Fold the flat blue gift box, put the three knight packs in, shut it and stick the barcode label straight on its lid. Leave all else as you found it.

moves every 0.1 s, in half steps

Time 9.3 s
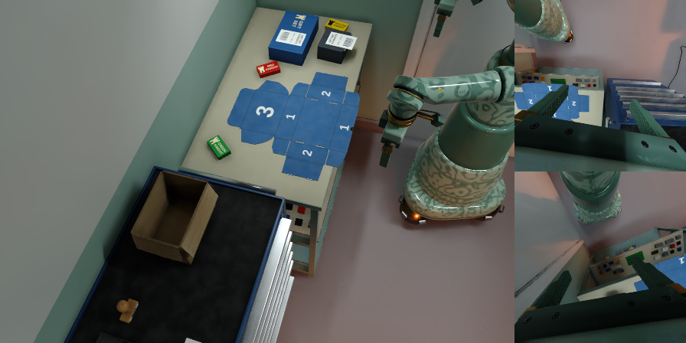C558 R641781566500600499452499412110e711715581 L569751418501600500452501412110e640692427

hold
Re497500510
Re494498526
Re491498535
hold
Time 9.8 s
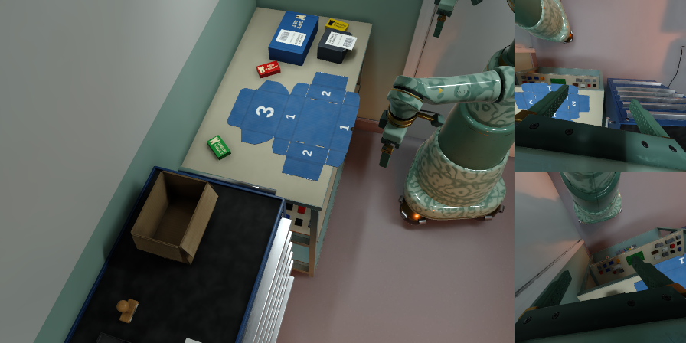C558 R641781566500600500452500412110e710714585 L569751418501600500452501412110e640692427

hold
L502498500
hold
hold
hold
B501502500
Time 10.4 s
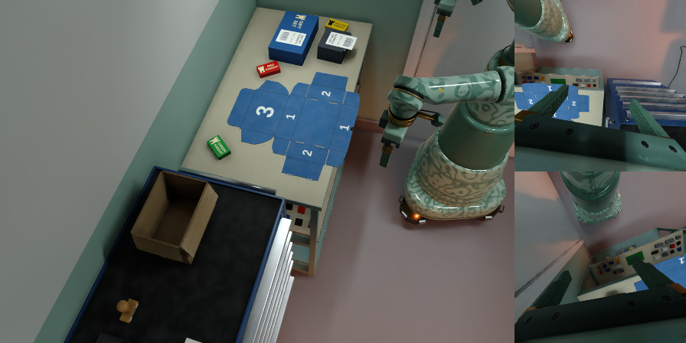C558 R641781566500600499452500412110e710714586 L569751418501600500452501412110e640692427

B503508502
B507516503
B511524505
B514531506
B517538508
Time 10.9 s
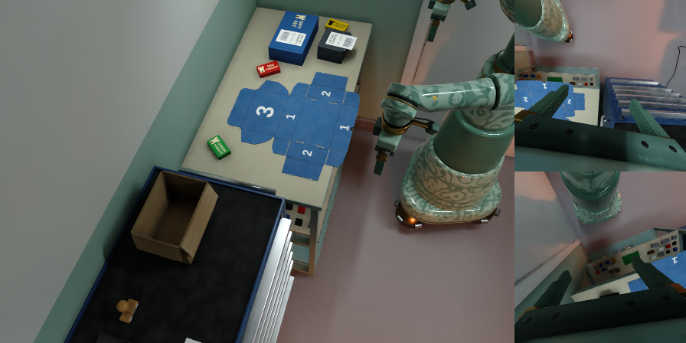C558 R633781559500600499453499412110e701714580 L563751410500600500454500411110e634692420

B519544508
B521549509
B523553510
B524554511
B525557512
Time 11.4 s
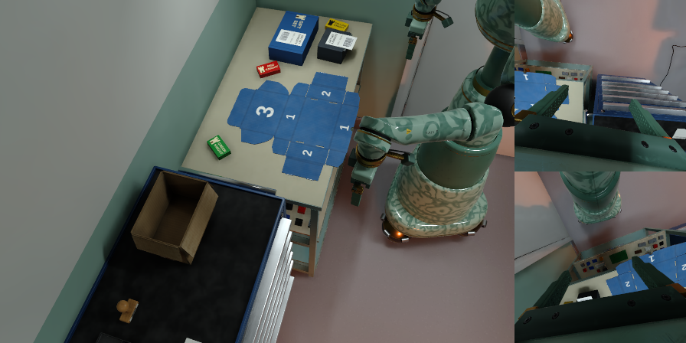C558 R610781539500600499456500410110e678714563 L545751388501600500457501410110e615692401

B526558512
B525557511
B524554511
R504498502 B523553510
B521548509
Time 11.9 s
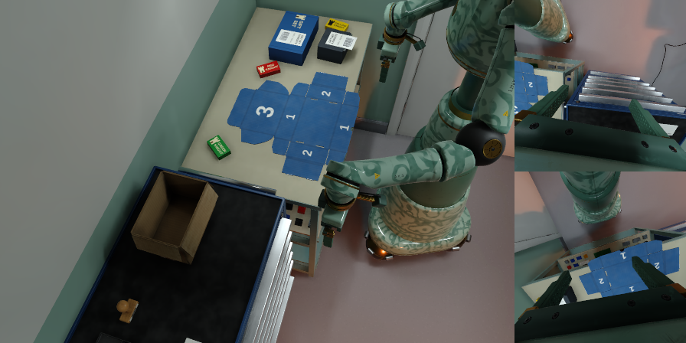C558 R584781516500600500460500408110e651714542 L525751362501600501460501408110e596692378

B519543508
B516536508
B513530506
B510523505
B506515503
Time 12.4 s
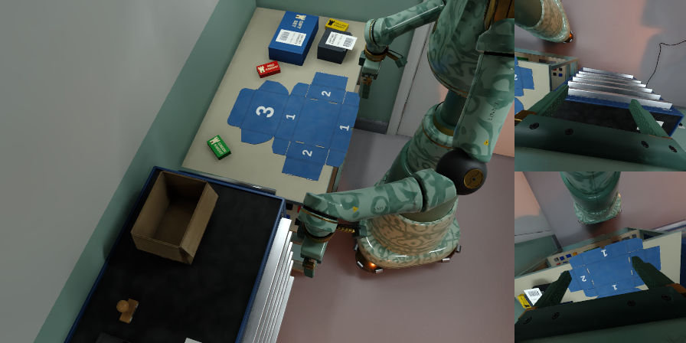C558 R569781501500600500462500407110e635714528 L514752346501600501463501407110e584692363

B503506501
hold
hold
hold
hold
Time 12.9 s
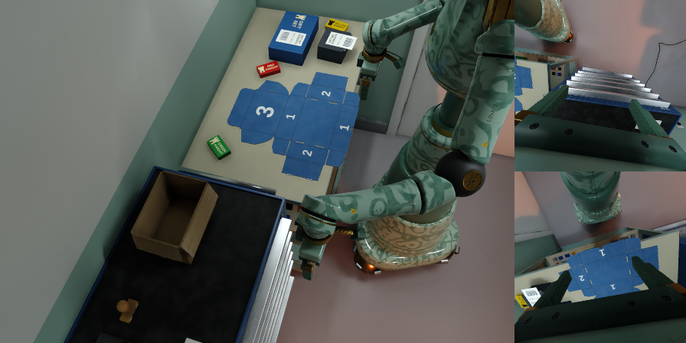C558 R568780500500600499463499407110e634714527 L513751345500600500463500407110e583692362

hold
hold
hold
hold
R496500522500476500497 L490506543477526490489
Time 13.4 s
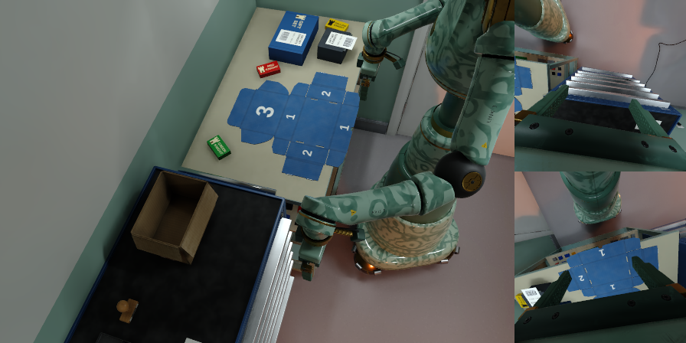C558 R568780500500600499463499407110e634714527 L513751345501600500463501407110e583692362

R490500541502452500500 L476512584456552480477
R485500553502440500497 L464506609444566479500
R483500557502438500493 L460492611441568487487
R485498555502436500500 L460482611442572497500
R487496551502436498497 L462478609445572503486
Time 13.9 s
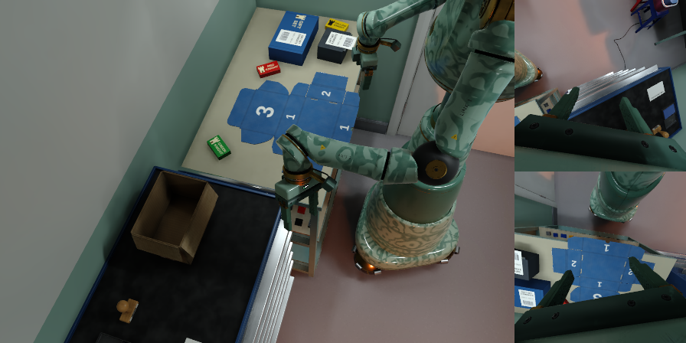C558 R564781512499600501513501401100e630712540 L504751370499588453419472448074e574697372

R486494547502436498500 L462476611453572508500
R484492545504436498495 L463474619459574508485
R478490542504434498500 L466476625467578507500
R476488538502432498495 L470482628474580504482
R471484532502428498500 L474490630478584498500
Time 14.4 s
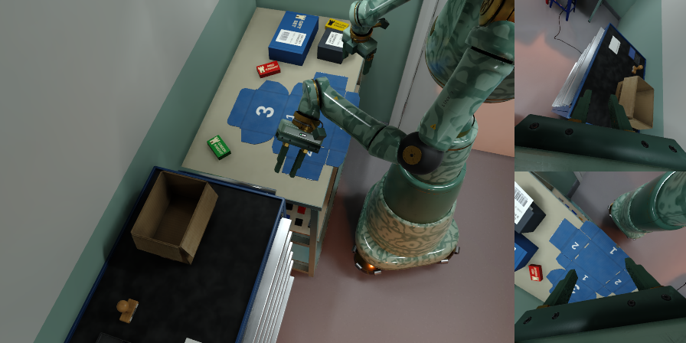C558 R559779524499600504566503425087e624708551 L495745402454567441411459523027e568698380

R468480523504426500495 L476498632481586488481
R463474515504422500500 L476508634484588478500
R459470508504418498500 L474516634485590470494
R454462502504412498500 L474522634485592465500
R452456498504408500500 L478526635486592459500
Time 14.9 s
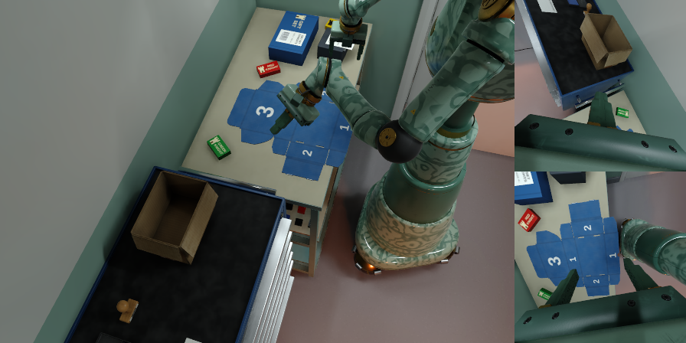C558 R550772527496600506599504487082e615701556 L489747437434571477451482585000e556693385

R452446496506402501500 L486526631488588455500
R454442498506400499497 L495522622490578453500
R456434500504398498500 L504514611492570451500
R461432505504398498500 L509502597494560451500
R467430507506396499500 L511484581494550453500
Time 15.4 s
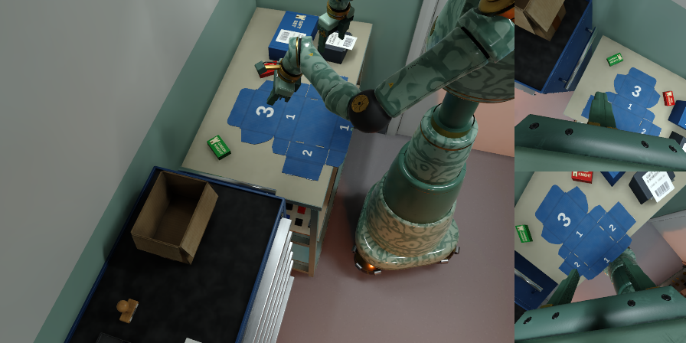C558 R538756527492600505571503570079e605692561 L488751467462592505513499599000e543685401

R471434507506402501500 L508470567496542457500
R486458505504438500500 L505476539498526474500
L503488514
hold
R500498498 L502498496
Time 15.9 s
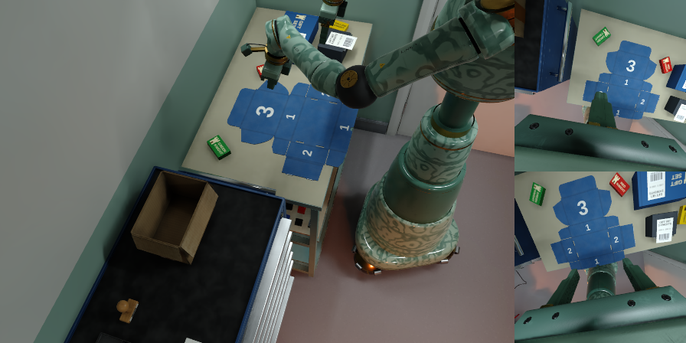C558 R534747528490599503532500595079e602687564 L489747476483598509532497595000e538681412

R500500498500500500500
R500504500 L500504500
R500510502e498506502 L500510502e500510502
R500518500e496514504 L502518500e500520502
R502524500e498524504 L502526498e498528500
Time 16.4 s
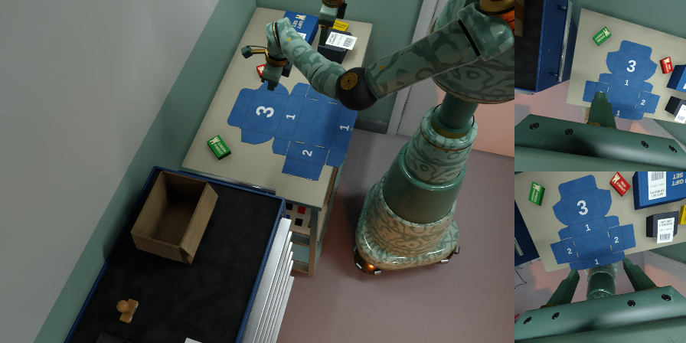C558 R534750528490599503532500595079e601688564 L489749476483598509532497595000e539683412

R502530500e498532504 L500530498e498534500
R502540500e498538502 L500538500e500542500
R500548500e498542500 L500546500e502546502
R500552500e498542498 L500552500e502546504
R502550498e498544498 L502550500e502546504
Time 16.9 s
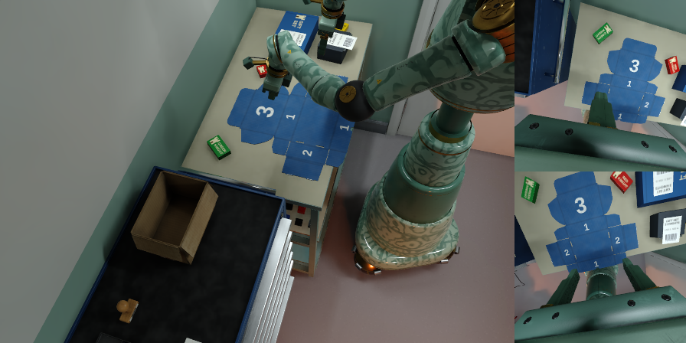C558 R534761528490599503532500595079e601698564 L489760476483598509532497595000e539693412

R502546498e500542500 L502546500e502546502
R502538500e498540502 L502540498e500542500
R500538500e498540502 L502540498e500542500
R500538500e498540502 L500538500e500540500
R500540500e498540502 L500540500e498542502
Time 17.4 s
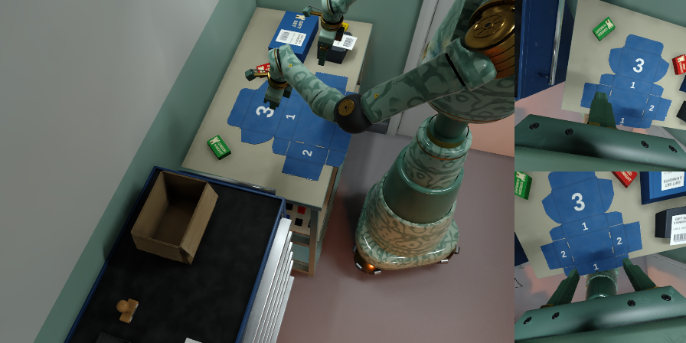C558 R534772528490599503532500595079e601709564 L489772476483598509532497595000e539705412

R502540500e498540502 L500540500e498542500
R502540500e498540502 L502540500e500542500
R502540500e498540502 L502540500e500542500
R500540500e498540502 L502540500e498542500
R500542500e498544500 L500542498e500544500
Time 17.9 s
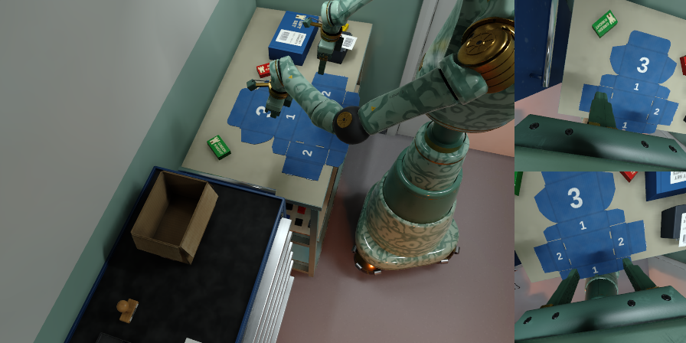C558 R534783528490599503532500595079e601719565 L489783476483598509532497595000e539716412

R500542500e498542500 L500542498e500544500
R502542498e498542502 L502542500e500542502
R502540500e498540502 L502538500e498540502
R500536500e498538502 L500536500e498540500
R500536500e498538502 L500536500e498540500
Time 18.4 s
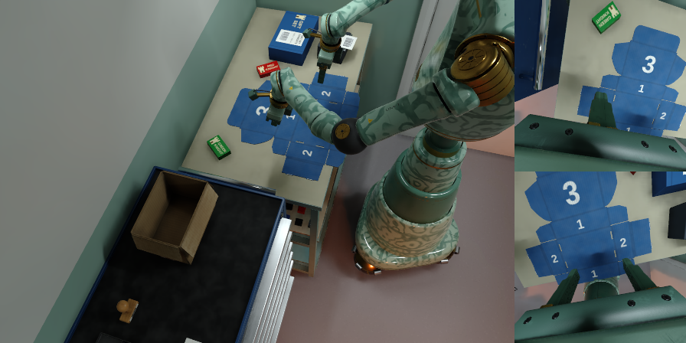C558 R534793528490599503532500595079e600729565 L489793476483598509532497595000e539726412

R500538500e498540502 L500540500e498540500
R502540500e498540502 L500540498e498542500
R500538500e498538504 L500538498e498540500
R502538500e496540504 L502538500e496540500
R502538500e498540504 L502538500e496542500
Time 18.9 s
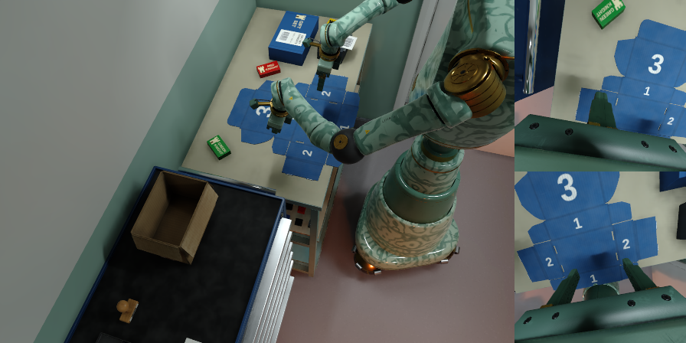C558 R534804528490599503532500595079e600740566 L489804476483598509532497595000e538737411

R502538500e496540504 L502538500e496542500
R500540498e496540502 L500540500e496542500
R500542498e496542502 L500542500e496542500
R500542500e496542504 L500540500e496544500
R502540500e495542506 L502540500e496544498
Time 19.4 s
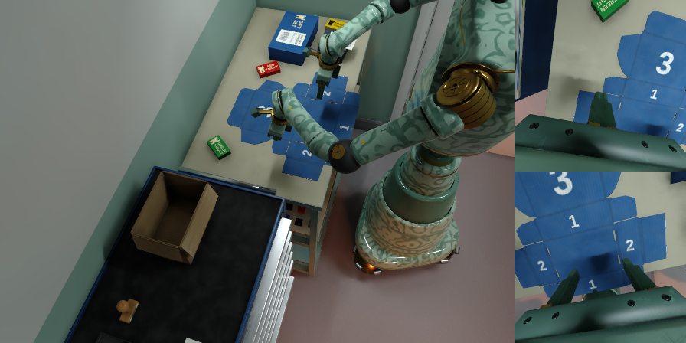C558 R534814528490599503532500595079e599750567 L489814476483598509532497595000e537748411

R502540500e496544504 L502540500e496544498
R500540500e496542504 L500540500e496544500
R500540500e496542504 L500540498e496544498
R500538500e495540506 L500540498e494542497
R500538500e495540506 L500538498e494542497
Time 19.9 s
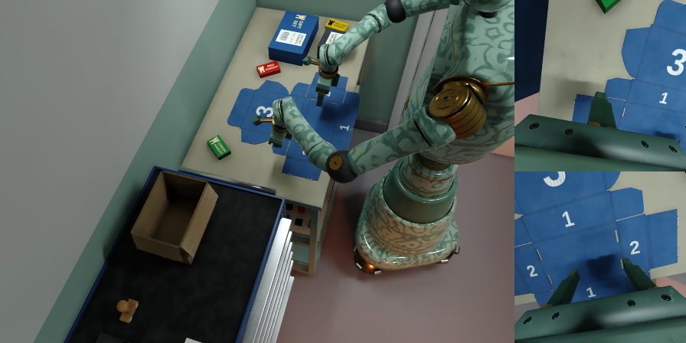C558 R534825528490599503532500595079e598761568 L489825476483598509532497595000e536759410

R502538500e493540505 L502536500e494542497
R502534500e493538507 L502534500e492540497
R500526500e493536509 L500528500e490538495
R500520500e493526507 L500518500e492528497
R500510500e495512506 L500508500e496514500
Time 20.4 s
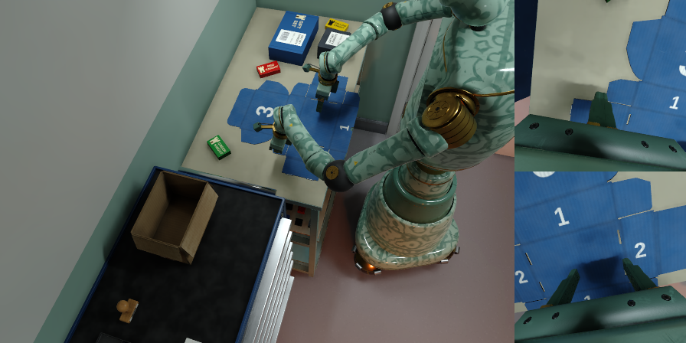C558 R534833528490599503532500595079e597770570 L489833476483598509532497595000e535769408

hold
hold
hold
hold
hold
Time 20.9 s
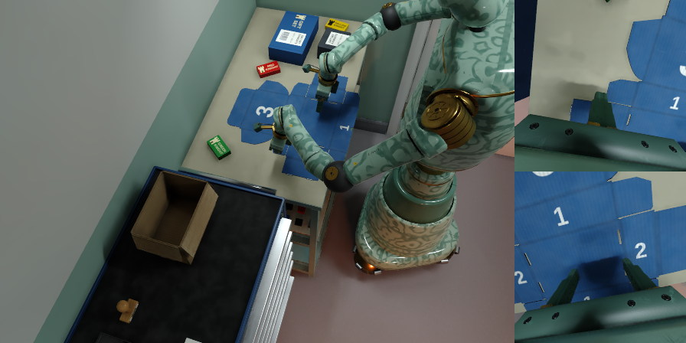C558 R534833528490599503532500595079e597771571 L489833476483598509532497595000e535770408

R496536496 L496536500
R495566493500500498500 L492568497
R496562496 L494566497498500500500
R496536498 L496540498
R500522500 L500524500
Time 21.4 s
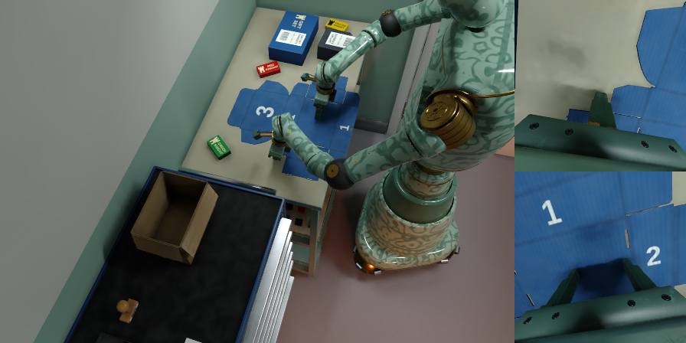C558 R533844527491600503532500595079e596774566 L488845476483598508532498595000e537773413

R502518500 L502520500
R502512500 L500514500
R502512500
hold
hold
R502516500 L508506519
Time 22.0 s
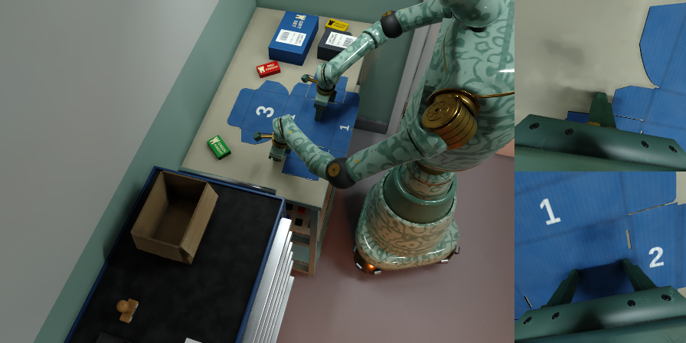C558 R533845527490599503532500595078e597775565 L488846475482598508532498595000e537773413

R502520500 L513502535
R502522500 L513490535
L504476518502500498500
L503460514510500497500
L503460516514500495500
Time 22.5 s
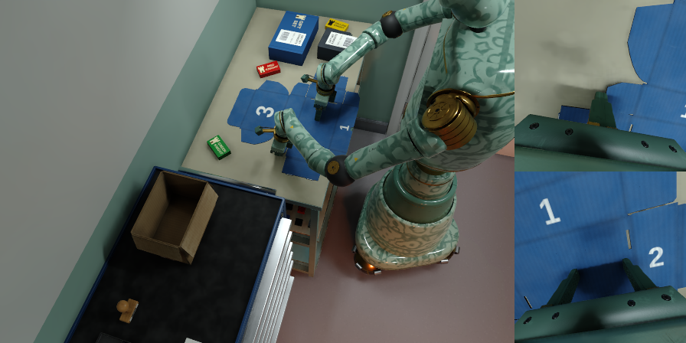C558 R533845527490599503532500595078e597775565 L490842479483598509532497595000e536773415

L496490496506500499500
L488526473494500501500
L488542473492500501500
L497536494
L505518516
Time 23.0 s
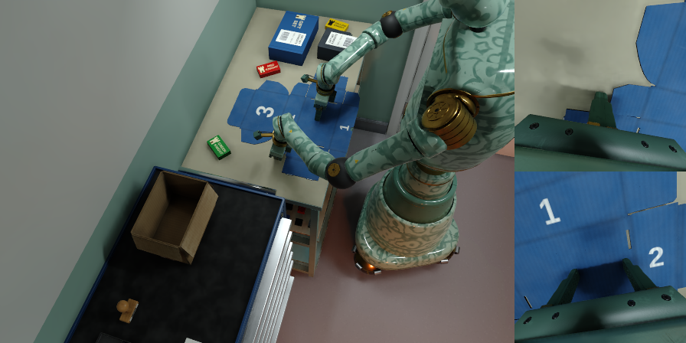C558 R533845527491600503532500595078e597775565 L489846476483598508532497595000e537773414

L507500529
L505478529506500499500
L504458526514500495500
L509446535521500494500
L512452543521500494500
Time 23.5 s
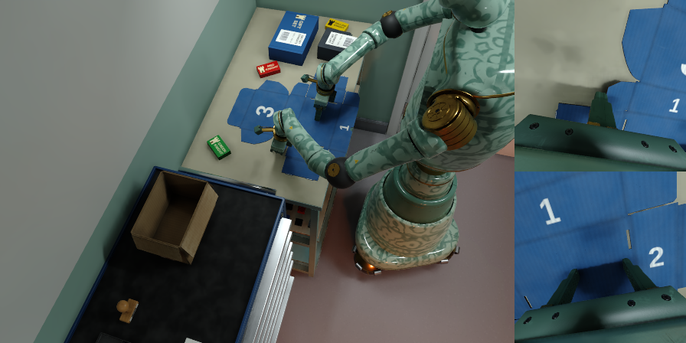C558 R533845527490599503532500595078e597775565 L490839481485598515532490594000e536772413

L515468554516500495500
L518486562512500497500
L517496560
L517502558502500498500
L515512554
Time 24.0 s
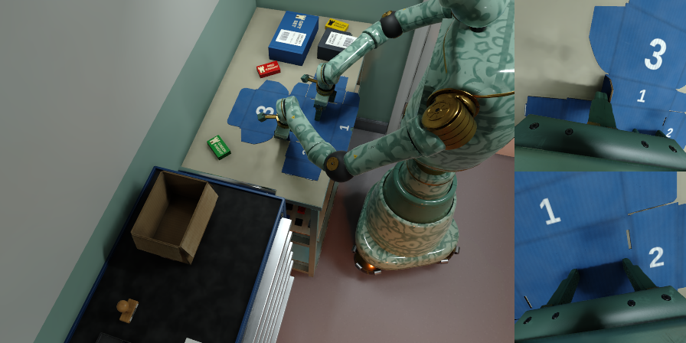C558 R533845527490599503532500595078e597775565 L495835496488596523531481593000e536772420

L514524549
L512536541
L511542535
L506540523
L503532510
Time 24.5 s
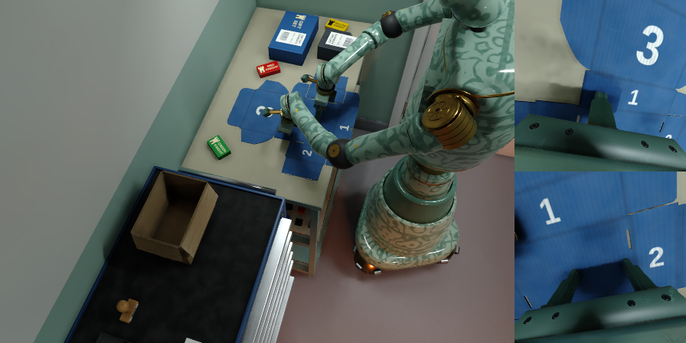C558 R533845527490600503532500595078e596775565 L498843506488597523531481593000e539774431

L500518504
L502504496
L516478479498500502500
L532452455494500501500
L541452429492500501500
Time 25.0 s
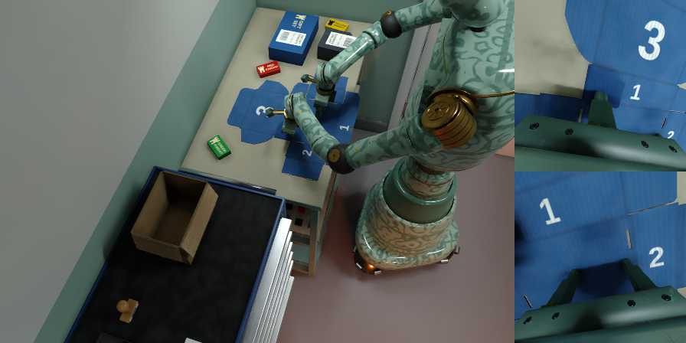C558 R533845527491600503532500595078e597775565 L502839502487597522532483593000e539775424

L538472411490500499500
L519492397490502497500
L500502390490500499500
L488508386490500501500
L486508388490500501500
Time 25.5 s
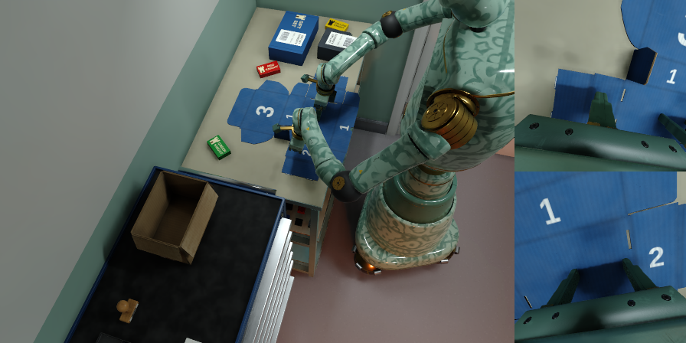C558 R533845527490600503532500595078e597775565 L506836476486598514532491594000e539774401

L486508390492500501500
L488512392492500501500
L490532411
L492552437494500499500
L495548467
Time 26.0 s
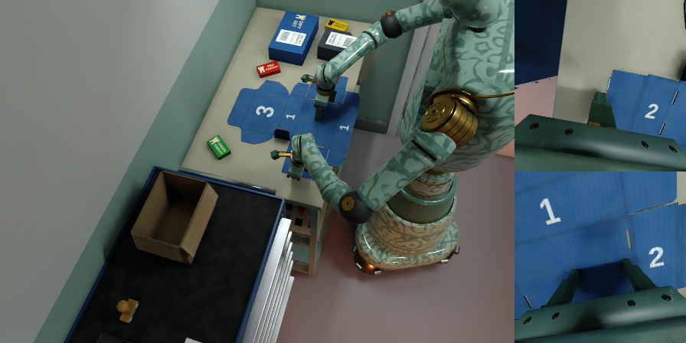C558 R533845527490599503532500595078e597775565 L503843452485598509532497595000e544771384

L499530492
L500514504
hold
hold
L504504524
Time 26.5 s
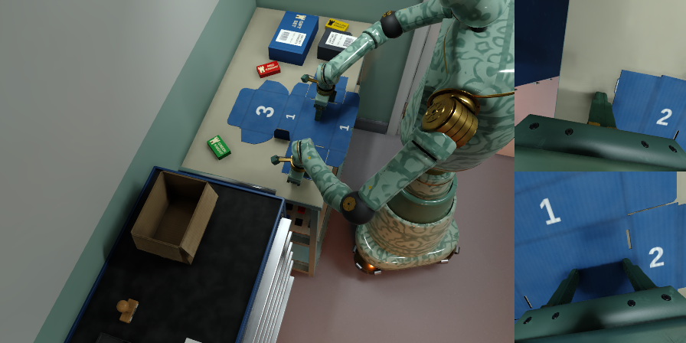C558 R533845527490599503532500595078e597775565 L503846450485599508532498595000e544772385

L508502541
L509490539
L502476520502500500500
L502462518506502499500
L504458522510502497500
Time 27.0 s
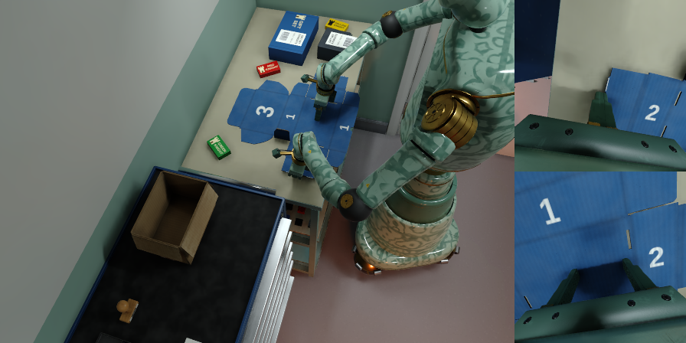C558 R533845527490599503532500595078e597775565 L505842455485599507532498595000e543772387

L506462527512500497500
L507466531512500497500
L509470537512500497500
L509476531508500497500
L509490489499500494500
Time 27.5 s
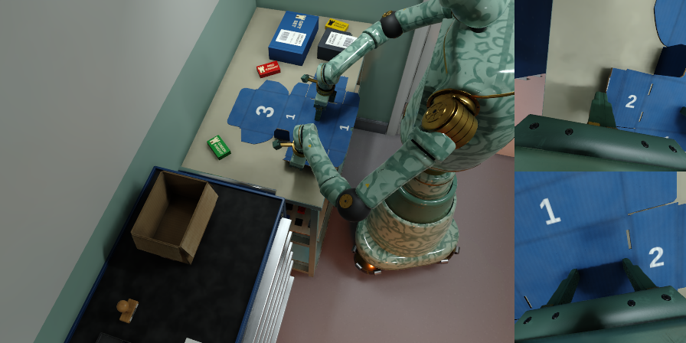C558 R533845527490599503532500595078e597775565 L507833460487598515532490594000e541769386

L517504447491500493500
L552508455489500493500
L589504490491500493500
L609506518
L608516524496500502500
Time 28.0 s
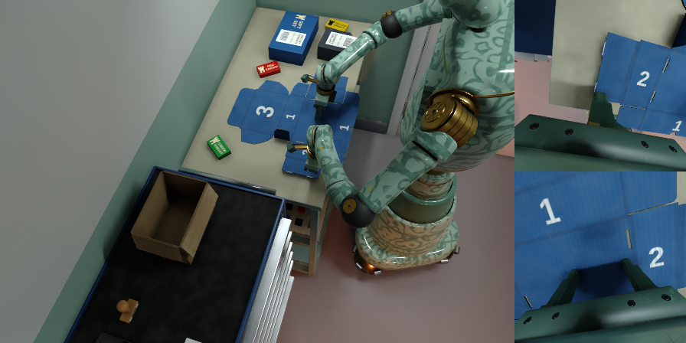C558 R533845527490599503532500595078e597775565 L523834455492599508532495595000e544769381

L586546522499500510500
L556572519503500516500
L527562514503500512500
L511536511
hold
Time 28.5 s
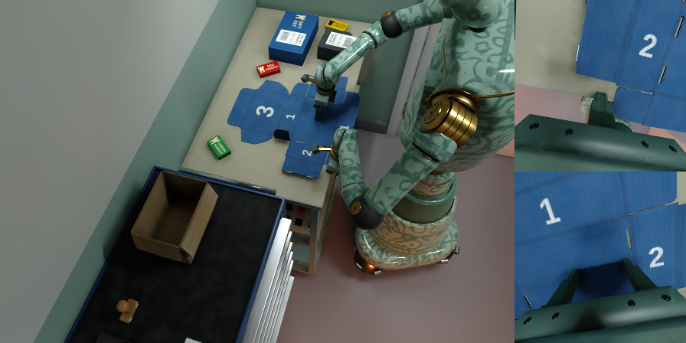C558 R533845527490599503532500595078e597775565 L537846459483598508532498595000e551777383

L498506502
hold
hold
L504504520
L509500537
L507490535e502516524
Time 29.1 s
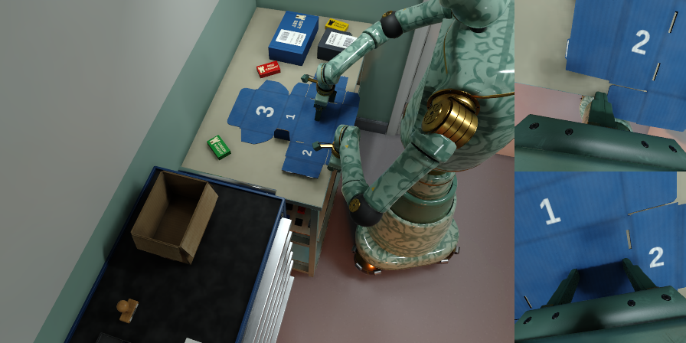C558 R533845527490599503532500595078e597775565 L538846463483598507532498595000e551779386

L501476514502500500500
L501460514510500497500
L501460514514500495500
L495490493506500499500
L487526471494500503500
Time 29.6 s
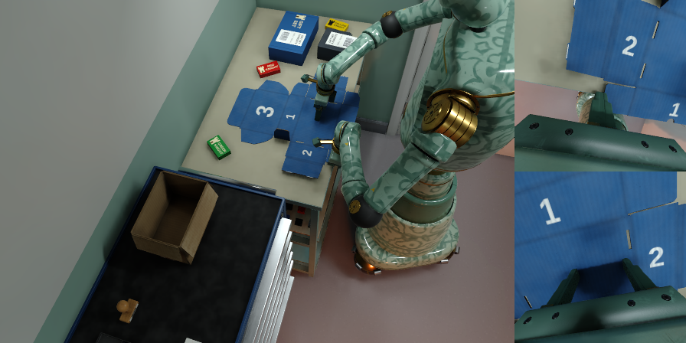C558 R533845527490599503532500595078e597775565 L538841462484598511532494595000e550778385

L488540473492500503500
L497534494
L503520516
L506502527
L507478531508500497500
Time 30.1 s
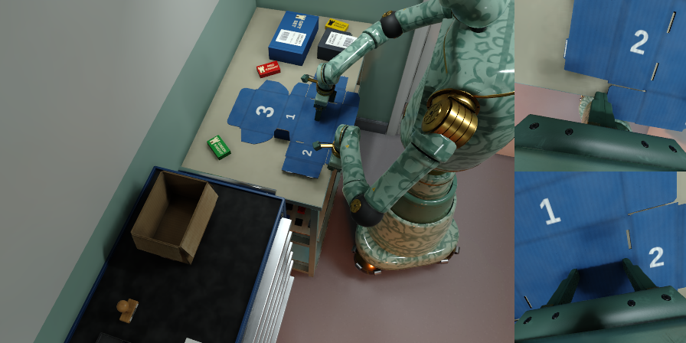C558 R533845527490599503532500595078e597775565 L538846463483598508532498595000e551780386

L506458527515500493500
L507448535519502488500
L510454543518502484500
L515468556512502481500
L518486564506504480500
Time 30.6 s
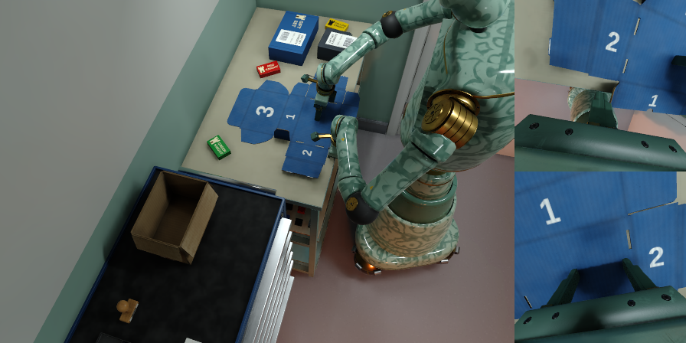C558 R533845527490599503532500595078e597775565 L541835472495598519531483593000e548777387

L518498562
L517502556501502494500
L515512554
L514522549
L512534541
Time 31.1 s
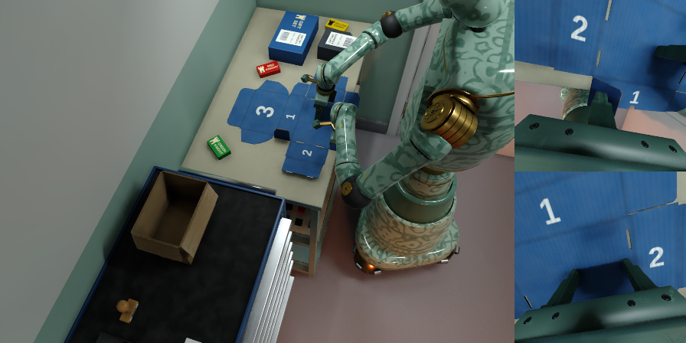C558 R533845527490599503532500595078e597775565 L546838486499598519532482593000e547782401

L509540533
L506540521
R502516502500500500494 L503532510
R499492512 L500518504
R495466528500500502475 L494504503500496500500
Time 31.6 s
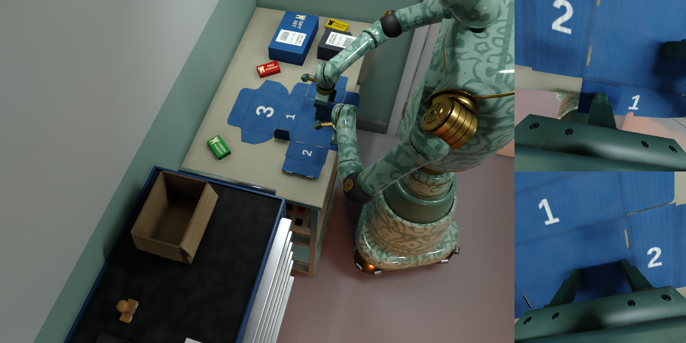C558 R533844529491600503532500595059e597775566 L547845489500598520532481593000e549785406

R487456555499502506500 L475478508498480502500e497500508
R483468577499502506478 L454450516498460502510
R482482585499500506500 L443452527498434498506
R480484587499500506487 L443474533499414492505
R480492589499500506500 L453498532499404486500
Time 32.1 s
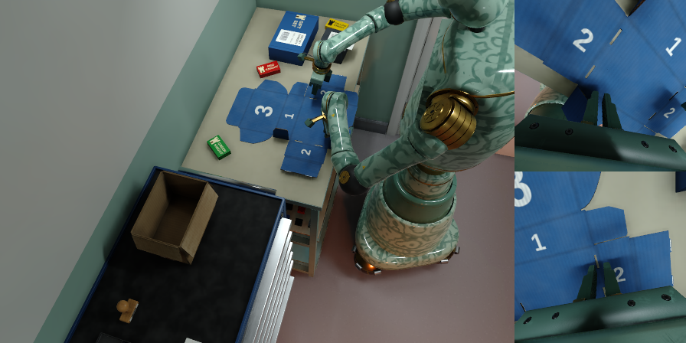C558 R528837549485599502533503595014e601770576 L535837495494599516480483597013e547784413

R476498588499500506493 L465508527500406482518
R474506584502500504500 L476516520498406480500
R470512582504500504495 L478520518498406478513
R474530568 L480522518500404476500e519510538
R481544551 L484524519500412478500
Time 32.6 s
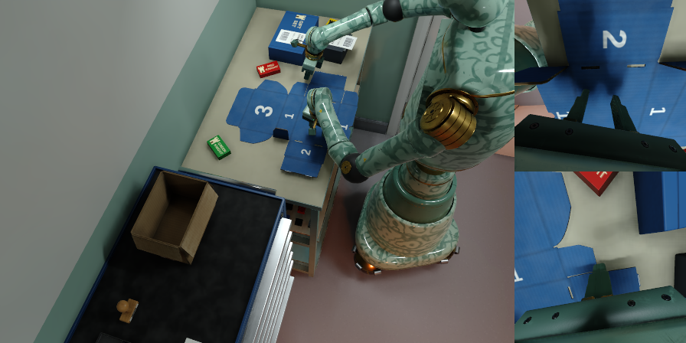C558 R521842569482598503532503595000e601767578 L529842501503599512412497548040e550786424

R490542523502500502500 L491530511499444486500
R496528502 L498536504500478496500
L500526498
hold
hold
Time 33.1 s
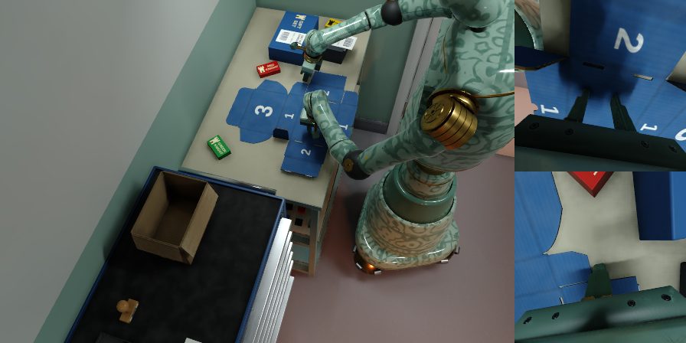C558 R520846571481598504532503595000e599769575 L528846502504599513405500532039e552786428

R485504485 L502518498
R474502472 L502522498
R476490476
R485476487
R491460483490498503500
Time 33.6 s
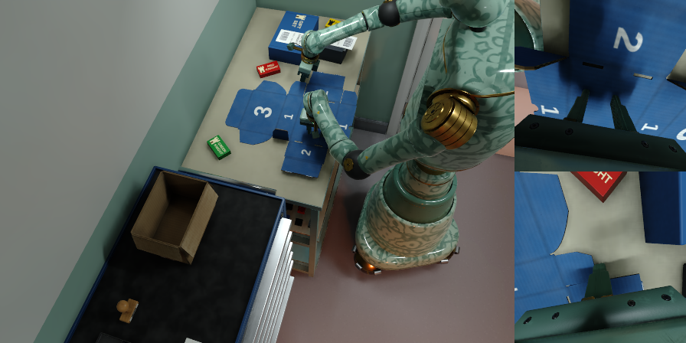C558 R517843568482598504532502595000e596768573 L527846502504599512405500531040e552786428

R493460483486498505500
R500492504494500501500
R508526527506500499500
R506542525
R501536508
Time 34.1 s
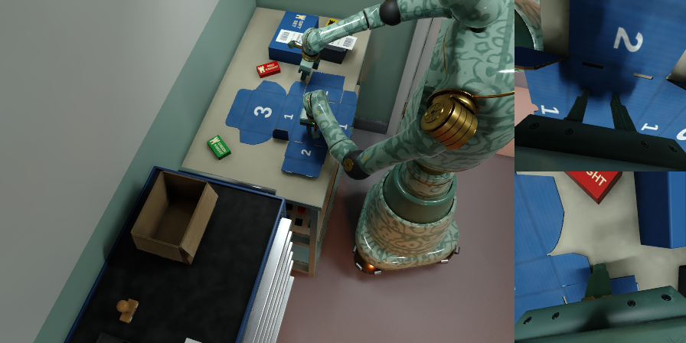C558 R518845570481598503531503595000e597768574 L527846502504599513405500531040e552786428

R493520485
R490500475
R489480471494500501500
R488458475486500505500
R485448465479500508500
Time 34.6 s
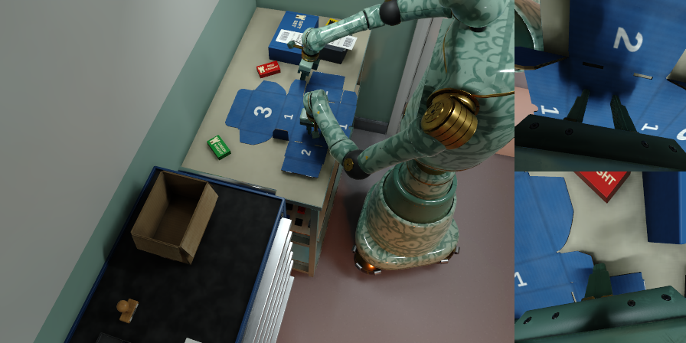C558 R517840566479598498532508594000e597768574 L527846502504599512405500531040e552786428

R482452456479500508500
R479468446484500505500
R476486438488500503500
R477496442
R481502446
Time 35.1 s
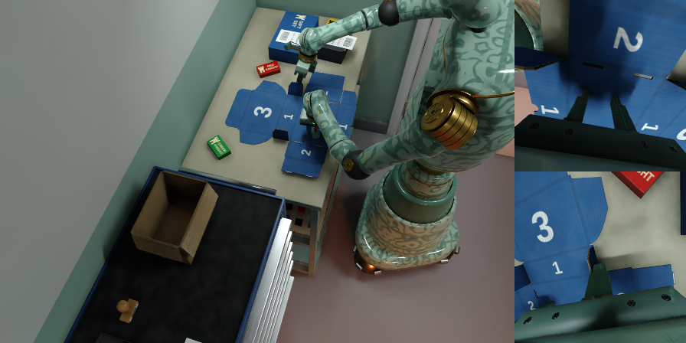C558 R512834553476596489531519593000e595767573 L527846502504599513405500531040e552786428

R482512450
R482524450
R486536459
R489542467
R492540481
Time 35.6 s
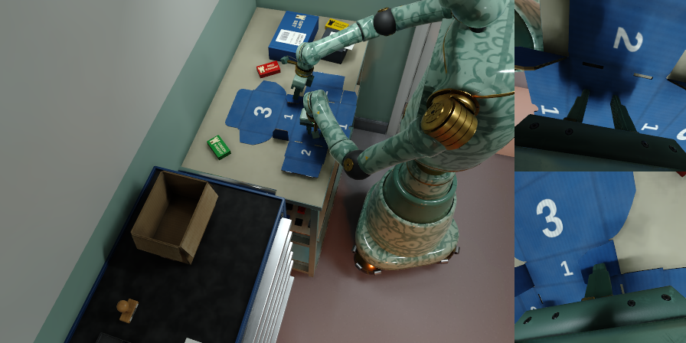C558 R509842542476596489531519593000e590770564 L527846502504599513405500531040e552786428

R495532489
R496518498
R502504500
R526478506502500498500
R555452513506500497500
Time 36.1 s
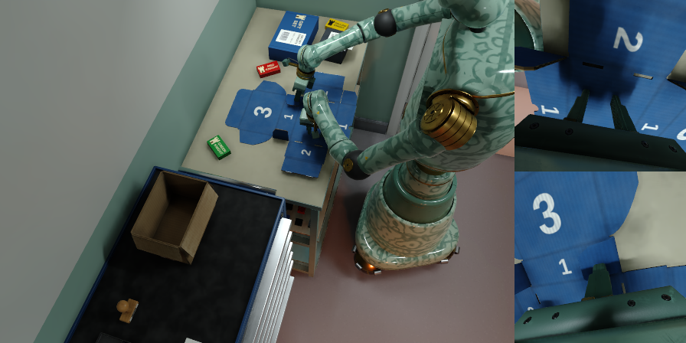C558 R512841542477597490531517593000e591771564 L527846502504599513405500531040e552786428

R584450524507500495500e562490586
R602472529505500490500
R610492530505498488500
R610500530507498489500
R614504530507500487500
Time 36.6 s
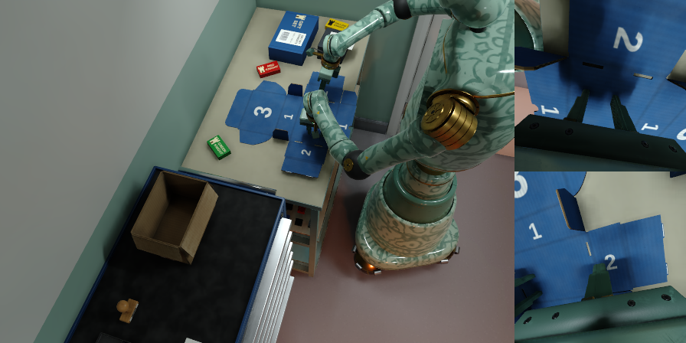C558 R538836548483598496532509594000e609769582 L527846502504599513405500531040e552786428

R612504530507500489500
R610510530507500495500
R606518530508500503500
R590538526507500507500
R569552518505500507500
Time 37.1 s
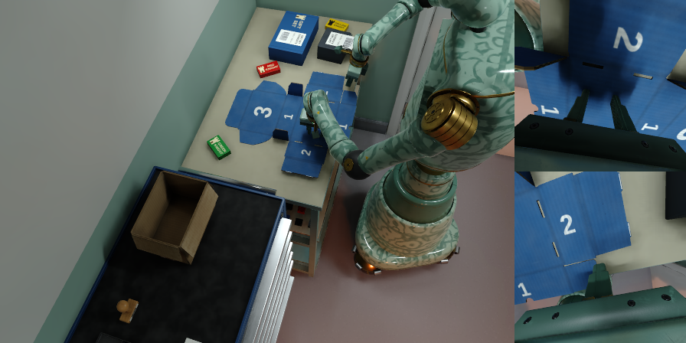C558 R565841555482598502532503595000e630767593 L527846502504599513405500531040e552786428

R535546507504500504500
R510528499
R498512498
R498506500
hold
hold
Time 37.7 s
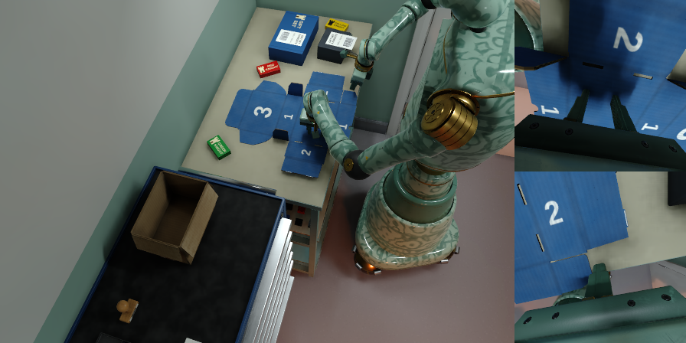C558 R567846555481598504532502595000e634769592 L527846502504599513405500531040e552786428

R488504483500498498500
R477502470500496498500
R478490472498496500500
R482474482
R482460478488498505500
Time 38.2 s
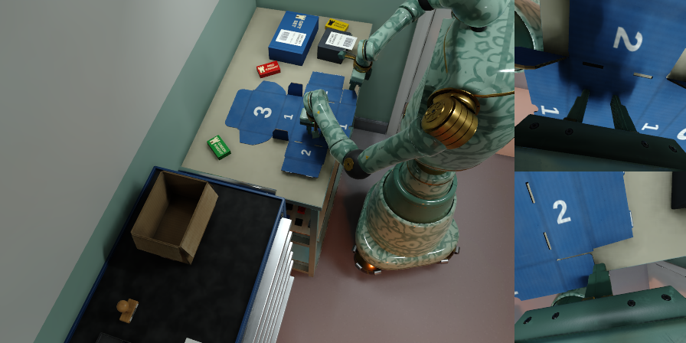C558 R566843553483598505530501595000e631769591 L527846502504599512405500531040e552786428

R484458478483500507500
R490488499491500505500
R498524522504500502500
R498542522506500501500
R497536506
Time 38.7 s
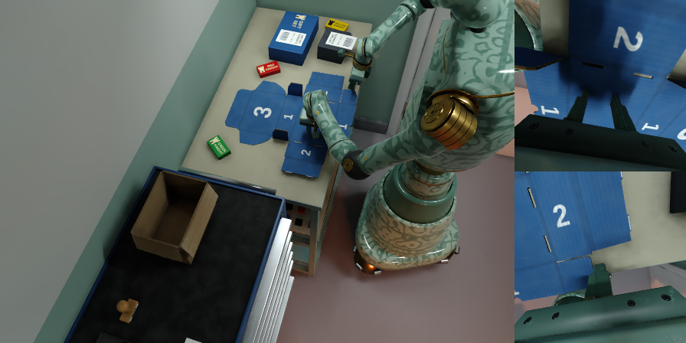C558 R565845555481598503529503596000e633768592 L527846502504599513405500531040e552786428

R495520488 L504522498
R490502475
R488478473492500501500
R487458467482500502500
R484448460476500502500
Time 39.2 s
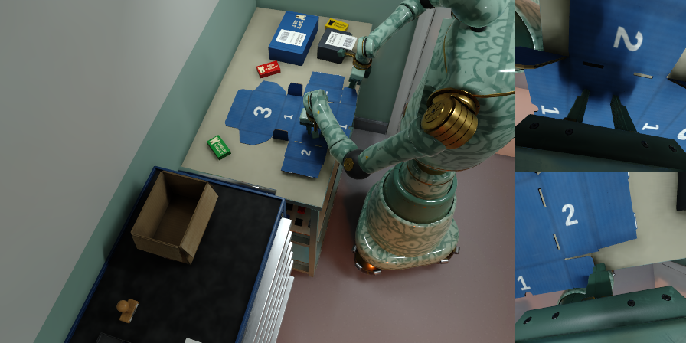C558 R565840551481598498530508595000e632768592 L527846502504599512405500532040e552786428

R482454452476500498500
R479470442479498492500
R478488438483498488500
R479496444491498491500
R481502446
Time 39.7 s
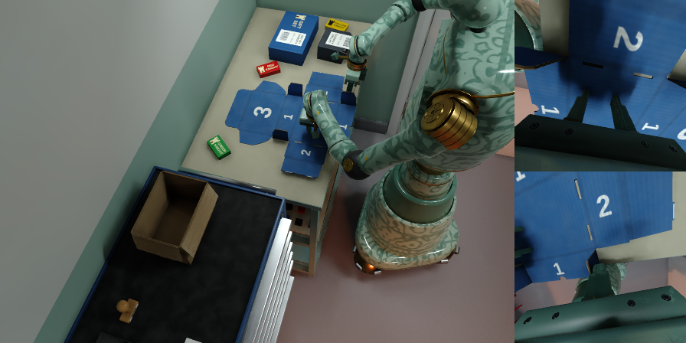C558 R560835537487598484529519594000e624768590 L527846502504599512405500532040e552786428

R481512448498500498500
R484522452
R486534461
R489542467
R492540479
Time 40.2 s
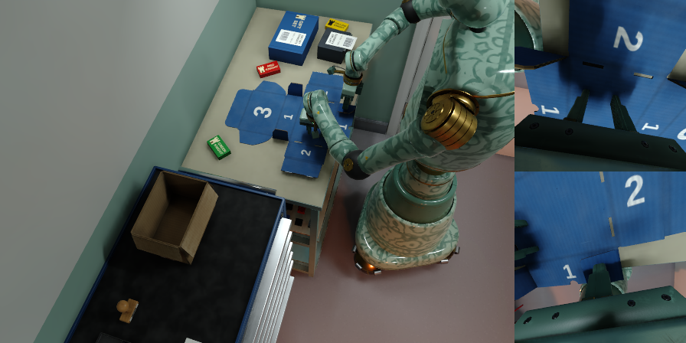C558 R557842526488598484530519594000e617775582 L527846502504599512405500532040e552786428

R495530489
R498518496
R498504498500506500510
R497476492502540498506
R495444488502576498525
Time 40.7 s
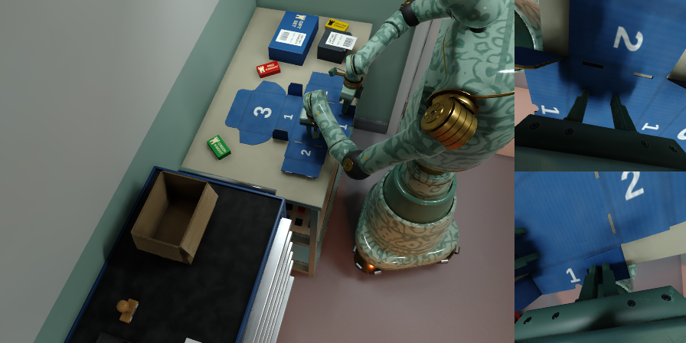C558 R556841524486598487546518587002e616776580 L527846502504599512405500532040e552786428

R495428493504596496500
R500434504505602492538e479500488
R503446514505602490500
R508458523503600490523
R512470541499600492500
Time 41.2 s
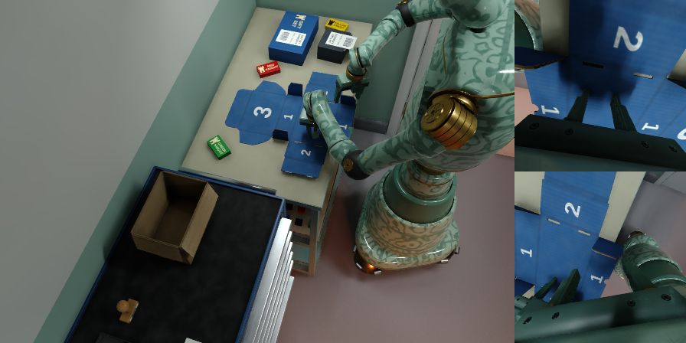C558 R557826526488599503598511518076e612775579 L527846502504599513405500532040e552786428

R515490554493596493506
R514532549492574497500
R511568535494546499500
R506570519496522500500
R501548508498508500500
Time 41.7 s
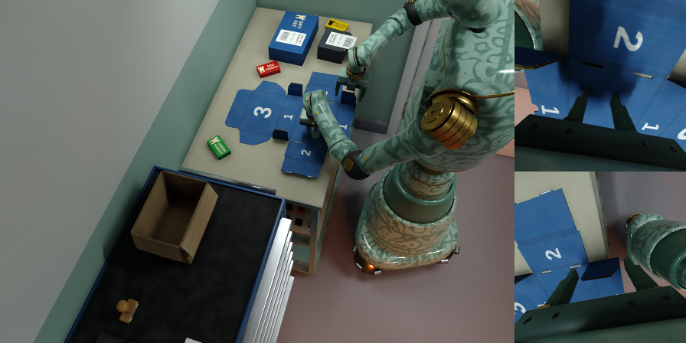C558 R560837536492600502595508470082e620777582 L527846502504599512405500532040e552786428

R498522502
hold
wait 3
R498502502
R496502502
hold
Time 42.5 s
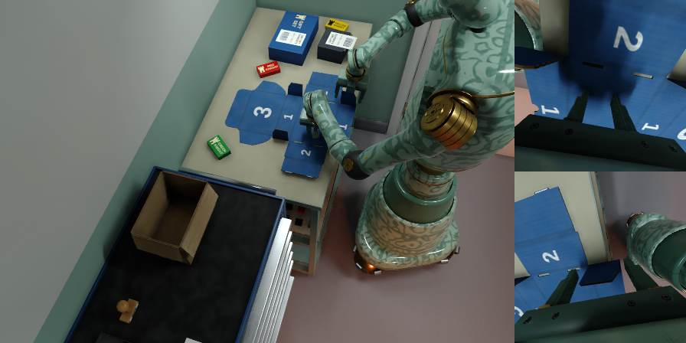C558 R560838536492600502595509470082e620778581 L527846502504599512405500532040e552786428

R498500502
hold
hold
R489502505
R481498508
R475484510
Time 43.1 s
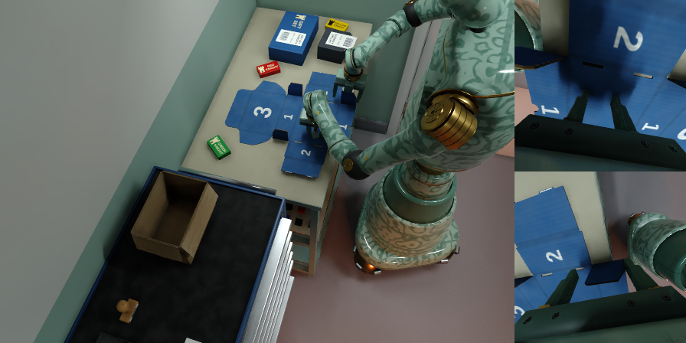C558 R558838537492600502595508470083e619777581 L527846502504599512405500532040e552786428

R475470510
R469464511
R465468513
R459472514
R454478516
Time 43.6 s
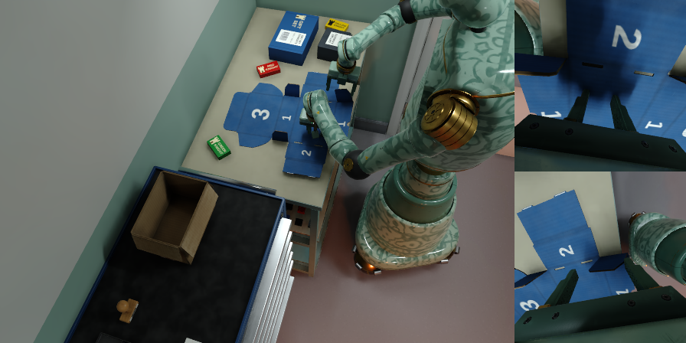C558 R551830539493600502595507470084e614774581 L527846502504599513405500532039e552786428

R452482516
R450490518
R448500519
R448508519
R450518520
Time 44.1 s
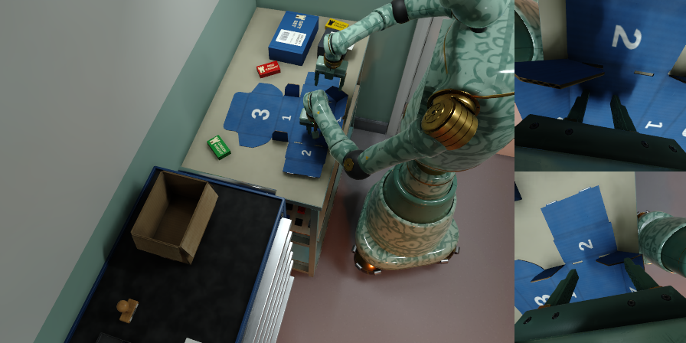C558 R540826542494600501595506470083e606771579 L527846502504599513405500532039e552786428

R454526516 L506516499
R471526511 L504484500500500498500
R487524507 L500446502
R500522502 L496412504502500500500
R504522500 L500406502500498502500
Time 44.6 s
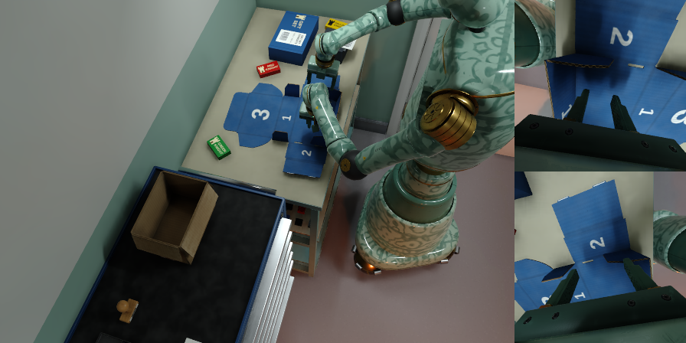C558 R534827544493600502595507470081e602770576 L527834502504599513405500531040e549785427

L516420503
L538440505
L564472506
R508522499 L578504507500500498490
L558546505
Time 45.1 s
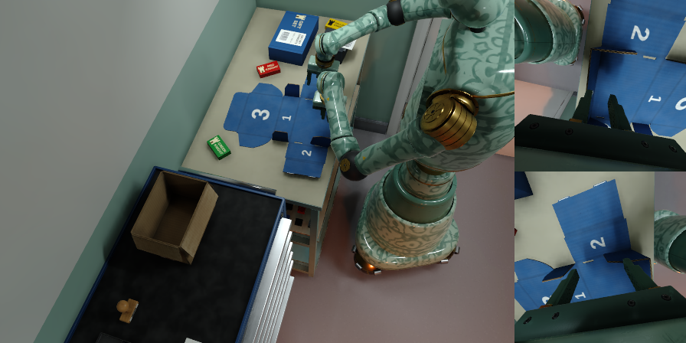C558 R534827544493600502595507470081e602770576 L540826504504599513404500529030e549785426

L524570502
L506562501
R498500502500500500500 L500504502
R500500500
hold
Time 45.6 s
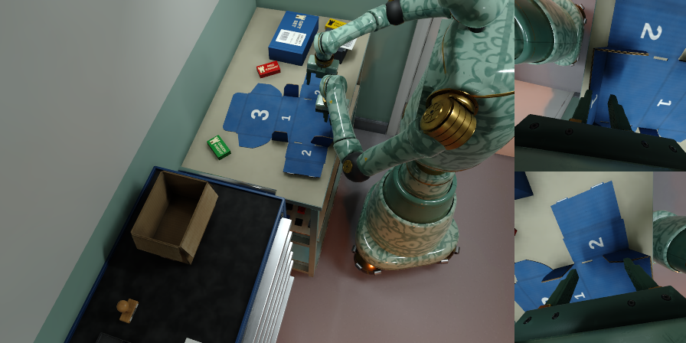C558 R533827544494600501595506470082e601770576 L542830504505599513404501530030e551787426

hold
hold
R498506502502496504500 L500496500500500500535
R494508503502492504500 L500492500500498500530
R491510505502490504500 L500492504500492500500
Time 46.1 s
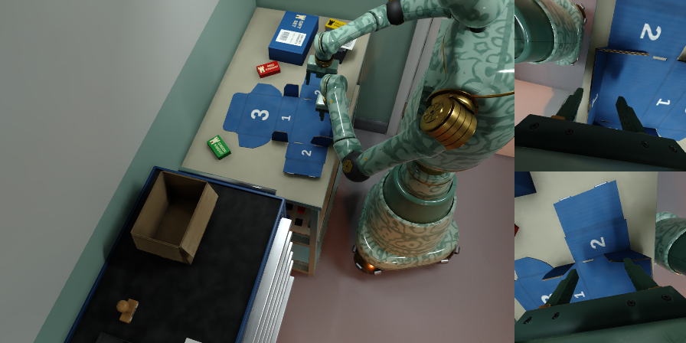C558 R533827545493600502596508474082e602770576 L542828504504599513404500528060e551786426

R490512503502492504500 L497496508500488500500
R486518505 L497498506500490500500
R481522506502498502500 L500504502500496500490
R488522505 L500524500
R498518502 L500544500500500500475
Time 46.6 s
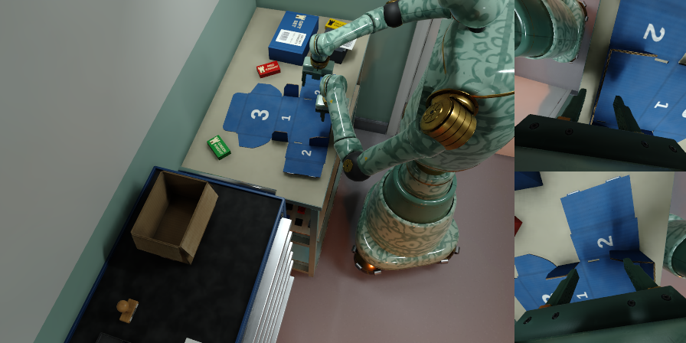C558 R529829546492600502597508476081e599770574 L541831505504599513403501523036e552787427

L500542500
L502524500
hold
L500502500
hold
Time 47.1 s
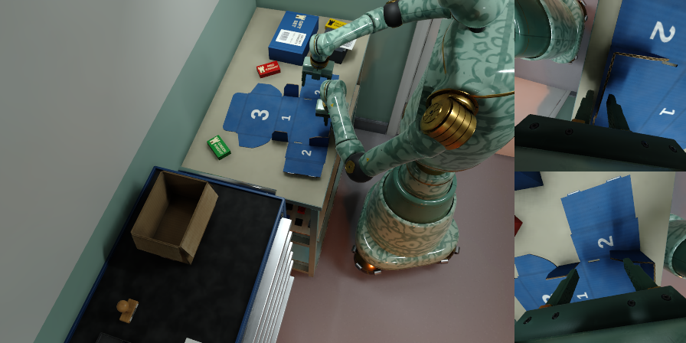C558 R529829546492600502597509476081e599770574 L541836505504599513403500523025e554788426

L500500500500500502475
L500500500
L500502500500500500500
hold
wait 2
L500504500
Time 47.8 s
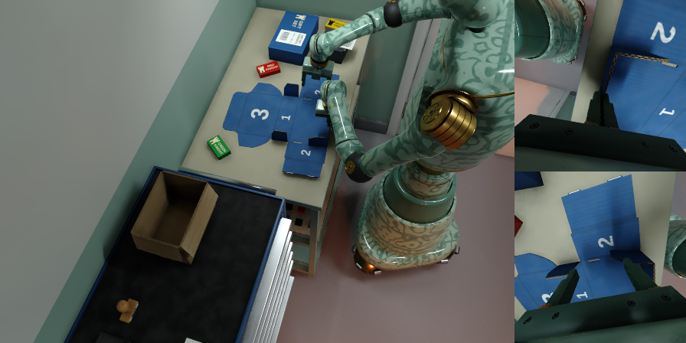C558 R528829546491600502597509476081e599770574 L541836505503599514403500524003e554788426

L500510500
R506504501 L500512500
R506490501
R496476500
R478464502
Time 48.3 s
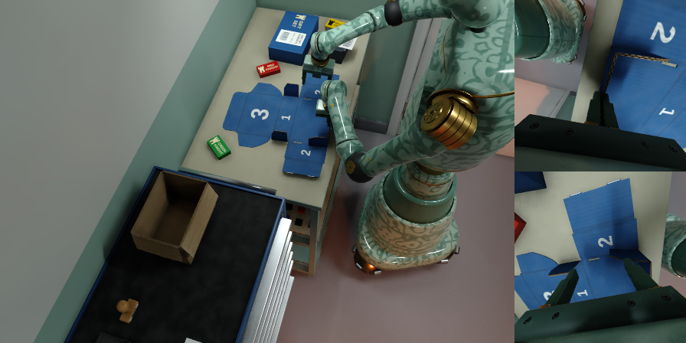C558 R528826546491600502597509477082e600770575 L541836505503599514403500524003e554788426

R449472507500500502500
R416492518500500504500
R401514523502500504500
R407532524501500506500
R434558516
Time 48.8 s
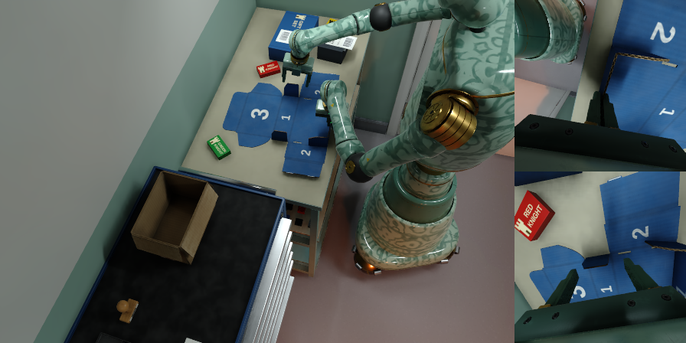C558 R508828550488599502596512476082e586764564 L541836505503599514403500524003e554788426

R469588509
R492584503
R500546502
R500514502502500502500
hold
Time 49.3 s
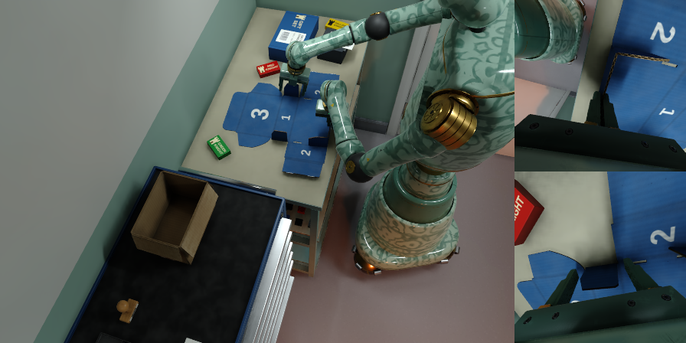C558 R506841551487599503596513477082e582766554 L541836505503599514403500524003e554788426

hold
hold
R508500497 L500512500500500500500
R516498495500502500500 L498512502
R522486496500502496500
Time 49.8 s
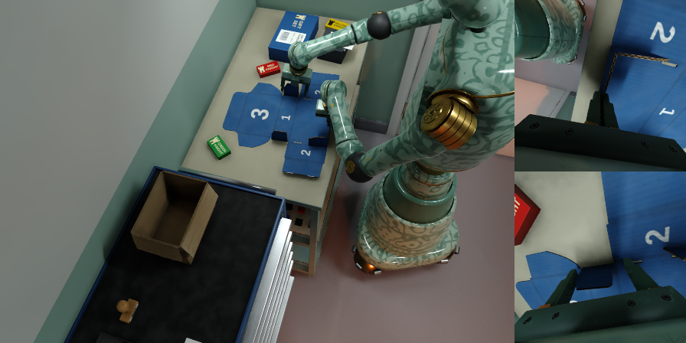C558 R508840550487599503596513476083e584767556 L541836505503599514403500524003e554788426

R520470496499500494500
R525464494497500490500 L500512502500500500500
R531464493495500486500
R539470491495500484500
R543474490496500482500 L498512500
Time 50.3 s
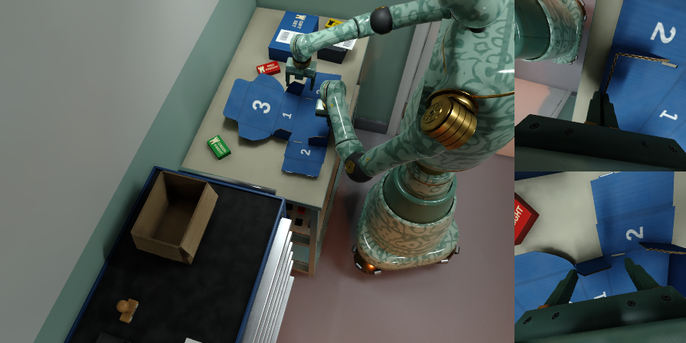C558 R515831548496600501597504476084e587767562 L541836505504599514403500525003e554788426

R547482488496500482500
R549490488495500484500
R551500489
R551508489497500492500
R551518489
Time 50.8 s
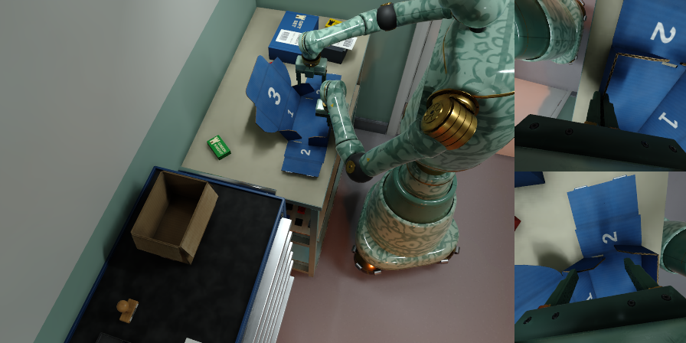C558 R526827545502600499597498476083e593769568 L541836505504599514403500525003e554788426

R547524488
R535524493
R518522498499500494500
R506520501500500500500
R502522502501500506494
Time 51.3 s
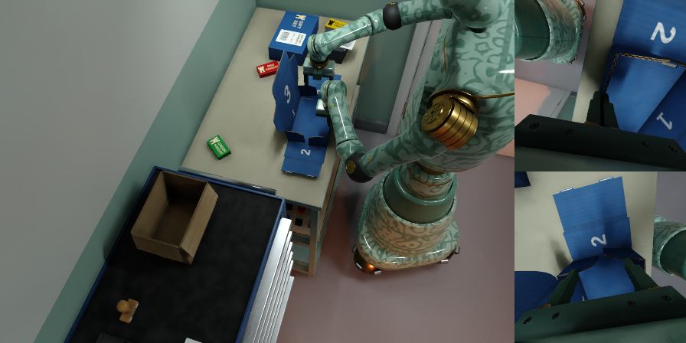C558 R532829544500600500597500476081e598771572 L542836505503599514403500525003e554788426

R502528502
R502528502
R500528502
hold
hold
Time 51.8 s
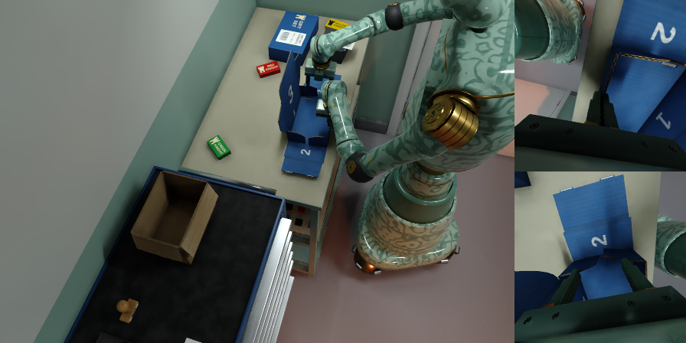C558 R532830544497600501597503476074e600772572 L542836505503599514403499525003e554788426

L496512502498498498522
hold
hold
hold
L496476498500504502500
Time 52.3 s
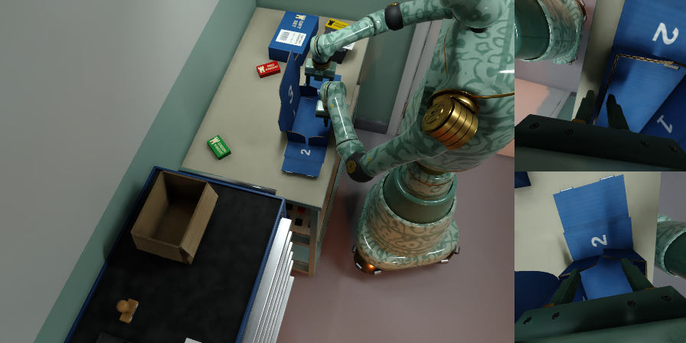C558 R532830544497600501597503476074e600772572 L542837505504599513403500525025e554788427

L495434493500512502500
L480422474497534508494
L461448444495568516500e466476457
R500528502498500496493 L447476421492592521488e472482435
R504528500 L444492415492600523500
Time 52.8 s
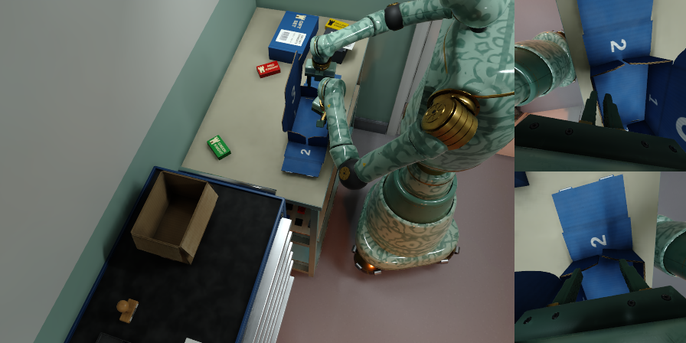C558 R532830544498600501597502476067e600772572 L534824492497599510429490570013e547784418

R496502502500500500500 L501502508500492498496
hold
hold
hold
hold
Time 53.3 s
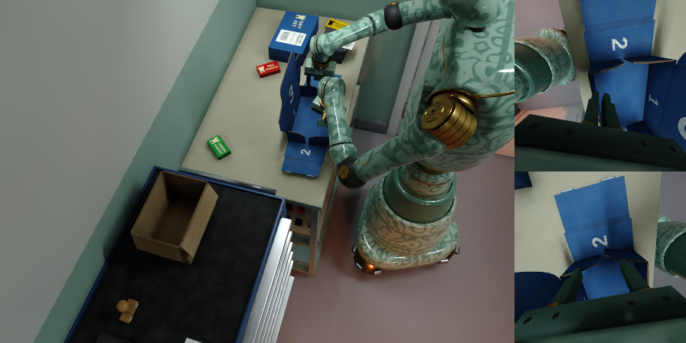C558 R532830544497600501597503476067e600772573 L536824495498599511420492560007e547783419

hold
hold
R500506500498500500494 L498500496500506502503
R500508500494502497500 L479500466497540510503
R502512500490504497491 L458498432494578518496e490490437
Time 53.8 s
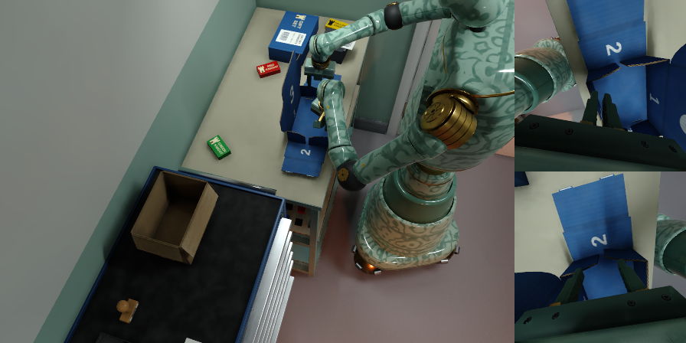C558 R532830544498600498597501475057e600772573 L533824491496599510433490574003e546783416

R502512500492504497500 L447496415492596523500e491484419
R504512498494502497500 L446496413492600525495e496480411
L444498415492600525500e498474409
L442502412490594521500e502470408
R502512500 L438514410491570513500e505470420
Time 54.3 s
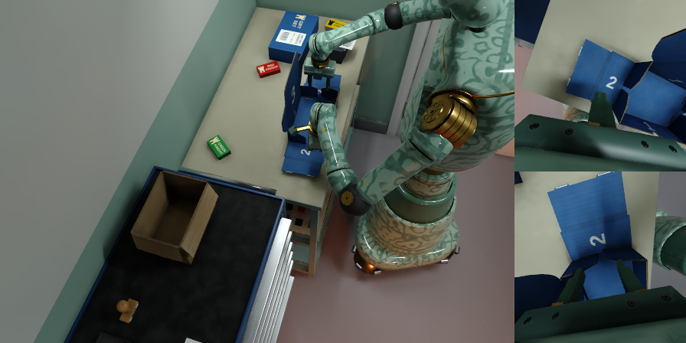C558 R532830544499600495597500474057e600772573 L518824468484598512514490599000e545777393

R502514500 L436528412489542505500e508476438
R502518500 L433540416488520499500
R502520500 L437550422488508495500
R504522500 L456572450492500495500
L476592478
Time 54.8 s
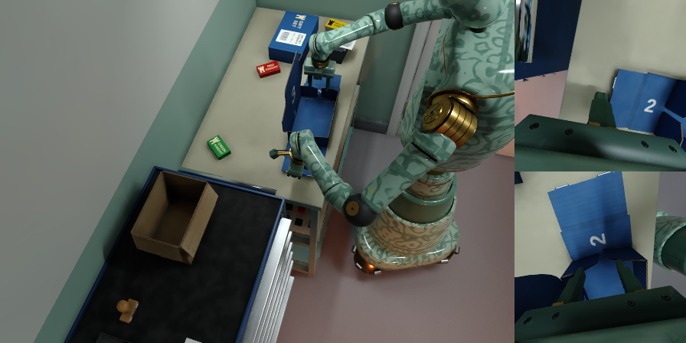C558 R532830544498600495597500474056e600772573 L504838450488599506526497596000e546773384

L492578497498500500500
L498546502
L500518504
hold
L500504502
hold
L499504506
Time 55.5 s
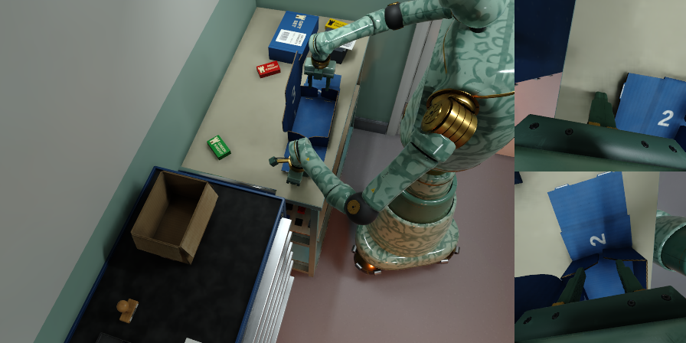C558 R532830544498600495597500474056e600772573 L503846450487599506527498596000e548777387

R504520502 L502504520504500502500
L503502538510500505510
R504520504 L507486551515498509509
R503520506 L508466549519498512504
L510454547521498512500
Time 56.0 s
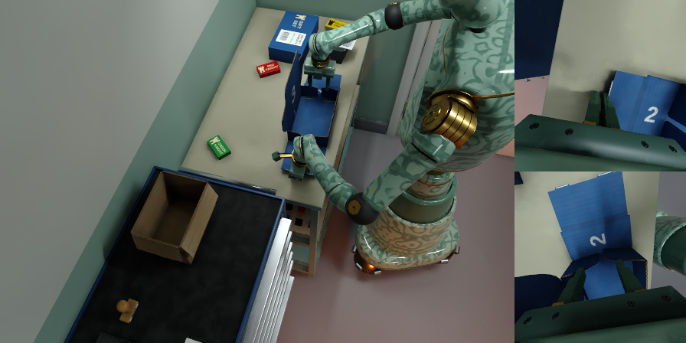C558 R532830545499600496597500474055e601772573 L504843456481597513526492596012e549778387

L515452552523498512532
L515456554523498516500
L517464556520496518521
L513462551514496519500
L513462551509496517500e512520521
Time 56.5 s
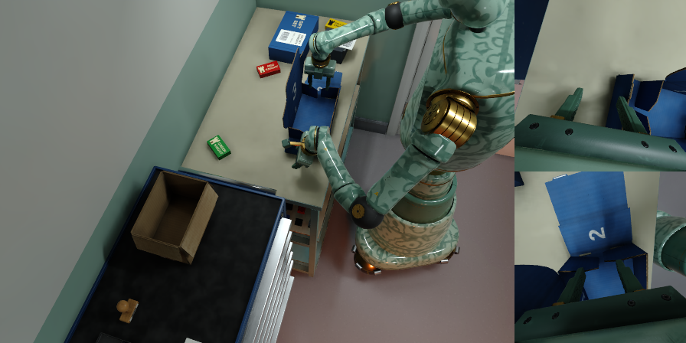C558 R532830545498600495597500474056e601772573 L507832468467590528526480594062e552779385

L513470553505498512500e507522533
L515478556503498508500e502522540
L515484560503500506500e500522546
L515490560501500506500
L515498560502500504500
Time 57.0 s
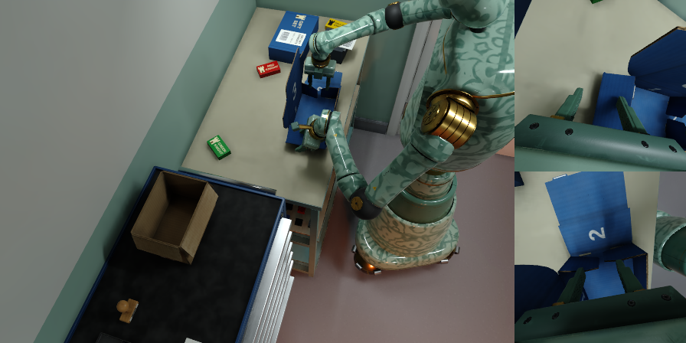C558 R532830545498600495597500474056e601772573 L511826482458586530526479594062e553785395

L515506558502498504494
L512514549
L509520539500500500485
L507528529496502500500
R504520500 L506538523494502499495
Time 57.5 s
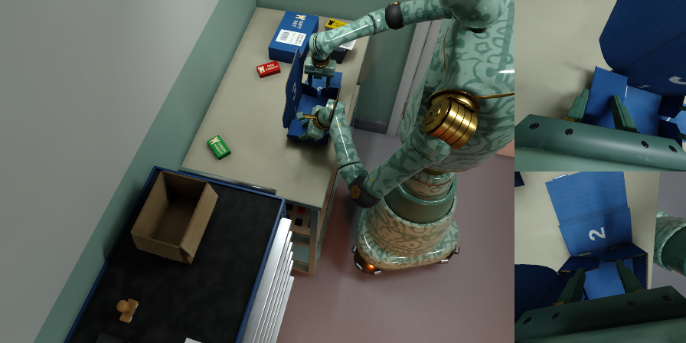C558 R532830545498600495597500474056e601772573 L514829493456585530526480595041e554789406

L501542512488500501500
L499558506480500502495
R496504504500500500500 L496502504500500500510
L496504504500500498500 B500500500
L494500503498500500489
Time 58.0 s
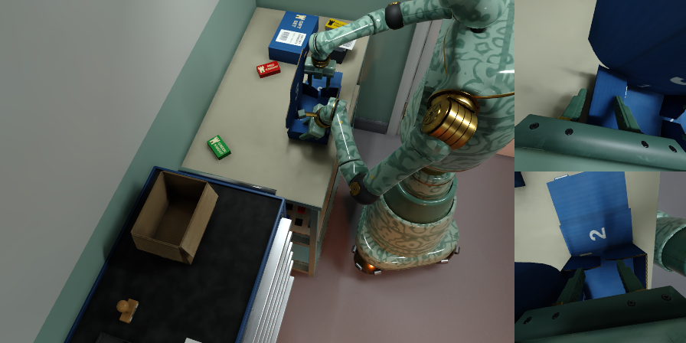C558 R532830545498600496597501474057e601772573 L514830494455584528526482595050e554789408

L494500501
hold
L500502498
R502506500 L500514496494500499493
R506512501498500500500 L503540492486500501500
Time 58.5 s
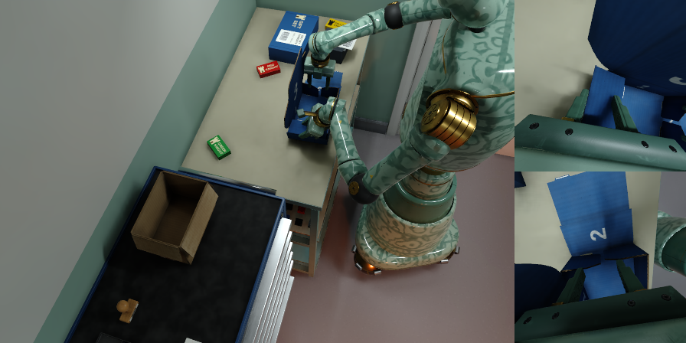C558 R532830545498600496597501474057e601772573 L514829495454584528526483595043e554789409

R506518501498502498500 L505562488478500500492
R504518500498502498500 L505578486472500501500
R496502502500500500500 L496502502500500500510
hold
L496502504498500500491
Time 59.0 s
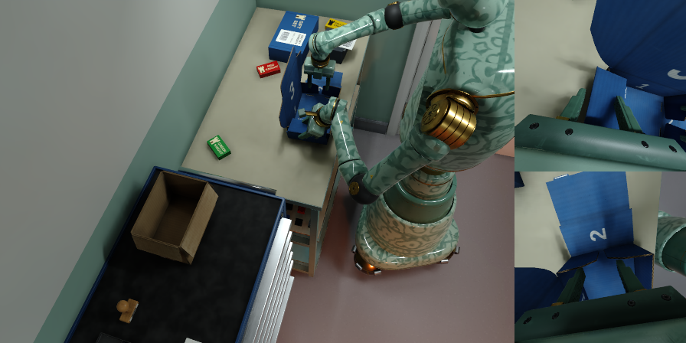C558 R532830545498600495596500474057e601772574 L513829495452583529527483595053e554789408

hold
hold
L498508498
L498506498
L500504496
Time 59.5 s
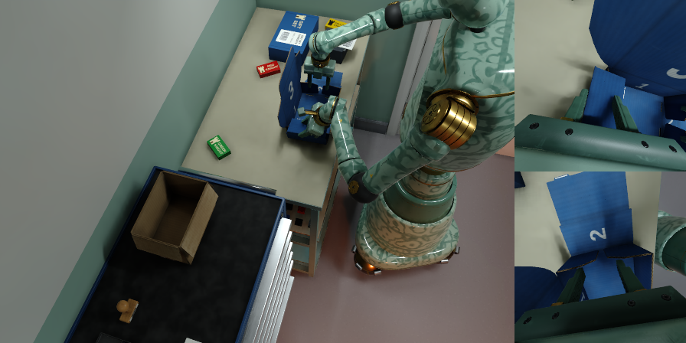C558 R532830545498600495596501473057e601772574 L513829495452583528527483595044e554789409

L500502496
R500498500
R500484500
R502474502500500500540 L500502498
R509478509506502499540
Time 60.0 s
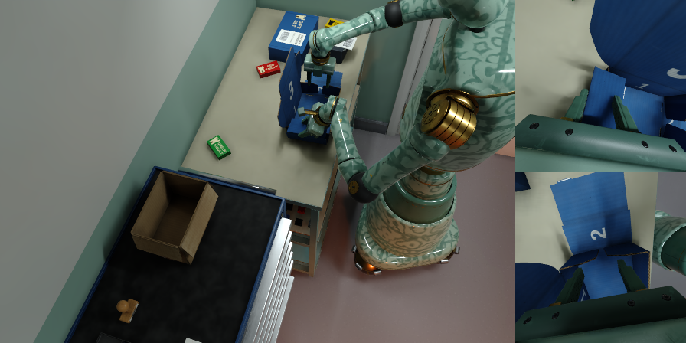C558 R532827546498600496596501473077e601771574 L513829495452584527526484595044e554789409

R515490513508504497540
R513500513506502497518
R507504511
R503510506
R502516502
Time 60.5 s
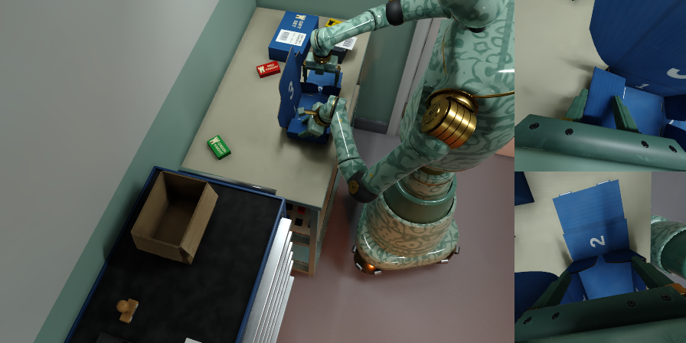C558 R534828549500600500596500472110e602770576 L513829495452584527526484595044e554789409

R500520498
R500520498500500500482
R500514500
R500514500
hold
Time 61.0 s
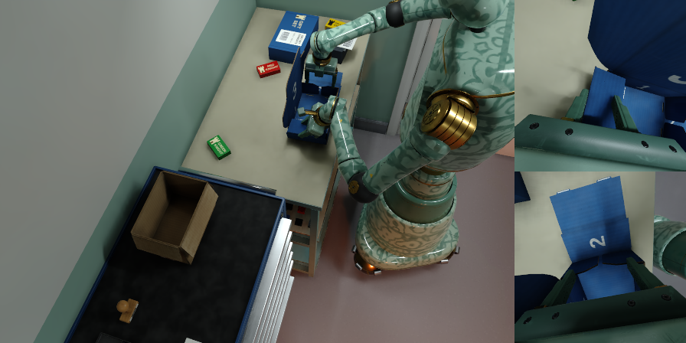C558 R534830548499600500596500472092e602771575 L513829495452584527526484595043e554789409

hold
R502516500
R502518500
R504520500
hold
hold
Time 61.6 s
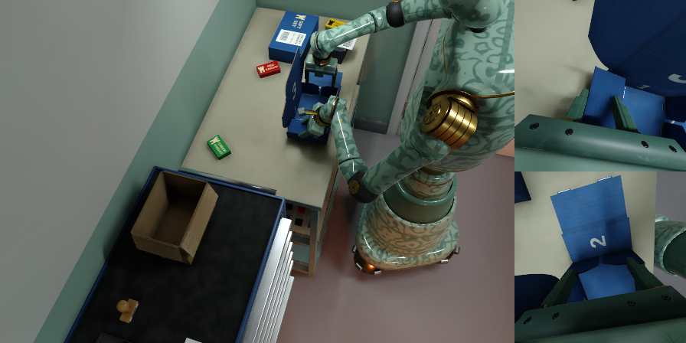C558 R534830549499600500596501472091e602771575 L513829495452584527526485595043e554789409

L502500504503502494506
L503500508505506488503
L501502512505504490500
L501506516502502496496
L503508516
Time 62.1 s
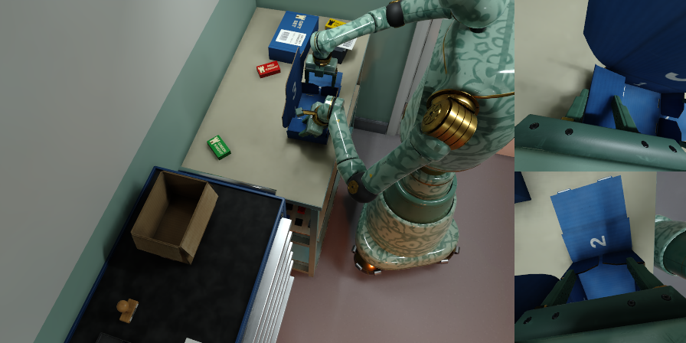C558 R534830549499600500596501472091e602771575 L514829497458585530528480594043e553788410

L503508514
L501506508
L500504504
hold
hold
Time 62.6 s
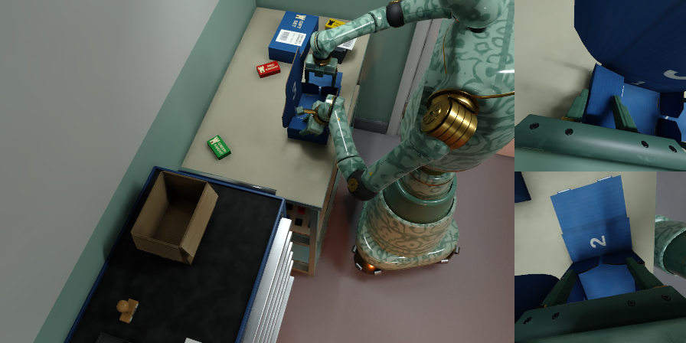C558 R534830549499600500596501472091e602772575 L515830498457585530528481594043e553789411

L498516502494500501496
L496528504488500503494
L496534502484500505500
L496536498482500504497
L497538494482500504500
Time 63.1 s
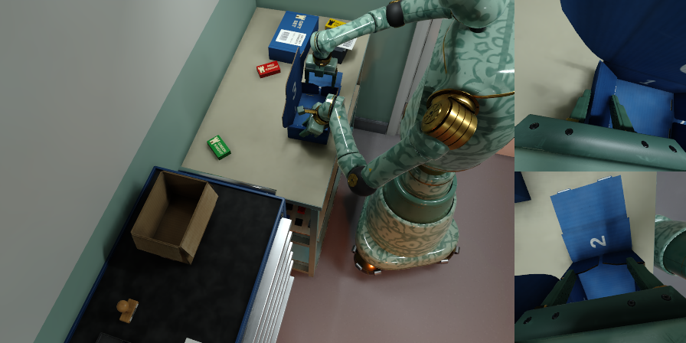C558 R534830549499600499596501472091e602772575 L514836499455587522528491595035e554789416

L497534492482500504500
L495522489488500505500
L493512485492500503486
L493508483
L491502483496498500490
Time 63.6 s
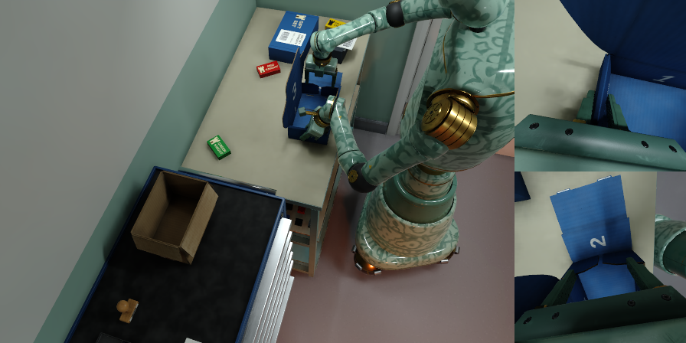C558 R534830548499600499596501472091e602772575 L514841497452587514529500596023e555790418

L491502487498498500487
hold
L493502491
L493502491496500502500
L493510493
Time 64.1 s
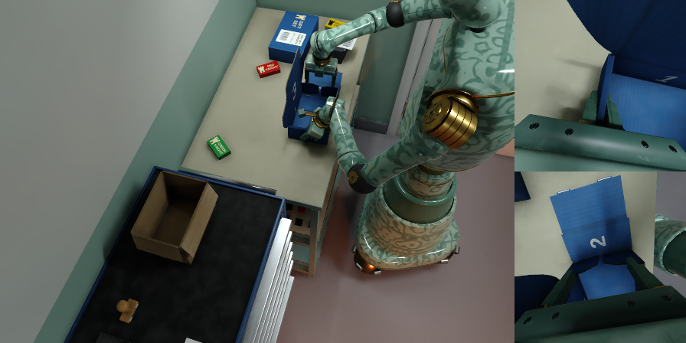C558 R534830548499600499596501472091e602772575 L514841496453587514529500596012e555790417

L493518493
L495524493
L495530491
L495530493
hold
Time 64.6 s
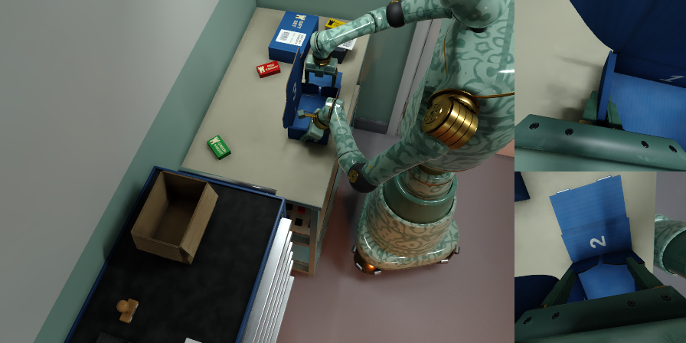C558 R534830548499600499596501472091e602771575 L514843496454588513528501596011e555790418

hold
hold
L494522495
L496526496501500508503
L498526496
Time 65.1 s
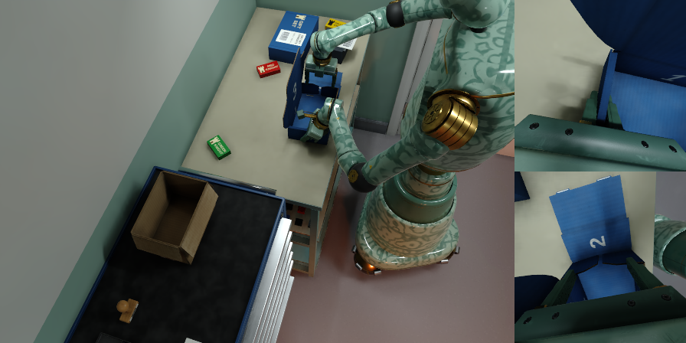C558 R534830548499600499596501472091e602772575 L515844496455589513528501596014e555790418

R504516502 L498520496
R504504502 L496500496
R506486501502502498485 L496482498501500512494
R518464496502500498500 L496480498
R531452493502494502460 L496486496
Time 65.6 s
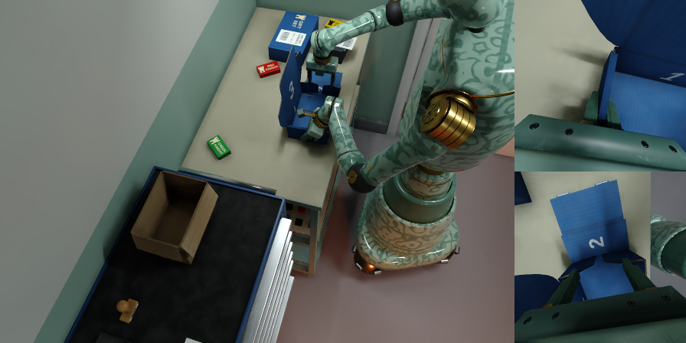C558 R535827548500600500596500472076e602770577 L514842496454588512528501596009e555790418

R525478512503468512465 L494494477
R509512535504438520479 L488496459
R498532548509416517500 L485498448
R495534552513406509489 L485498446
R497534552516402503500 L485500444
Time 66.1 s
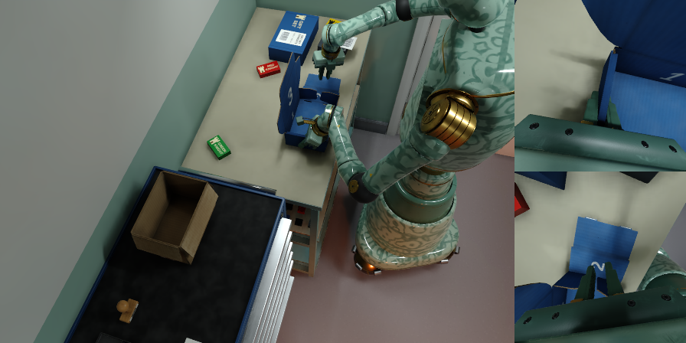C558 R538828556488599502596511527018e612771583 L511841486452587513528501596009e554789408

R497532550516402503490 L486500451500500500506
R497532552516400503500 L491498467
R497536552514404501493 L497500488
R496554544514416501500 L500508498
R497568532510434503500 L500520500
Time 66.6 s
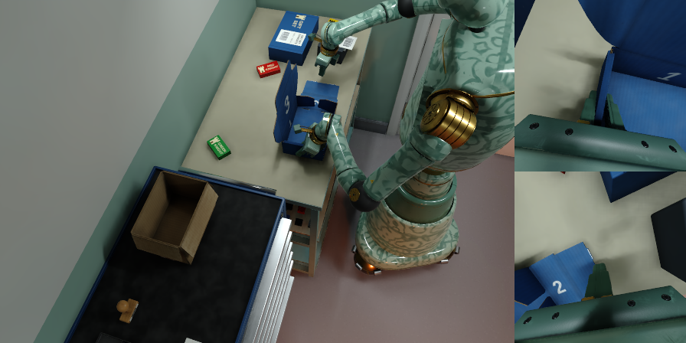C558 R537838569484599502544505590000e615771585 L509841479452587513528501596016e554787401

R499556514506462503500 L500526500
R500532502 L502530500
R499514494502498500500 L504530500
L504528500
hold
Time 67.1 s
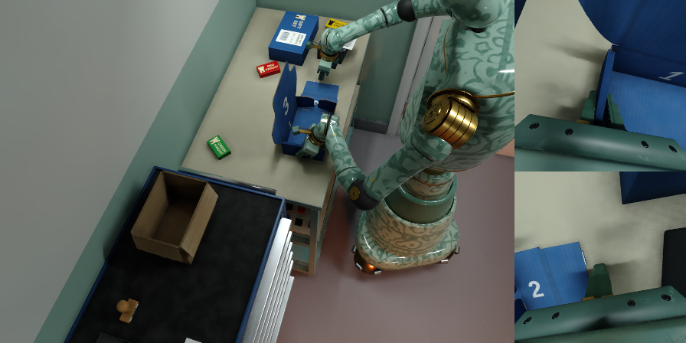C558 R537846571483598503528502596000e614773583 L509843479455588513528501596016e553787402

R498506496498500500500
L500518500
L500512498
hold
hold
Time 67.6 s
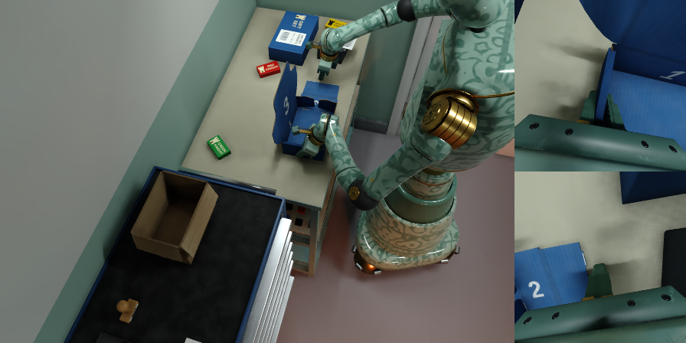C558 R537846571483598503528502596000e615773583 L509844479456589512528501596016e553787402

hold
R499472486496520500510 L496502498501500508505
R500440476492542499516 L494494495
R501432466490564499500 L494486495
R504448454486582499511 L498484496
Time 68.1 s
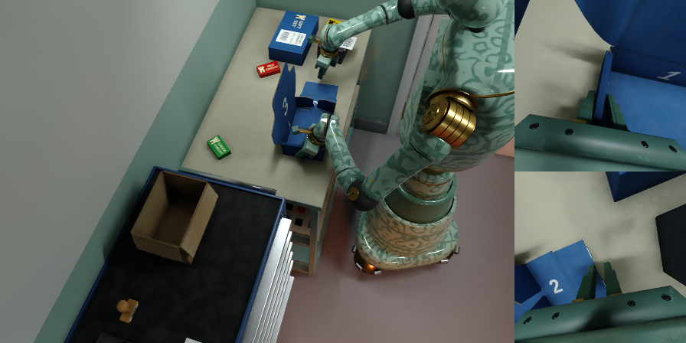C558 R537837567484599503551506586016e615771584 L509842478454588513528501596022e553787401

R505462448484590499500
R505466450486592497510 L500496500
R505466450486592497500
R505466450486592497514e486506483
R503468444484590497500
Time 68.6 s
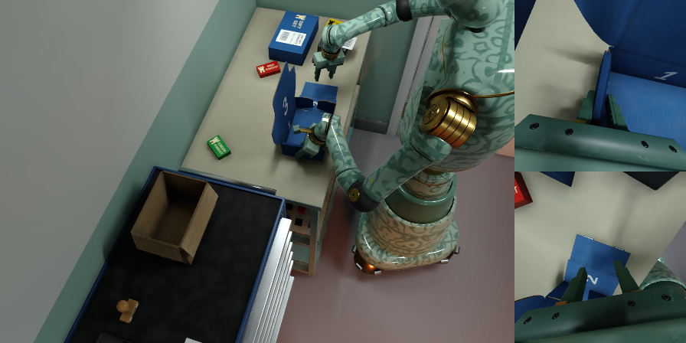C558 R538828554488599502597512520051e611772582 L509841478452587513528501596022e553787401

R498468436486586495520
R487476423493564491500
R478486414497536486513
R465506419497516486500
R459522438499504488500
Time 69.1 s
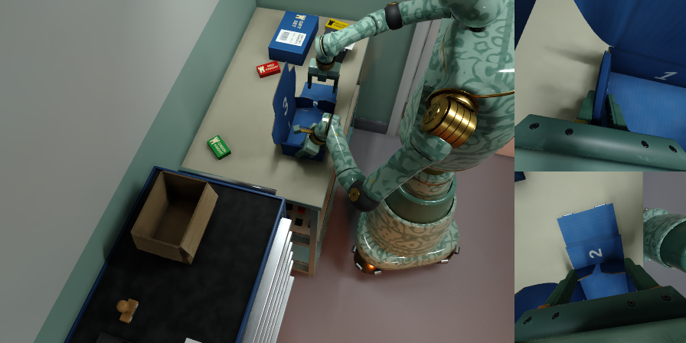C558 R533823534497600500596503472084e598772571 L509841478452587513528501596022e553786401

R473520465
R491508487500500498500
hold
hold
hold
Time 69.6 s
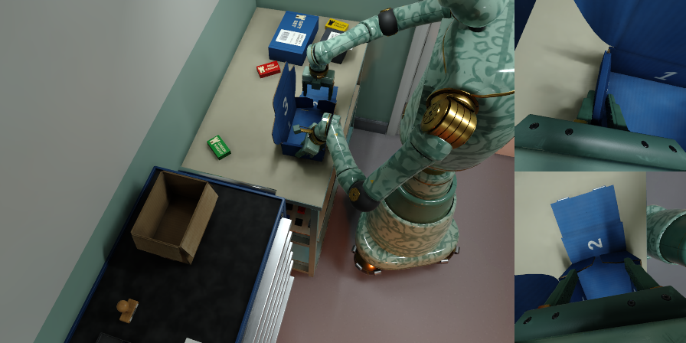C558 R530826530500600500596500472084e593772565 L509841478452587513528501596022e553786401

hold
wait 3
R496518500
R494532499
R496532500
R498522500
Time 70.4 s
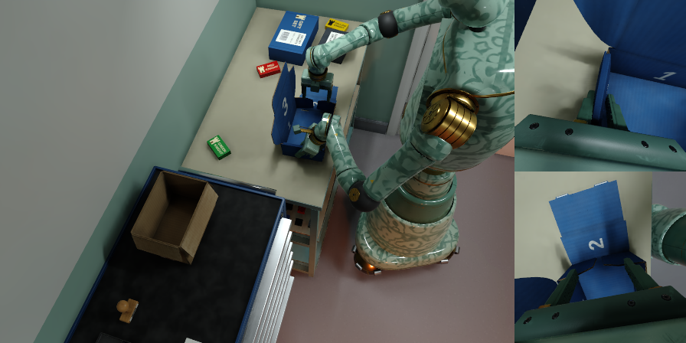C558 R529829530499600500596501472082e593773564 L509841478452587513528501596022e553786401

R500524502500500498487
hold
L498500502
hold
hold
hold
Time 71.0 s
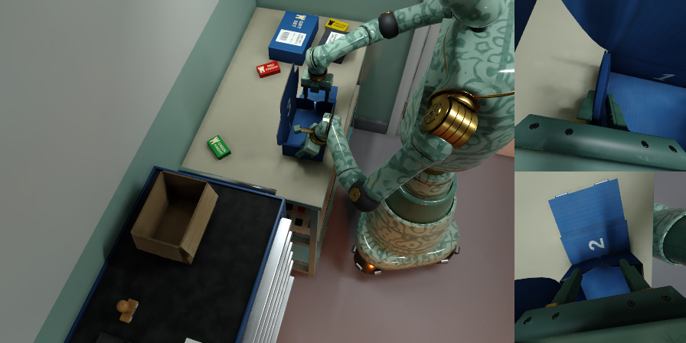C558 R529830530499600500596501472068e593773563 L509841478452587513528501596022e553786401

L498500502500500500490
L498502502
L501508506
L501516506500500500497
L501522506
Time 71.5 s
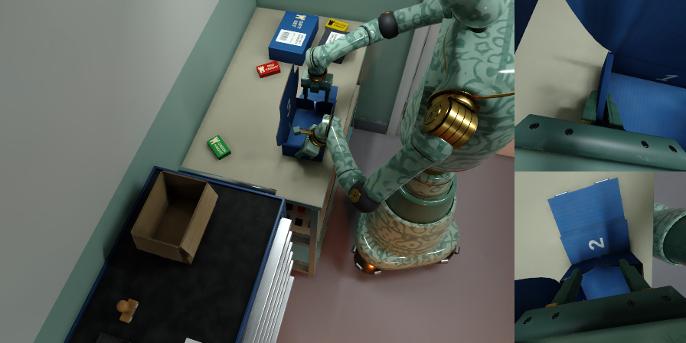C558 R528830530499600500596501472068e593773563 L509842477452586513528501596013e553786400

L501528506
L501530506498502498500
L501528506498502500507
hold
hold
hold
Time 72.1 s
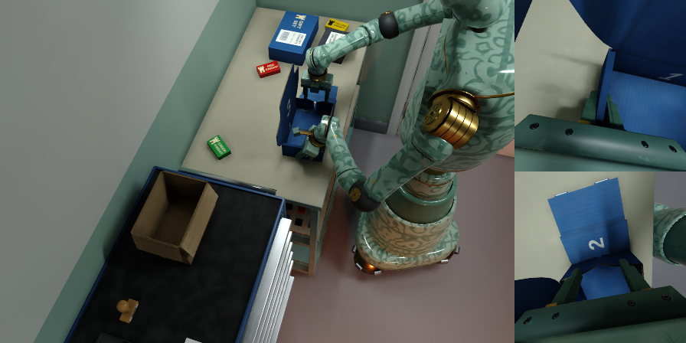C558 R528830530499600500596501472068e593773563 L509843477454588513528501596014e553786401

hold
L498508502500500504510
L496496496500500504496
L494488495
L496488498
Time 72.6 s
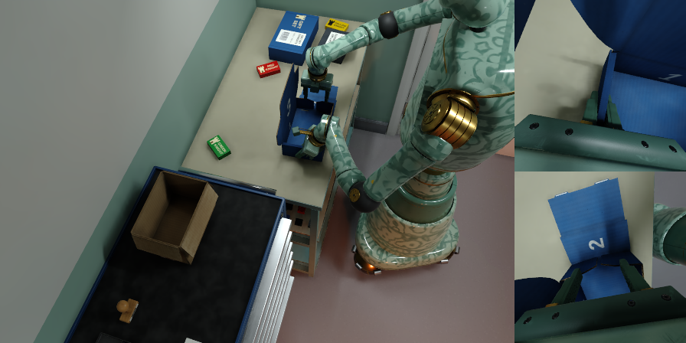C558 R529830530499600499596501472068e593773563 L509842477453588512528501596010e553786400

hold
L498498500500500502497
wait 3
L498500502
L498502502
L498504502502500502505
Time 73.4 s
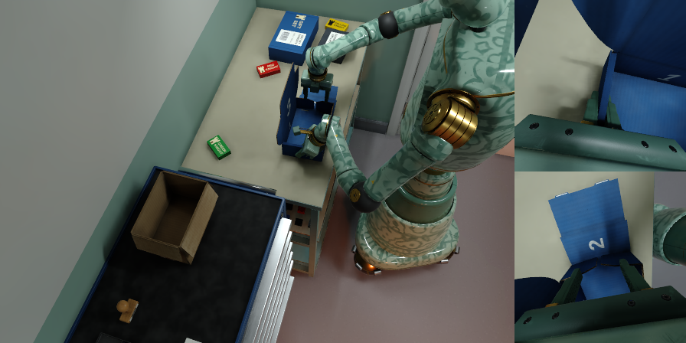C558 R528830530499600500596501472068e593773563 L509841477453587512528501596009e553786400

R502516500 L498510502
L498516500
L498520502
L500526502498500500505
L500530502498500500504
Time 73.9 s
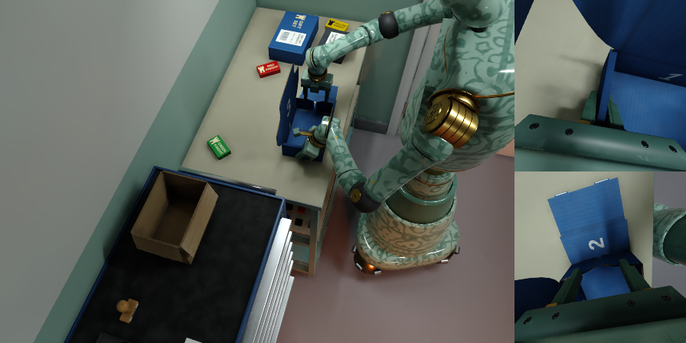C558 R528830530499600500596501472069e593773563 L509843477454588513528500596014e553786400

L498528502498500502496
hold
hold
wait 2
L496508498
L496494496
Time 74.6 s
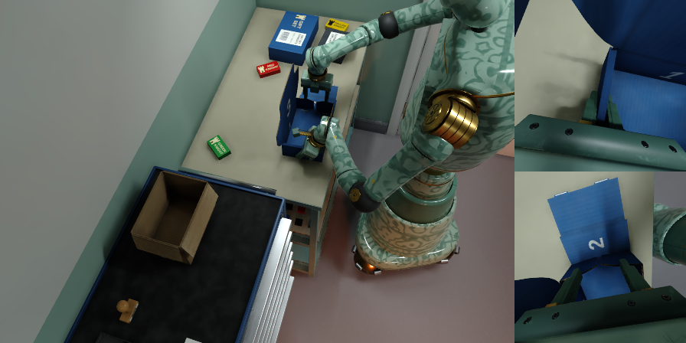C558 R528830530499600499596500472069e593773563 L509843477455588513529500596012e553786400

L494488495
L496490498
L498496498500498504500
hold
L498500500
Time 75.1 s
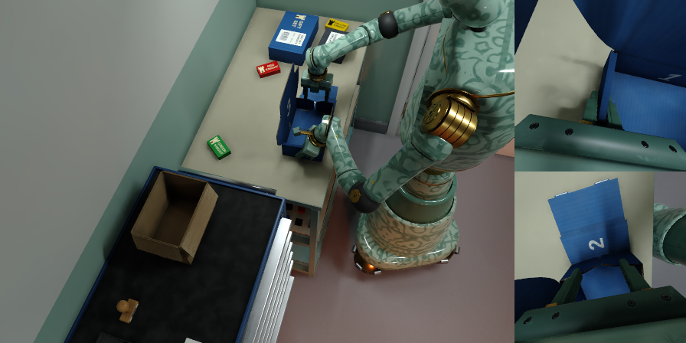C558 R528830530499600499596500472068e593773563 L509842476453587513528501596011e553786400

hold
hold
L498500498496500502500
L496500498492500503500
L496508498
L496514498496500502500
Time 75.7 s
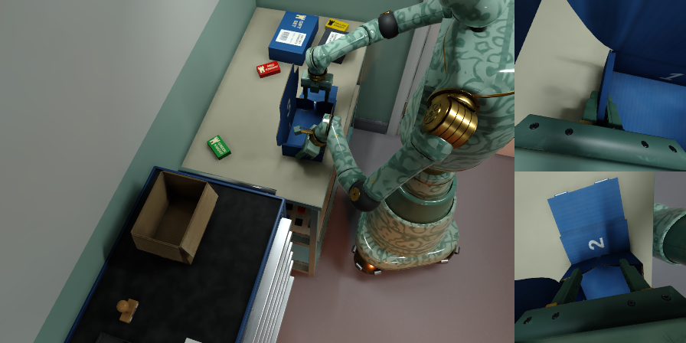C558 R528830530499600499596500472068e593773563 L509842476451587510528505596012e553787401

L496518498
L498524498
L498526496
L496528498
hold
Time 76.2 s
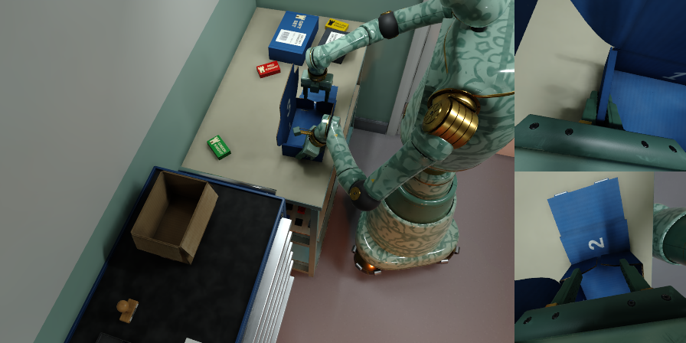C558 R528830530499600499596500472069e593773563 L509844476453588509527505596012e553787402

L496522498
hold
hold
L494522497
L494522497499500506503
hold
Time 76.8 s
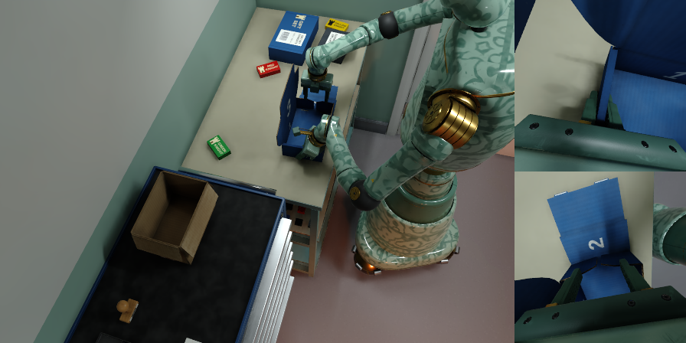C558 R529830530499600499596500472068e593773563 L509844476454588509527505596015e553787402

L494518497
L494508499501500508500
L494498499503500508500
L496490500505500507500
L496486502
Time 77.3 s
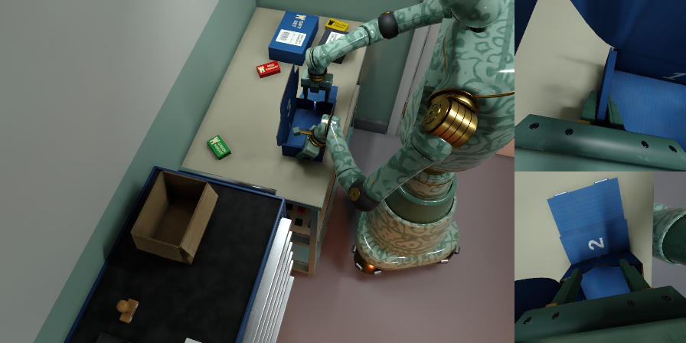C558 R529830530500600499596500472068e593773563 L509843476453588510527504596015e553787401

hold
L498496500
hold
hold
L498508500
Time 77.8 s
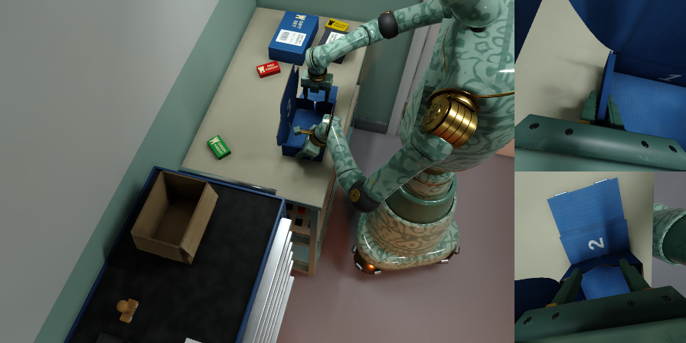C558 R529830530500600499596500472068e593773563 L509841476452587511527503596015e553786400

L498516500
L498522502498500500500
L500524502
L498524500
R502514502 L498524502
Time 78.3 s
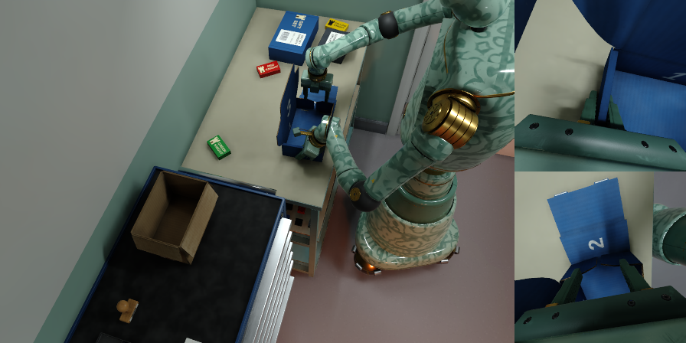C558 R529830530500600499596500472068e593773563 L509844476453588510528503596015e553786401

R502500502
R504484500502500498508
R513462491 L494514499
R521450492500498502484 L494510499503498508500
R525466532499498508500
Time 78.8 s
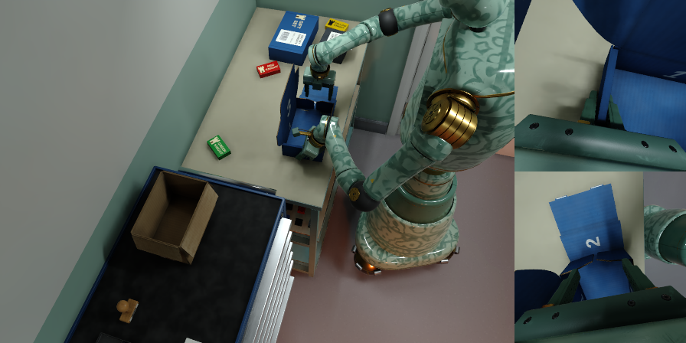C558 R531824529499600500596501472069e594771566 L509844476455589511528503596015e553786401

R525492579499494514473 L494510499
R521512600503472514500
R515524598507444513488e566508548
R505530581511420507500e547506530
R498532566514408503488
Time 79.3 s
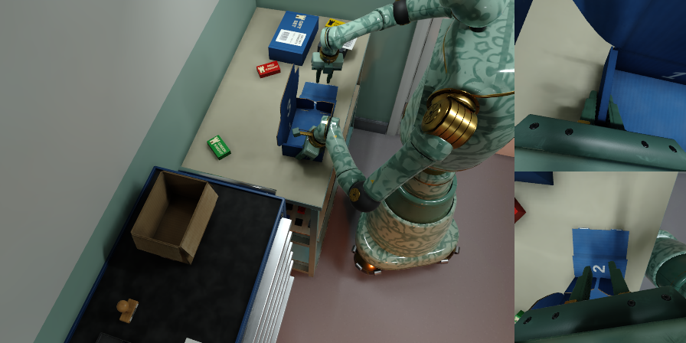C558 R536826550488599501599512507030e609773579 L509844476454588511528502596015e553786401

R495532556516402501500
R495534554516400501490
R495536554516398503500
R495540552516400503493
R494556544514412501500
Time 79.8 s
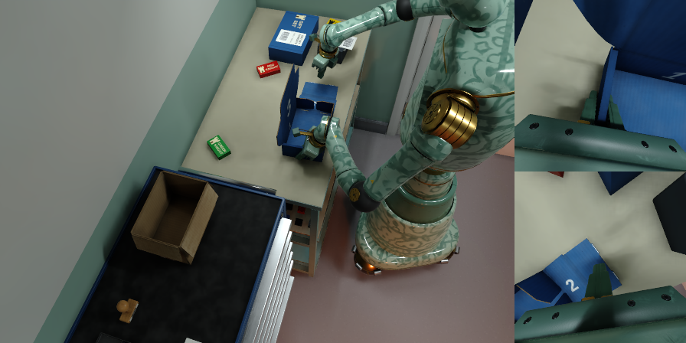C558 R535835564484599502556507582000e613771583 L509844476454588511528502596015e553786401

R495568534512432501500
R497556516506460503500
R496532500
hold
R498506498
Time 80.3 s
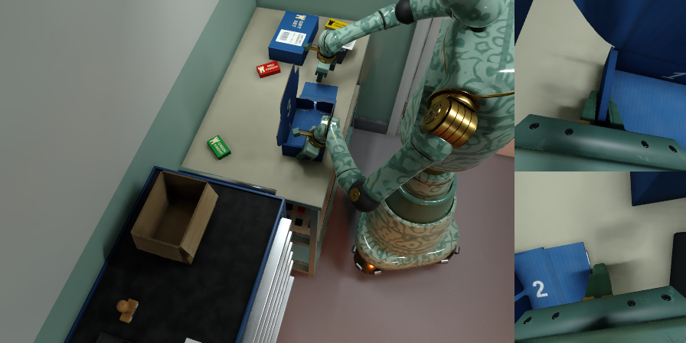C558 R534846568482598502527503596000e613774581 L509844476454588511528502596015e553786401

hold
hold
R496504478
R493500461
R493490463
R494474475
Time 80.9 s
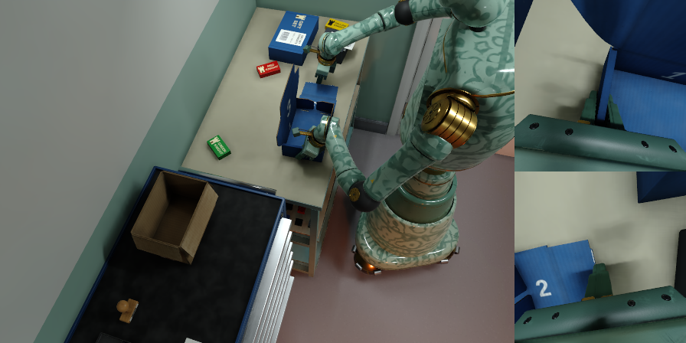C558 R534845566483598504527501596000e612774580 L509844476454588511528502596015e553786400

R494460475494500501500
R493456471490500503500
R489458467486500503500
R491466467486500503500
R499492494494500501500
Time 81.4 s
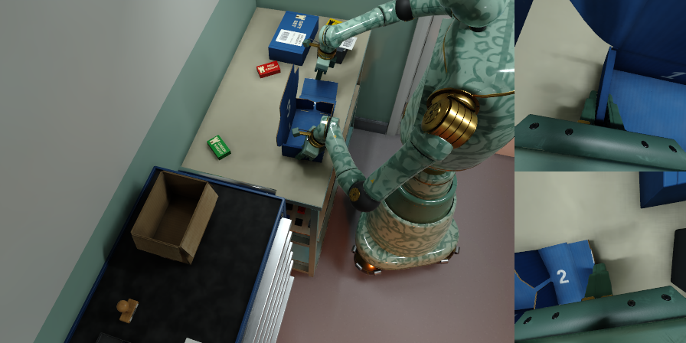C558 R533835561481598498527507596000e612771582 L509844476454588511528502596015e553786400

R508522527502500498500
R511540539508500497500
R509544531508500497500
R505542512
R498536498
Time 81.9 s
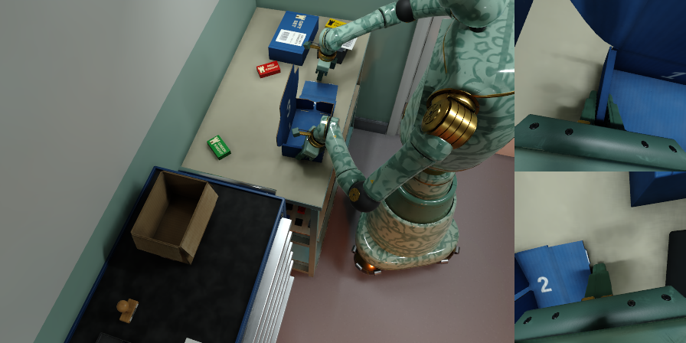C558 R535844568483599502527503596000e613773581 L509844476454588511528503596015e553786401

R493520483
R492502473
R491488471498500502500
R490474475496500502500
R491468471492500503500
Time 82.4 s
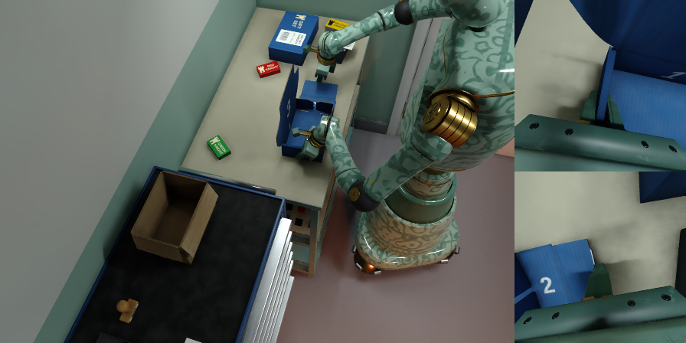C558 R534843564483598502527503596000e612774580 L509844476454588511528503596015e553786400

R491466469490500503500
R491468469488500503500
R493472471490500503500
R494486479
hold
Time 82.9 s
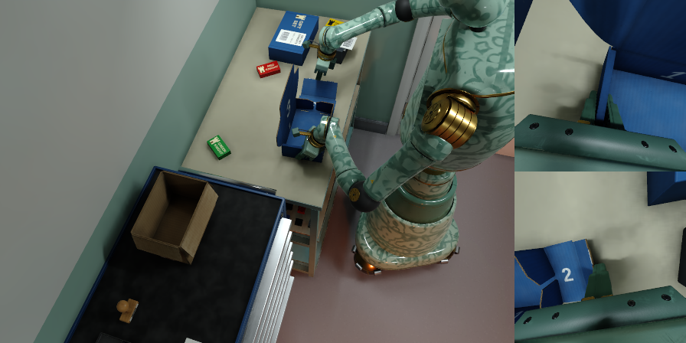C558 R532836559481598496527509596000e612772582 L509844476454588511528502596015e553786401

hold
R497502494498500500500
hold
hold
R491504489497502514515
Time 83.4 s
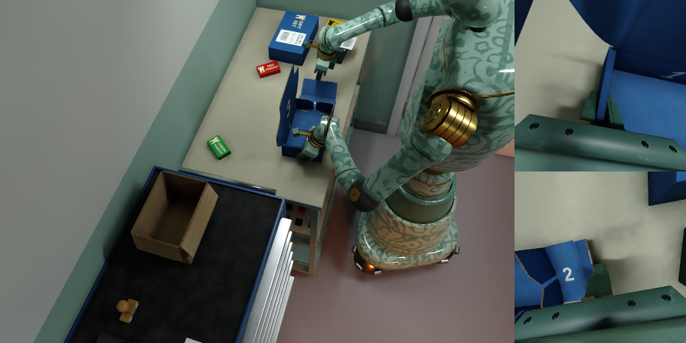C558 R532836559481598496527509596000e612772582 L509844476454588511528503596015e553786401

R484504480493504528540
R485490470493504533530
R486472461493504532522
R486462455496504526500
R484460450500504520500e507516489
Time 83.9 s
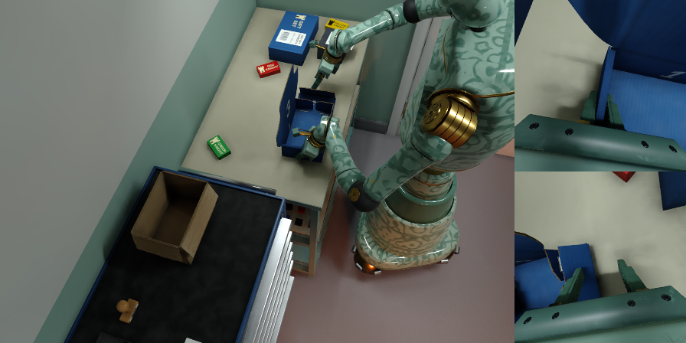C558 R529831552457590493527520594061e619775583 L509844476454588511528502596015e553786401

R483466448503502514500e494518481
R483476444503502510500e486516477
R483484442501502508500e480516472
R483490442501500506500e479518468
R483500442502500504500
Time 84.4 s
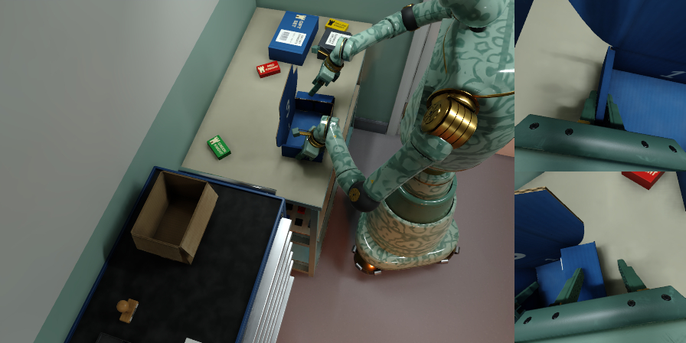C558 R525825538448586496527521594062e616780576 L509844476454588511528503596015e553786401

R483506444502500504494
R486514453500500502500
R489520463500500500480
R492528473502500498500
R494532479506500497496
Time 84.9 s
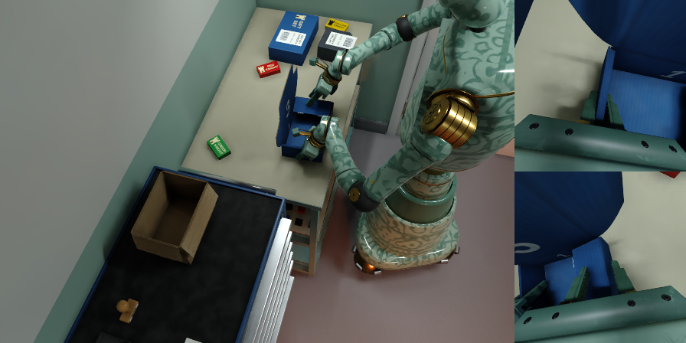C558 R522829526447585497527520594041e611783568 L509844476454588511528503596015e553786401

R497538490512500495500
R500544498519498494497
R500550500521498492500
R500548502519500492496
R501532508512500495500
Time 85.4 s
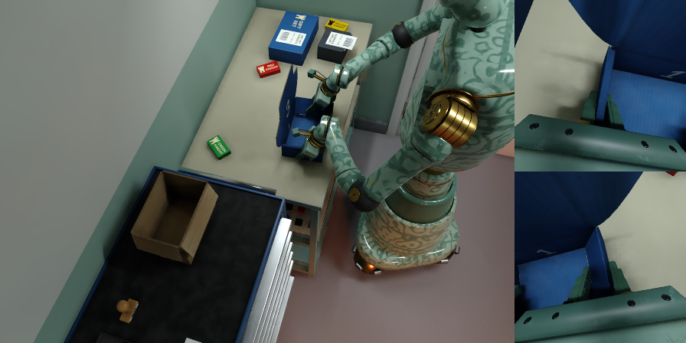C558 R522838526451587511528503596033e608785561 L509844476454588511528503596015e553786401

R503516510506500497490
R503508514504500498490
R501506512504500498490
R501506512506500497490
R501506508508500497490
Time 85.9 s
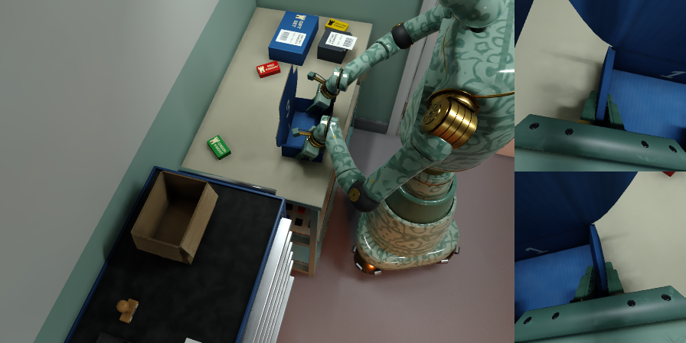C558 R522840528452587514527499596020e607785561 L509844476454588511528503596015e553786401

hold
hold
R500504504
R500504504504502498493
hold
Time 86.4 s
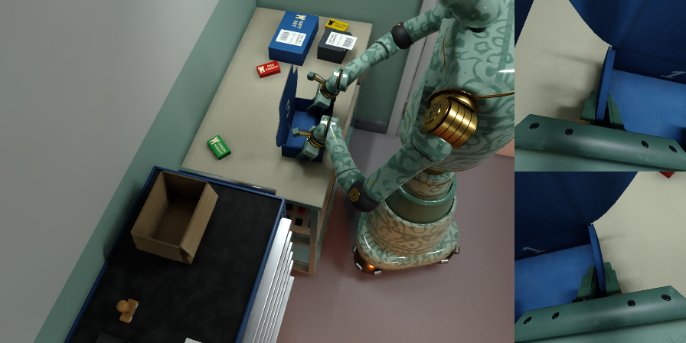C558 R522840528453587515526498596016e607785561 L509844476454588511528503596015e553786401

hold
hold
hold
hold
hold
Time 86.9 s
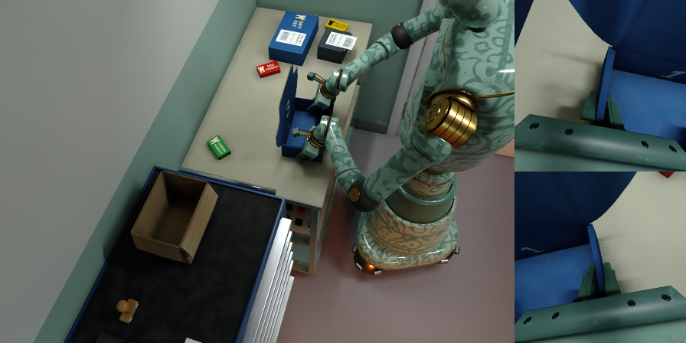C558 R522841529453587516527497596014e607785561 L509844476454588511528502596015e553786401

hold
hold
hold
hold
hold
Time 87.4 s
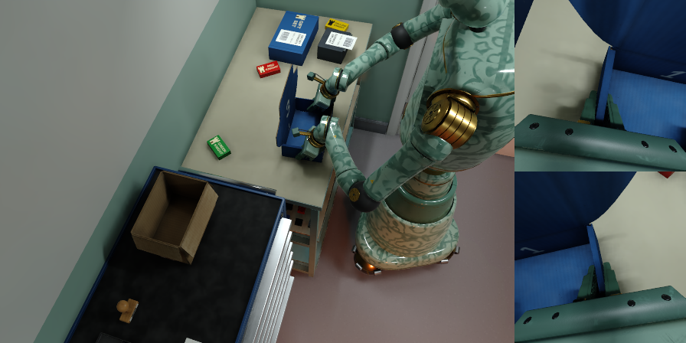C558 R522841529453587516527497596014e607785561 L509844476454588511528502596015e553786401

hold
hold
hold
R498506500
R498510500502500500500
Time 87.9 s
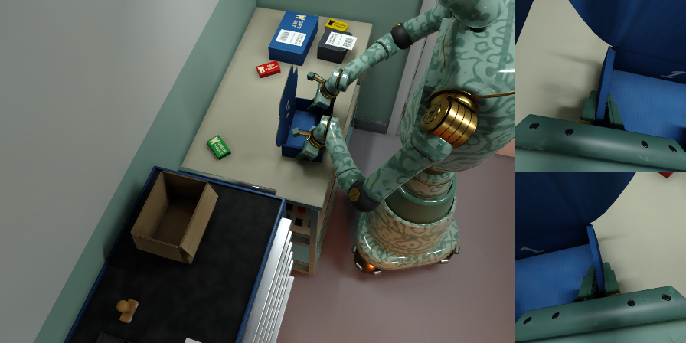C558 R522841529453587516527497596013e607785561 L509844476454588511528503596015e553786401

R498512500
hold
hold
R500510500
hold
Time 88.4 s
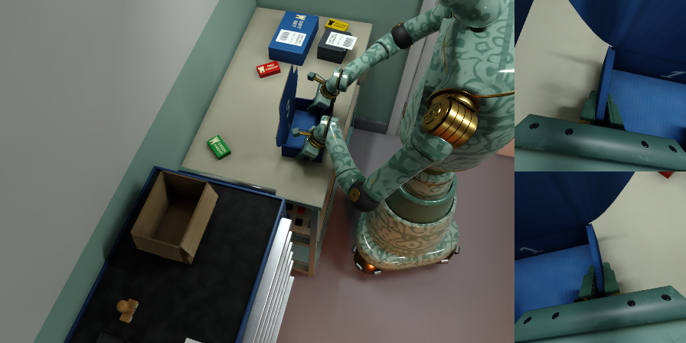C558 R522841529452587516526497596013e607785561 L509844476454588511528502596015e553786401

hold
R500512500504500498500
R500514502506500499500
R500518500
R500524500504500498500
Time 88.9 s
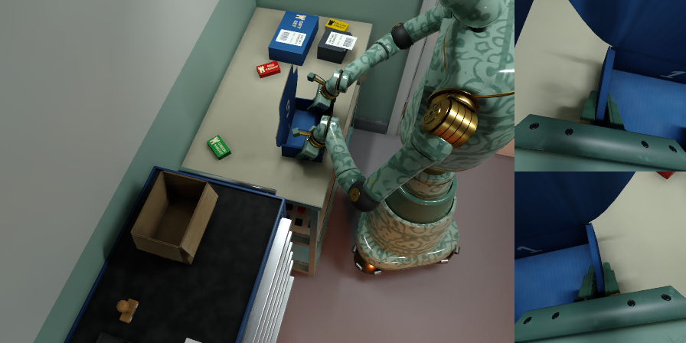C558 R522842529453586517526495596013e607785561 L509844476454588511528503596015e553786401

R500528500
R498532500
hold
hold
hold
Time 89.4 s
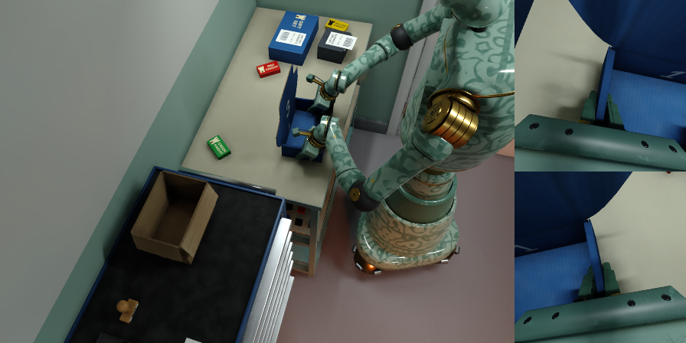C558 R523843529456588517527495596013e606785560 L509844476454588511528503596015e553786401

R496524500
R496524500503500506510
R496524498503500506503
R496522498
hold
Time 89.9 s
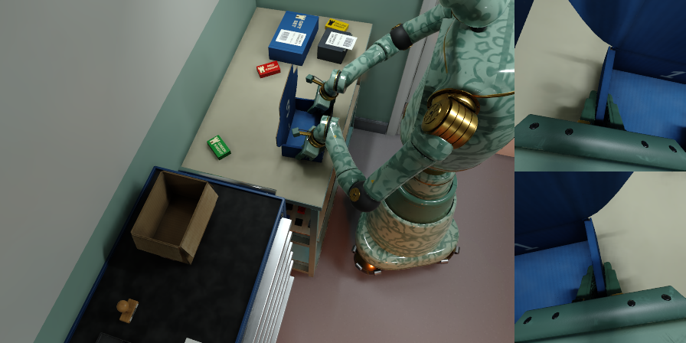C558 R523843529456588516525495597016e606785560 L509844476454588511528503596015e553786401

R496520498503502508500
R494520497
R494522497
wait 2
R496506500503504508497
R496492502
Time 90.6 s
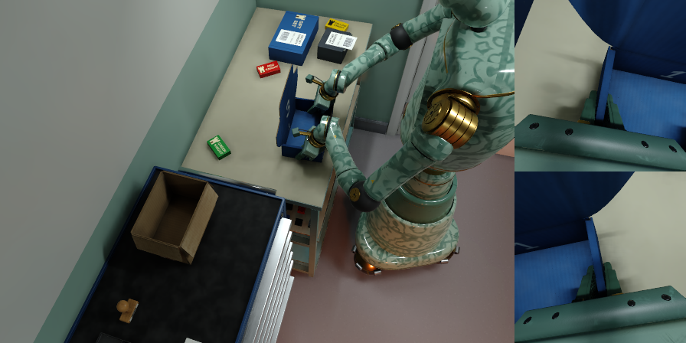C558 R523843528457589515525496597016e606785560 L509844476454588511528502596015e553786401

R496488502505502511494
R496490502
hold
hold
R498498498
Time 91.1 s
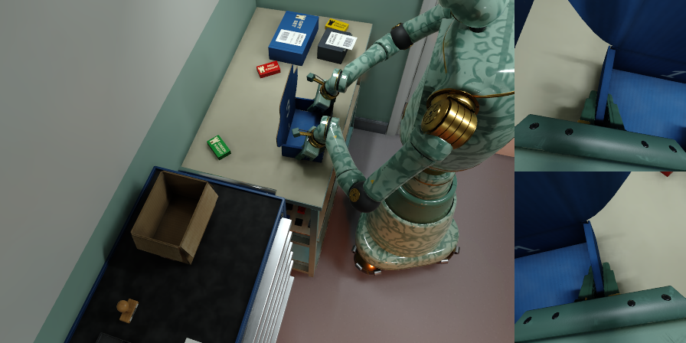C558 R523842529454587517527495596011e607785561 L509844476454588511528502596015e553786400

hold
R498506498
R498514498
R498518498
R498522498
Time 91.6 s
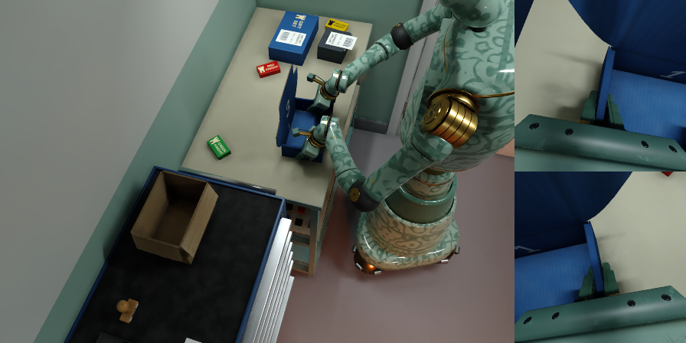C558 R523842529454587517526495596012e607785561 L509844476454588511528502596015e553786401

R498526498
R498526498
R498524498
hold
hold
R496522498503500506504
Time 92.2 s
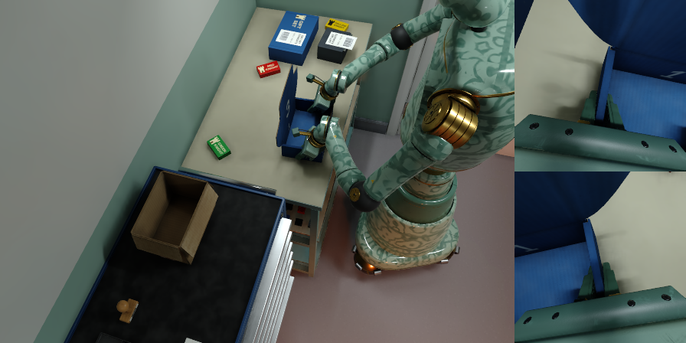C558 R523843529455588516526495596012e606785560 L509844476454588511528503596015e553786401

R496520496501500506500
R496506496499500506500
R496490498499502508500
R494494499
R496504502
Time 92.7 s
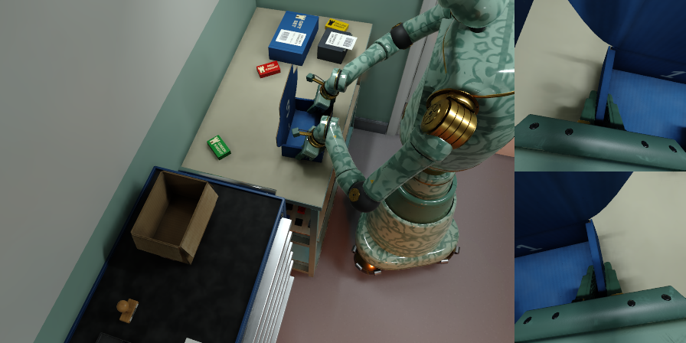C558 R522842528454588514526498597017e607785561 L509844476454588511528502596015e553787401

R498514500
R498522498
R498524498
R498524498
hold
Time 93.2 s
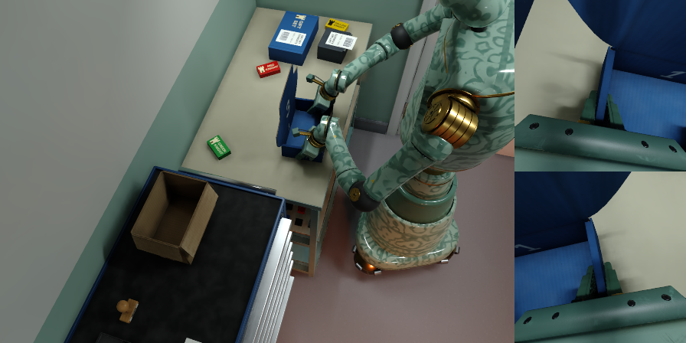C558 R523843528455588514526498597017e607785561 L509844476454588511528503596015e553786401

R496518500501502506509 L498510500501500506511
R496500500501502508500 L496494498501498506500
R498474500499502508506 L498472496504498504504
R508434499498502504500 L509436495502498498500
R522404498496506498504 L521408490501494494504e501496492
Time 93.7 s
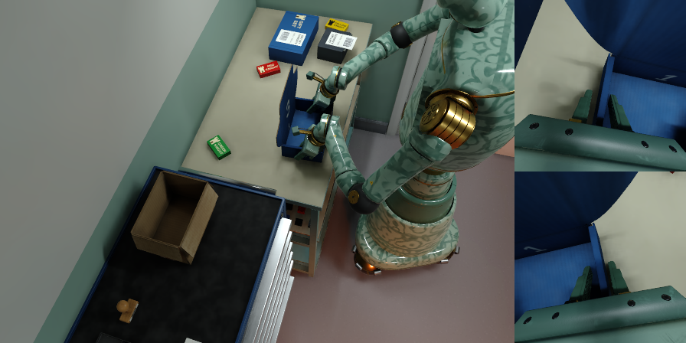C558 R523838528455588512526500597030e607785563 L509838475454588512527501596031e553786399

R533404513494530499500 L522404474502470496500
R535420533491558505507 L516420457510444501506
R535444551487578509500e530528479 L503442440518424504500
R536466566481586512509e540532478 L493458427526416502507
R539480584472586518500 L482466414538420501500
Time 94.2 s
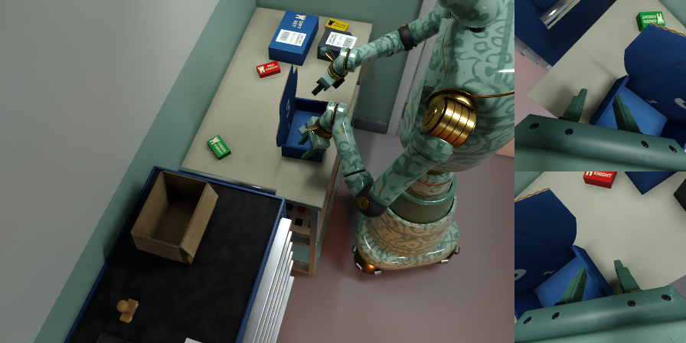C558 R532820537460588524568512572050e613789561 L511819463453588500479489597047e560790397

R541482598464578523509 L474466407550430501506
R541484600458568524500 L468464405556442503500e541478401
R541486602455564526510 L465460404558448503506e548468394
R539488602455560528500 L464458406556454503500e549460404
R537486602457560528509 L464456410552456501506
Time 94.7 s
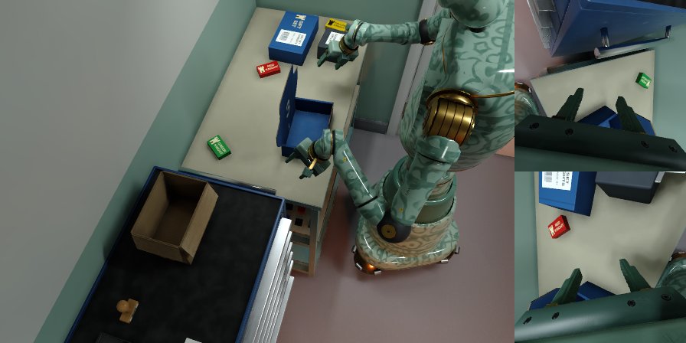C558 R542816562454587517589546508069e634790570 L503809439449584517435450557059e571784373

R541484602455562526500e583492520 L462452410543456496500
R543486598456564524507 L460448412531458489505
R550488593456574516500 L460444414524460482500
R558490586457580508507 L460440414520462478506e471448467
R564490574458584500500 L462440414518462476500e467444469
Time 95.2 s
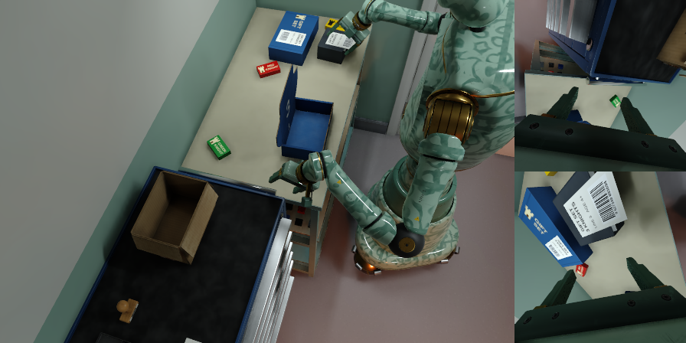C558 R554812587448584515562549439092e652788573 L493796416451584522416448513076e572772360

R568492566458586494506 L462440414516462475506e465436469
R569494560459586490500 L461440416516462475500e465430469
R567496558459584488506 L465444423516466477500e468432475
R567494556457584490500 L478464452511478485500e481456484
R567492556457584490506 L492486481e492484495
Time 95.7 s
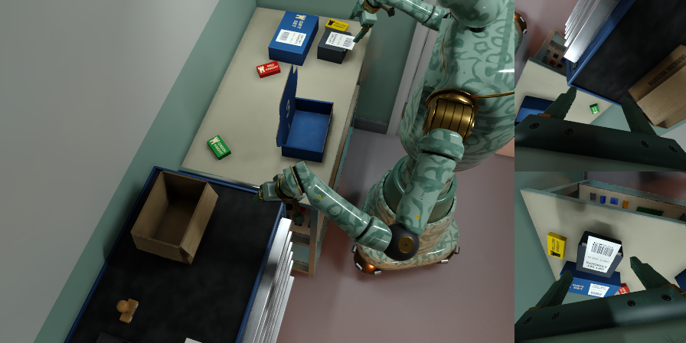C558 R572810603465593514498515401104e654787573 L483782397462590521408466480082e564757353

R569494556457586488500 L500498498
R564492552461580490500
R541494532474552494500
R517498512
hold
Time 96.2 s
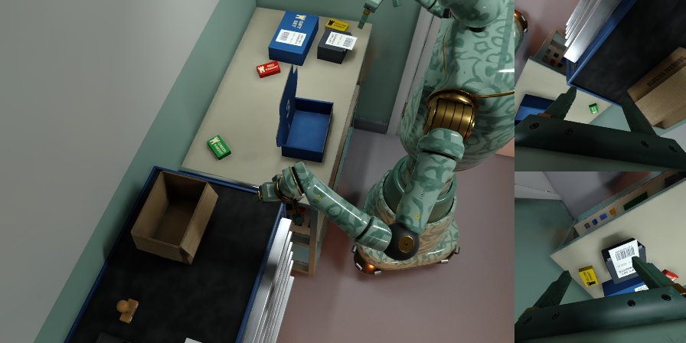C558 R584809613476597504448490415110e658781580 L483781397462590521408466480082e564757353

hold
B500500501
B502503509
B506509525
B510515543
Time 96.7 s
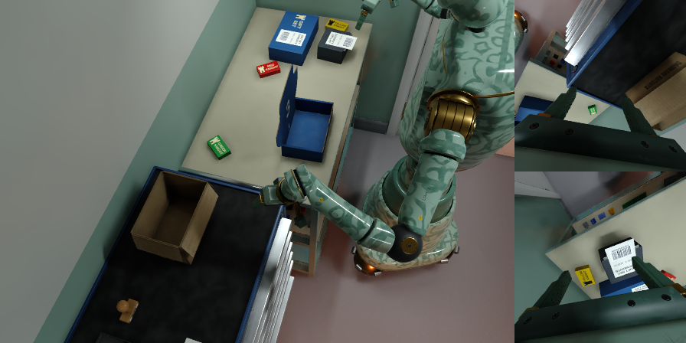C558 R579809611476597503451490414110e653781580 L485781392461590520409466477082e566757350

B513520556
B515523565
B515525568
B515524567
B513522560
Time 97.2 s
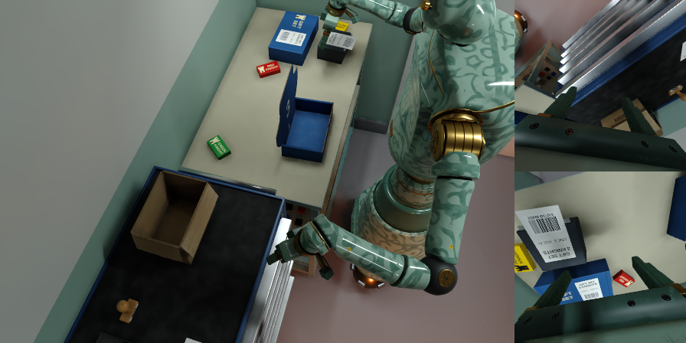C558 R537809586476597498471491405110e616781573 L494782352458590511416466457082e584757330

B511517547
B507511532
B503505514
hold
hold
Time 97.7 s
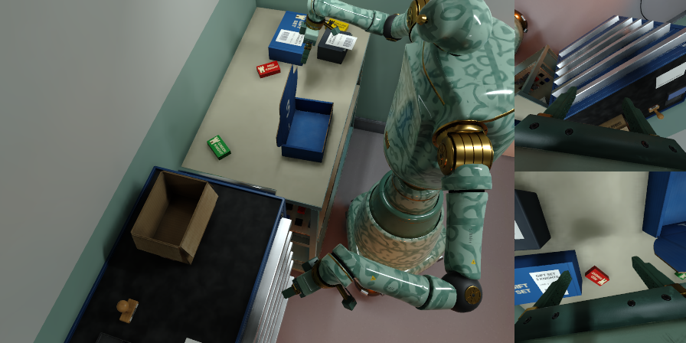C558 R521809572476597496481491402110e601781568 L502782335457590507421466449082e593757322

hold
hold
hold
hold
R523504532500536498500
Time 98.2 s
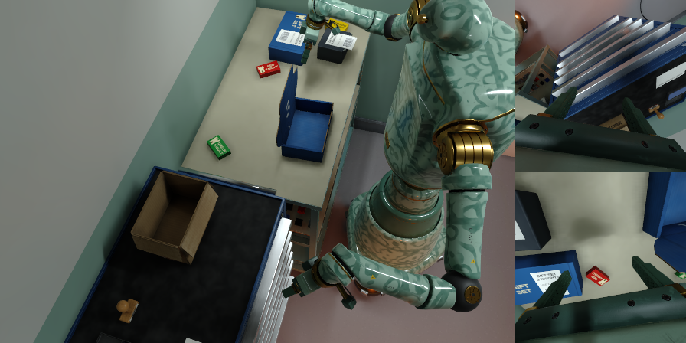C558 R521809573476597496481491402110e601781568 L502782335457590507421466449082e593757322

R547508562500572496500e540498504
R561510580500590496500e544498502
R563510578501590494500e538496501
R563510580501590494500e532494505
R561508578501588494500e524494506
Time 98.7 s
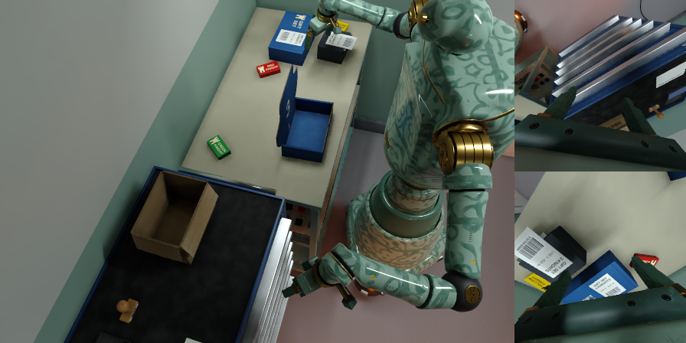C558 R535811591483598511420493440110e611780568 L502782335457590507421466449082e593757322

R561508578501590494500e519492508
R563510576501590494500e513490507
R563510576503590494500e509488509
R562510574503588494500e503488510
R559510582501582494500e493486513
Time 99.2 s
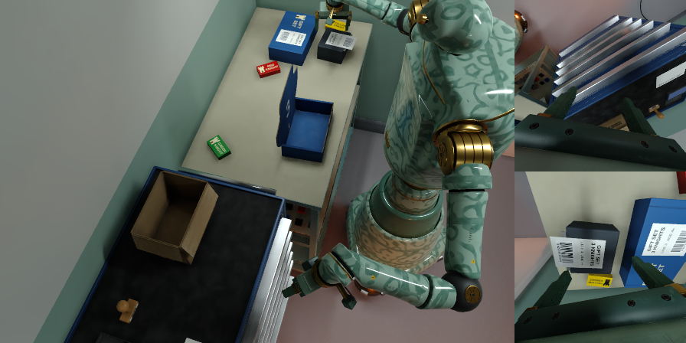C558 R551814611501598518401498517110e614777571 L502782335457590507421466449082e593757322

R550514587500570496500
R537518596500546498500
R523520599502524498500
R511526599502510498500
R505536595502502500500
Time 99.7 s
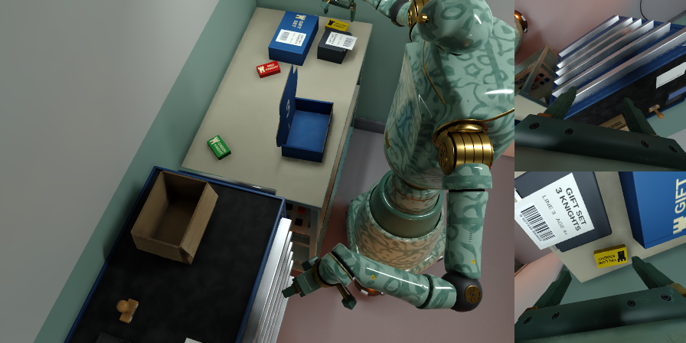C558 R560820635510598515415501553110e606771577 L502782335457590507421466449082e593757322

R504560571
R502576540
R501556516
R498520504
hold
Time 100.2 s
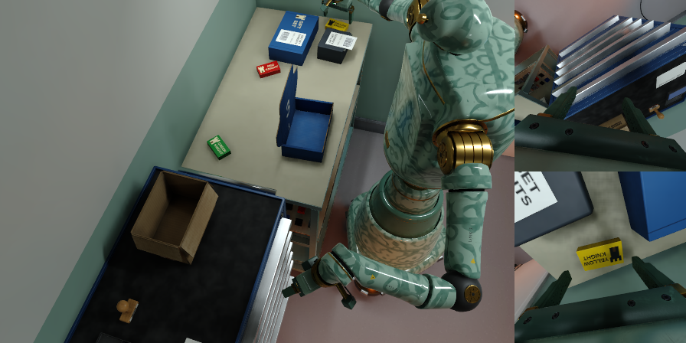C558 R561832645510598516415500552110e598767579 L502782335457590507421466449082e593757322

hold
R498520502502498500500
R496542504502496500500
R496552504500496500500
R498548502500498500495
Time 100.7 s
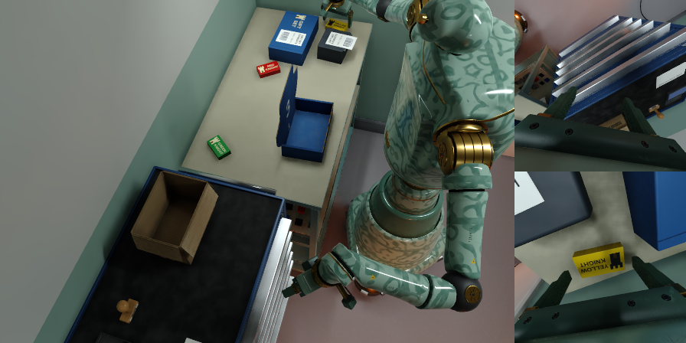C558 R560839645510598516414500551110e594767578 L502782335457590507421466449082e593757322

R500532500
R500516500500500500477
R500506500
hold
hold
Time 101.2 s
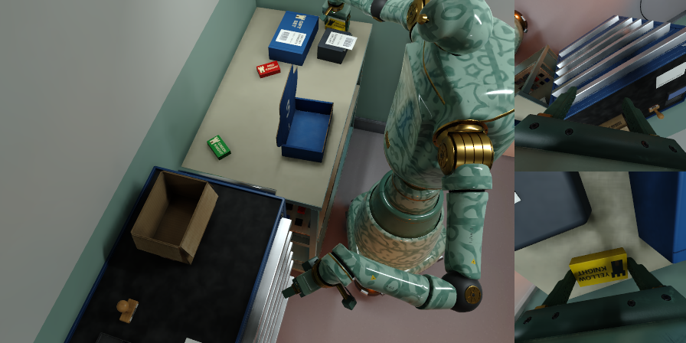C558 R560844646510598517414500550090e590766578 L502782335457590507421466449082e593757322

R500496500
R500460500
R500416498
R501390488
R499396470
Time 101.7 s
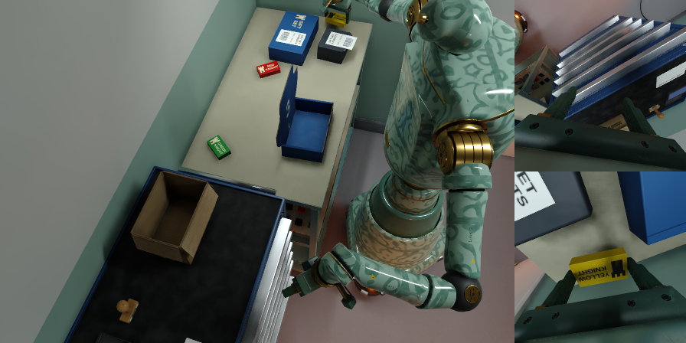C558 R560830645509598517414499550090e599767579 L502782335457590507421466449082e593757322

R493424439
R492458411500498498500e551536474
R490482393498490498500
R488492390496478498500
R482498390492454497500
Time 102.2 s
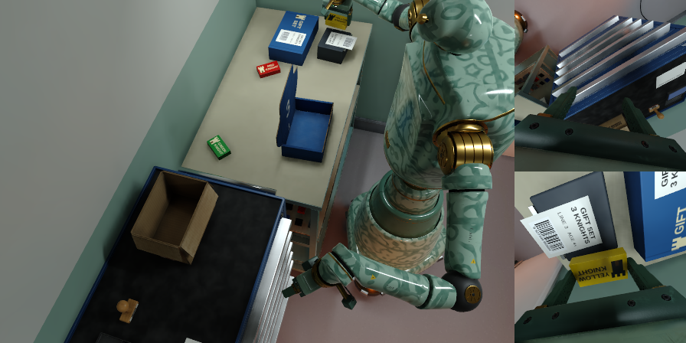C558 R557819623509598518410500543090e611776572 L502782335457590507421466449082e593757322

R478500394490430495500
R475500399491414493500
R476500405489410493500
R476500407488406495500e513508491
R476500409488404495500e507510491
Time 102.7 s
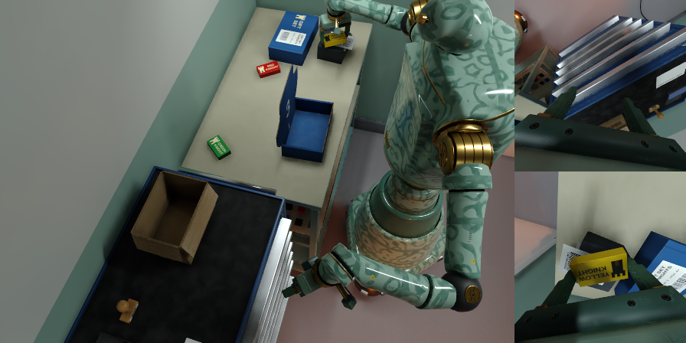C558 R551819598502599514404505473090e618779569 L502782335457590507421466449082e593757322

R476500409489404493500e501508492
R476500409491406493500e494504495
R476500409490406495500e490504497
R478500410490406495500e484506499
R476500405490404495500e478510496
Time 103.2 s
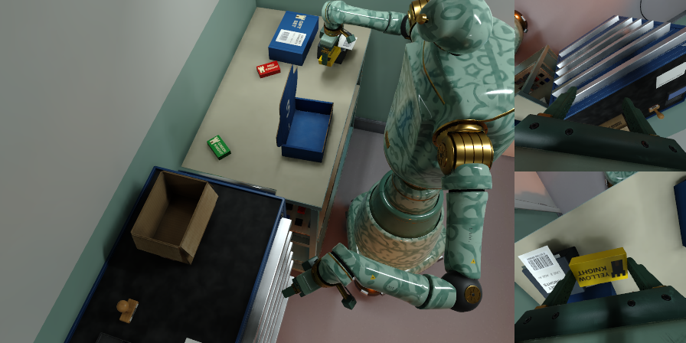C558 R545819574498600505457504410090e616781567 L502782335457590507421466449082e593757322

R473502403490404497500e471514489
R467506401490408501500e468522477
R463508396491408507500e465530467
R461508396491410509500e462536458
R461508394491410511500e458536452
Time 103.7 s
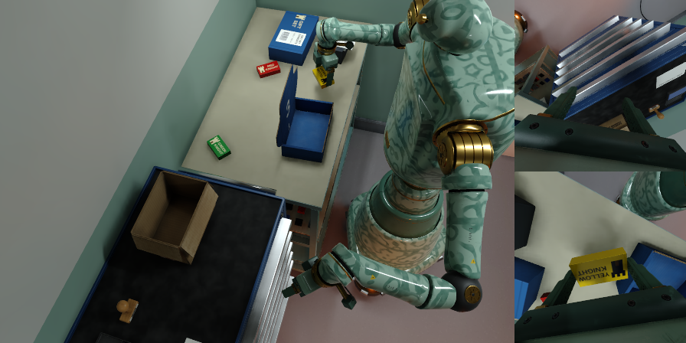C558 R536821548496600495540497408090e607787561 L502782335457590507421466449082e593757322

R459510394491410511500e457534448
R459510394491410511500e453532444
R461510394491412511500e451528441
R463508398491416511500e453522444
R478504438495446508500e469512465
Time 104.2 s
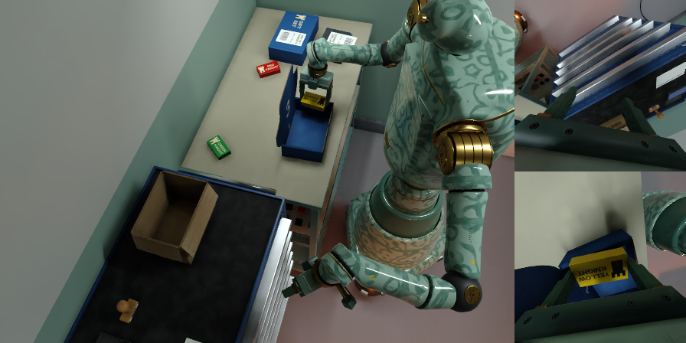C558 R525823521495598483594499465090e594794547 L502782335457590507421466449082e593757322

R492500477
hold
R502500502
R502504500
R502530502
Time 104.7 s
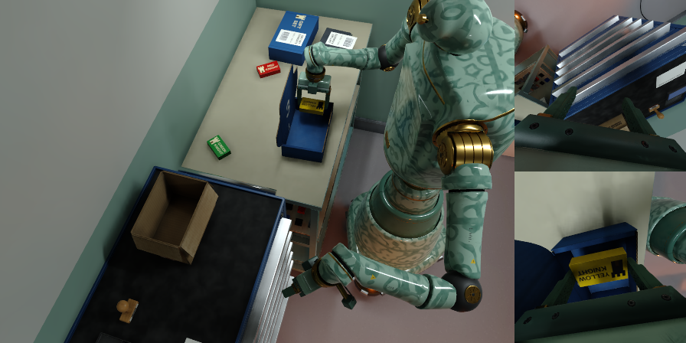C558 R524824518495598482596500474090e593795545 L502782335457590507421466449082e593757322

R503558506
R504572504
R502572502e523514466
R502558502e516510475
R502542502
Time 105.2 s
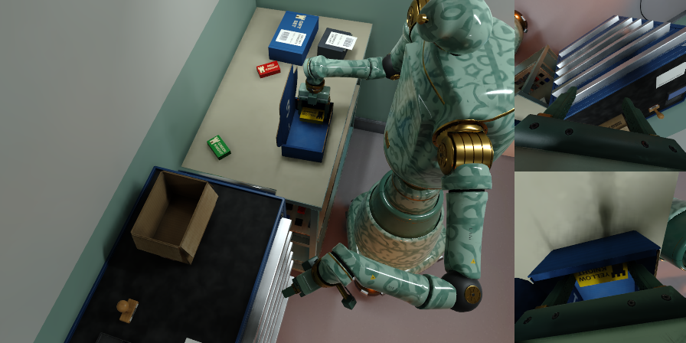C558 R525840518495598482596500474090e598799537 L502782335457590507421466449082e593757322

R500522502
R500508500500500500510
R500504500500500500508
R500502500
hold
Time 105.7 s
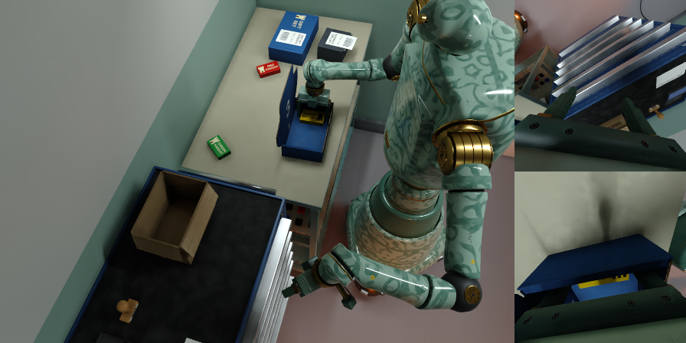C558 R525843519495598482596500474098e599799537 L502782335457590507421466449082e593757322

R502490500500500500460
R500454500500500500460
R500414500500500500490
R500394504500502502490
R503396514500510502490e473462578
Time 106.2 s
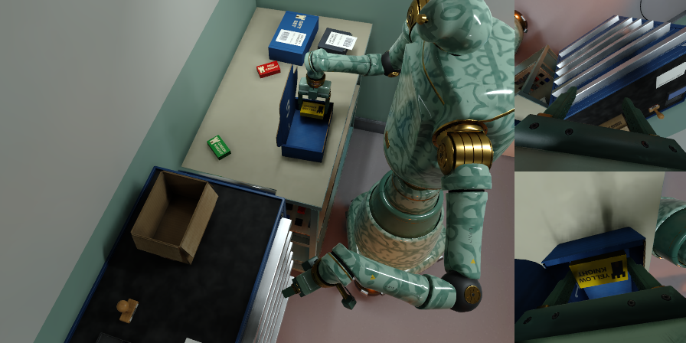C558 R525829519494598482596501473088e596797541 L502782335457590507421466449082e593757322

R514428545500534504490e509464579
R529464581499560506500e556480551
R535488600497576508500e583498518
R537498606499580508509e587502498
R534504608501580508500e578504485
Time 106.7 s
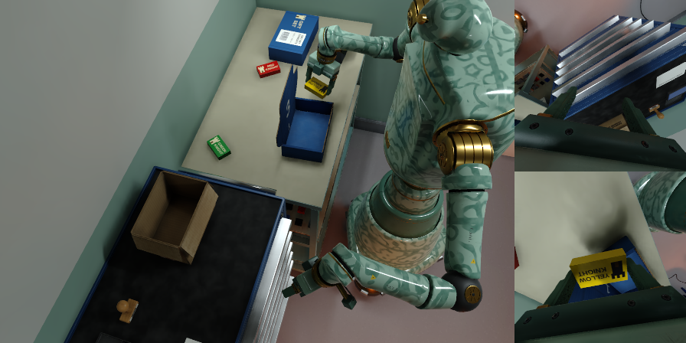C558 R531819538481597487571504429087e608793552 L502782335457590507421466449082e593757322

R532504609501582510520e568506476
R522504608501584510500e545510472
R505504605501586510503e513512471
R464504587501586508500e462516474
R426502568501582508500e418518476
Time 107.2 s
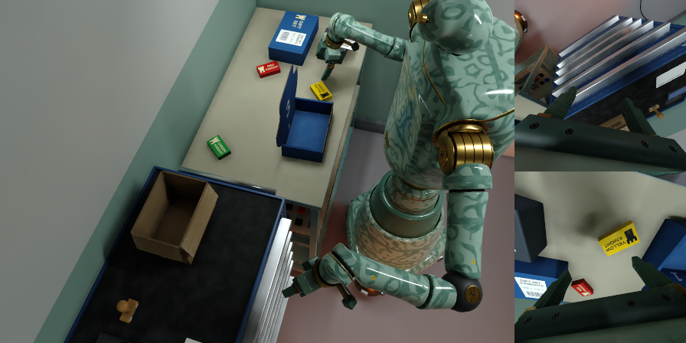C558 R533820564470595506503507400110e615795546 L502781335457590507421466449082e593757322

R403500553503576508500
R397500547503574510500
R398498545501572510500
R400498543501572510500
R398498543501572510500
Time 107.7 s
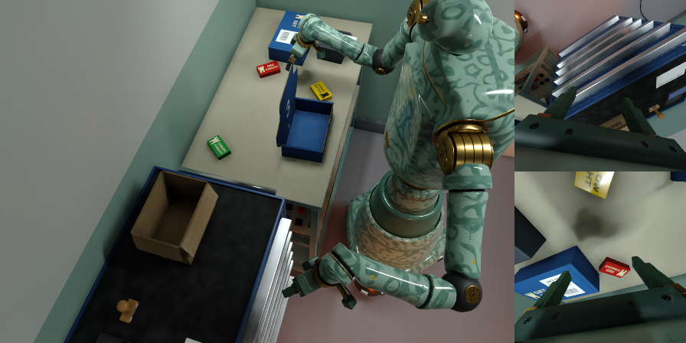C558 R508821577474593526440506420110e586795541 L502782335457590507421466449082e593757322

R398498541501570510500
R398500541501570510500
R404510539501568508500
R429542530501550506500
R460568516504528504500
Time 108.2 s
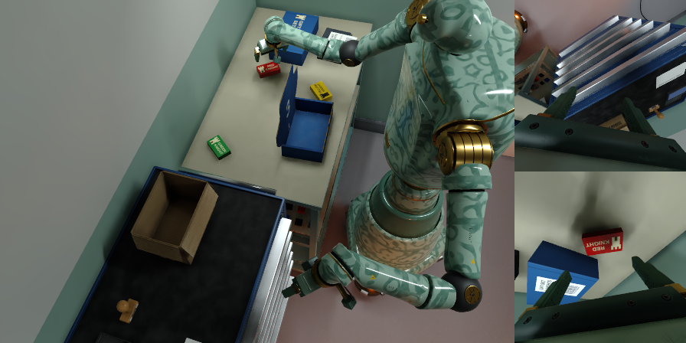C558 R485825587488592537406501466110e559781540 L502782335457590507421466449082e593757322

R483554507502512504500
hold
hold
hold
Re503500508
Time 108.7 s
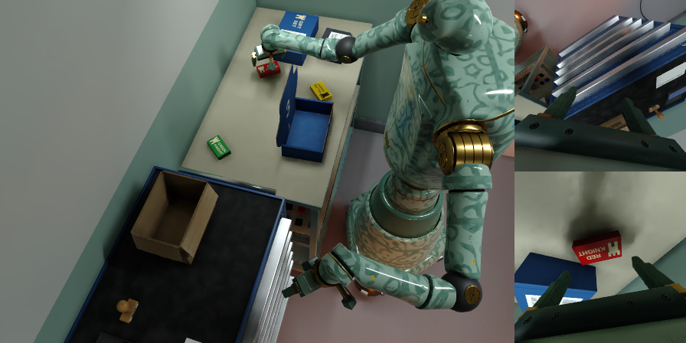C558 R482832588488591539404500472110e556778541 L502782335457590507421466449082e593757322

Re506496521
Re509490533
Re511486539
R500500502500500500500e511484539
Re509482539
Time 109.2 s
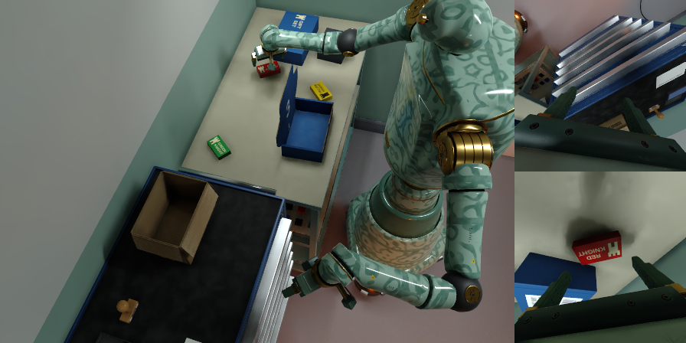C558 R482832588488591539404500471110e559776549 L502782335457590507421466449082e593757322

R500498500e507478539
Re505476537
Re503474532
Re501476528
R502500502
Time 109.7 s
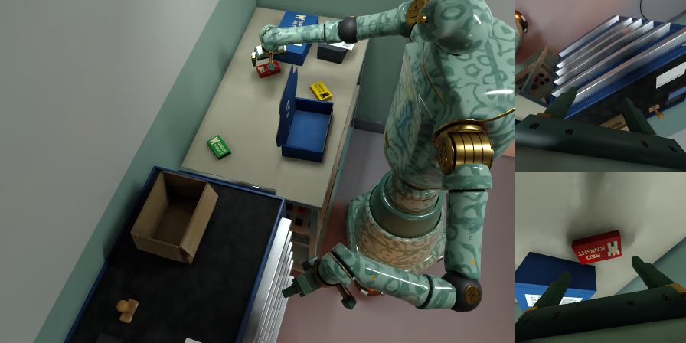C558 R482832588488591539404500471110e560770558 L502782335457590507421466449082e593757322

hold
hold
R501520494488498497500
R499540490478498494500
R499550490482498494500
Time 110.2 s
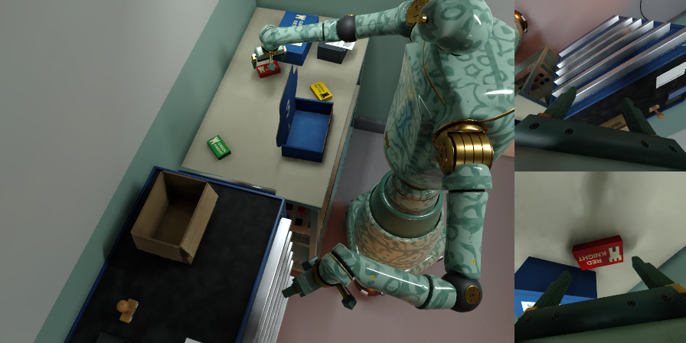C558 R482836587490594532404500471110e557769556 L502782335457590507421466449082e593757322

R500548496490498497495
R502534498
R500518500500500500481
hold
hold
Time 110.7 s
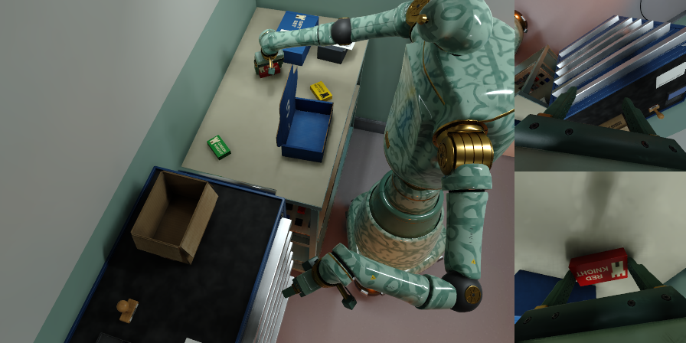C558 R482844587491596528405500470090e553767552 L502782335457590507421466449082e593757322

hold
R502494500
R502458500
R502416498
R514396495500492500500e547498553
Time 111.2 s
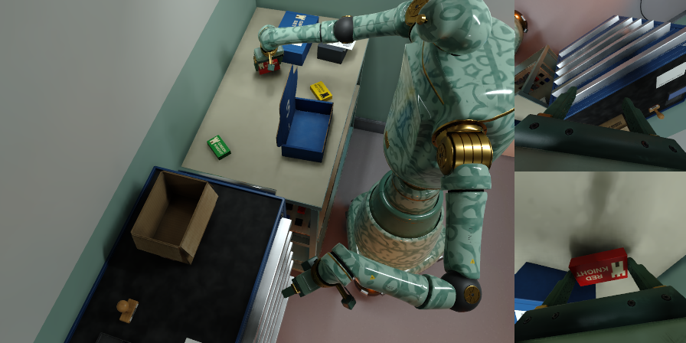C558 R482836586491596528405500470090e557768556 L502782335457590507421466449082e593757322

R529402491500480500500
R556428481500460500500
R581456469500442498500
R596482463498432498500
R600494459498430498500
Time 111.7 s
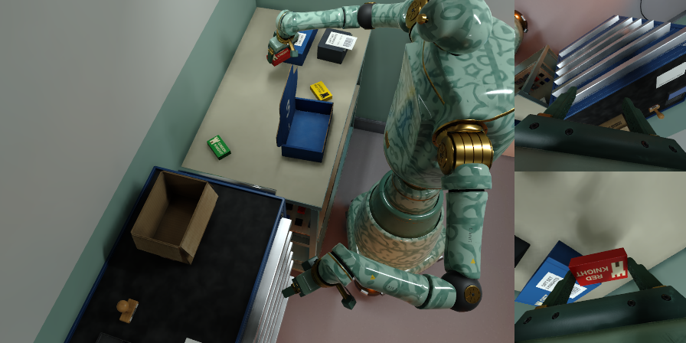C558 R498820581480595523423500436090e581768573 L502782335457590507421466449082e593757322

R600498457498428498500
R602500457500428496500
R602500457500428498500
R600498457500428498500e570378553
R582498457498436498500e534372541
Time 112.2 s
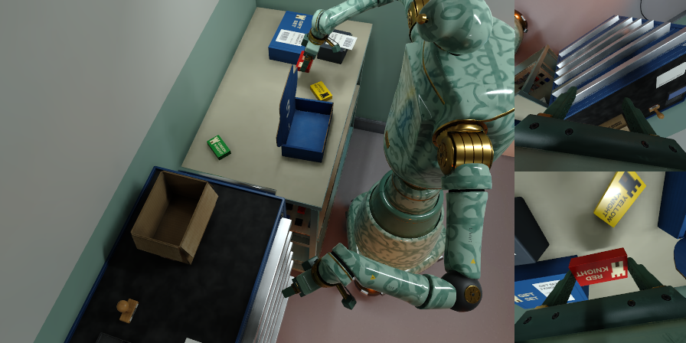C558 R523820570471595508475501403090e606749588 L502782335457590507421466449082e593757322

R560500457498446498500e514408523
R550502456498450498500e528468507
R541502445500444498500e528504499
R525504426500428500500e496500500
R506506412500422500500e482530494
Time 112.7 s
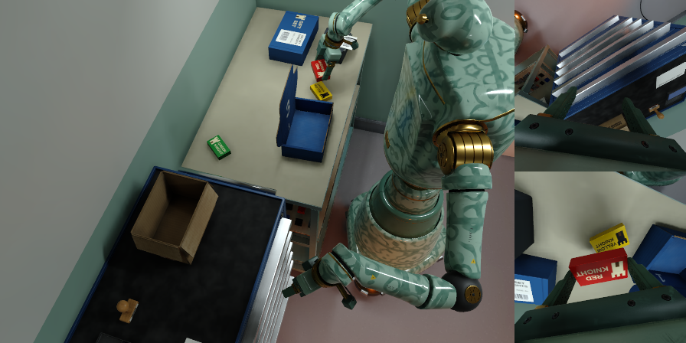C558 R535820556472596492528500404090e609739591 L502781335457590507421466449082e593757322

R486506414500430498500e484580480
R476508413498436498500e477606468
R470506407498432500500e457600460
R469508401500426500500e442592455
R465508394500422500500e427586445
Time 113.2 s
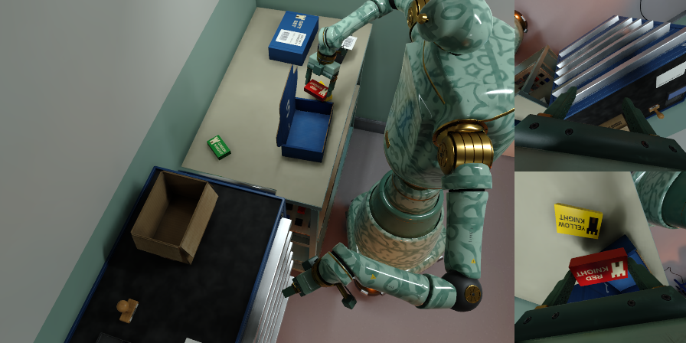C558 R530822532483596477580500440090e600762582 L502782335457590507421466449082e593757322

R467506399500424500500
R476502430500446502500
R491500471
hold
hold
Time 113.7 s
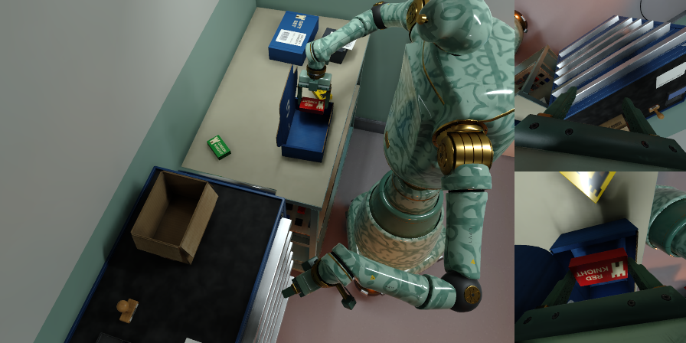C558 R525823518492596472597500474090e589771574 L502782335457590507421466449082e593757322

hold
hold
R500530502500500498500
R500560502
R500576500
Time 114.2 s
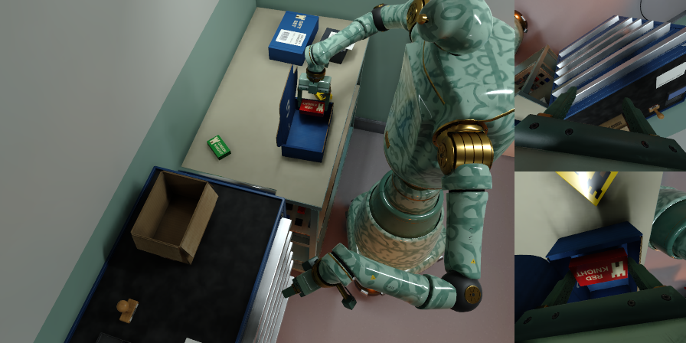C558 R525829518493596472597499474090e590774572 L502782335457590507421466449082e593757322

R500572502
R502560500
R500540500
R500522500
R500506500500500500510
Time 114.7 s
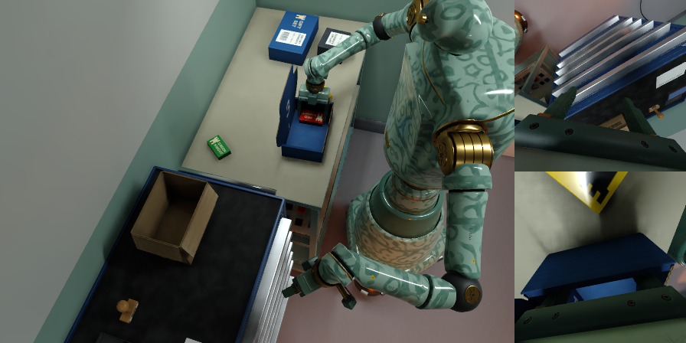C558 R524843518493596472596500474090e591779568 L502782335457590507421466449082e593757322

R502502500500500500508
hold
hold
R500492500e502502498
R500458500e499490510
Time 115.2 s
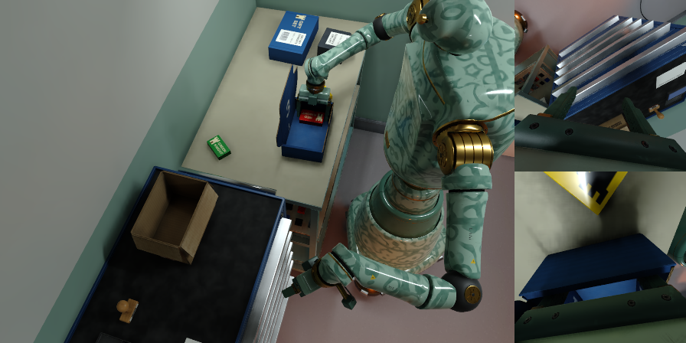C558 R524843518493596472596500474098e592779568 L502782335457590507421466449082e593757322

R500420500
R500398502
R501402508500506500504
R511428537502530498500
R522462572505558494506
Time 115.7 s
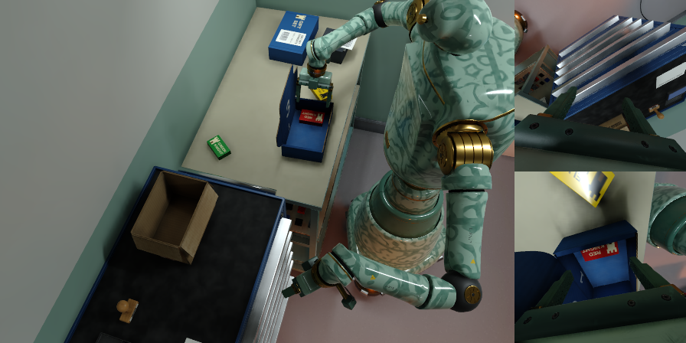C558 R525822521490596473594500466102e591769576 L502782335457590507421466449082e593757322

R532488595507574493500e556438549
R533502599507578495504
R531510599507578495500
R528520593507572495500
R522548568507552495500
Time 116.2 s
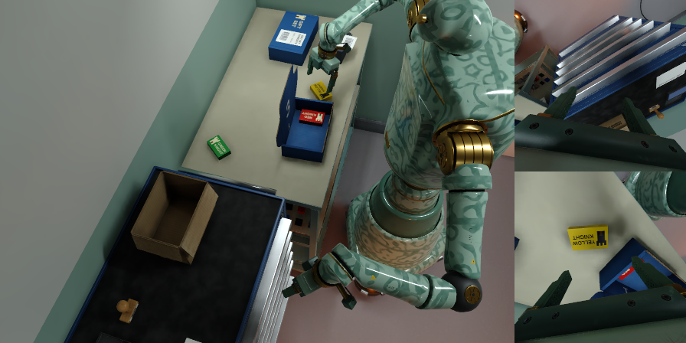C558 R533822546483598489551499414109e604752587 L502782335457590507421466449082e593757322

R513570537504530496500
R507554513
R502522504
hold
hold
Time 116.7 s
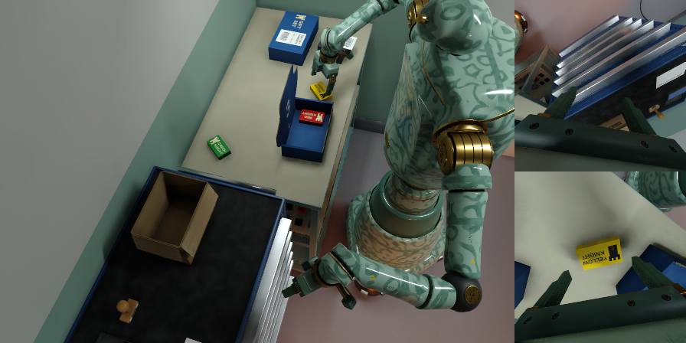C558 R535832551483598493539500408109e606756586 L502782335457590507421466449082e593757322

hold
hold
R502520498500498500500
R504540498500496502500
R504552498500496502500e510540479
R502548500500496500496e508538479
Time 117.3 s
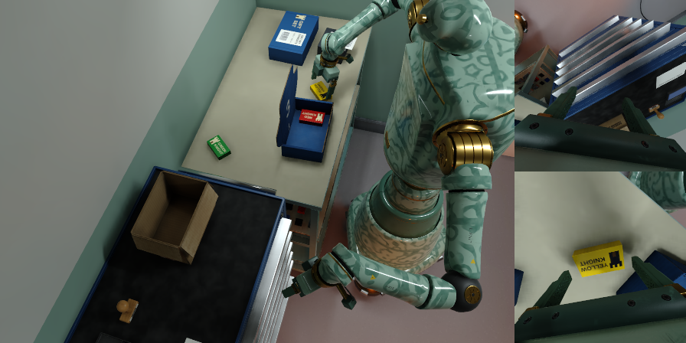C558 R535839551482598492541500409109e607760583 L502782335457590507421466449082e593757322

R502534500
R500518500500500500479
R500506502
R502496502
R502458502
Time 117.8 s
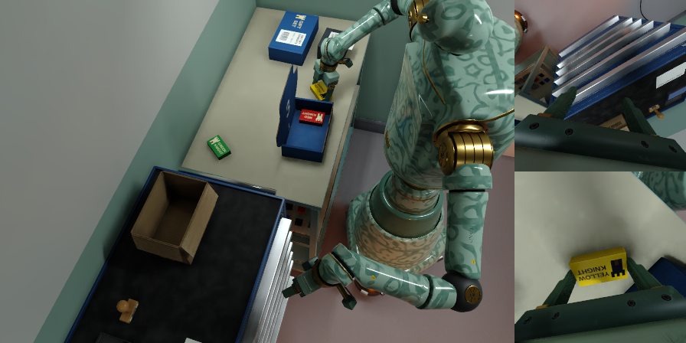C558 R535844551483598492542500409088e607764581 L502782335457590507421466449082e593757323

R498414498
R495392486500494500500
R491400469500484500500
R484434438500468500500
R474468409500454500500
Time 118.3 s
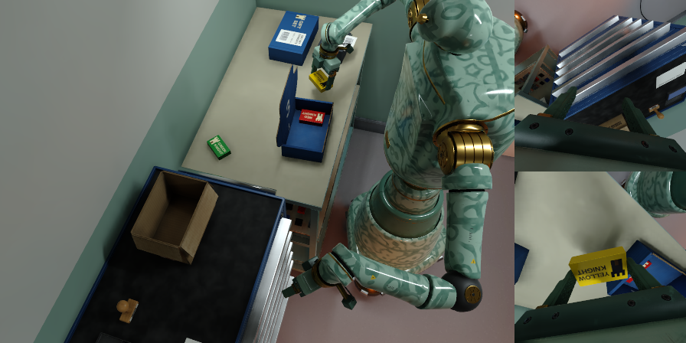C558 R533822544483598490552500415088e603753587 L502782335457590507421466449082e593757323

R468492393500444498500
R466500388500442498500e431588440
R466502390498442500500e430576435
R468504393498444500500
R469508395500444500500
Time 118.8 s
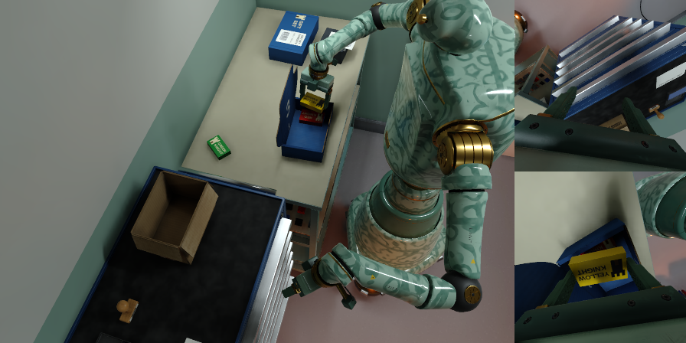C558 R525822516491598483587499451088e585773572 L502782335457590507421466449082e593757322

R472510405500450502500
R483506440500470502500
R496502478500490500500
hold
R502500502498500500500
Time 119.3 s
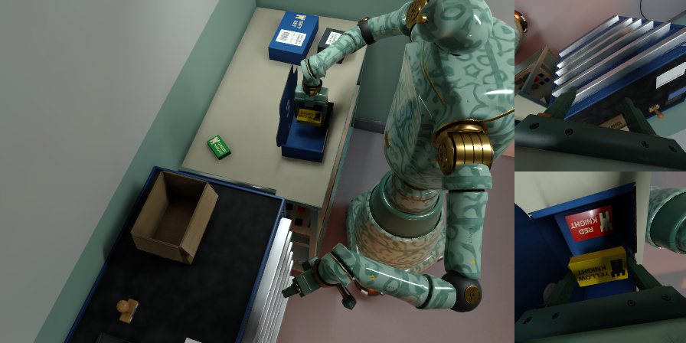C558 R521823503495598482596500474088e576778562 L502782335457590507421466449082e593757322

hold
hold
hold
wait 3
R502498502
hold
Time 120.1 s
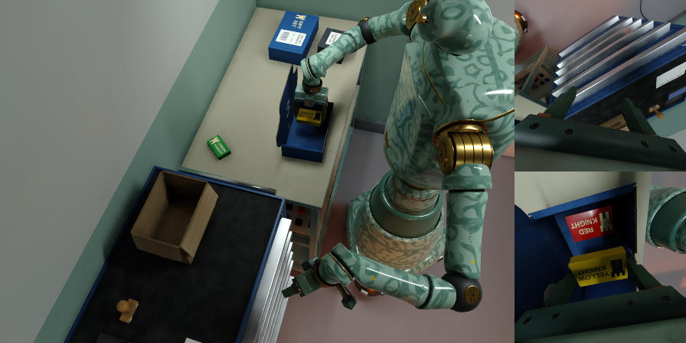C558 R521823503495598481596500474088e576778563 L502782335457590507421466449082e593757322

hold
hold
R498530500
R498562500
R500576500e524534474
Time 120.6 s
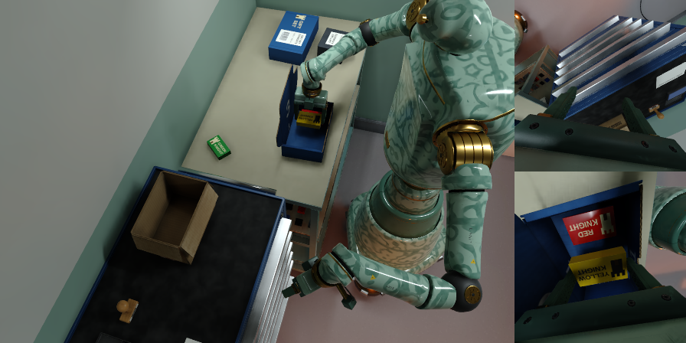C558 R521830503495598481596500474088e578780561 L502782335457590507421466449082e593757322

R500572500
R500560500
R500544500
R500522502
R502508502502500502510
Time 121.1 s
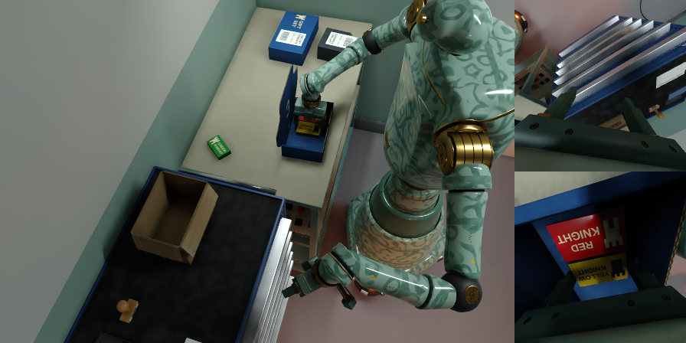C558 R520843504495598481596500473088e581785557 L502782335457590507421466449082e593757322

R502502500
R502502500500500500500
R500498500
R500490500
R500454500
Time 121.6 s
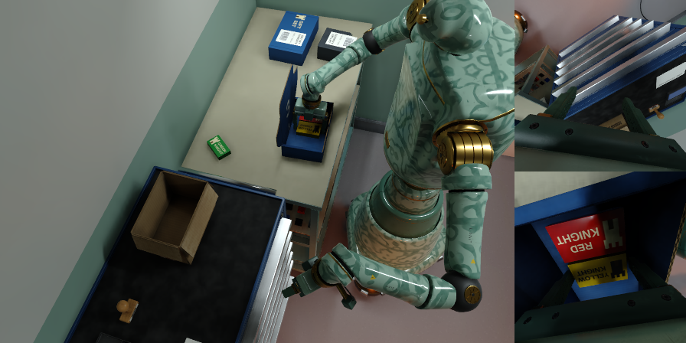C558 R521843504495598482596500474098e581785557 L502782335457590507421466449082e593757322

R500414500
R502394502502496502497
R507396509508488505500
R522424528521464512483e489464531
R534452547536440521465e511470535
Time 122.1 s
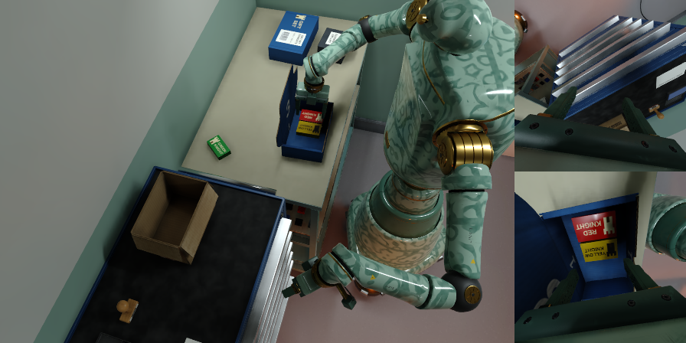C558 R522820506492599487599506484078e577776565 L502782335457590507421466449082e593757322

R543472556544426528500e530476541
R539480554542428528500e539476540
R525488534527454516500
R509496513512482505500
hold
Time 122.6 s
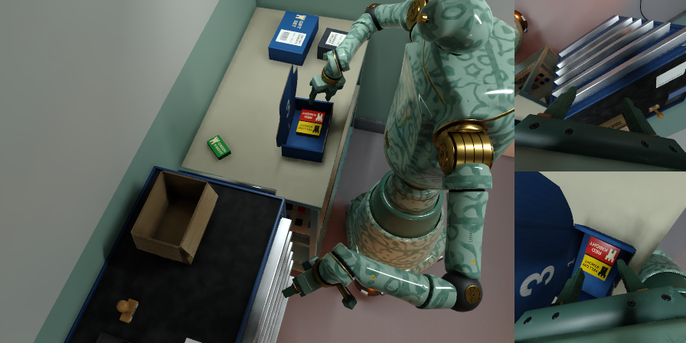C558 R530816516475597507591521534060e583771572 L502782335457590507421466449082e593757322

R500500500
hold
B500500494
B500501484
B500502473
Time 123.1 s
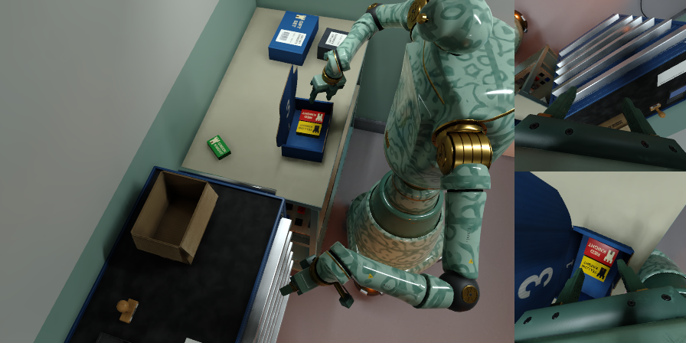C558 R531816518475597508592521533060e586771573 L500782337457590508420466451082e590757323

B500503462
B500504451
B499504442
B499505435
B500505427
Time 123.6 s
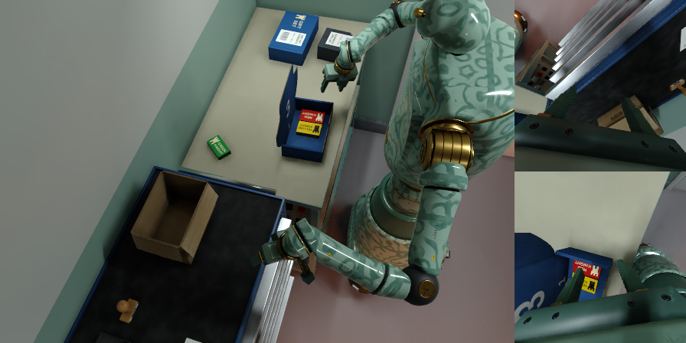C558 R544816530477597512597521515060e608771574 L480782358459590515412466466082e567757328

B500506423
B500506419
B500506417
B500505418
B500505419
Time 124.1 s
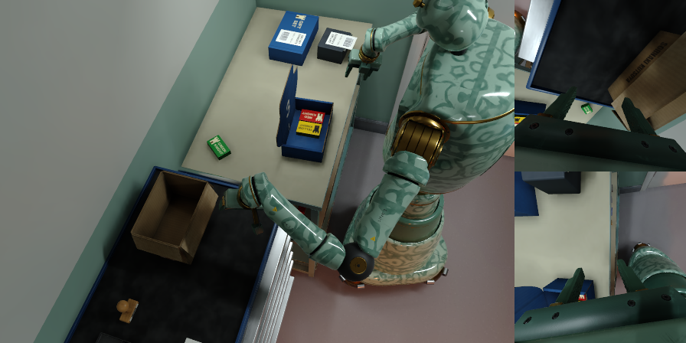C558 R569816544482597518597521487060e643771568 L459782398466590526406466493082e533757344

B499506423
B499506428
B500505434
B500504442
B500503452
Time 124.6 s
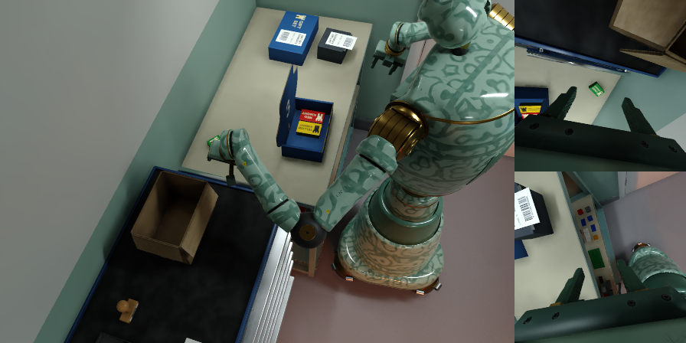C558 R593816550487597522591521463060e670771555 L450782436473590534407466516082e508757365

B500503462
B500502473
B500501485
hold
hold
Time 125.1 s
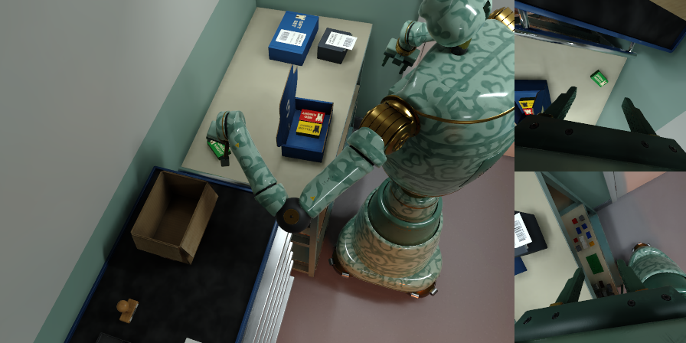C558 R601816551489597523587521455060e679771549 L449782450476590536409466524082e501757374

hold
hold
hold
hold
L489530529503482492500
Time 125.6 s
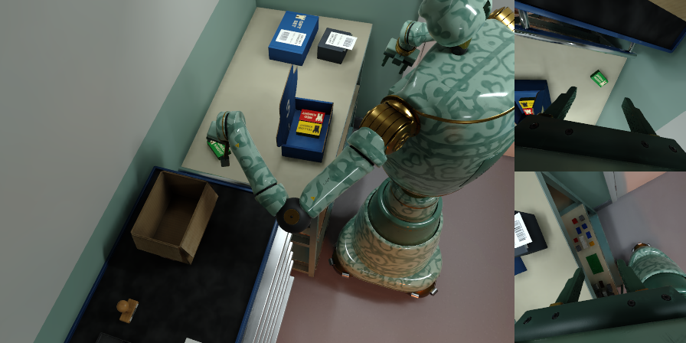C558 R601816551489597523587521456060e679771549 L449782450476590536409466523082e501757374

L477560558507462485500e481530556
L469576574510452481500e483548579
L471574576510454481500e490552587
L473574576510454481500e495550594
L473574576510452481500
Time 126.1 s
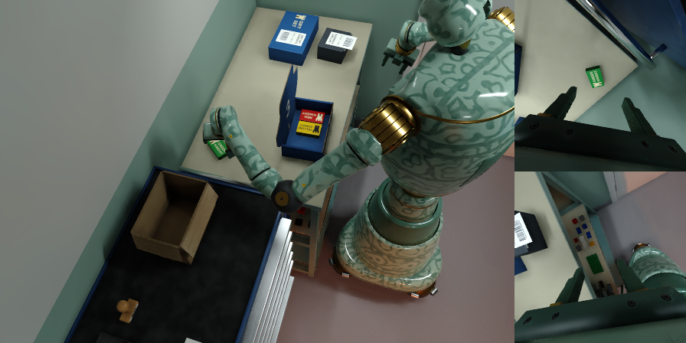C558 R601816551489597523587521456060e679771549 L441801468478592533403484482082e498767393

L473576576510452481500
L473576574510456483500
L474578570507462485500
L474582566507466489500
L479590558505478492500
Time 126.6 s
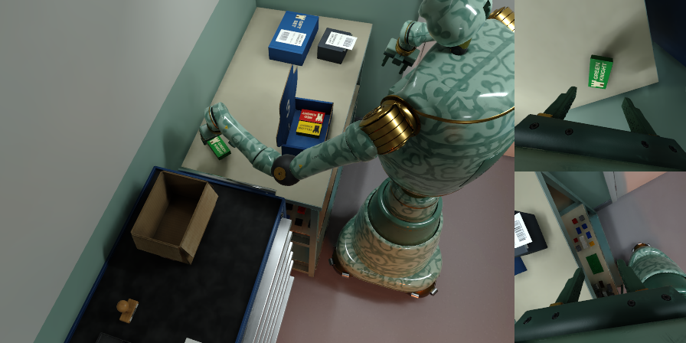C558 R601816551489597523587521456060e679771549 L435822487481593532414499450082e498773418

L484590547502488498500
L489558527
L497522510
hold
hold
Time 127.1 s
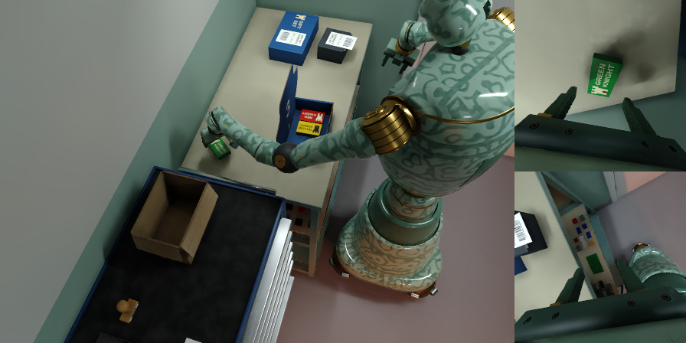C558 R601816551489597523587521456060e679771549 L433832491480593531415499447082e499772428

L500520498
L502542496
L502552496502500498500
L502548498502500498486
L500534498500500500500
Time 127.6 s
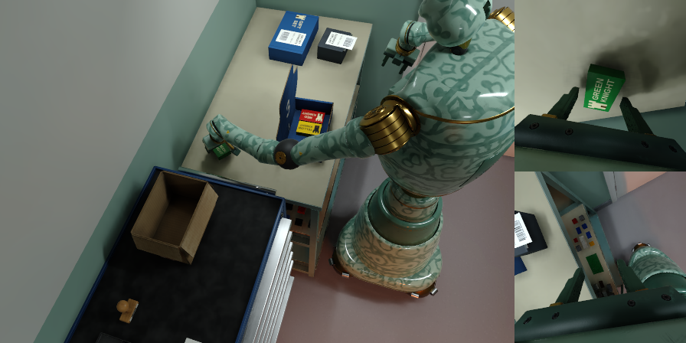C558 R601816551489597523587521456060e679771549 L433843491481593532415501447068e500772431

L502518500
hold
L500500500
hold
L500498500500500500480
hold
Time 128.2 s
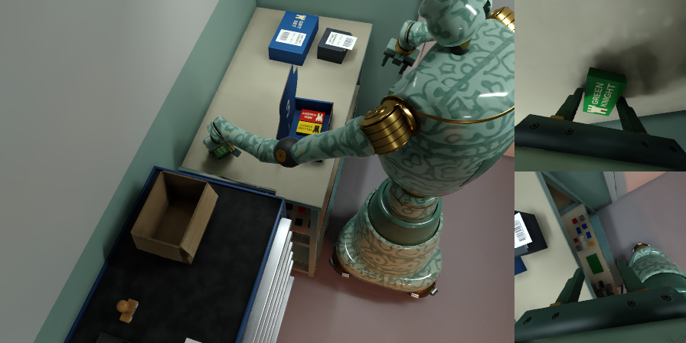C558 R601816551489597523587521456060e679771549 L433844491480593532415500447053e500772433

hold
L500500498
L500492498
L505458490500498500500
L514422481500498498500
L534416455496498496500
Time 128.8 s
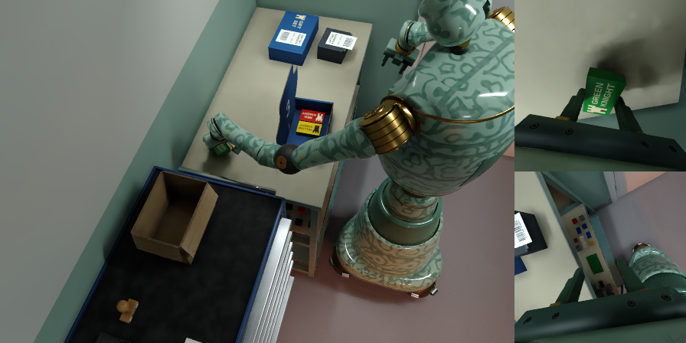C558 R601816551489597523587521456060e679771549 L434836489480593532416500446053e501774426

L552434434495498491500
L563452421495496491500
L566458418495496489500
L568462414495496489500
L568462416493496489500
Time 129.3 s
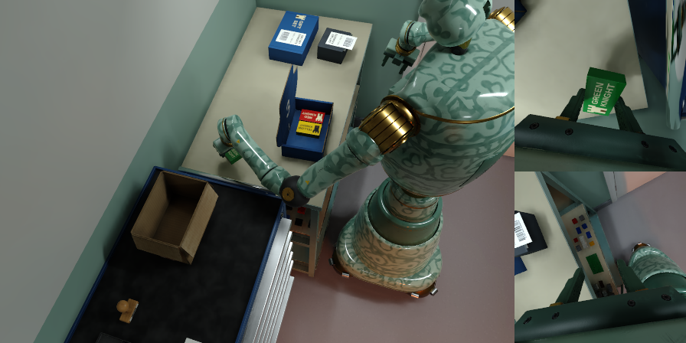C558 R601816551489597523587521456060e679771549 L449823470485595527418503443053e504777400

L570464418493496489500
L576466421493494487500
L588476434491488487500e518468417
L599488451489482489500
L607502468487476489500
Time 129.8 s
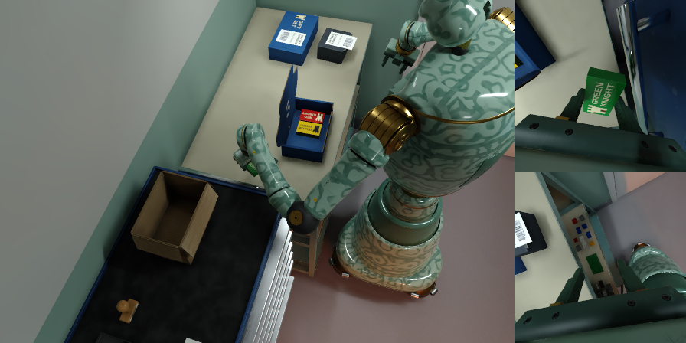C558 R601816551489597523587521455060e679771549 L470816452491598519424506435053e508770377

L610510482487474489500
L611516490487472489500e507498487
L608516500489470491500e508510501
L602514523492470497500e506528525
L590512550497470506500e507548551
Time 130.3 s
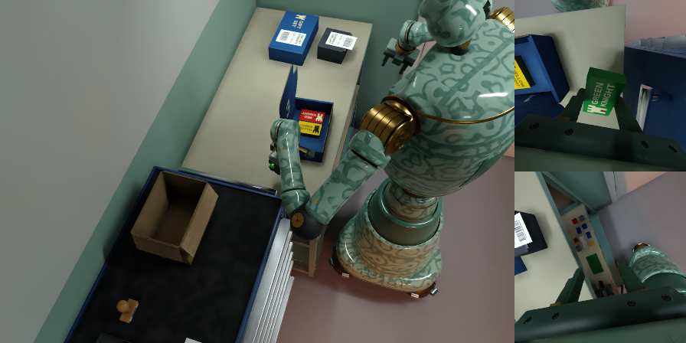C558 R601816551489597523587521456060e679771549 L498819451494600507443503418053e510770375

L567512576503472514500e513566577
L548510593506474519500e519572596
L537506602510474523500e528572607
L533506603512476523500e538564610
L533504603512478523500
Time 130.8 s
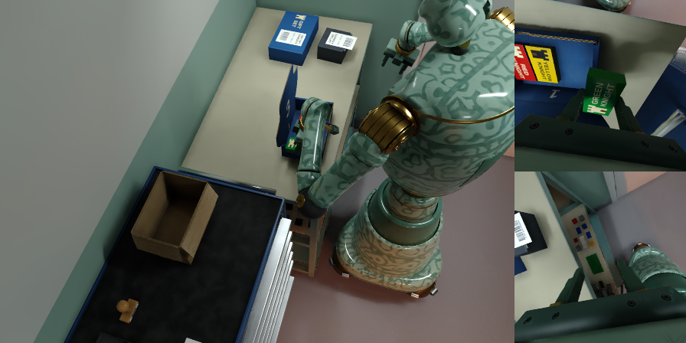C558 R601816551489597523587521456060e679772549 L511822474475597509464499407053e516788399

L533504597510478523500
L522500562507486515500
hold
hold
L498502496500500500500
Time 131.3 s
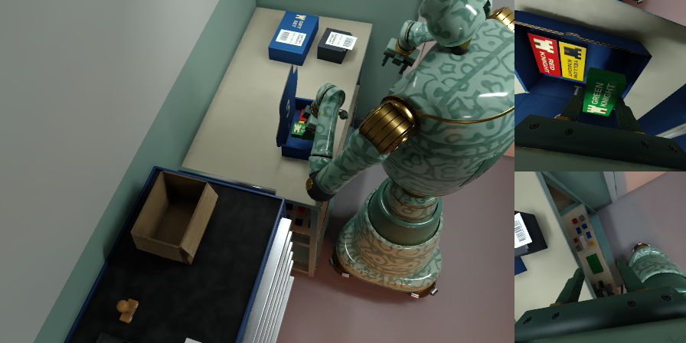C558 R601816551489597523587521456060e679771549 L515822487464593511473501404053e523794414

hold
hold
L500532500
L502566502
L502582502500500500500
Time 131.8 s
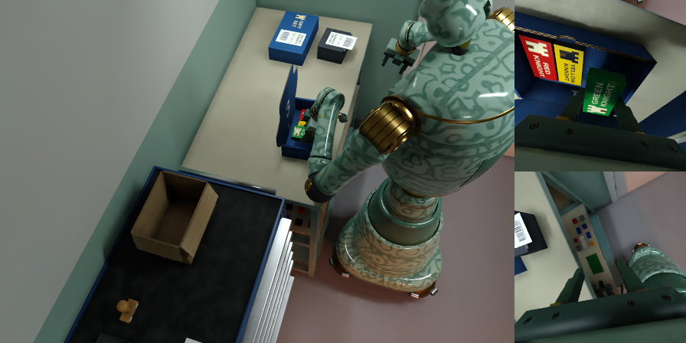C558 R601816551489597523587521456060e679771549 L515829488464593510474500404053e522793413

L502580500e489492491
L500566500e491492493
L500544500e494496497
L500522500
L500506498500500500510
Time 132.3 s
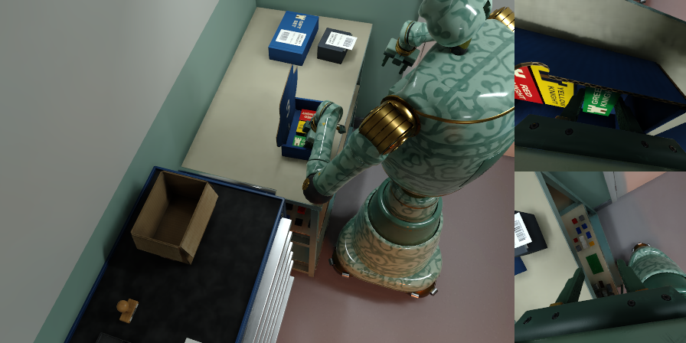C558 R601816551489597523587521456060e679771549 L516843488464593510473500404053e520792411

L500500498500500500509
hold
hold
L500492500
L500458500
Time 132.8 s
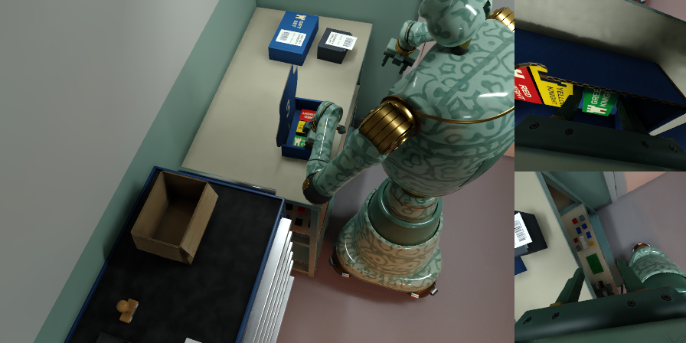C558 R601816551489597523587521456060e679771549 L516843488464593510473500404062e520792411

L500420500
L502398500500502500500e509504515
L502400500496510502496e510506523
L504428502486538503500e496498524
L508460505475564506492e476486520
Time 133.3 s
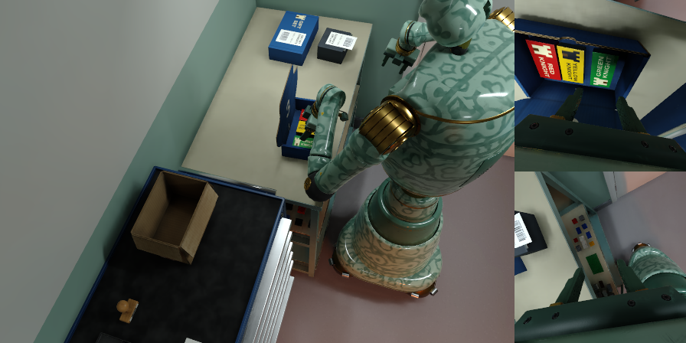C558 R601816551489597523587521455060e679771549 L516821488465593511462496407062e521793414

L509482507471578507500
L510488505469582505489
L510492505469582505500
L510494505469582505496
L512496505469582505500
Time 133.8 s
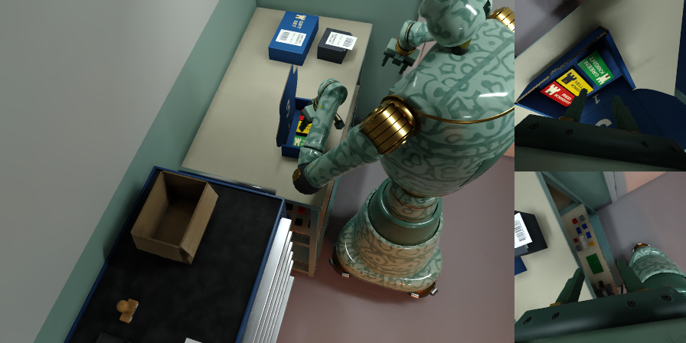C558 R601816551489597523587521456060e679771549 L519818489467594511412474460047e512787418

L510494503469580505497
L510494503469580505500
L510496505469582505496
L510496505471584505500
L510496503473576506500e493492513
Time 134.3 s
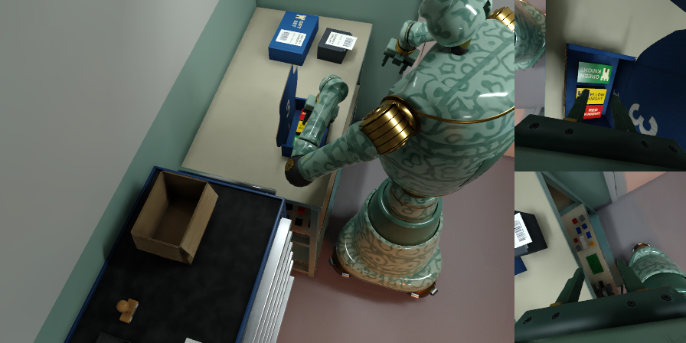C558 R601816551489597523587521456060e679771549 L521817491470595509412468537040e507782422

L506496501482548502500
L504498500
L500498500500502500500
L500500500
hold
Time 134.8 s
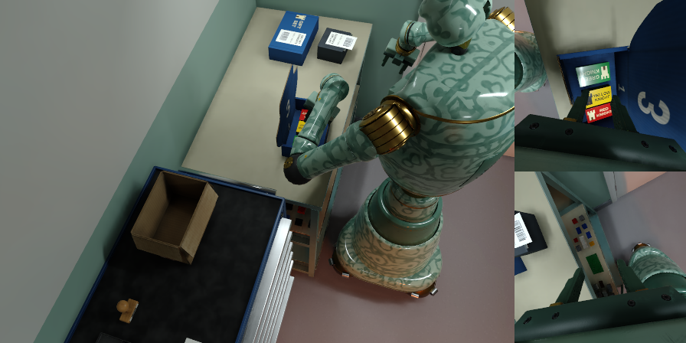C558 R601816551489597523587521456060e679771549 L522817491470595508423471557040e507781423

hold
B500500501
B498499508
B496496521
B493493537
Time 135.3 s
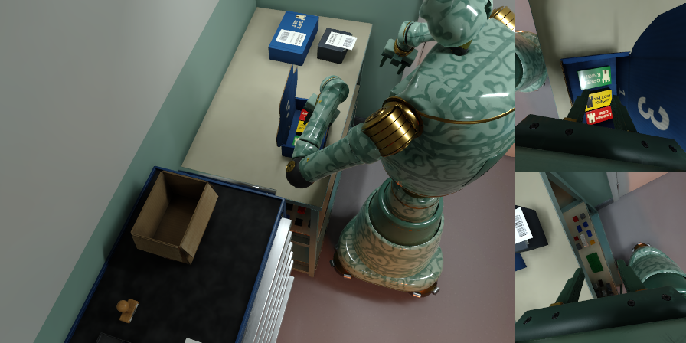C558 R599816551488597523589521459060e677771551 L521817487470595507421471553040e508781420

B491490551
B488488563
B487486571
B486485575
B487485574
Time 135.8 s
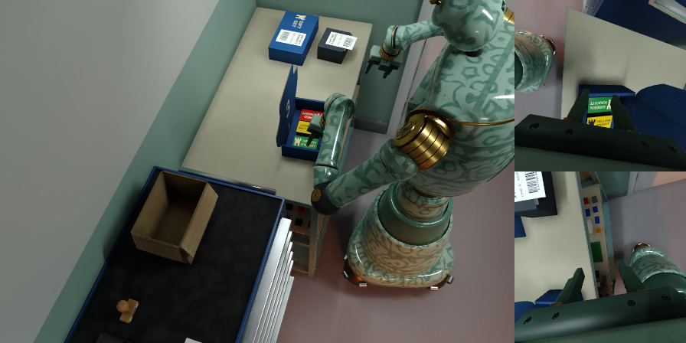C558 R583816544483597519596521481060e660771563 L523817464469595500410471533040e525781397

B487486571
B488487566
B490489555
B492492542
B495495527
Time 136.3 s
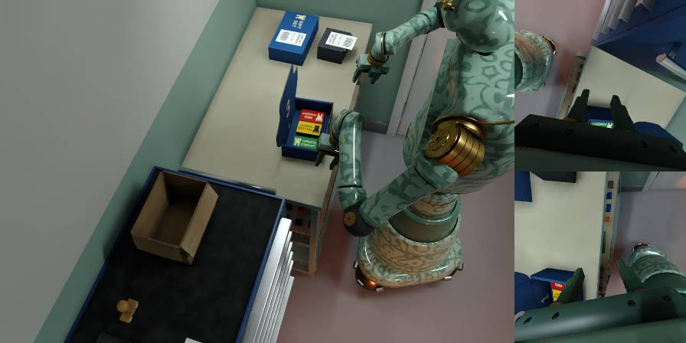C558 R572816537479597515598521501060e642771570 L529817446470595494405471514040e546781380

B498498512
hold
hold
hold
hold
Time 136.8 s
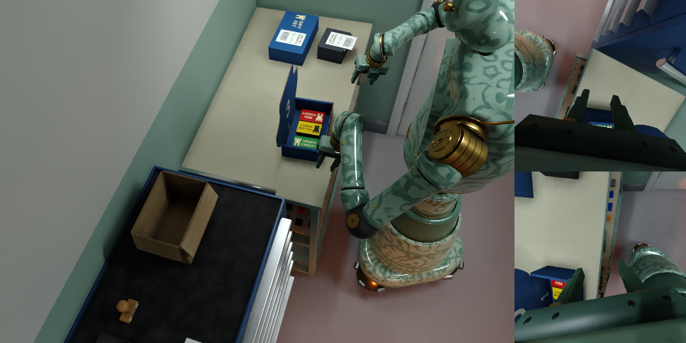C558 R571816536479597515598521502060e640771571 L529817445470595493405471513040e548781378

R463484513482504496496 L472472518507506489500
R425468525462510495491 L442446537514510479500
R403458531452512494500 L423430549518512474500
R403456529452512494496 L425432547521512472500e461466537
R405454528452512494500 L430430544520514474500e464466543
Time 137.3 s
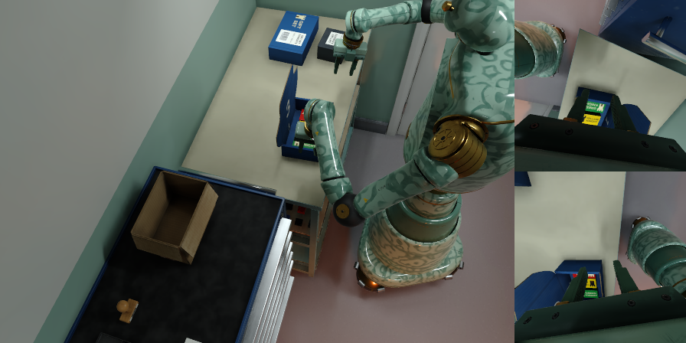C558 R551807542485597484598513488047e630768572 L514803455490599508403488519040e540774384

R407452528452512496496 L432432544520514476500e463462549
R405452532452512496500 L423438547518512478500e465458559
R405456532454512494497 L417454547514508481500e470462570
R401462529462512495500 L419488547509504489500
R400474523470510497500 L432520544
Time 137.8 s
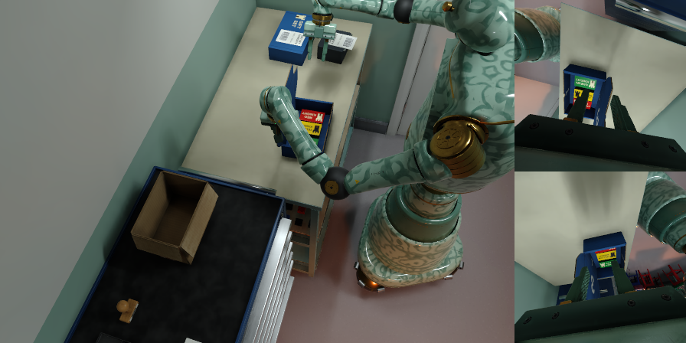C558 R526797550486585449597501475040e608762568 L494793468508598520404502527040e532765400

R403496505482506498500 L459524528
R417520486 L485512511
R451520484
hold
R500502502
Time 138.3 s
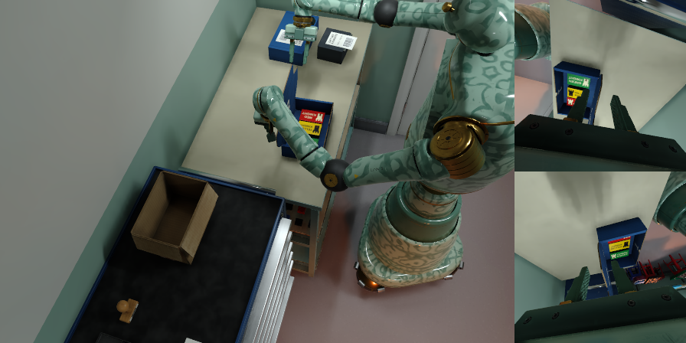C558 R512798549486582444596499473040e589755557 L491795470507598520404501526040e532764407

L502500500
hold
hold
hold
R502500500
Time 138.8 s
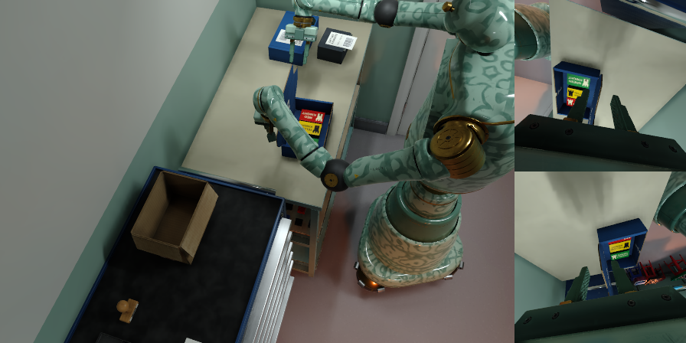C558 R512799549486582445596499473040e589755557 L491795470506598520403501526040e532764407

L502498498
hold
hold
hold
R497516488500500500490 L504514504500500500490
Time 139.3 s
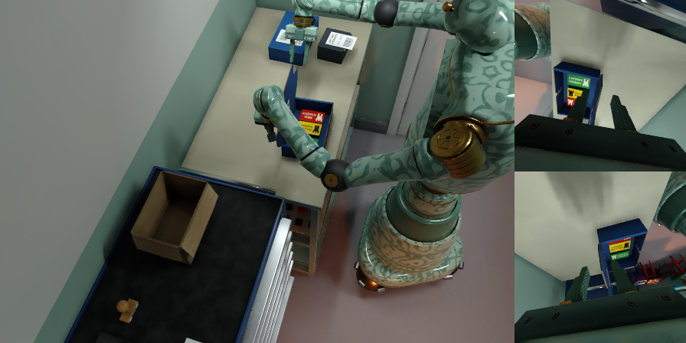C558 R512799549485582445596499473039e589755557 L491795470506598520403501526038e532764406

R494532477500498500480 L503530506500500500480
R493540471 L503540508
R494538473500500500480 L503536508500500500480
R498524482 L504522504
R501514490500504500500 L506512503498496500500
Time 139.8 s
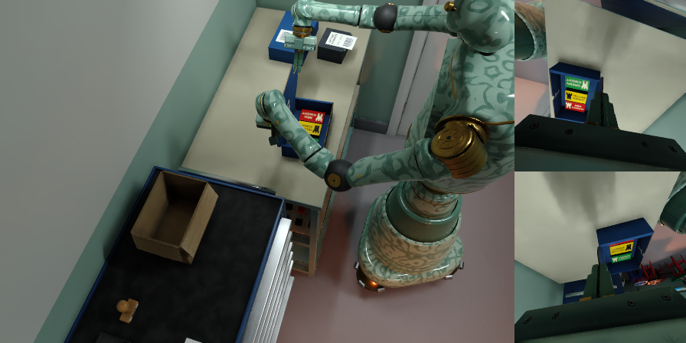C558 R511806544485582445596499473002e588758554 L492802471506598520403500526002e534767408

R505514488500526500500 L510512503498474500500
R516514483500550498500 L518512502500450500500
R524514476500566498500 L528512503500436498500e520532484
R527514472500572498500 L530512505500428498500
R521514470500574498500e581548511 L529512509498426498500
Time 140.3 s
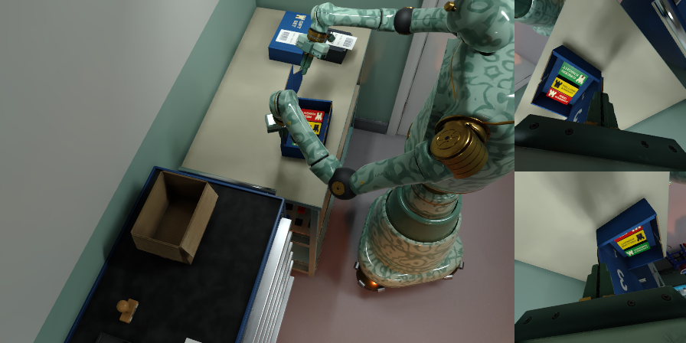C558 R516806541460582460571501430002e607770562 L497802471494598520403499476002e537772404

R517514467498574498500e564542500 L527512512498424498500
R513512465498574498500e543534488 L527510514498426496500
R511512463498574496500e522532478 L524510518500426496500
R505512462498574496500 L522510520500426496500
R501512462498574498500 L520508522500426496500
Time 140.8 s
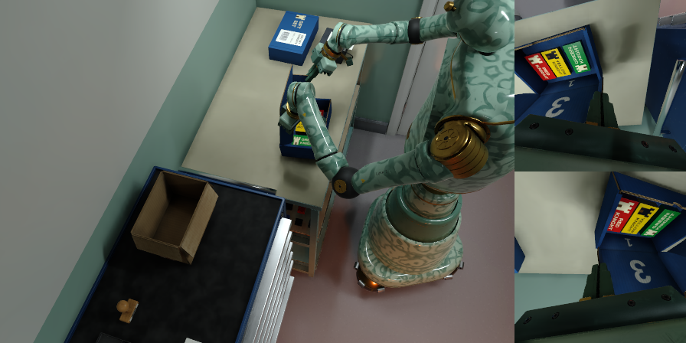C558 R520806533443582493513501401002e618779559 L502802475482598513439499421002e540775406

R497510466498574498500 L516508524498426496500
R493510467498574498500 L514508525500426496500e512500547
R504518474501554514500 L523516516505446511500e522520518
R520528484509526535500 L536524501511476531500
R533536491514506547500 L545532490514494545500
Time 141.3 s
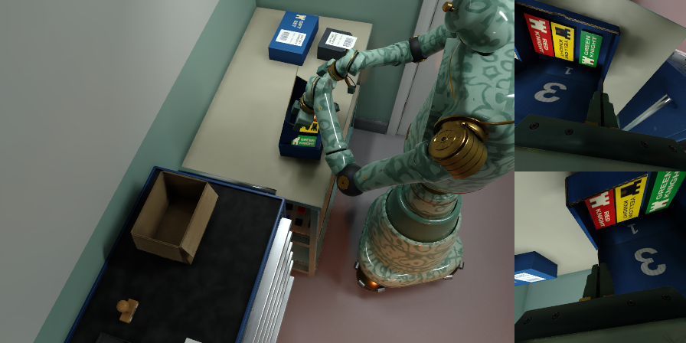C558 R522809526432571521468499405002e619789547 L509805478464593508478500402002e545779410

R535538493514500549500 L545536488514500549500
R531540495516498550500 L537540487513500551500
R528540497518498550500e576510499 L535542487513502553500
R526540498519496552500e563512488 L531544487511504555500
R522542498520496550500e549516474 L529544489511506555520
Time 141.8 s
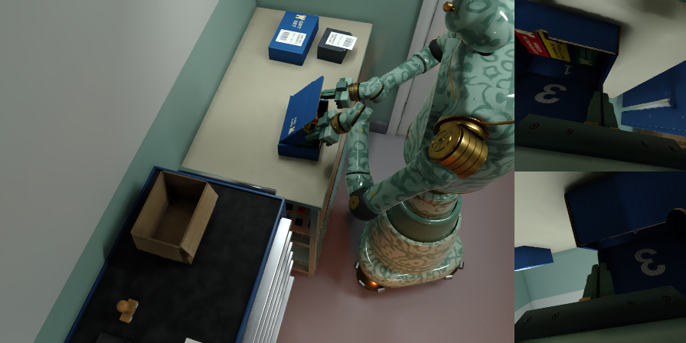C558 R529819525408529526473498404002e640792548 L518815476426565519476500403002e553787394

R516532497515496535500e529514472 L521534492509506539500
R506514497509498515500
R502502498
L500500500500500500500
L510494497
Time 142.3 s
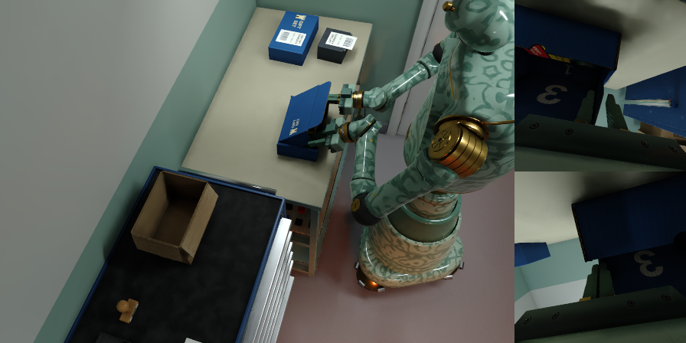C558 R531822525405518526474500403002e644794545 L520818475419555522473500404022e554788391

L523484492
L531478491
L533478491e514510497
L517480469498500498500e504500476
L493482439497500494500e493486443
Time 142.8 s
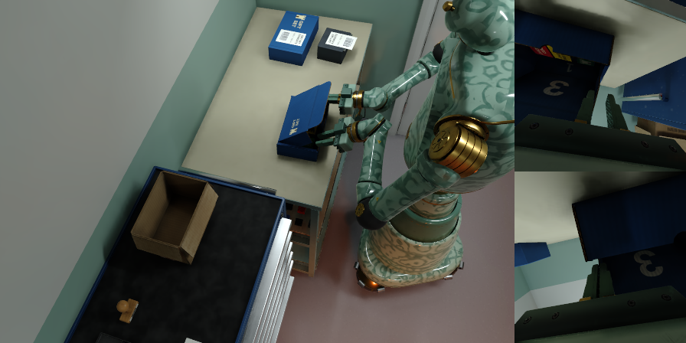C558 R531822525405518526474500403002e644794545 L525813470420556522473500404022e557790388

L469470441492498475500e480478454
L454450474486500453505e472482503
L457434504477520446500e457474532
L474428516470548451507e441458531
R500500500 L491432515469570463500
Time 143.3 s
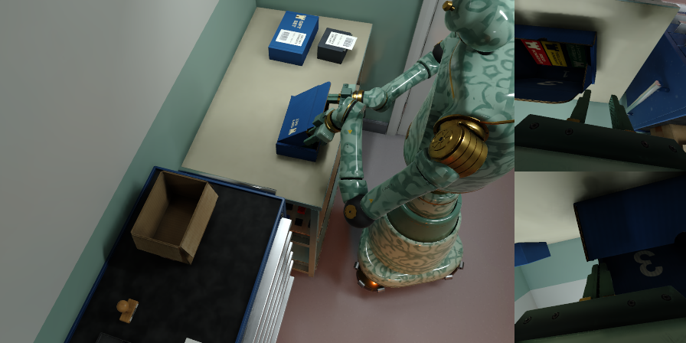C558 R531822525405518526474501404002e644794545 L517799466451584522452495412034e548783387

L503440514472582471506
L508446521474586480500
L511450529473590484507e451444532
L509462553476584494500e466460561
L507476579482574504506e482476585
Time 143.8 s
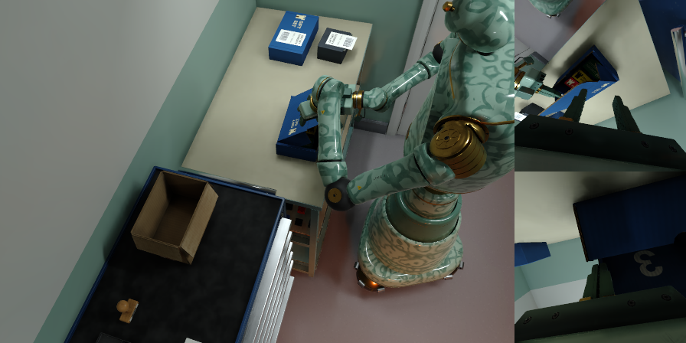C558 R531822525405518526473500404002e644794544 L518787475481595526405489471053e534769394

L505486597485566513500e497486600
L503490603488560517504e509492603
L514506590490552517500e520504586
L530524569493542515500
L528526541497526512500
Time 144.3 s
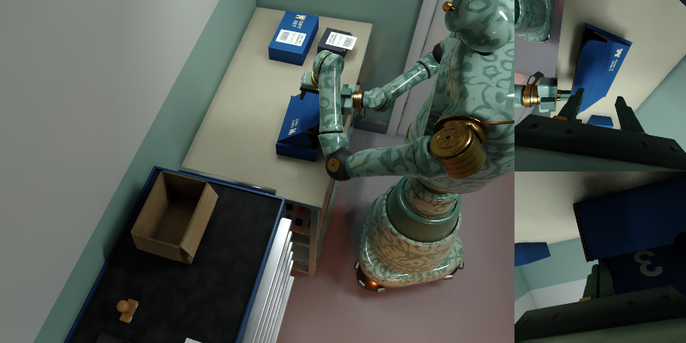C558 R531822525405518526474500404002e644794545 L522788497481595525405476519057e537767417

L515514515
hold
L500500500500500500500
hold
hold
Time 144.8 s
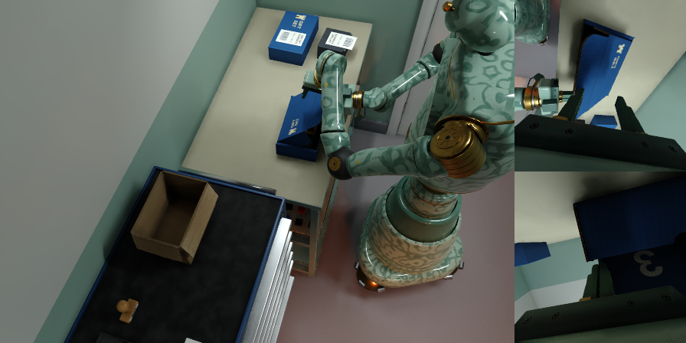C558 R531822525405518526474500404002e644794545 L523789498480595526406475521057e538768418

L502516498503500506500
L505534494505500512500
L511542493
L517540493
L514544495
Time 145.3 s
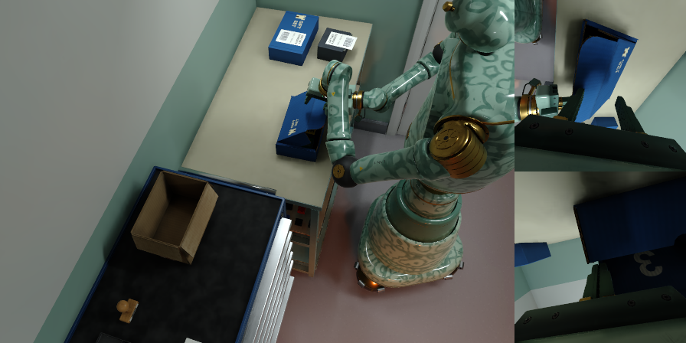C558 R531823525405517526473501404002e644794544 L525797497475593528407469520057e541774415

L510548497
L502548498
L496548502
L488544503
L484538505
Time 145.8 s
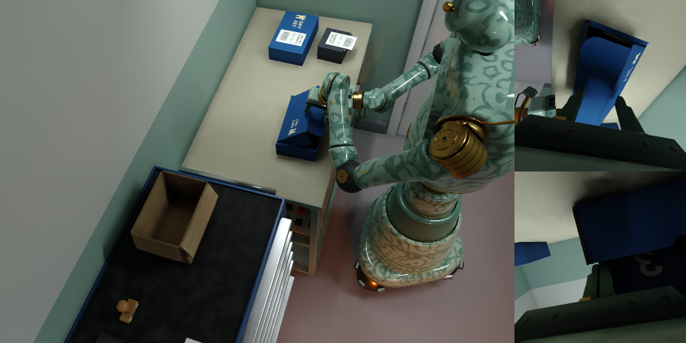C558 R531823525405517527473501404002e644794544 L524808497475593528407469520057e544778412

L492522501
R500498498498498500515 L502506498
L506498499
R502498498
hold
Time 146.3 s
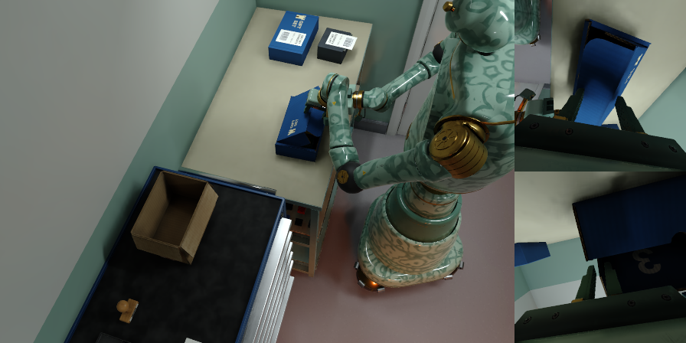C558 R531822525405518526474500403017e644794545 L524809497475593528407469520057e545778412

R506500501500500502500
R533500495501502508500
R561500495503502512500
R559498517
R536494541504498496506
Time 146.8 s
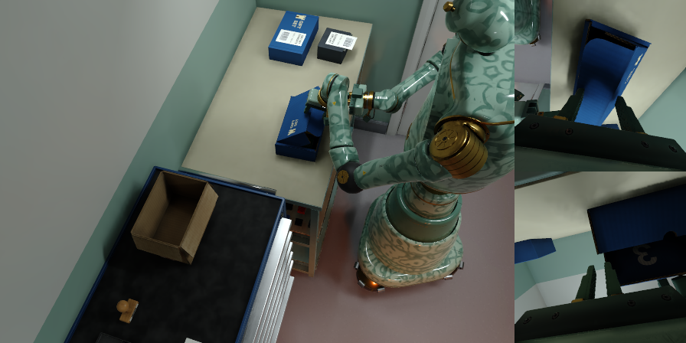C558 R541822527404512527473500404017e652793545 L525809497475593528407469520057e545778412

R506492543527486468500e500456570
R489490531554472441512e465438595
R482490522567464428500e437428597
R484490521569460424506e420426583
R486492521569460422500e410434560
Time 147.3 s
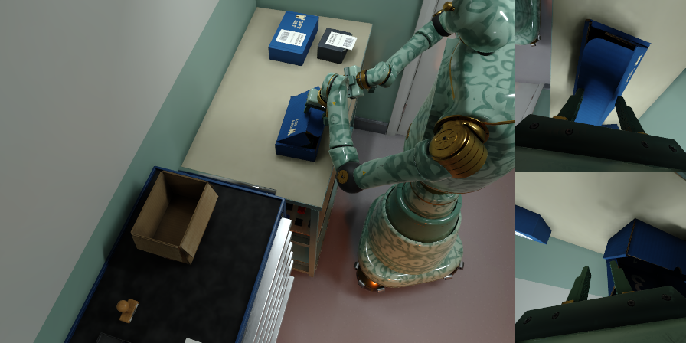C558 R538820534416551518513551415036e643778566 L525809497475593528407469520057e545778412

R484492523566458420511
R476496522552450418500
R466502519534444415515
R455510512504442414500
R448516499477444418508
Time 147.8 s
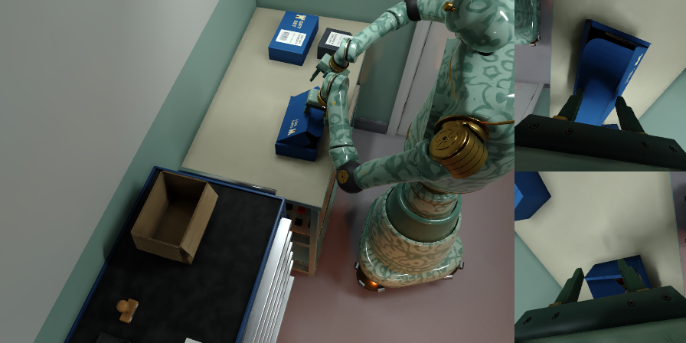C558 R530821539463593508582536455070e616763571 L525809497475593528407469520057e545778412

R448524475451450439500
R452534453433458462500
R470534457445474481500
R486528473472490493500
R499524488
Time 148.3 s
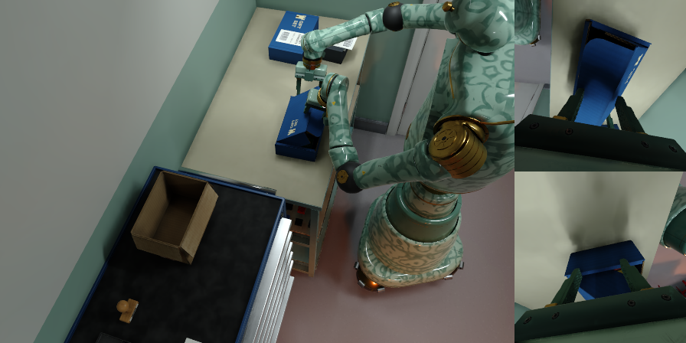C558 R521828531491593465596499473070e597762560 L524809497475593528407469520057e545778412

R502522496
R502516500500500502500
R502514500 L498502500
hold
hold
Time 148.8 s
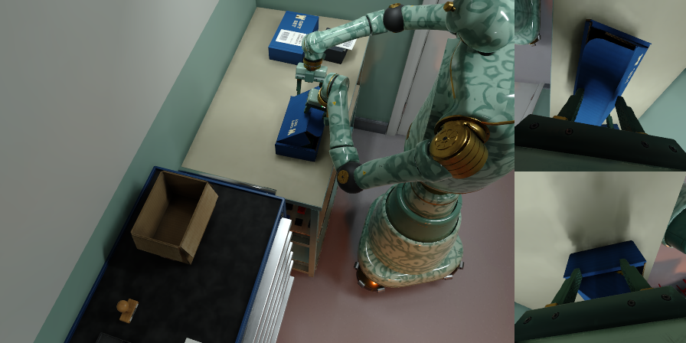C558 R521829531490593464596500472069e597763560 L525809497475593528407469520057e545778412

L490510501
L484518503500502502500
L478522504
L475518506
L471514505
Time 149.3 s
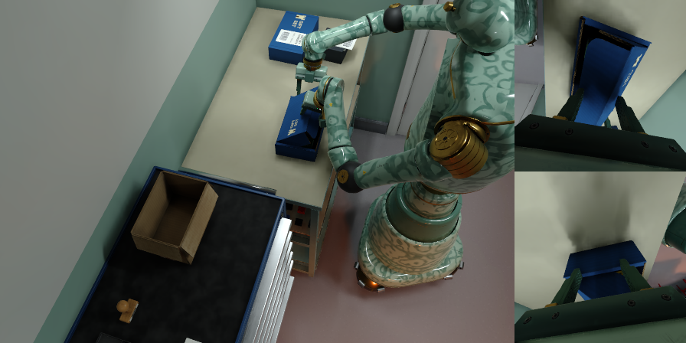C558 R521829531490593464596500472069e597763560 L521813498475593528407469521058e545778413

L473512506
L486518501503496514500
L500524496506494527500
L509530495509494533500
L509530495509494533500
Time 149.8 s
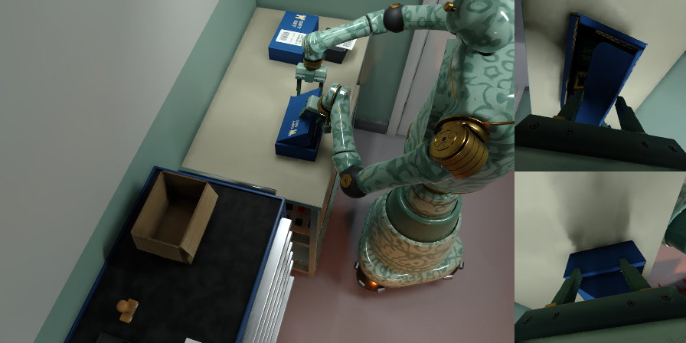C558 R521829531490593464596500472069e597763560 L520818498459586531413453516058e547781410

L507532495509492531500
L506532497508492527500
L506522499503498508500
L504512500497502488500
L502506504494504475500
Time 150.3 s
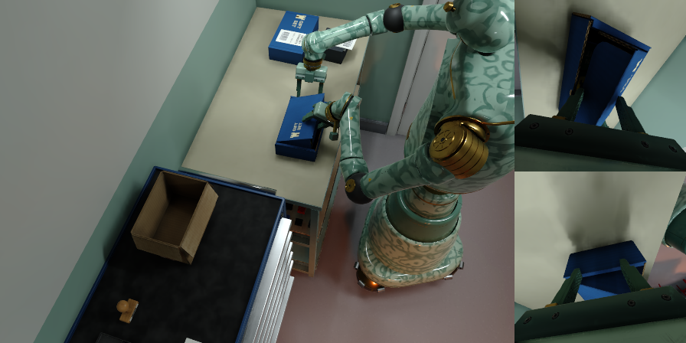C558 R521829531490593464596500472069e597763560 L522823497451581533417445513058e551785407

L501506506492506473500
L501506508493506471500
L503506506493506471500
L502504504493506471500
R504508504506500499500 L502502502491506471500
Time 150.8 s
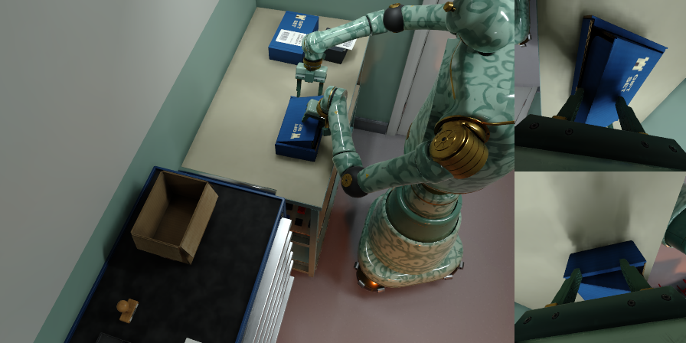C558 R521829531490593465596500472069e597763560 L523823498473592528408467520058e548782411

R509482529521502494500 L502500502491506471500
R519452558535502491497 L502500500493506471509
R535444581545504496500 L508508499496506482500
R556462591548506502496 L514514495499502492509
R572482587539506516500 L520522496499502492500
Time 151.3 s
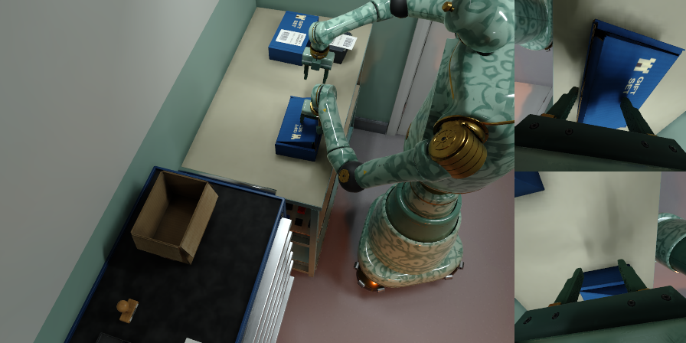C558 R530820549490600497595508470062e603755569 L525825497489596525405483525077e546780414

R579492578526506526495 L518524496497502488500
R584498572517506534500 L514526497497502488500
R584496568515506535494 L510524497497502490500
R584494568515504535500 L506520497
R584496568515504535495 L504514498498502496500
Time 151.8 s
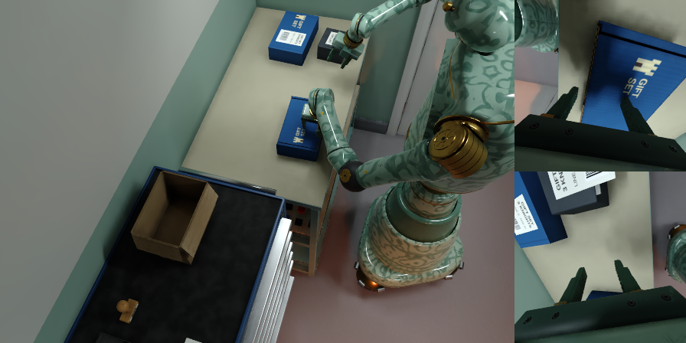C558 R552819567461591514586541469046e635750582 L526830497496597523404490527077e548780414

R584494568515506535500 L504510498
R582494566515506535495
R580494566515504535500
R580494566515504533494
R577494563513504533500
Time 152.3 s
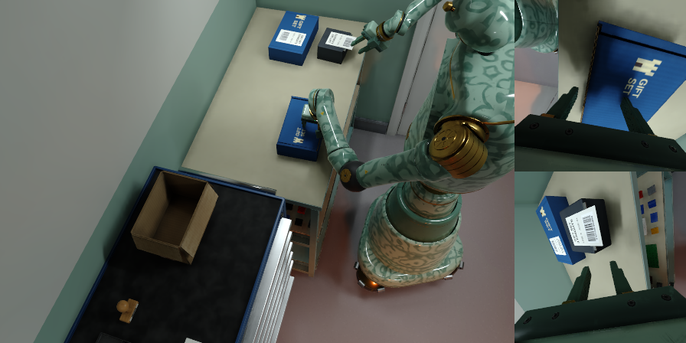C558 R573818584437572528567569472035e662735584 L526830497497597523404490527077e548780414

R573496561513504531500
R543516554510502527500
R503542553508502521500
R483546537505500512500 L502506500
R488526517
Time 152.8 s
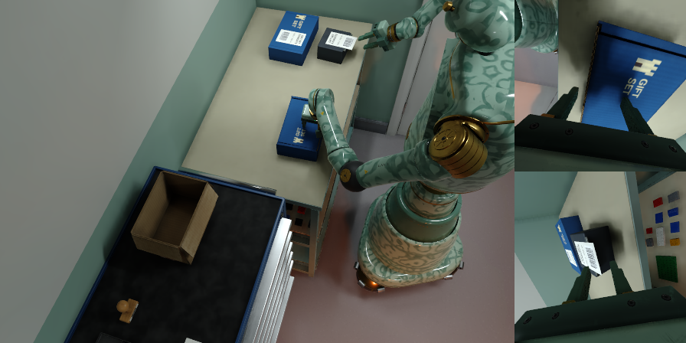C558 R579825597425558533553582476035e664735583 L526830497496597523404490527077e548781414

hold
hold
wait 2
R498498500
R496498500
hold
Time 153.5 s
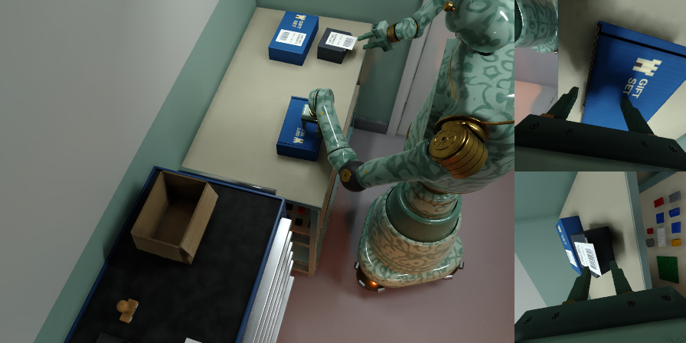C558 R579825597425557533552582476035e664736583 L526830497496597523404490527077e548780415

hold
hold
R485502509500500500497
R472506518500500500495
R466508521
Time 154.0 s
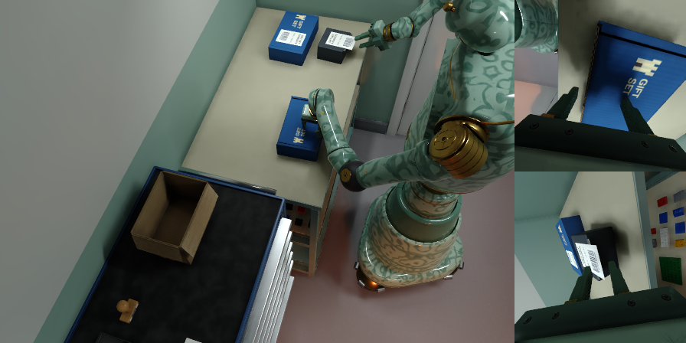C558 R575826599425557533552582476030e663738583 L526830497496597523404490527077e548780415

R468508517
R475504514
R485502509
hold
R498500500500500500497
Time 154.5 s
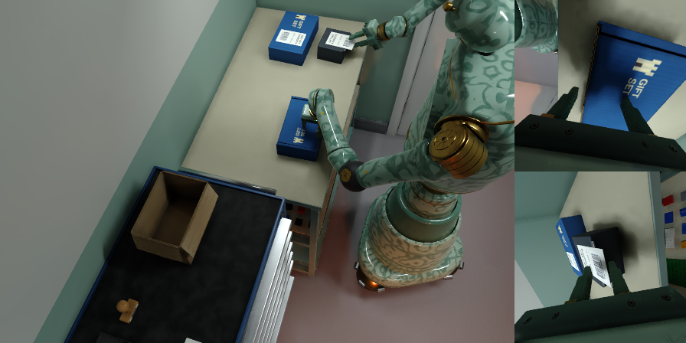C558 R570827602425557533552582476030e660741583 L526830497496597523404490527077e548780415

hold
R500500500500500500472
R500500500
hold
hold
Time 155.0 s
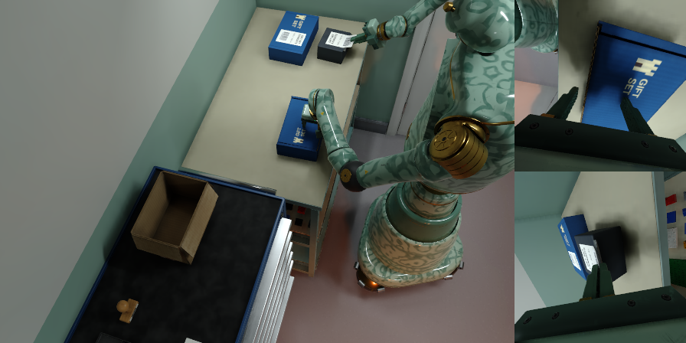C558 R570825602424556534551583477002e661741583 L526830497496597523404490527077e548780415

R500498500 L504496500
R496476502 L508478501
R489458505 L494468501502490496484
R483442507 L466472499510478497500
R477442510 L446484497514468495472
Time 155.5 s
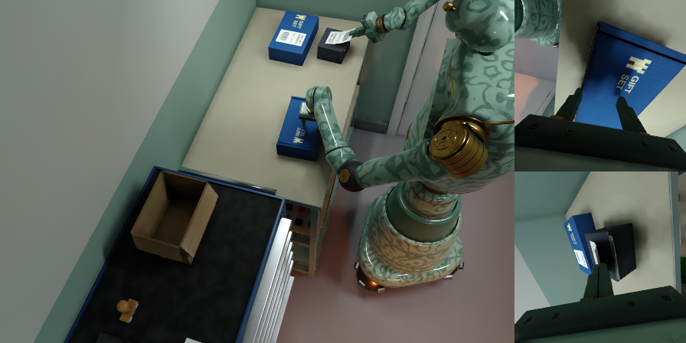C558 R567816603425557533552582476000e662736583 L523825497496596526402492517048e546779414

R473446510 L438488496516466495500
R470444503 L436488496516466495483
R463434485 L436488496516466495500
R460446454500498500500 L440490497516466497484
R457472424500496500500 L438490494516464497500
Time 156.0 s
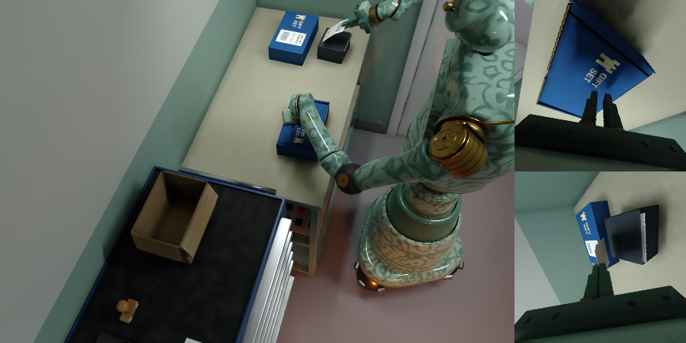C558 R558803598425558533553582477000e662732584 L506823496490592538401496485012e544778411

R456494408500496500500 L452492496512472497500
R455498401500496502500 L474494498
R457500402500496502500e456542500
R459500400500496500500
R457500402500496500500
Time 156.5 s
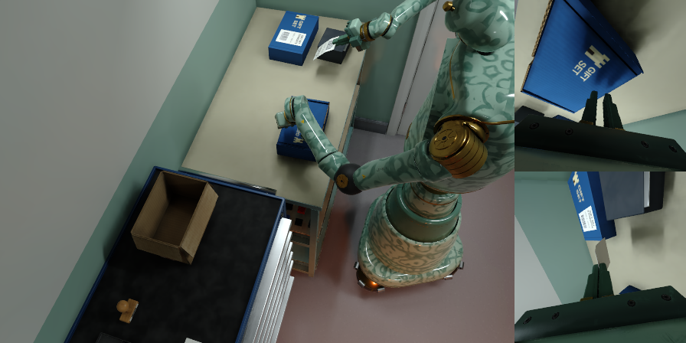C558 R547802573424557530553582479000e652742584 L501822496488591540403498476012e544778411

R457502400500496500500
R457500400500496500500
R457500402500496500500
R457500402500496500500
R457500402500496502500e425556463
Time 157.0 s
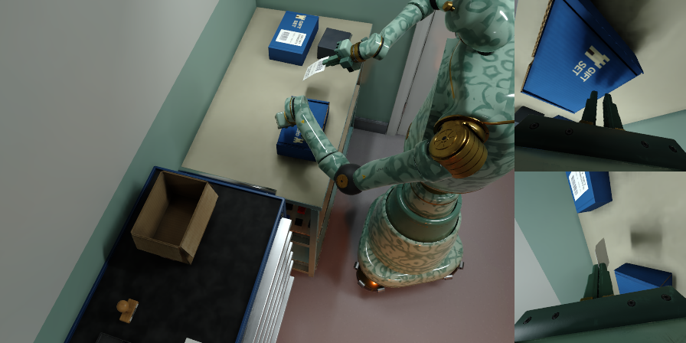C558 R535803547423558527554582481000e635758579 L502822496488591540403498476012e544778411

R457500402500496502500
R457500400500496500500
R459500402500496498500
R459500402500496500500
R460508406500496500500e436536436
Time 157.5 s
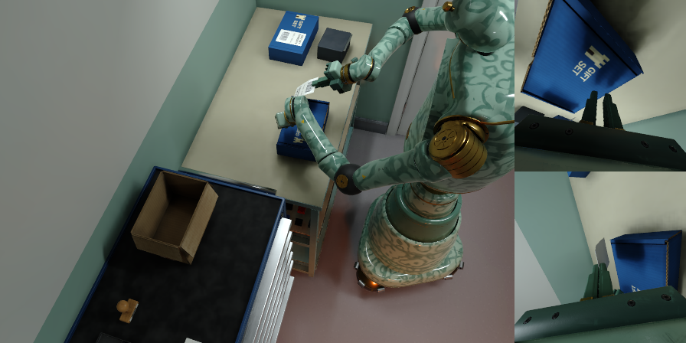C558 R524803522422557525555582483000e616772565 L502822496488591540403498476012e544778411

R466524415500496500500e445530439
R476524438
R491514469
hold
R502500500
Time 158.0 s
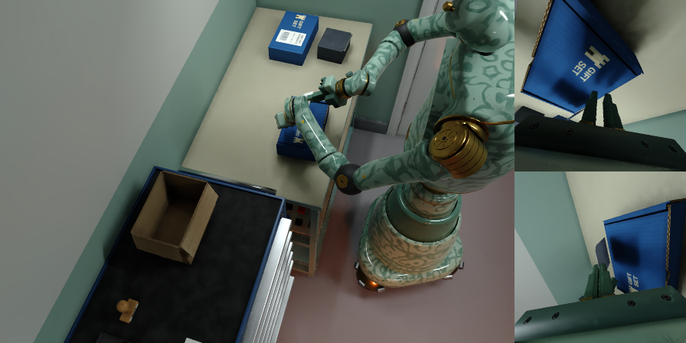C558 R520807511422557524555582484000e608777555 L502822496488591540403498476012e544778411

hold
R504508498
R514520497500498500500
R522530498
R522532496
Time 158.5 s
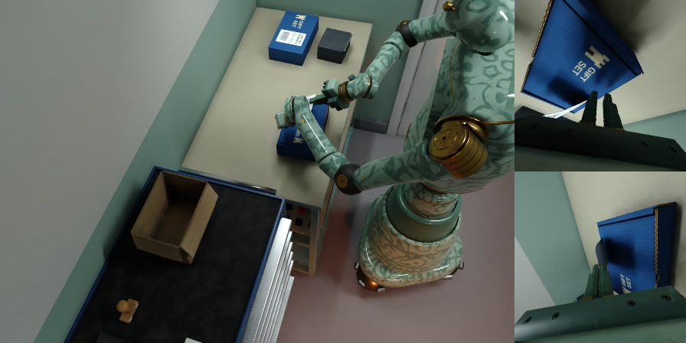C558 R523811511421557523555582484000e610778555 L502822496488591540403498476012e544778411

R520534496
R519536494500498500500
R518536496 L505500514
R518536496 L512502539500498500500
R516536495 L519504558
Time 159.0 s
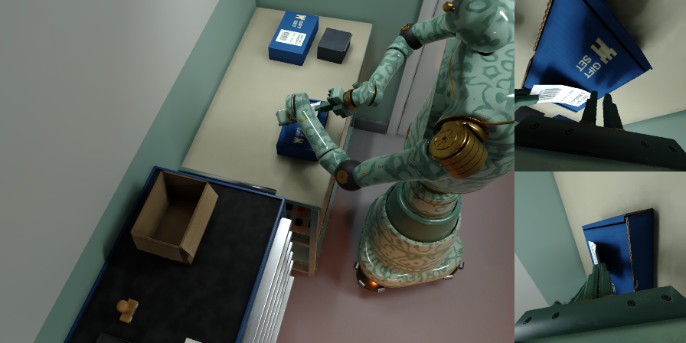C558 R527821509421557522555582485000e614781555 L503822501488591540403498475012e544777414

R512538497e504506496 L520506564
R508530497 L518510562
L519516558
R502502498 L516524546502498500500
L508530523
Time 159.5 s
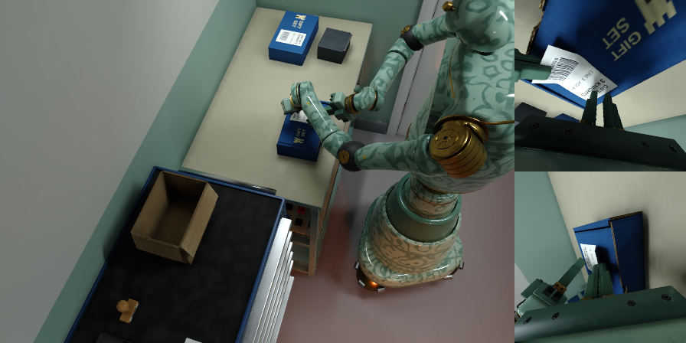C558 R528825509421557522555582484000e615782554 L508827515487591540403498474012e547774428

R500500500500500500510 L502526504
hold
L500512498
L500512498498500500500
R508496497
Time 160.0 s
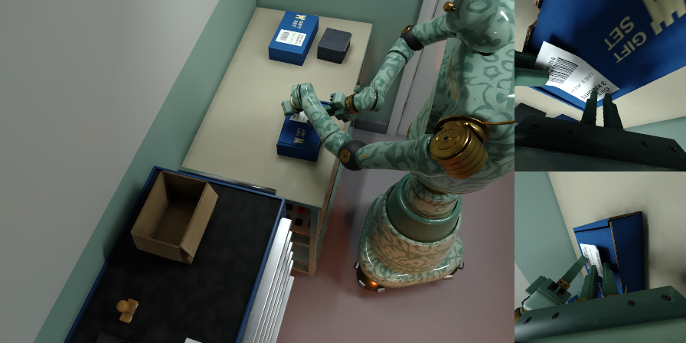C558 R529825509421557522555582485010e615782554 L507828515487590541403498474012e548774429

R523492494
R537486489
R539486489500500500503
R539488514497500492521 L500504498
R537488558492500477500e527462555 L500492498
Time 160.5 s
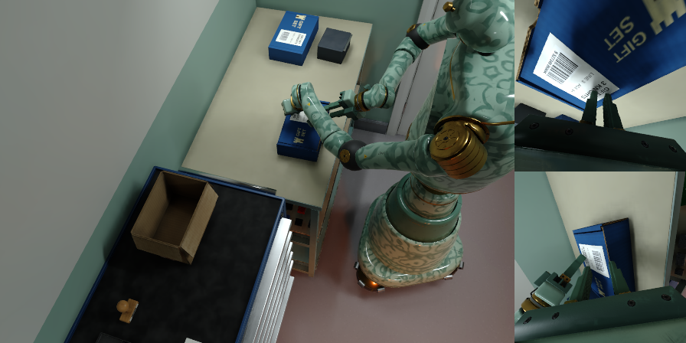C558 R538823510424561521559579483031e620783556 L507828515487590541403498474012e548774429

R528486591487500471516e525434579 L519486494
R513484604482498472500e527418583 L553486487
R500484608480498474517e527410577 L562504482
R494482610478498476500 L537520489
R492484610478498478516 L510524497
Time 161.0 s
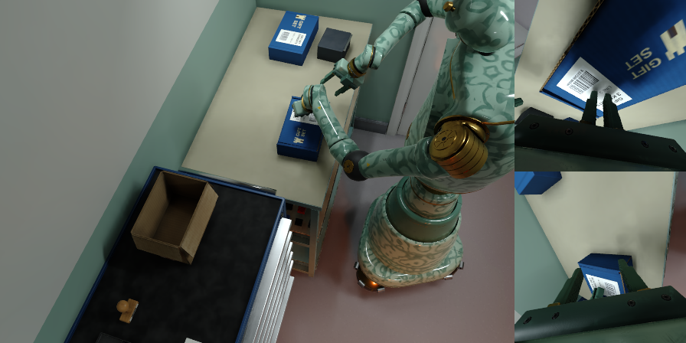C558 R540819537440580508576560473077e628763575 L516828513487590541403497474012e551780423

R492482612478498478500 L500514500
R492486584481500484500 L502504500
R494490544 L500492500
R499498510 L521486494
L556486483
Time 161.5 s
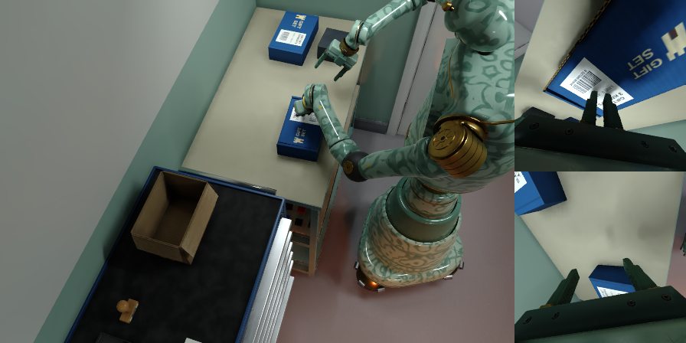C558 R539817551447585499581550467080e631752581 L519827512487591540403498474012e551780422

L566502480
L537520489
L510524499
L500514500
hold
hold
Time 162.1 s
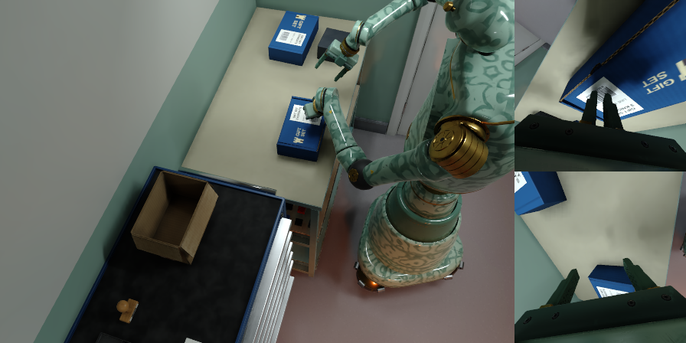C558 R539817550447585500580550468080e631752581 L526828510487590541403498474012e555785418

hold
L500490500
L499472492498500500514
L488464459500502504500
L477472418499504510513
L471478395499504512500
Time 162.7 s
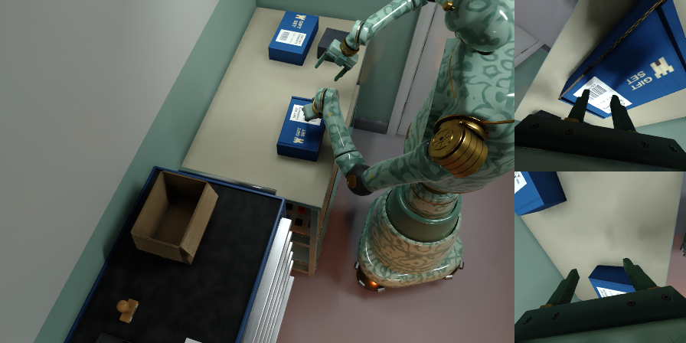C558 R539817551447585499580550468080e631752581 L524823502485590540403494475039e553786411

L469478395497504512514
L469480395497504512500
L469480397497504512513
L470480393497506512500
L468478391497506512514
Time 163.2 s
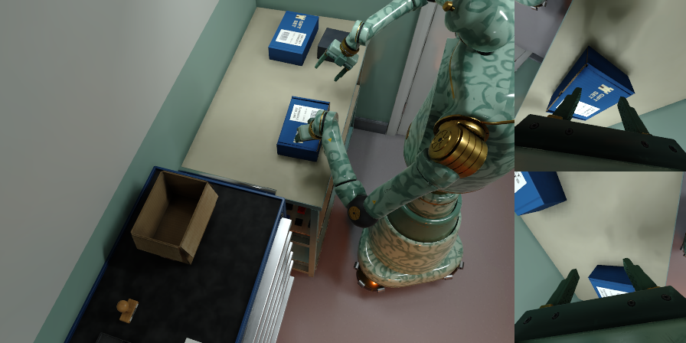C558 R539817550447585499580550468080e631752581 L516818475476589540404483479066e551785385

L470478393497504510500
L473480401497504510500
L484488438
L494494477
L498498500500500502500
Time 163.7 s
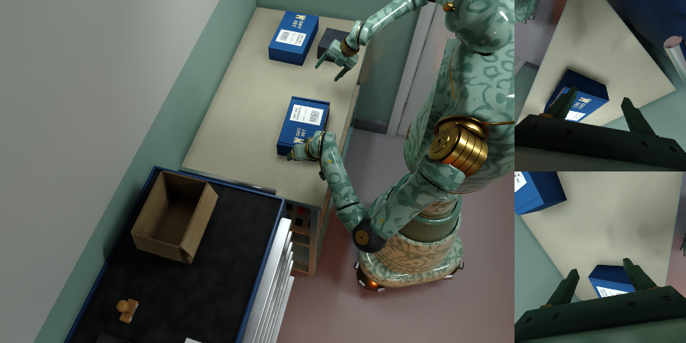C558 R539817550447585500580550468080e631752581 L510814455472588539404477482080e551780368

L500500502
hold
hold
hold
hold
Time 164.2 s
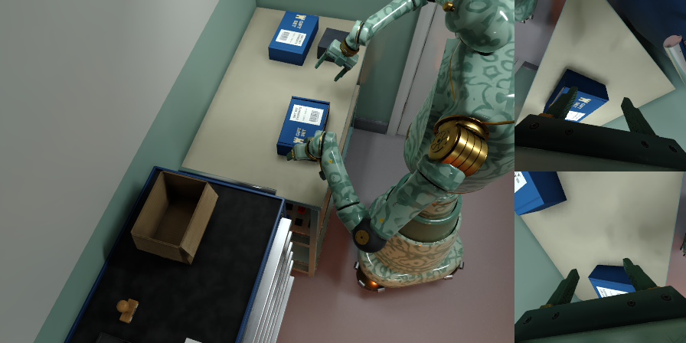C558 R539817550447585500580550468080e631752581 L510814456471587539404476482080e551780368

hold
hold
hold
hold
hold
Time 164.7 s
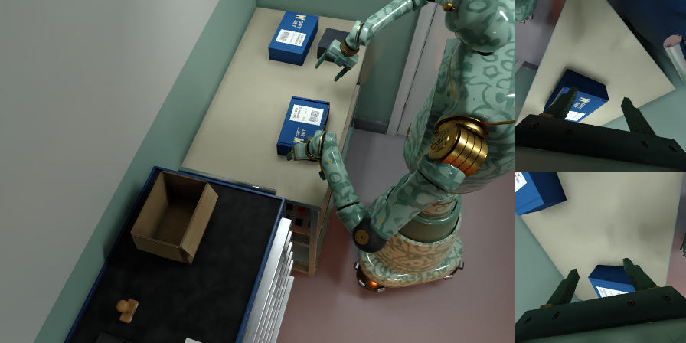C558 R539817550447585500580550468080e631752581 L510814456471587539404476482080e551780368

done
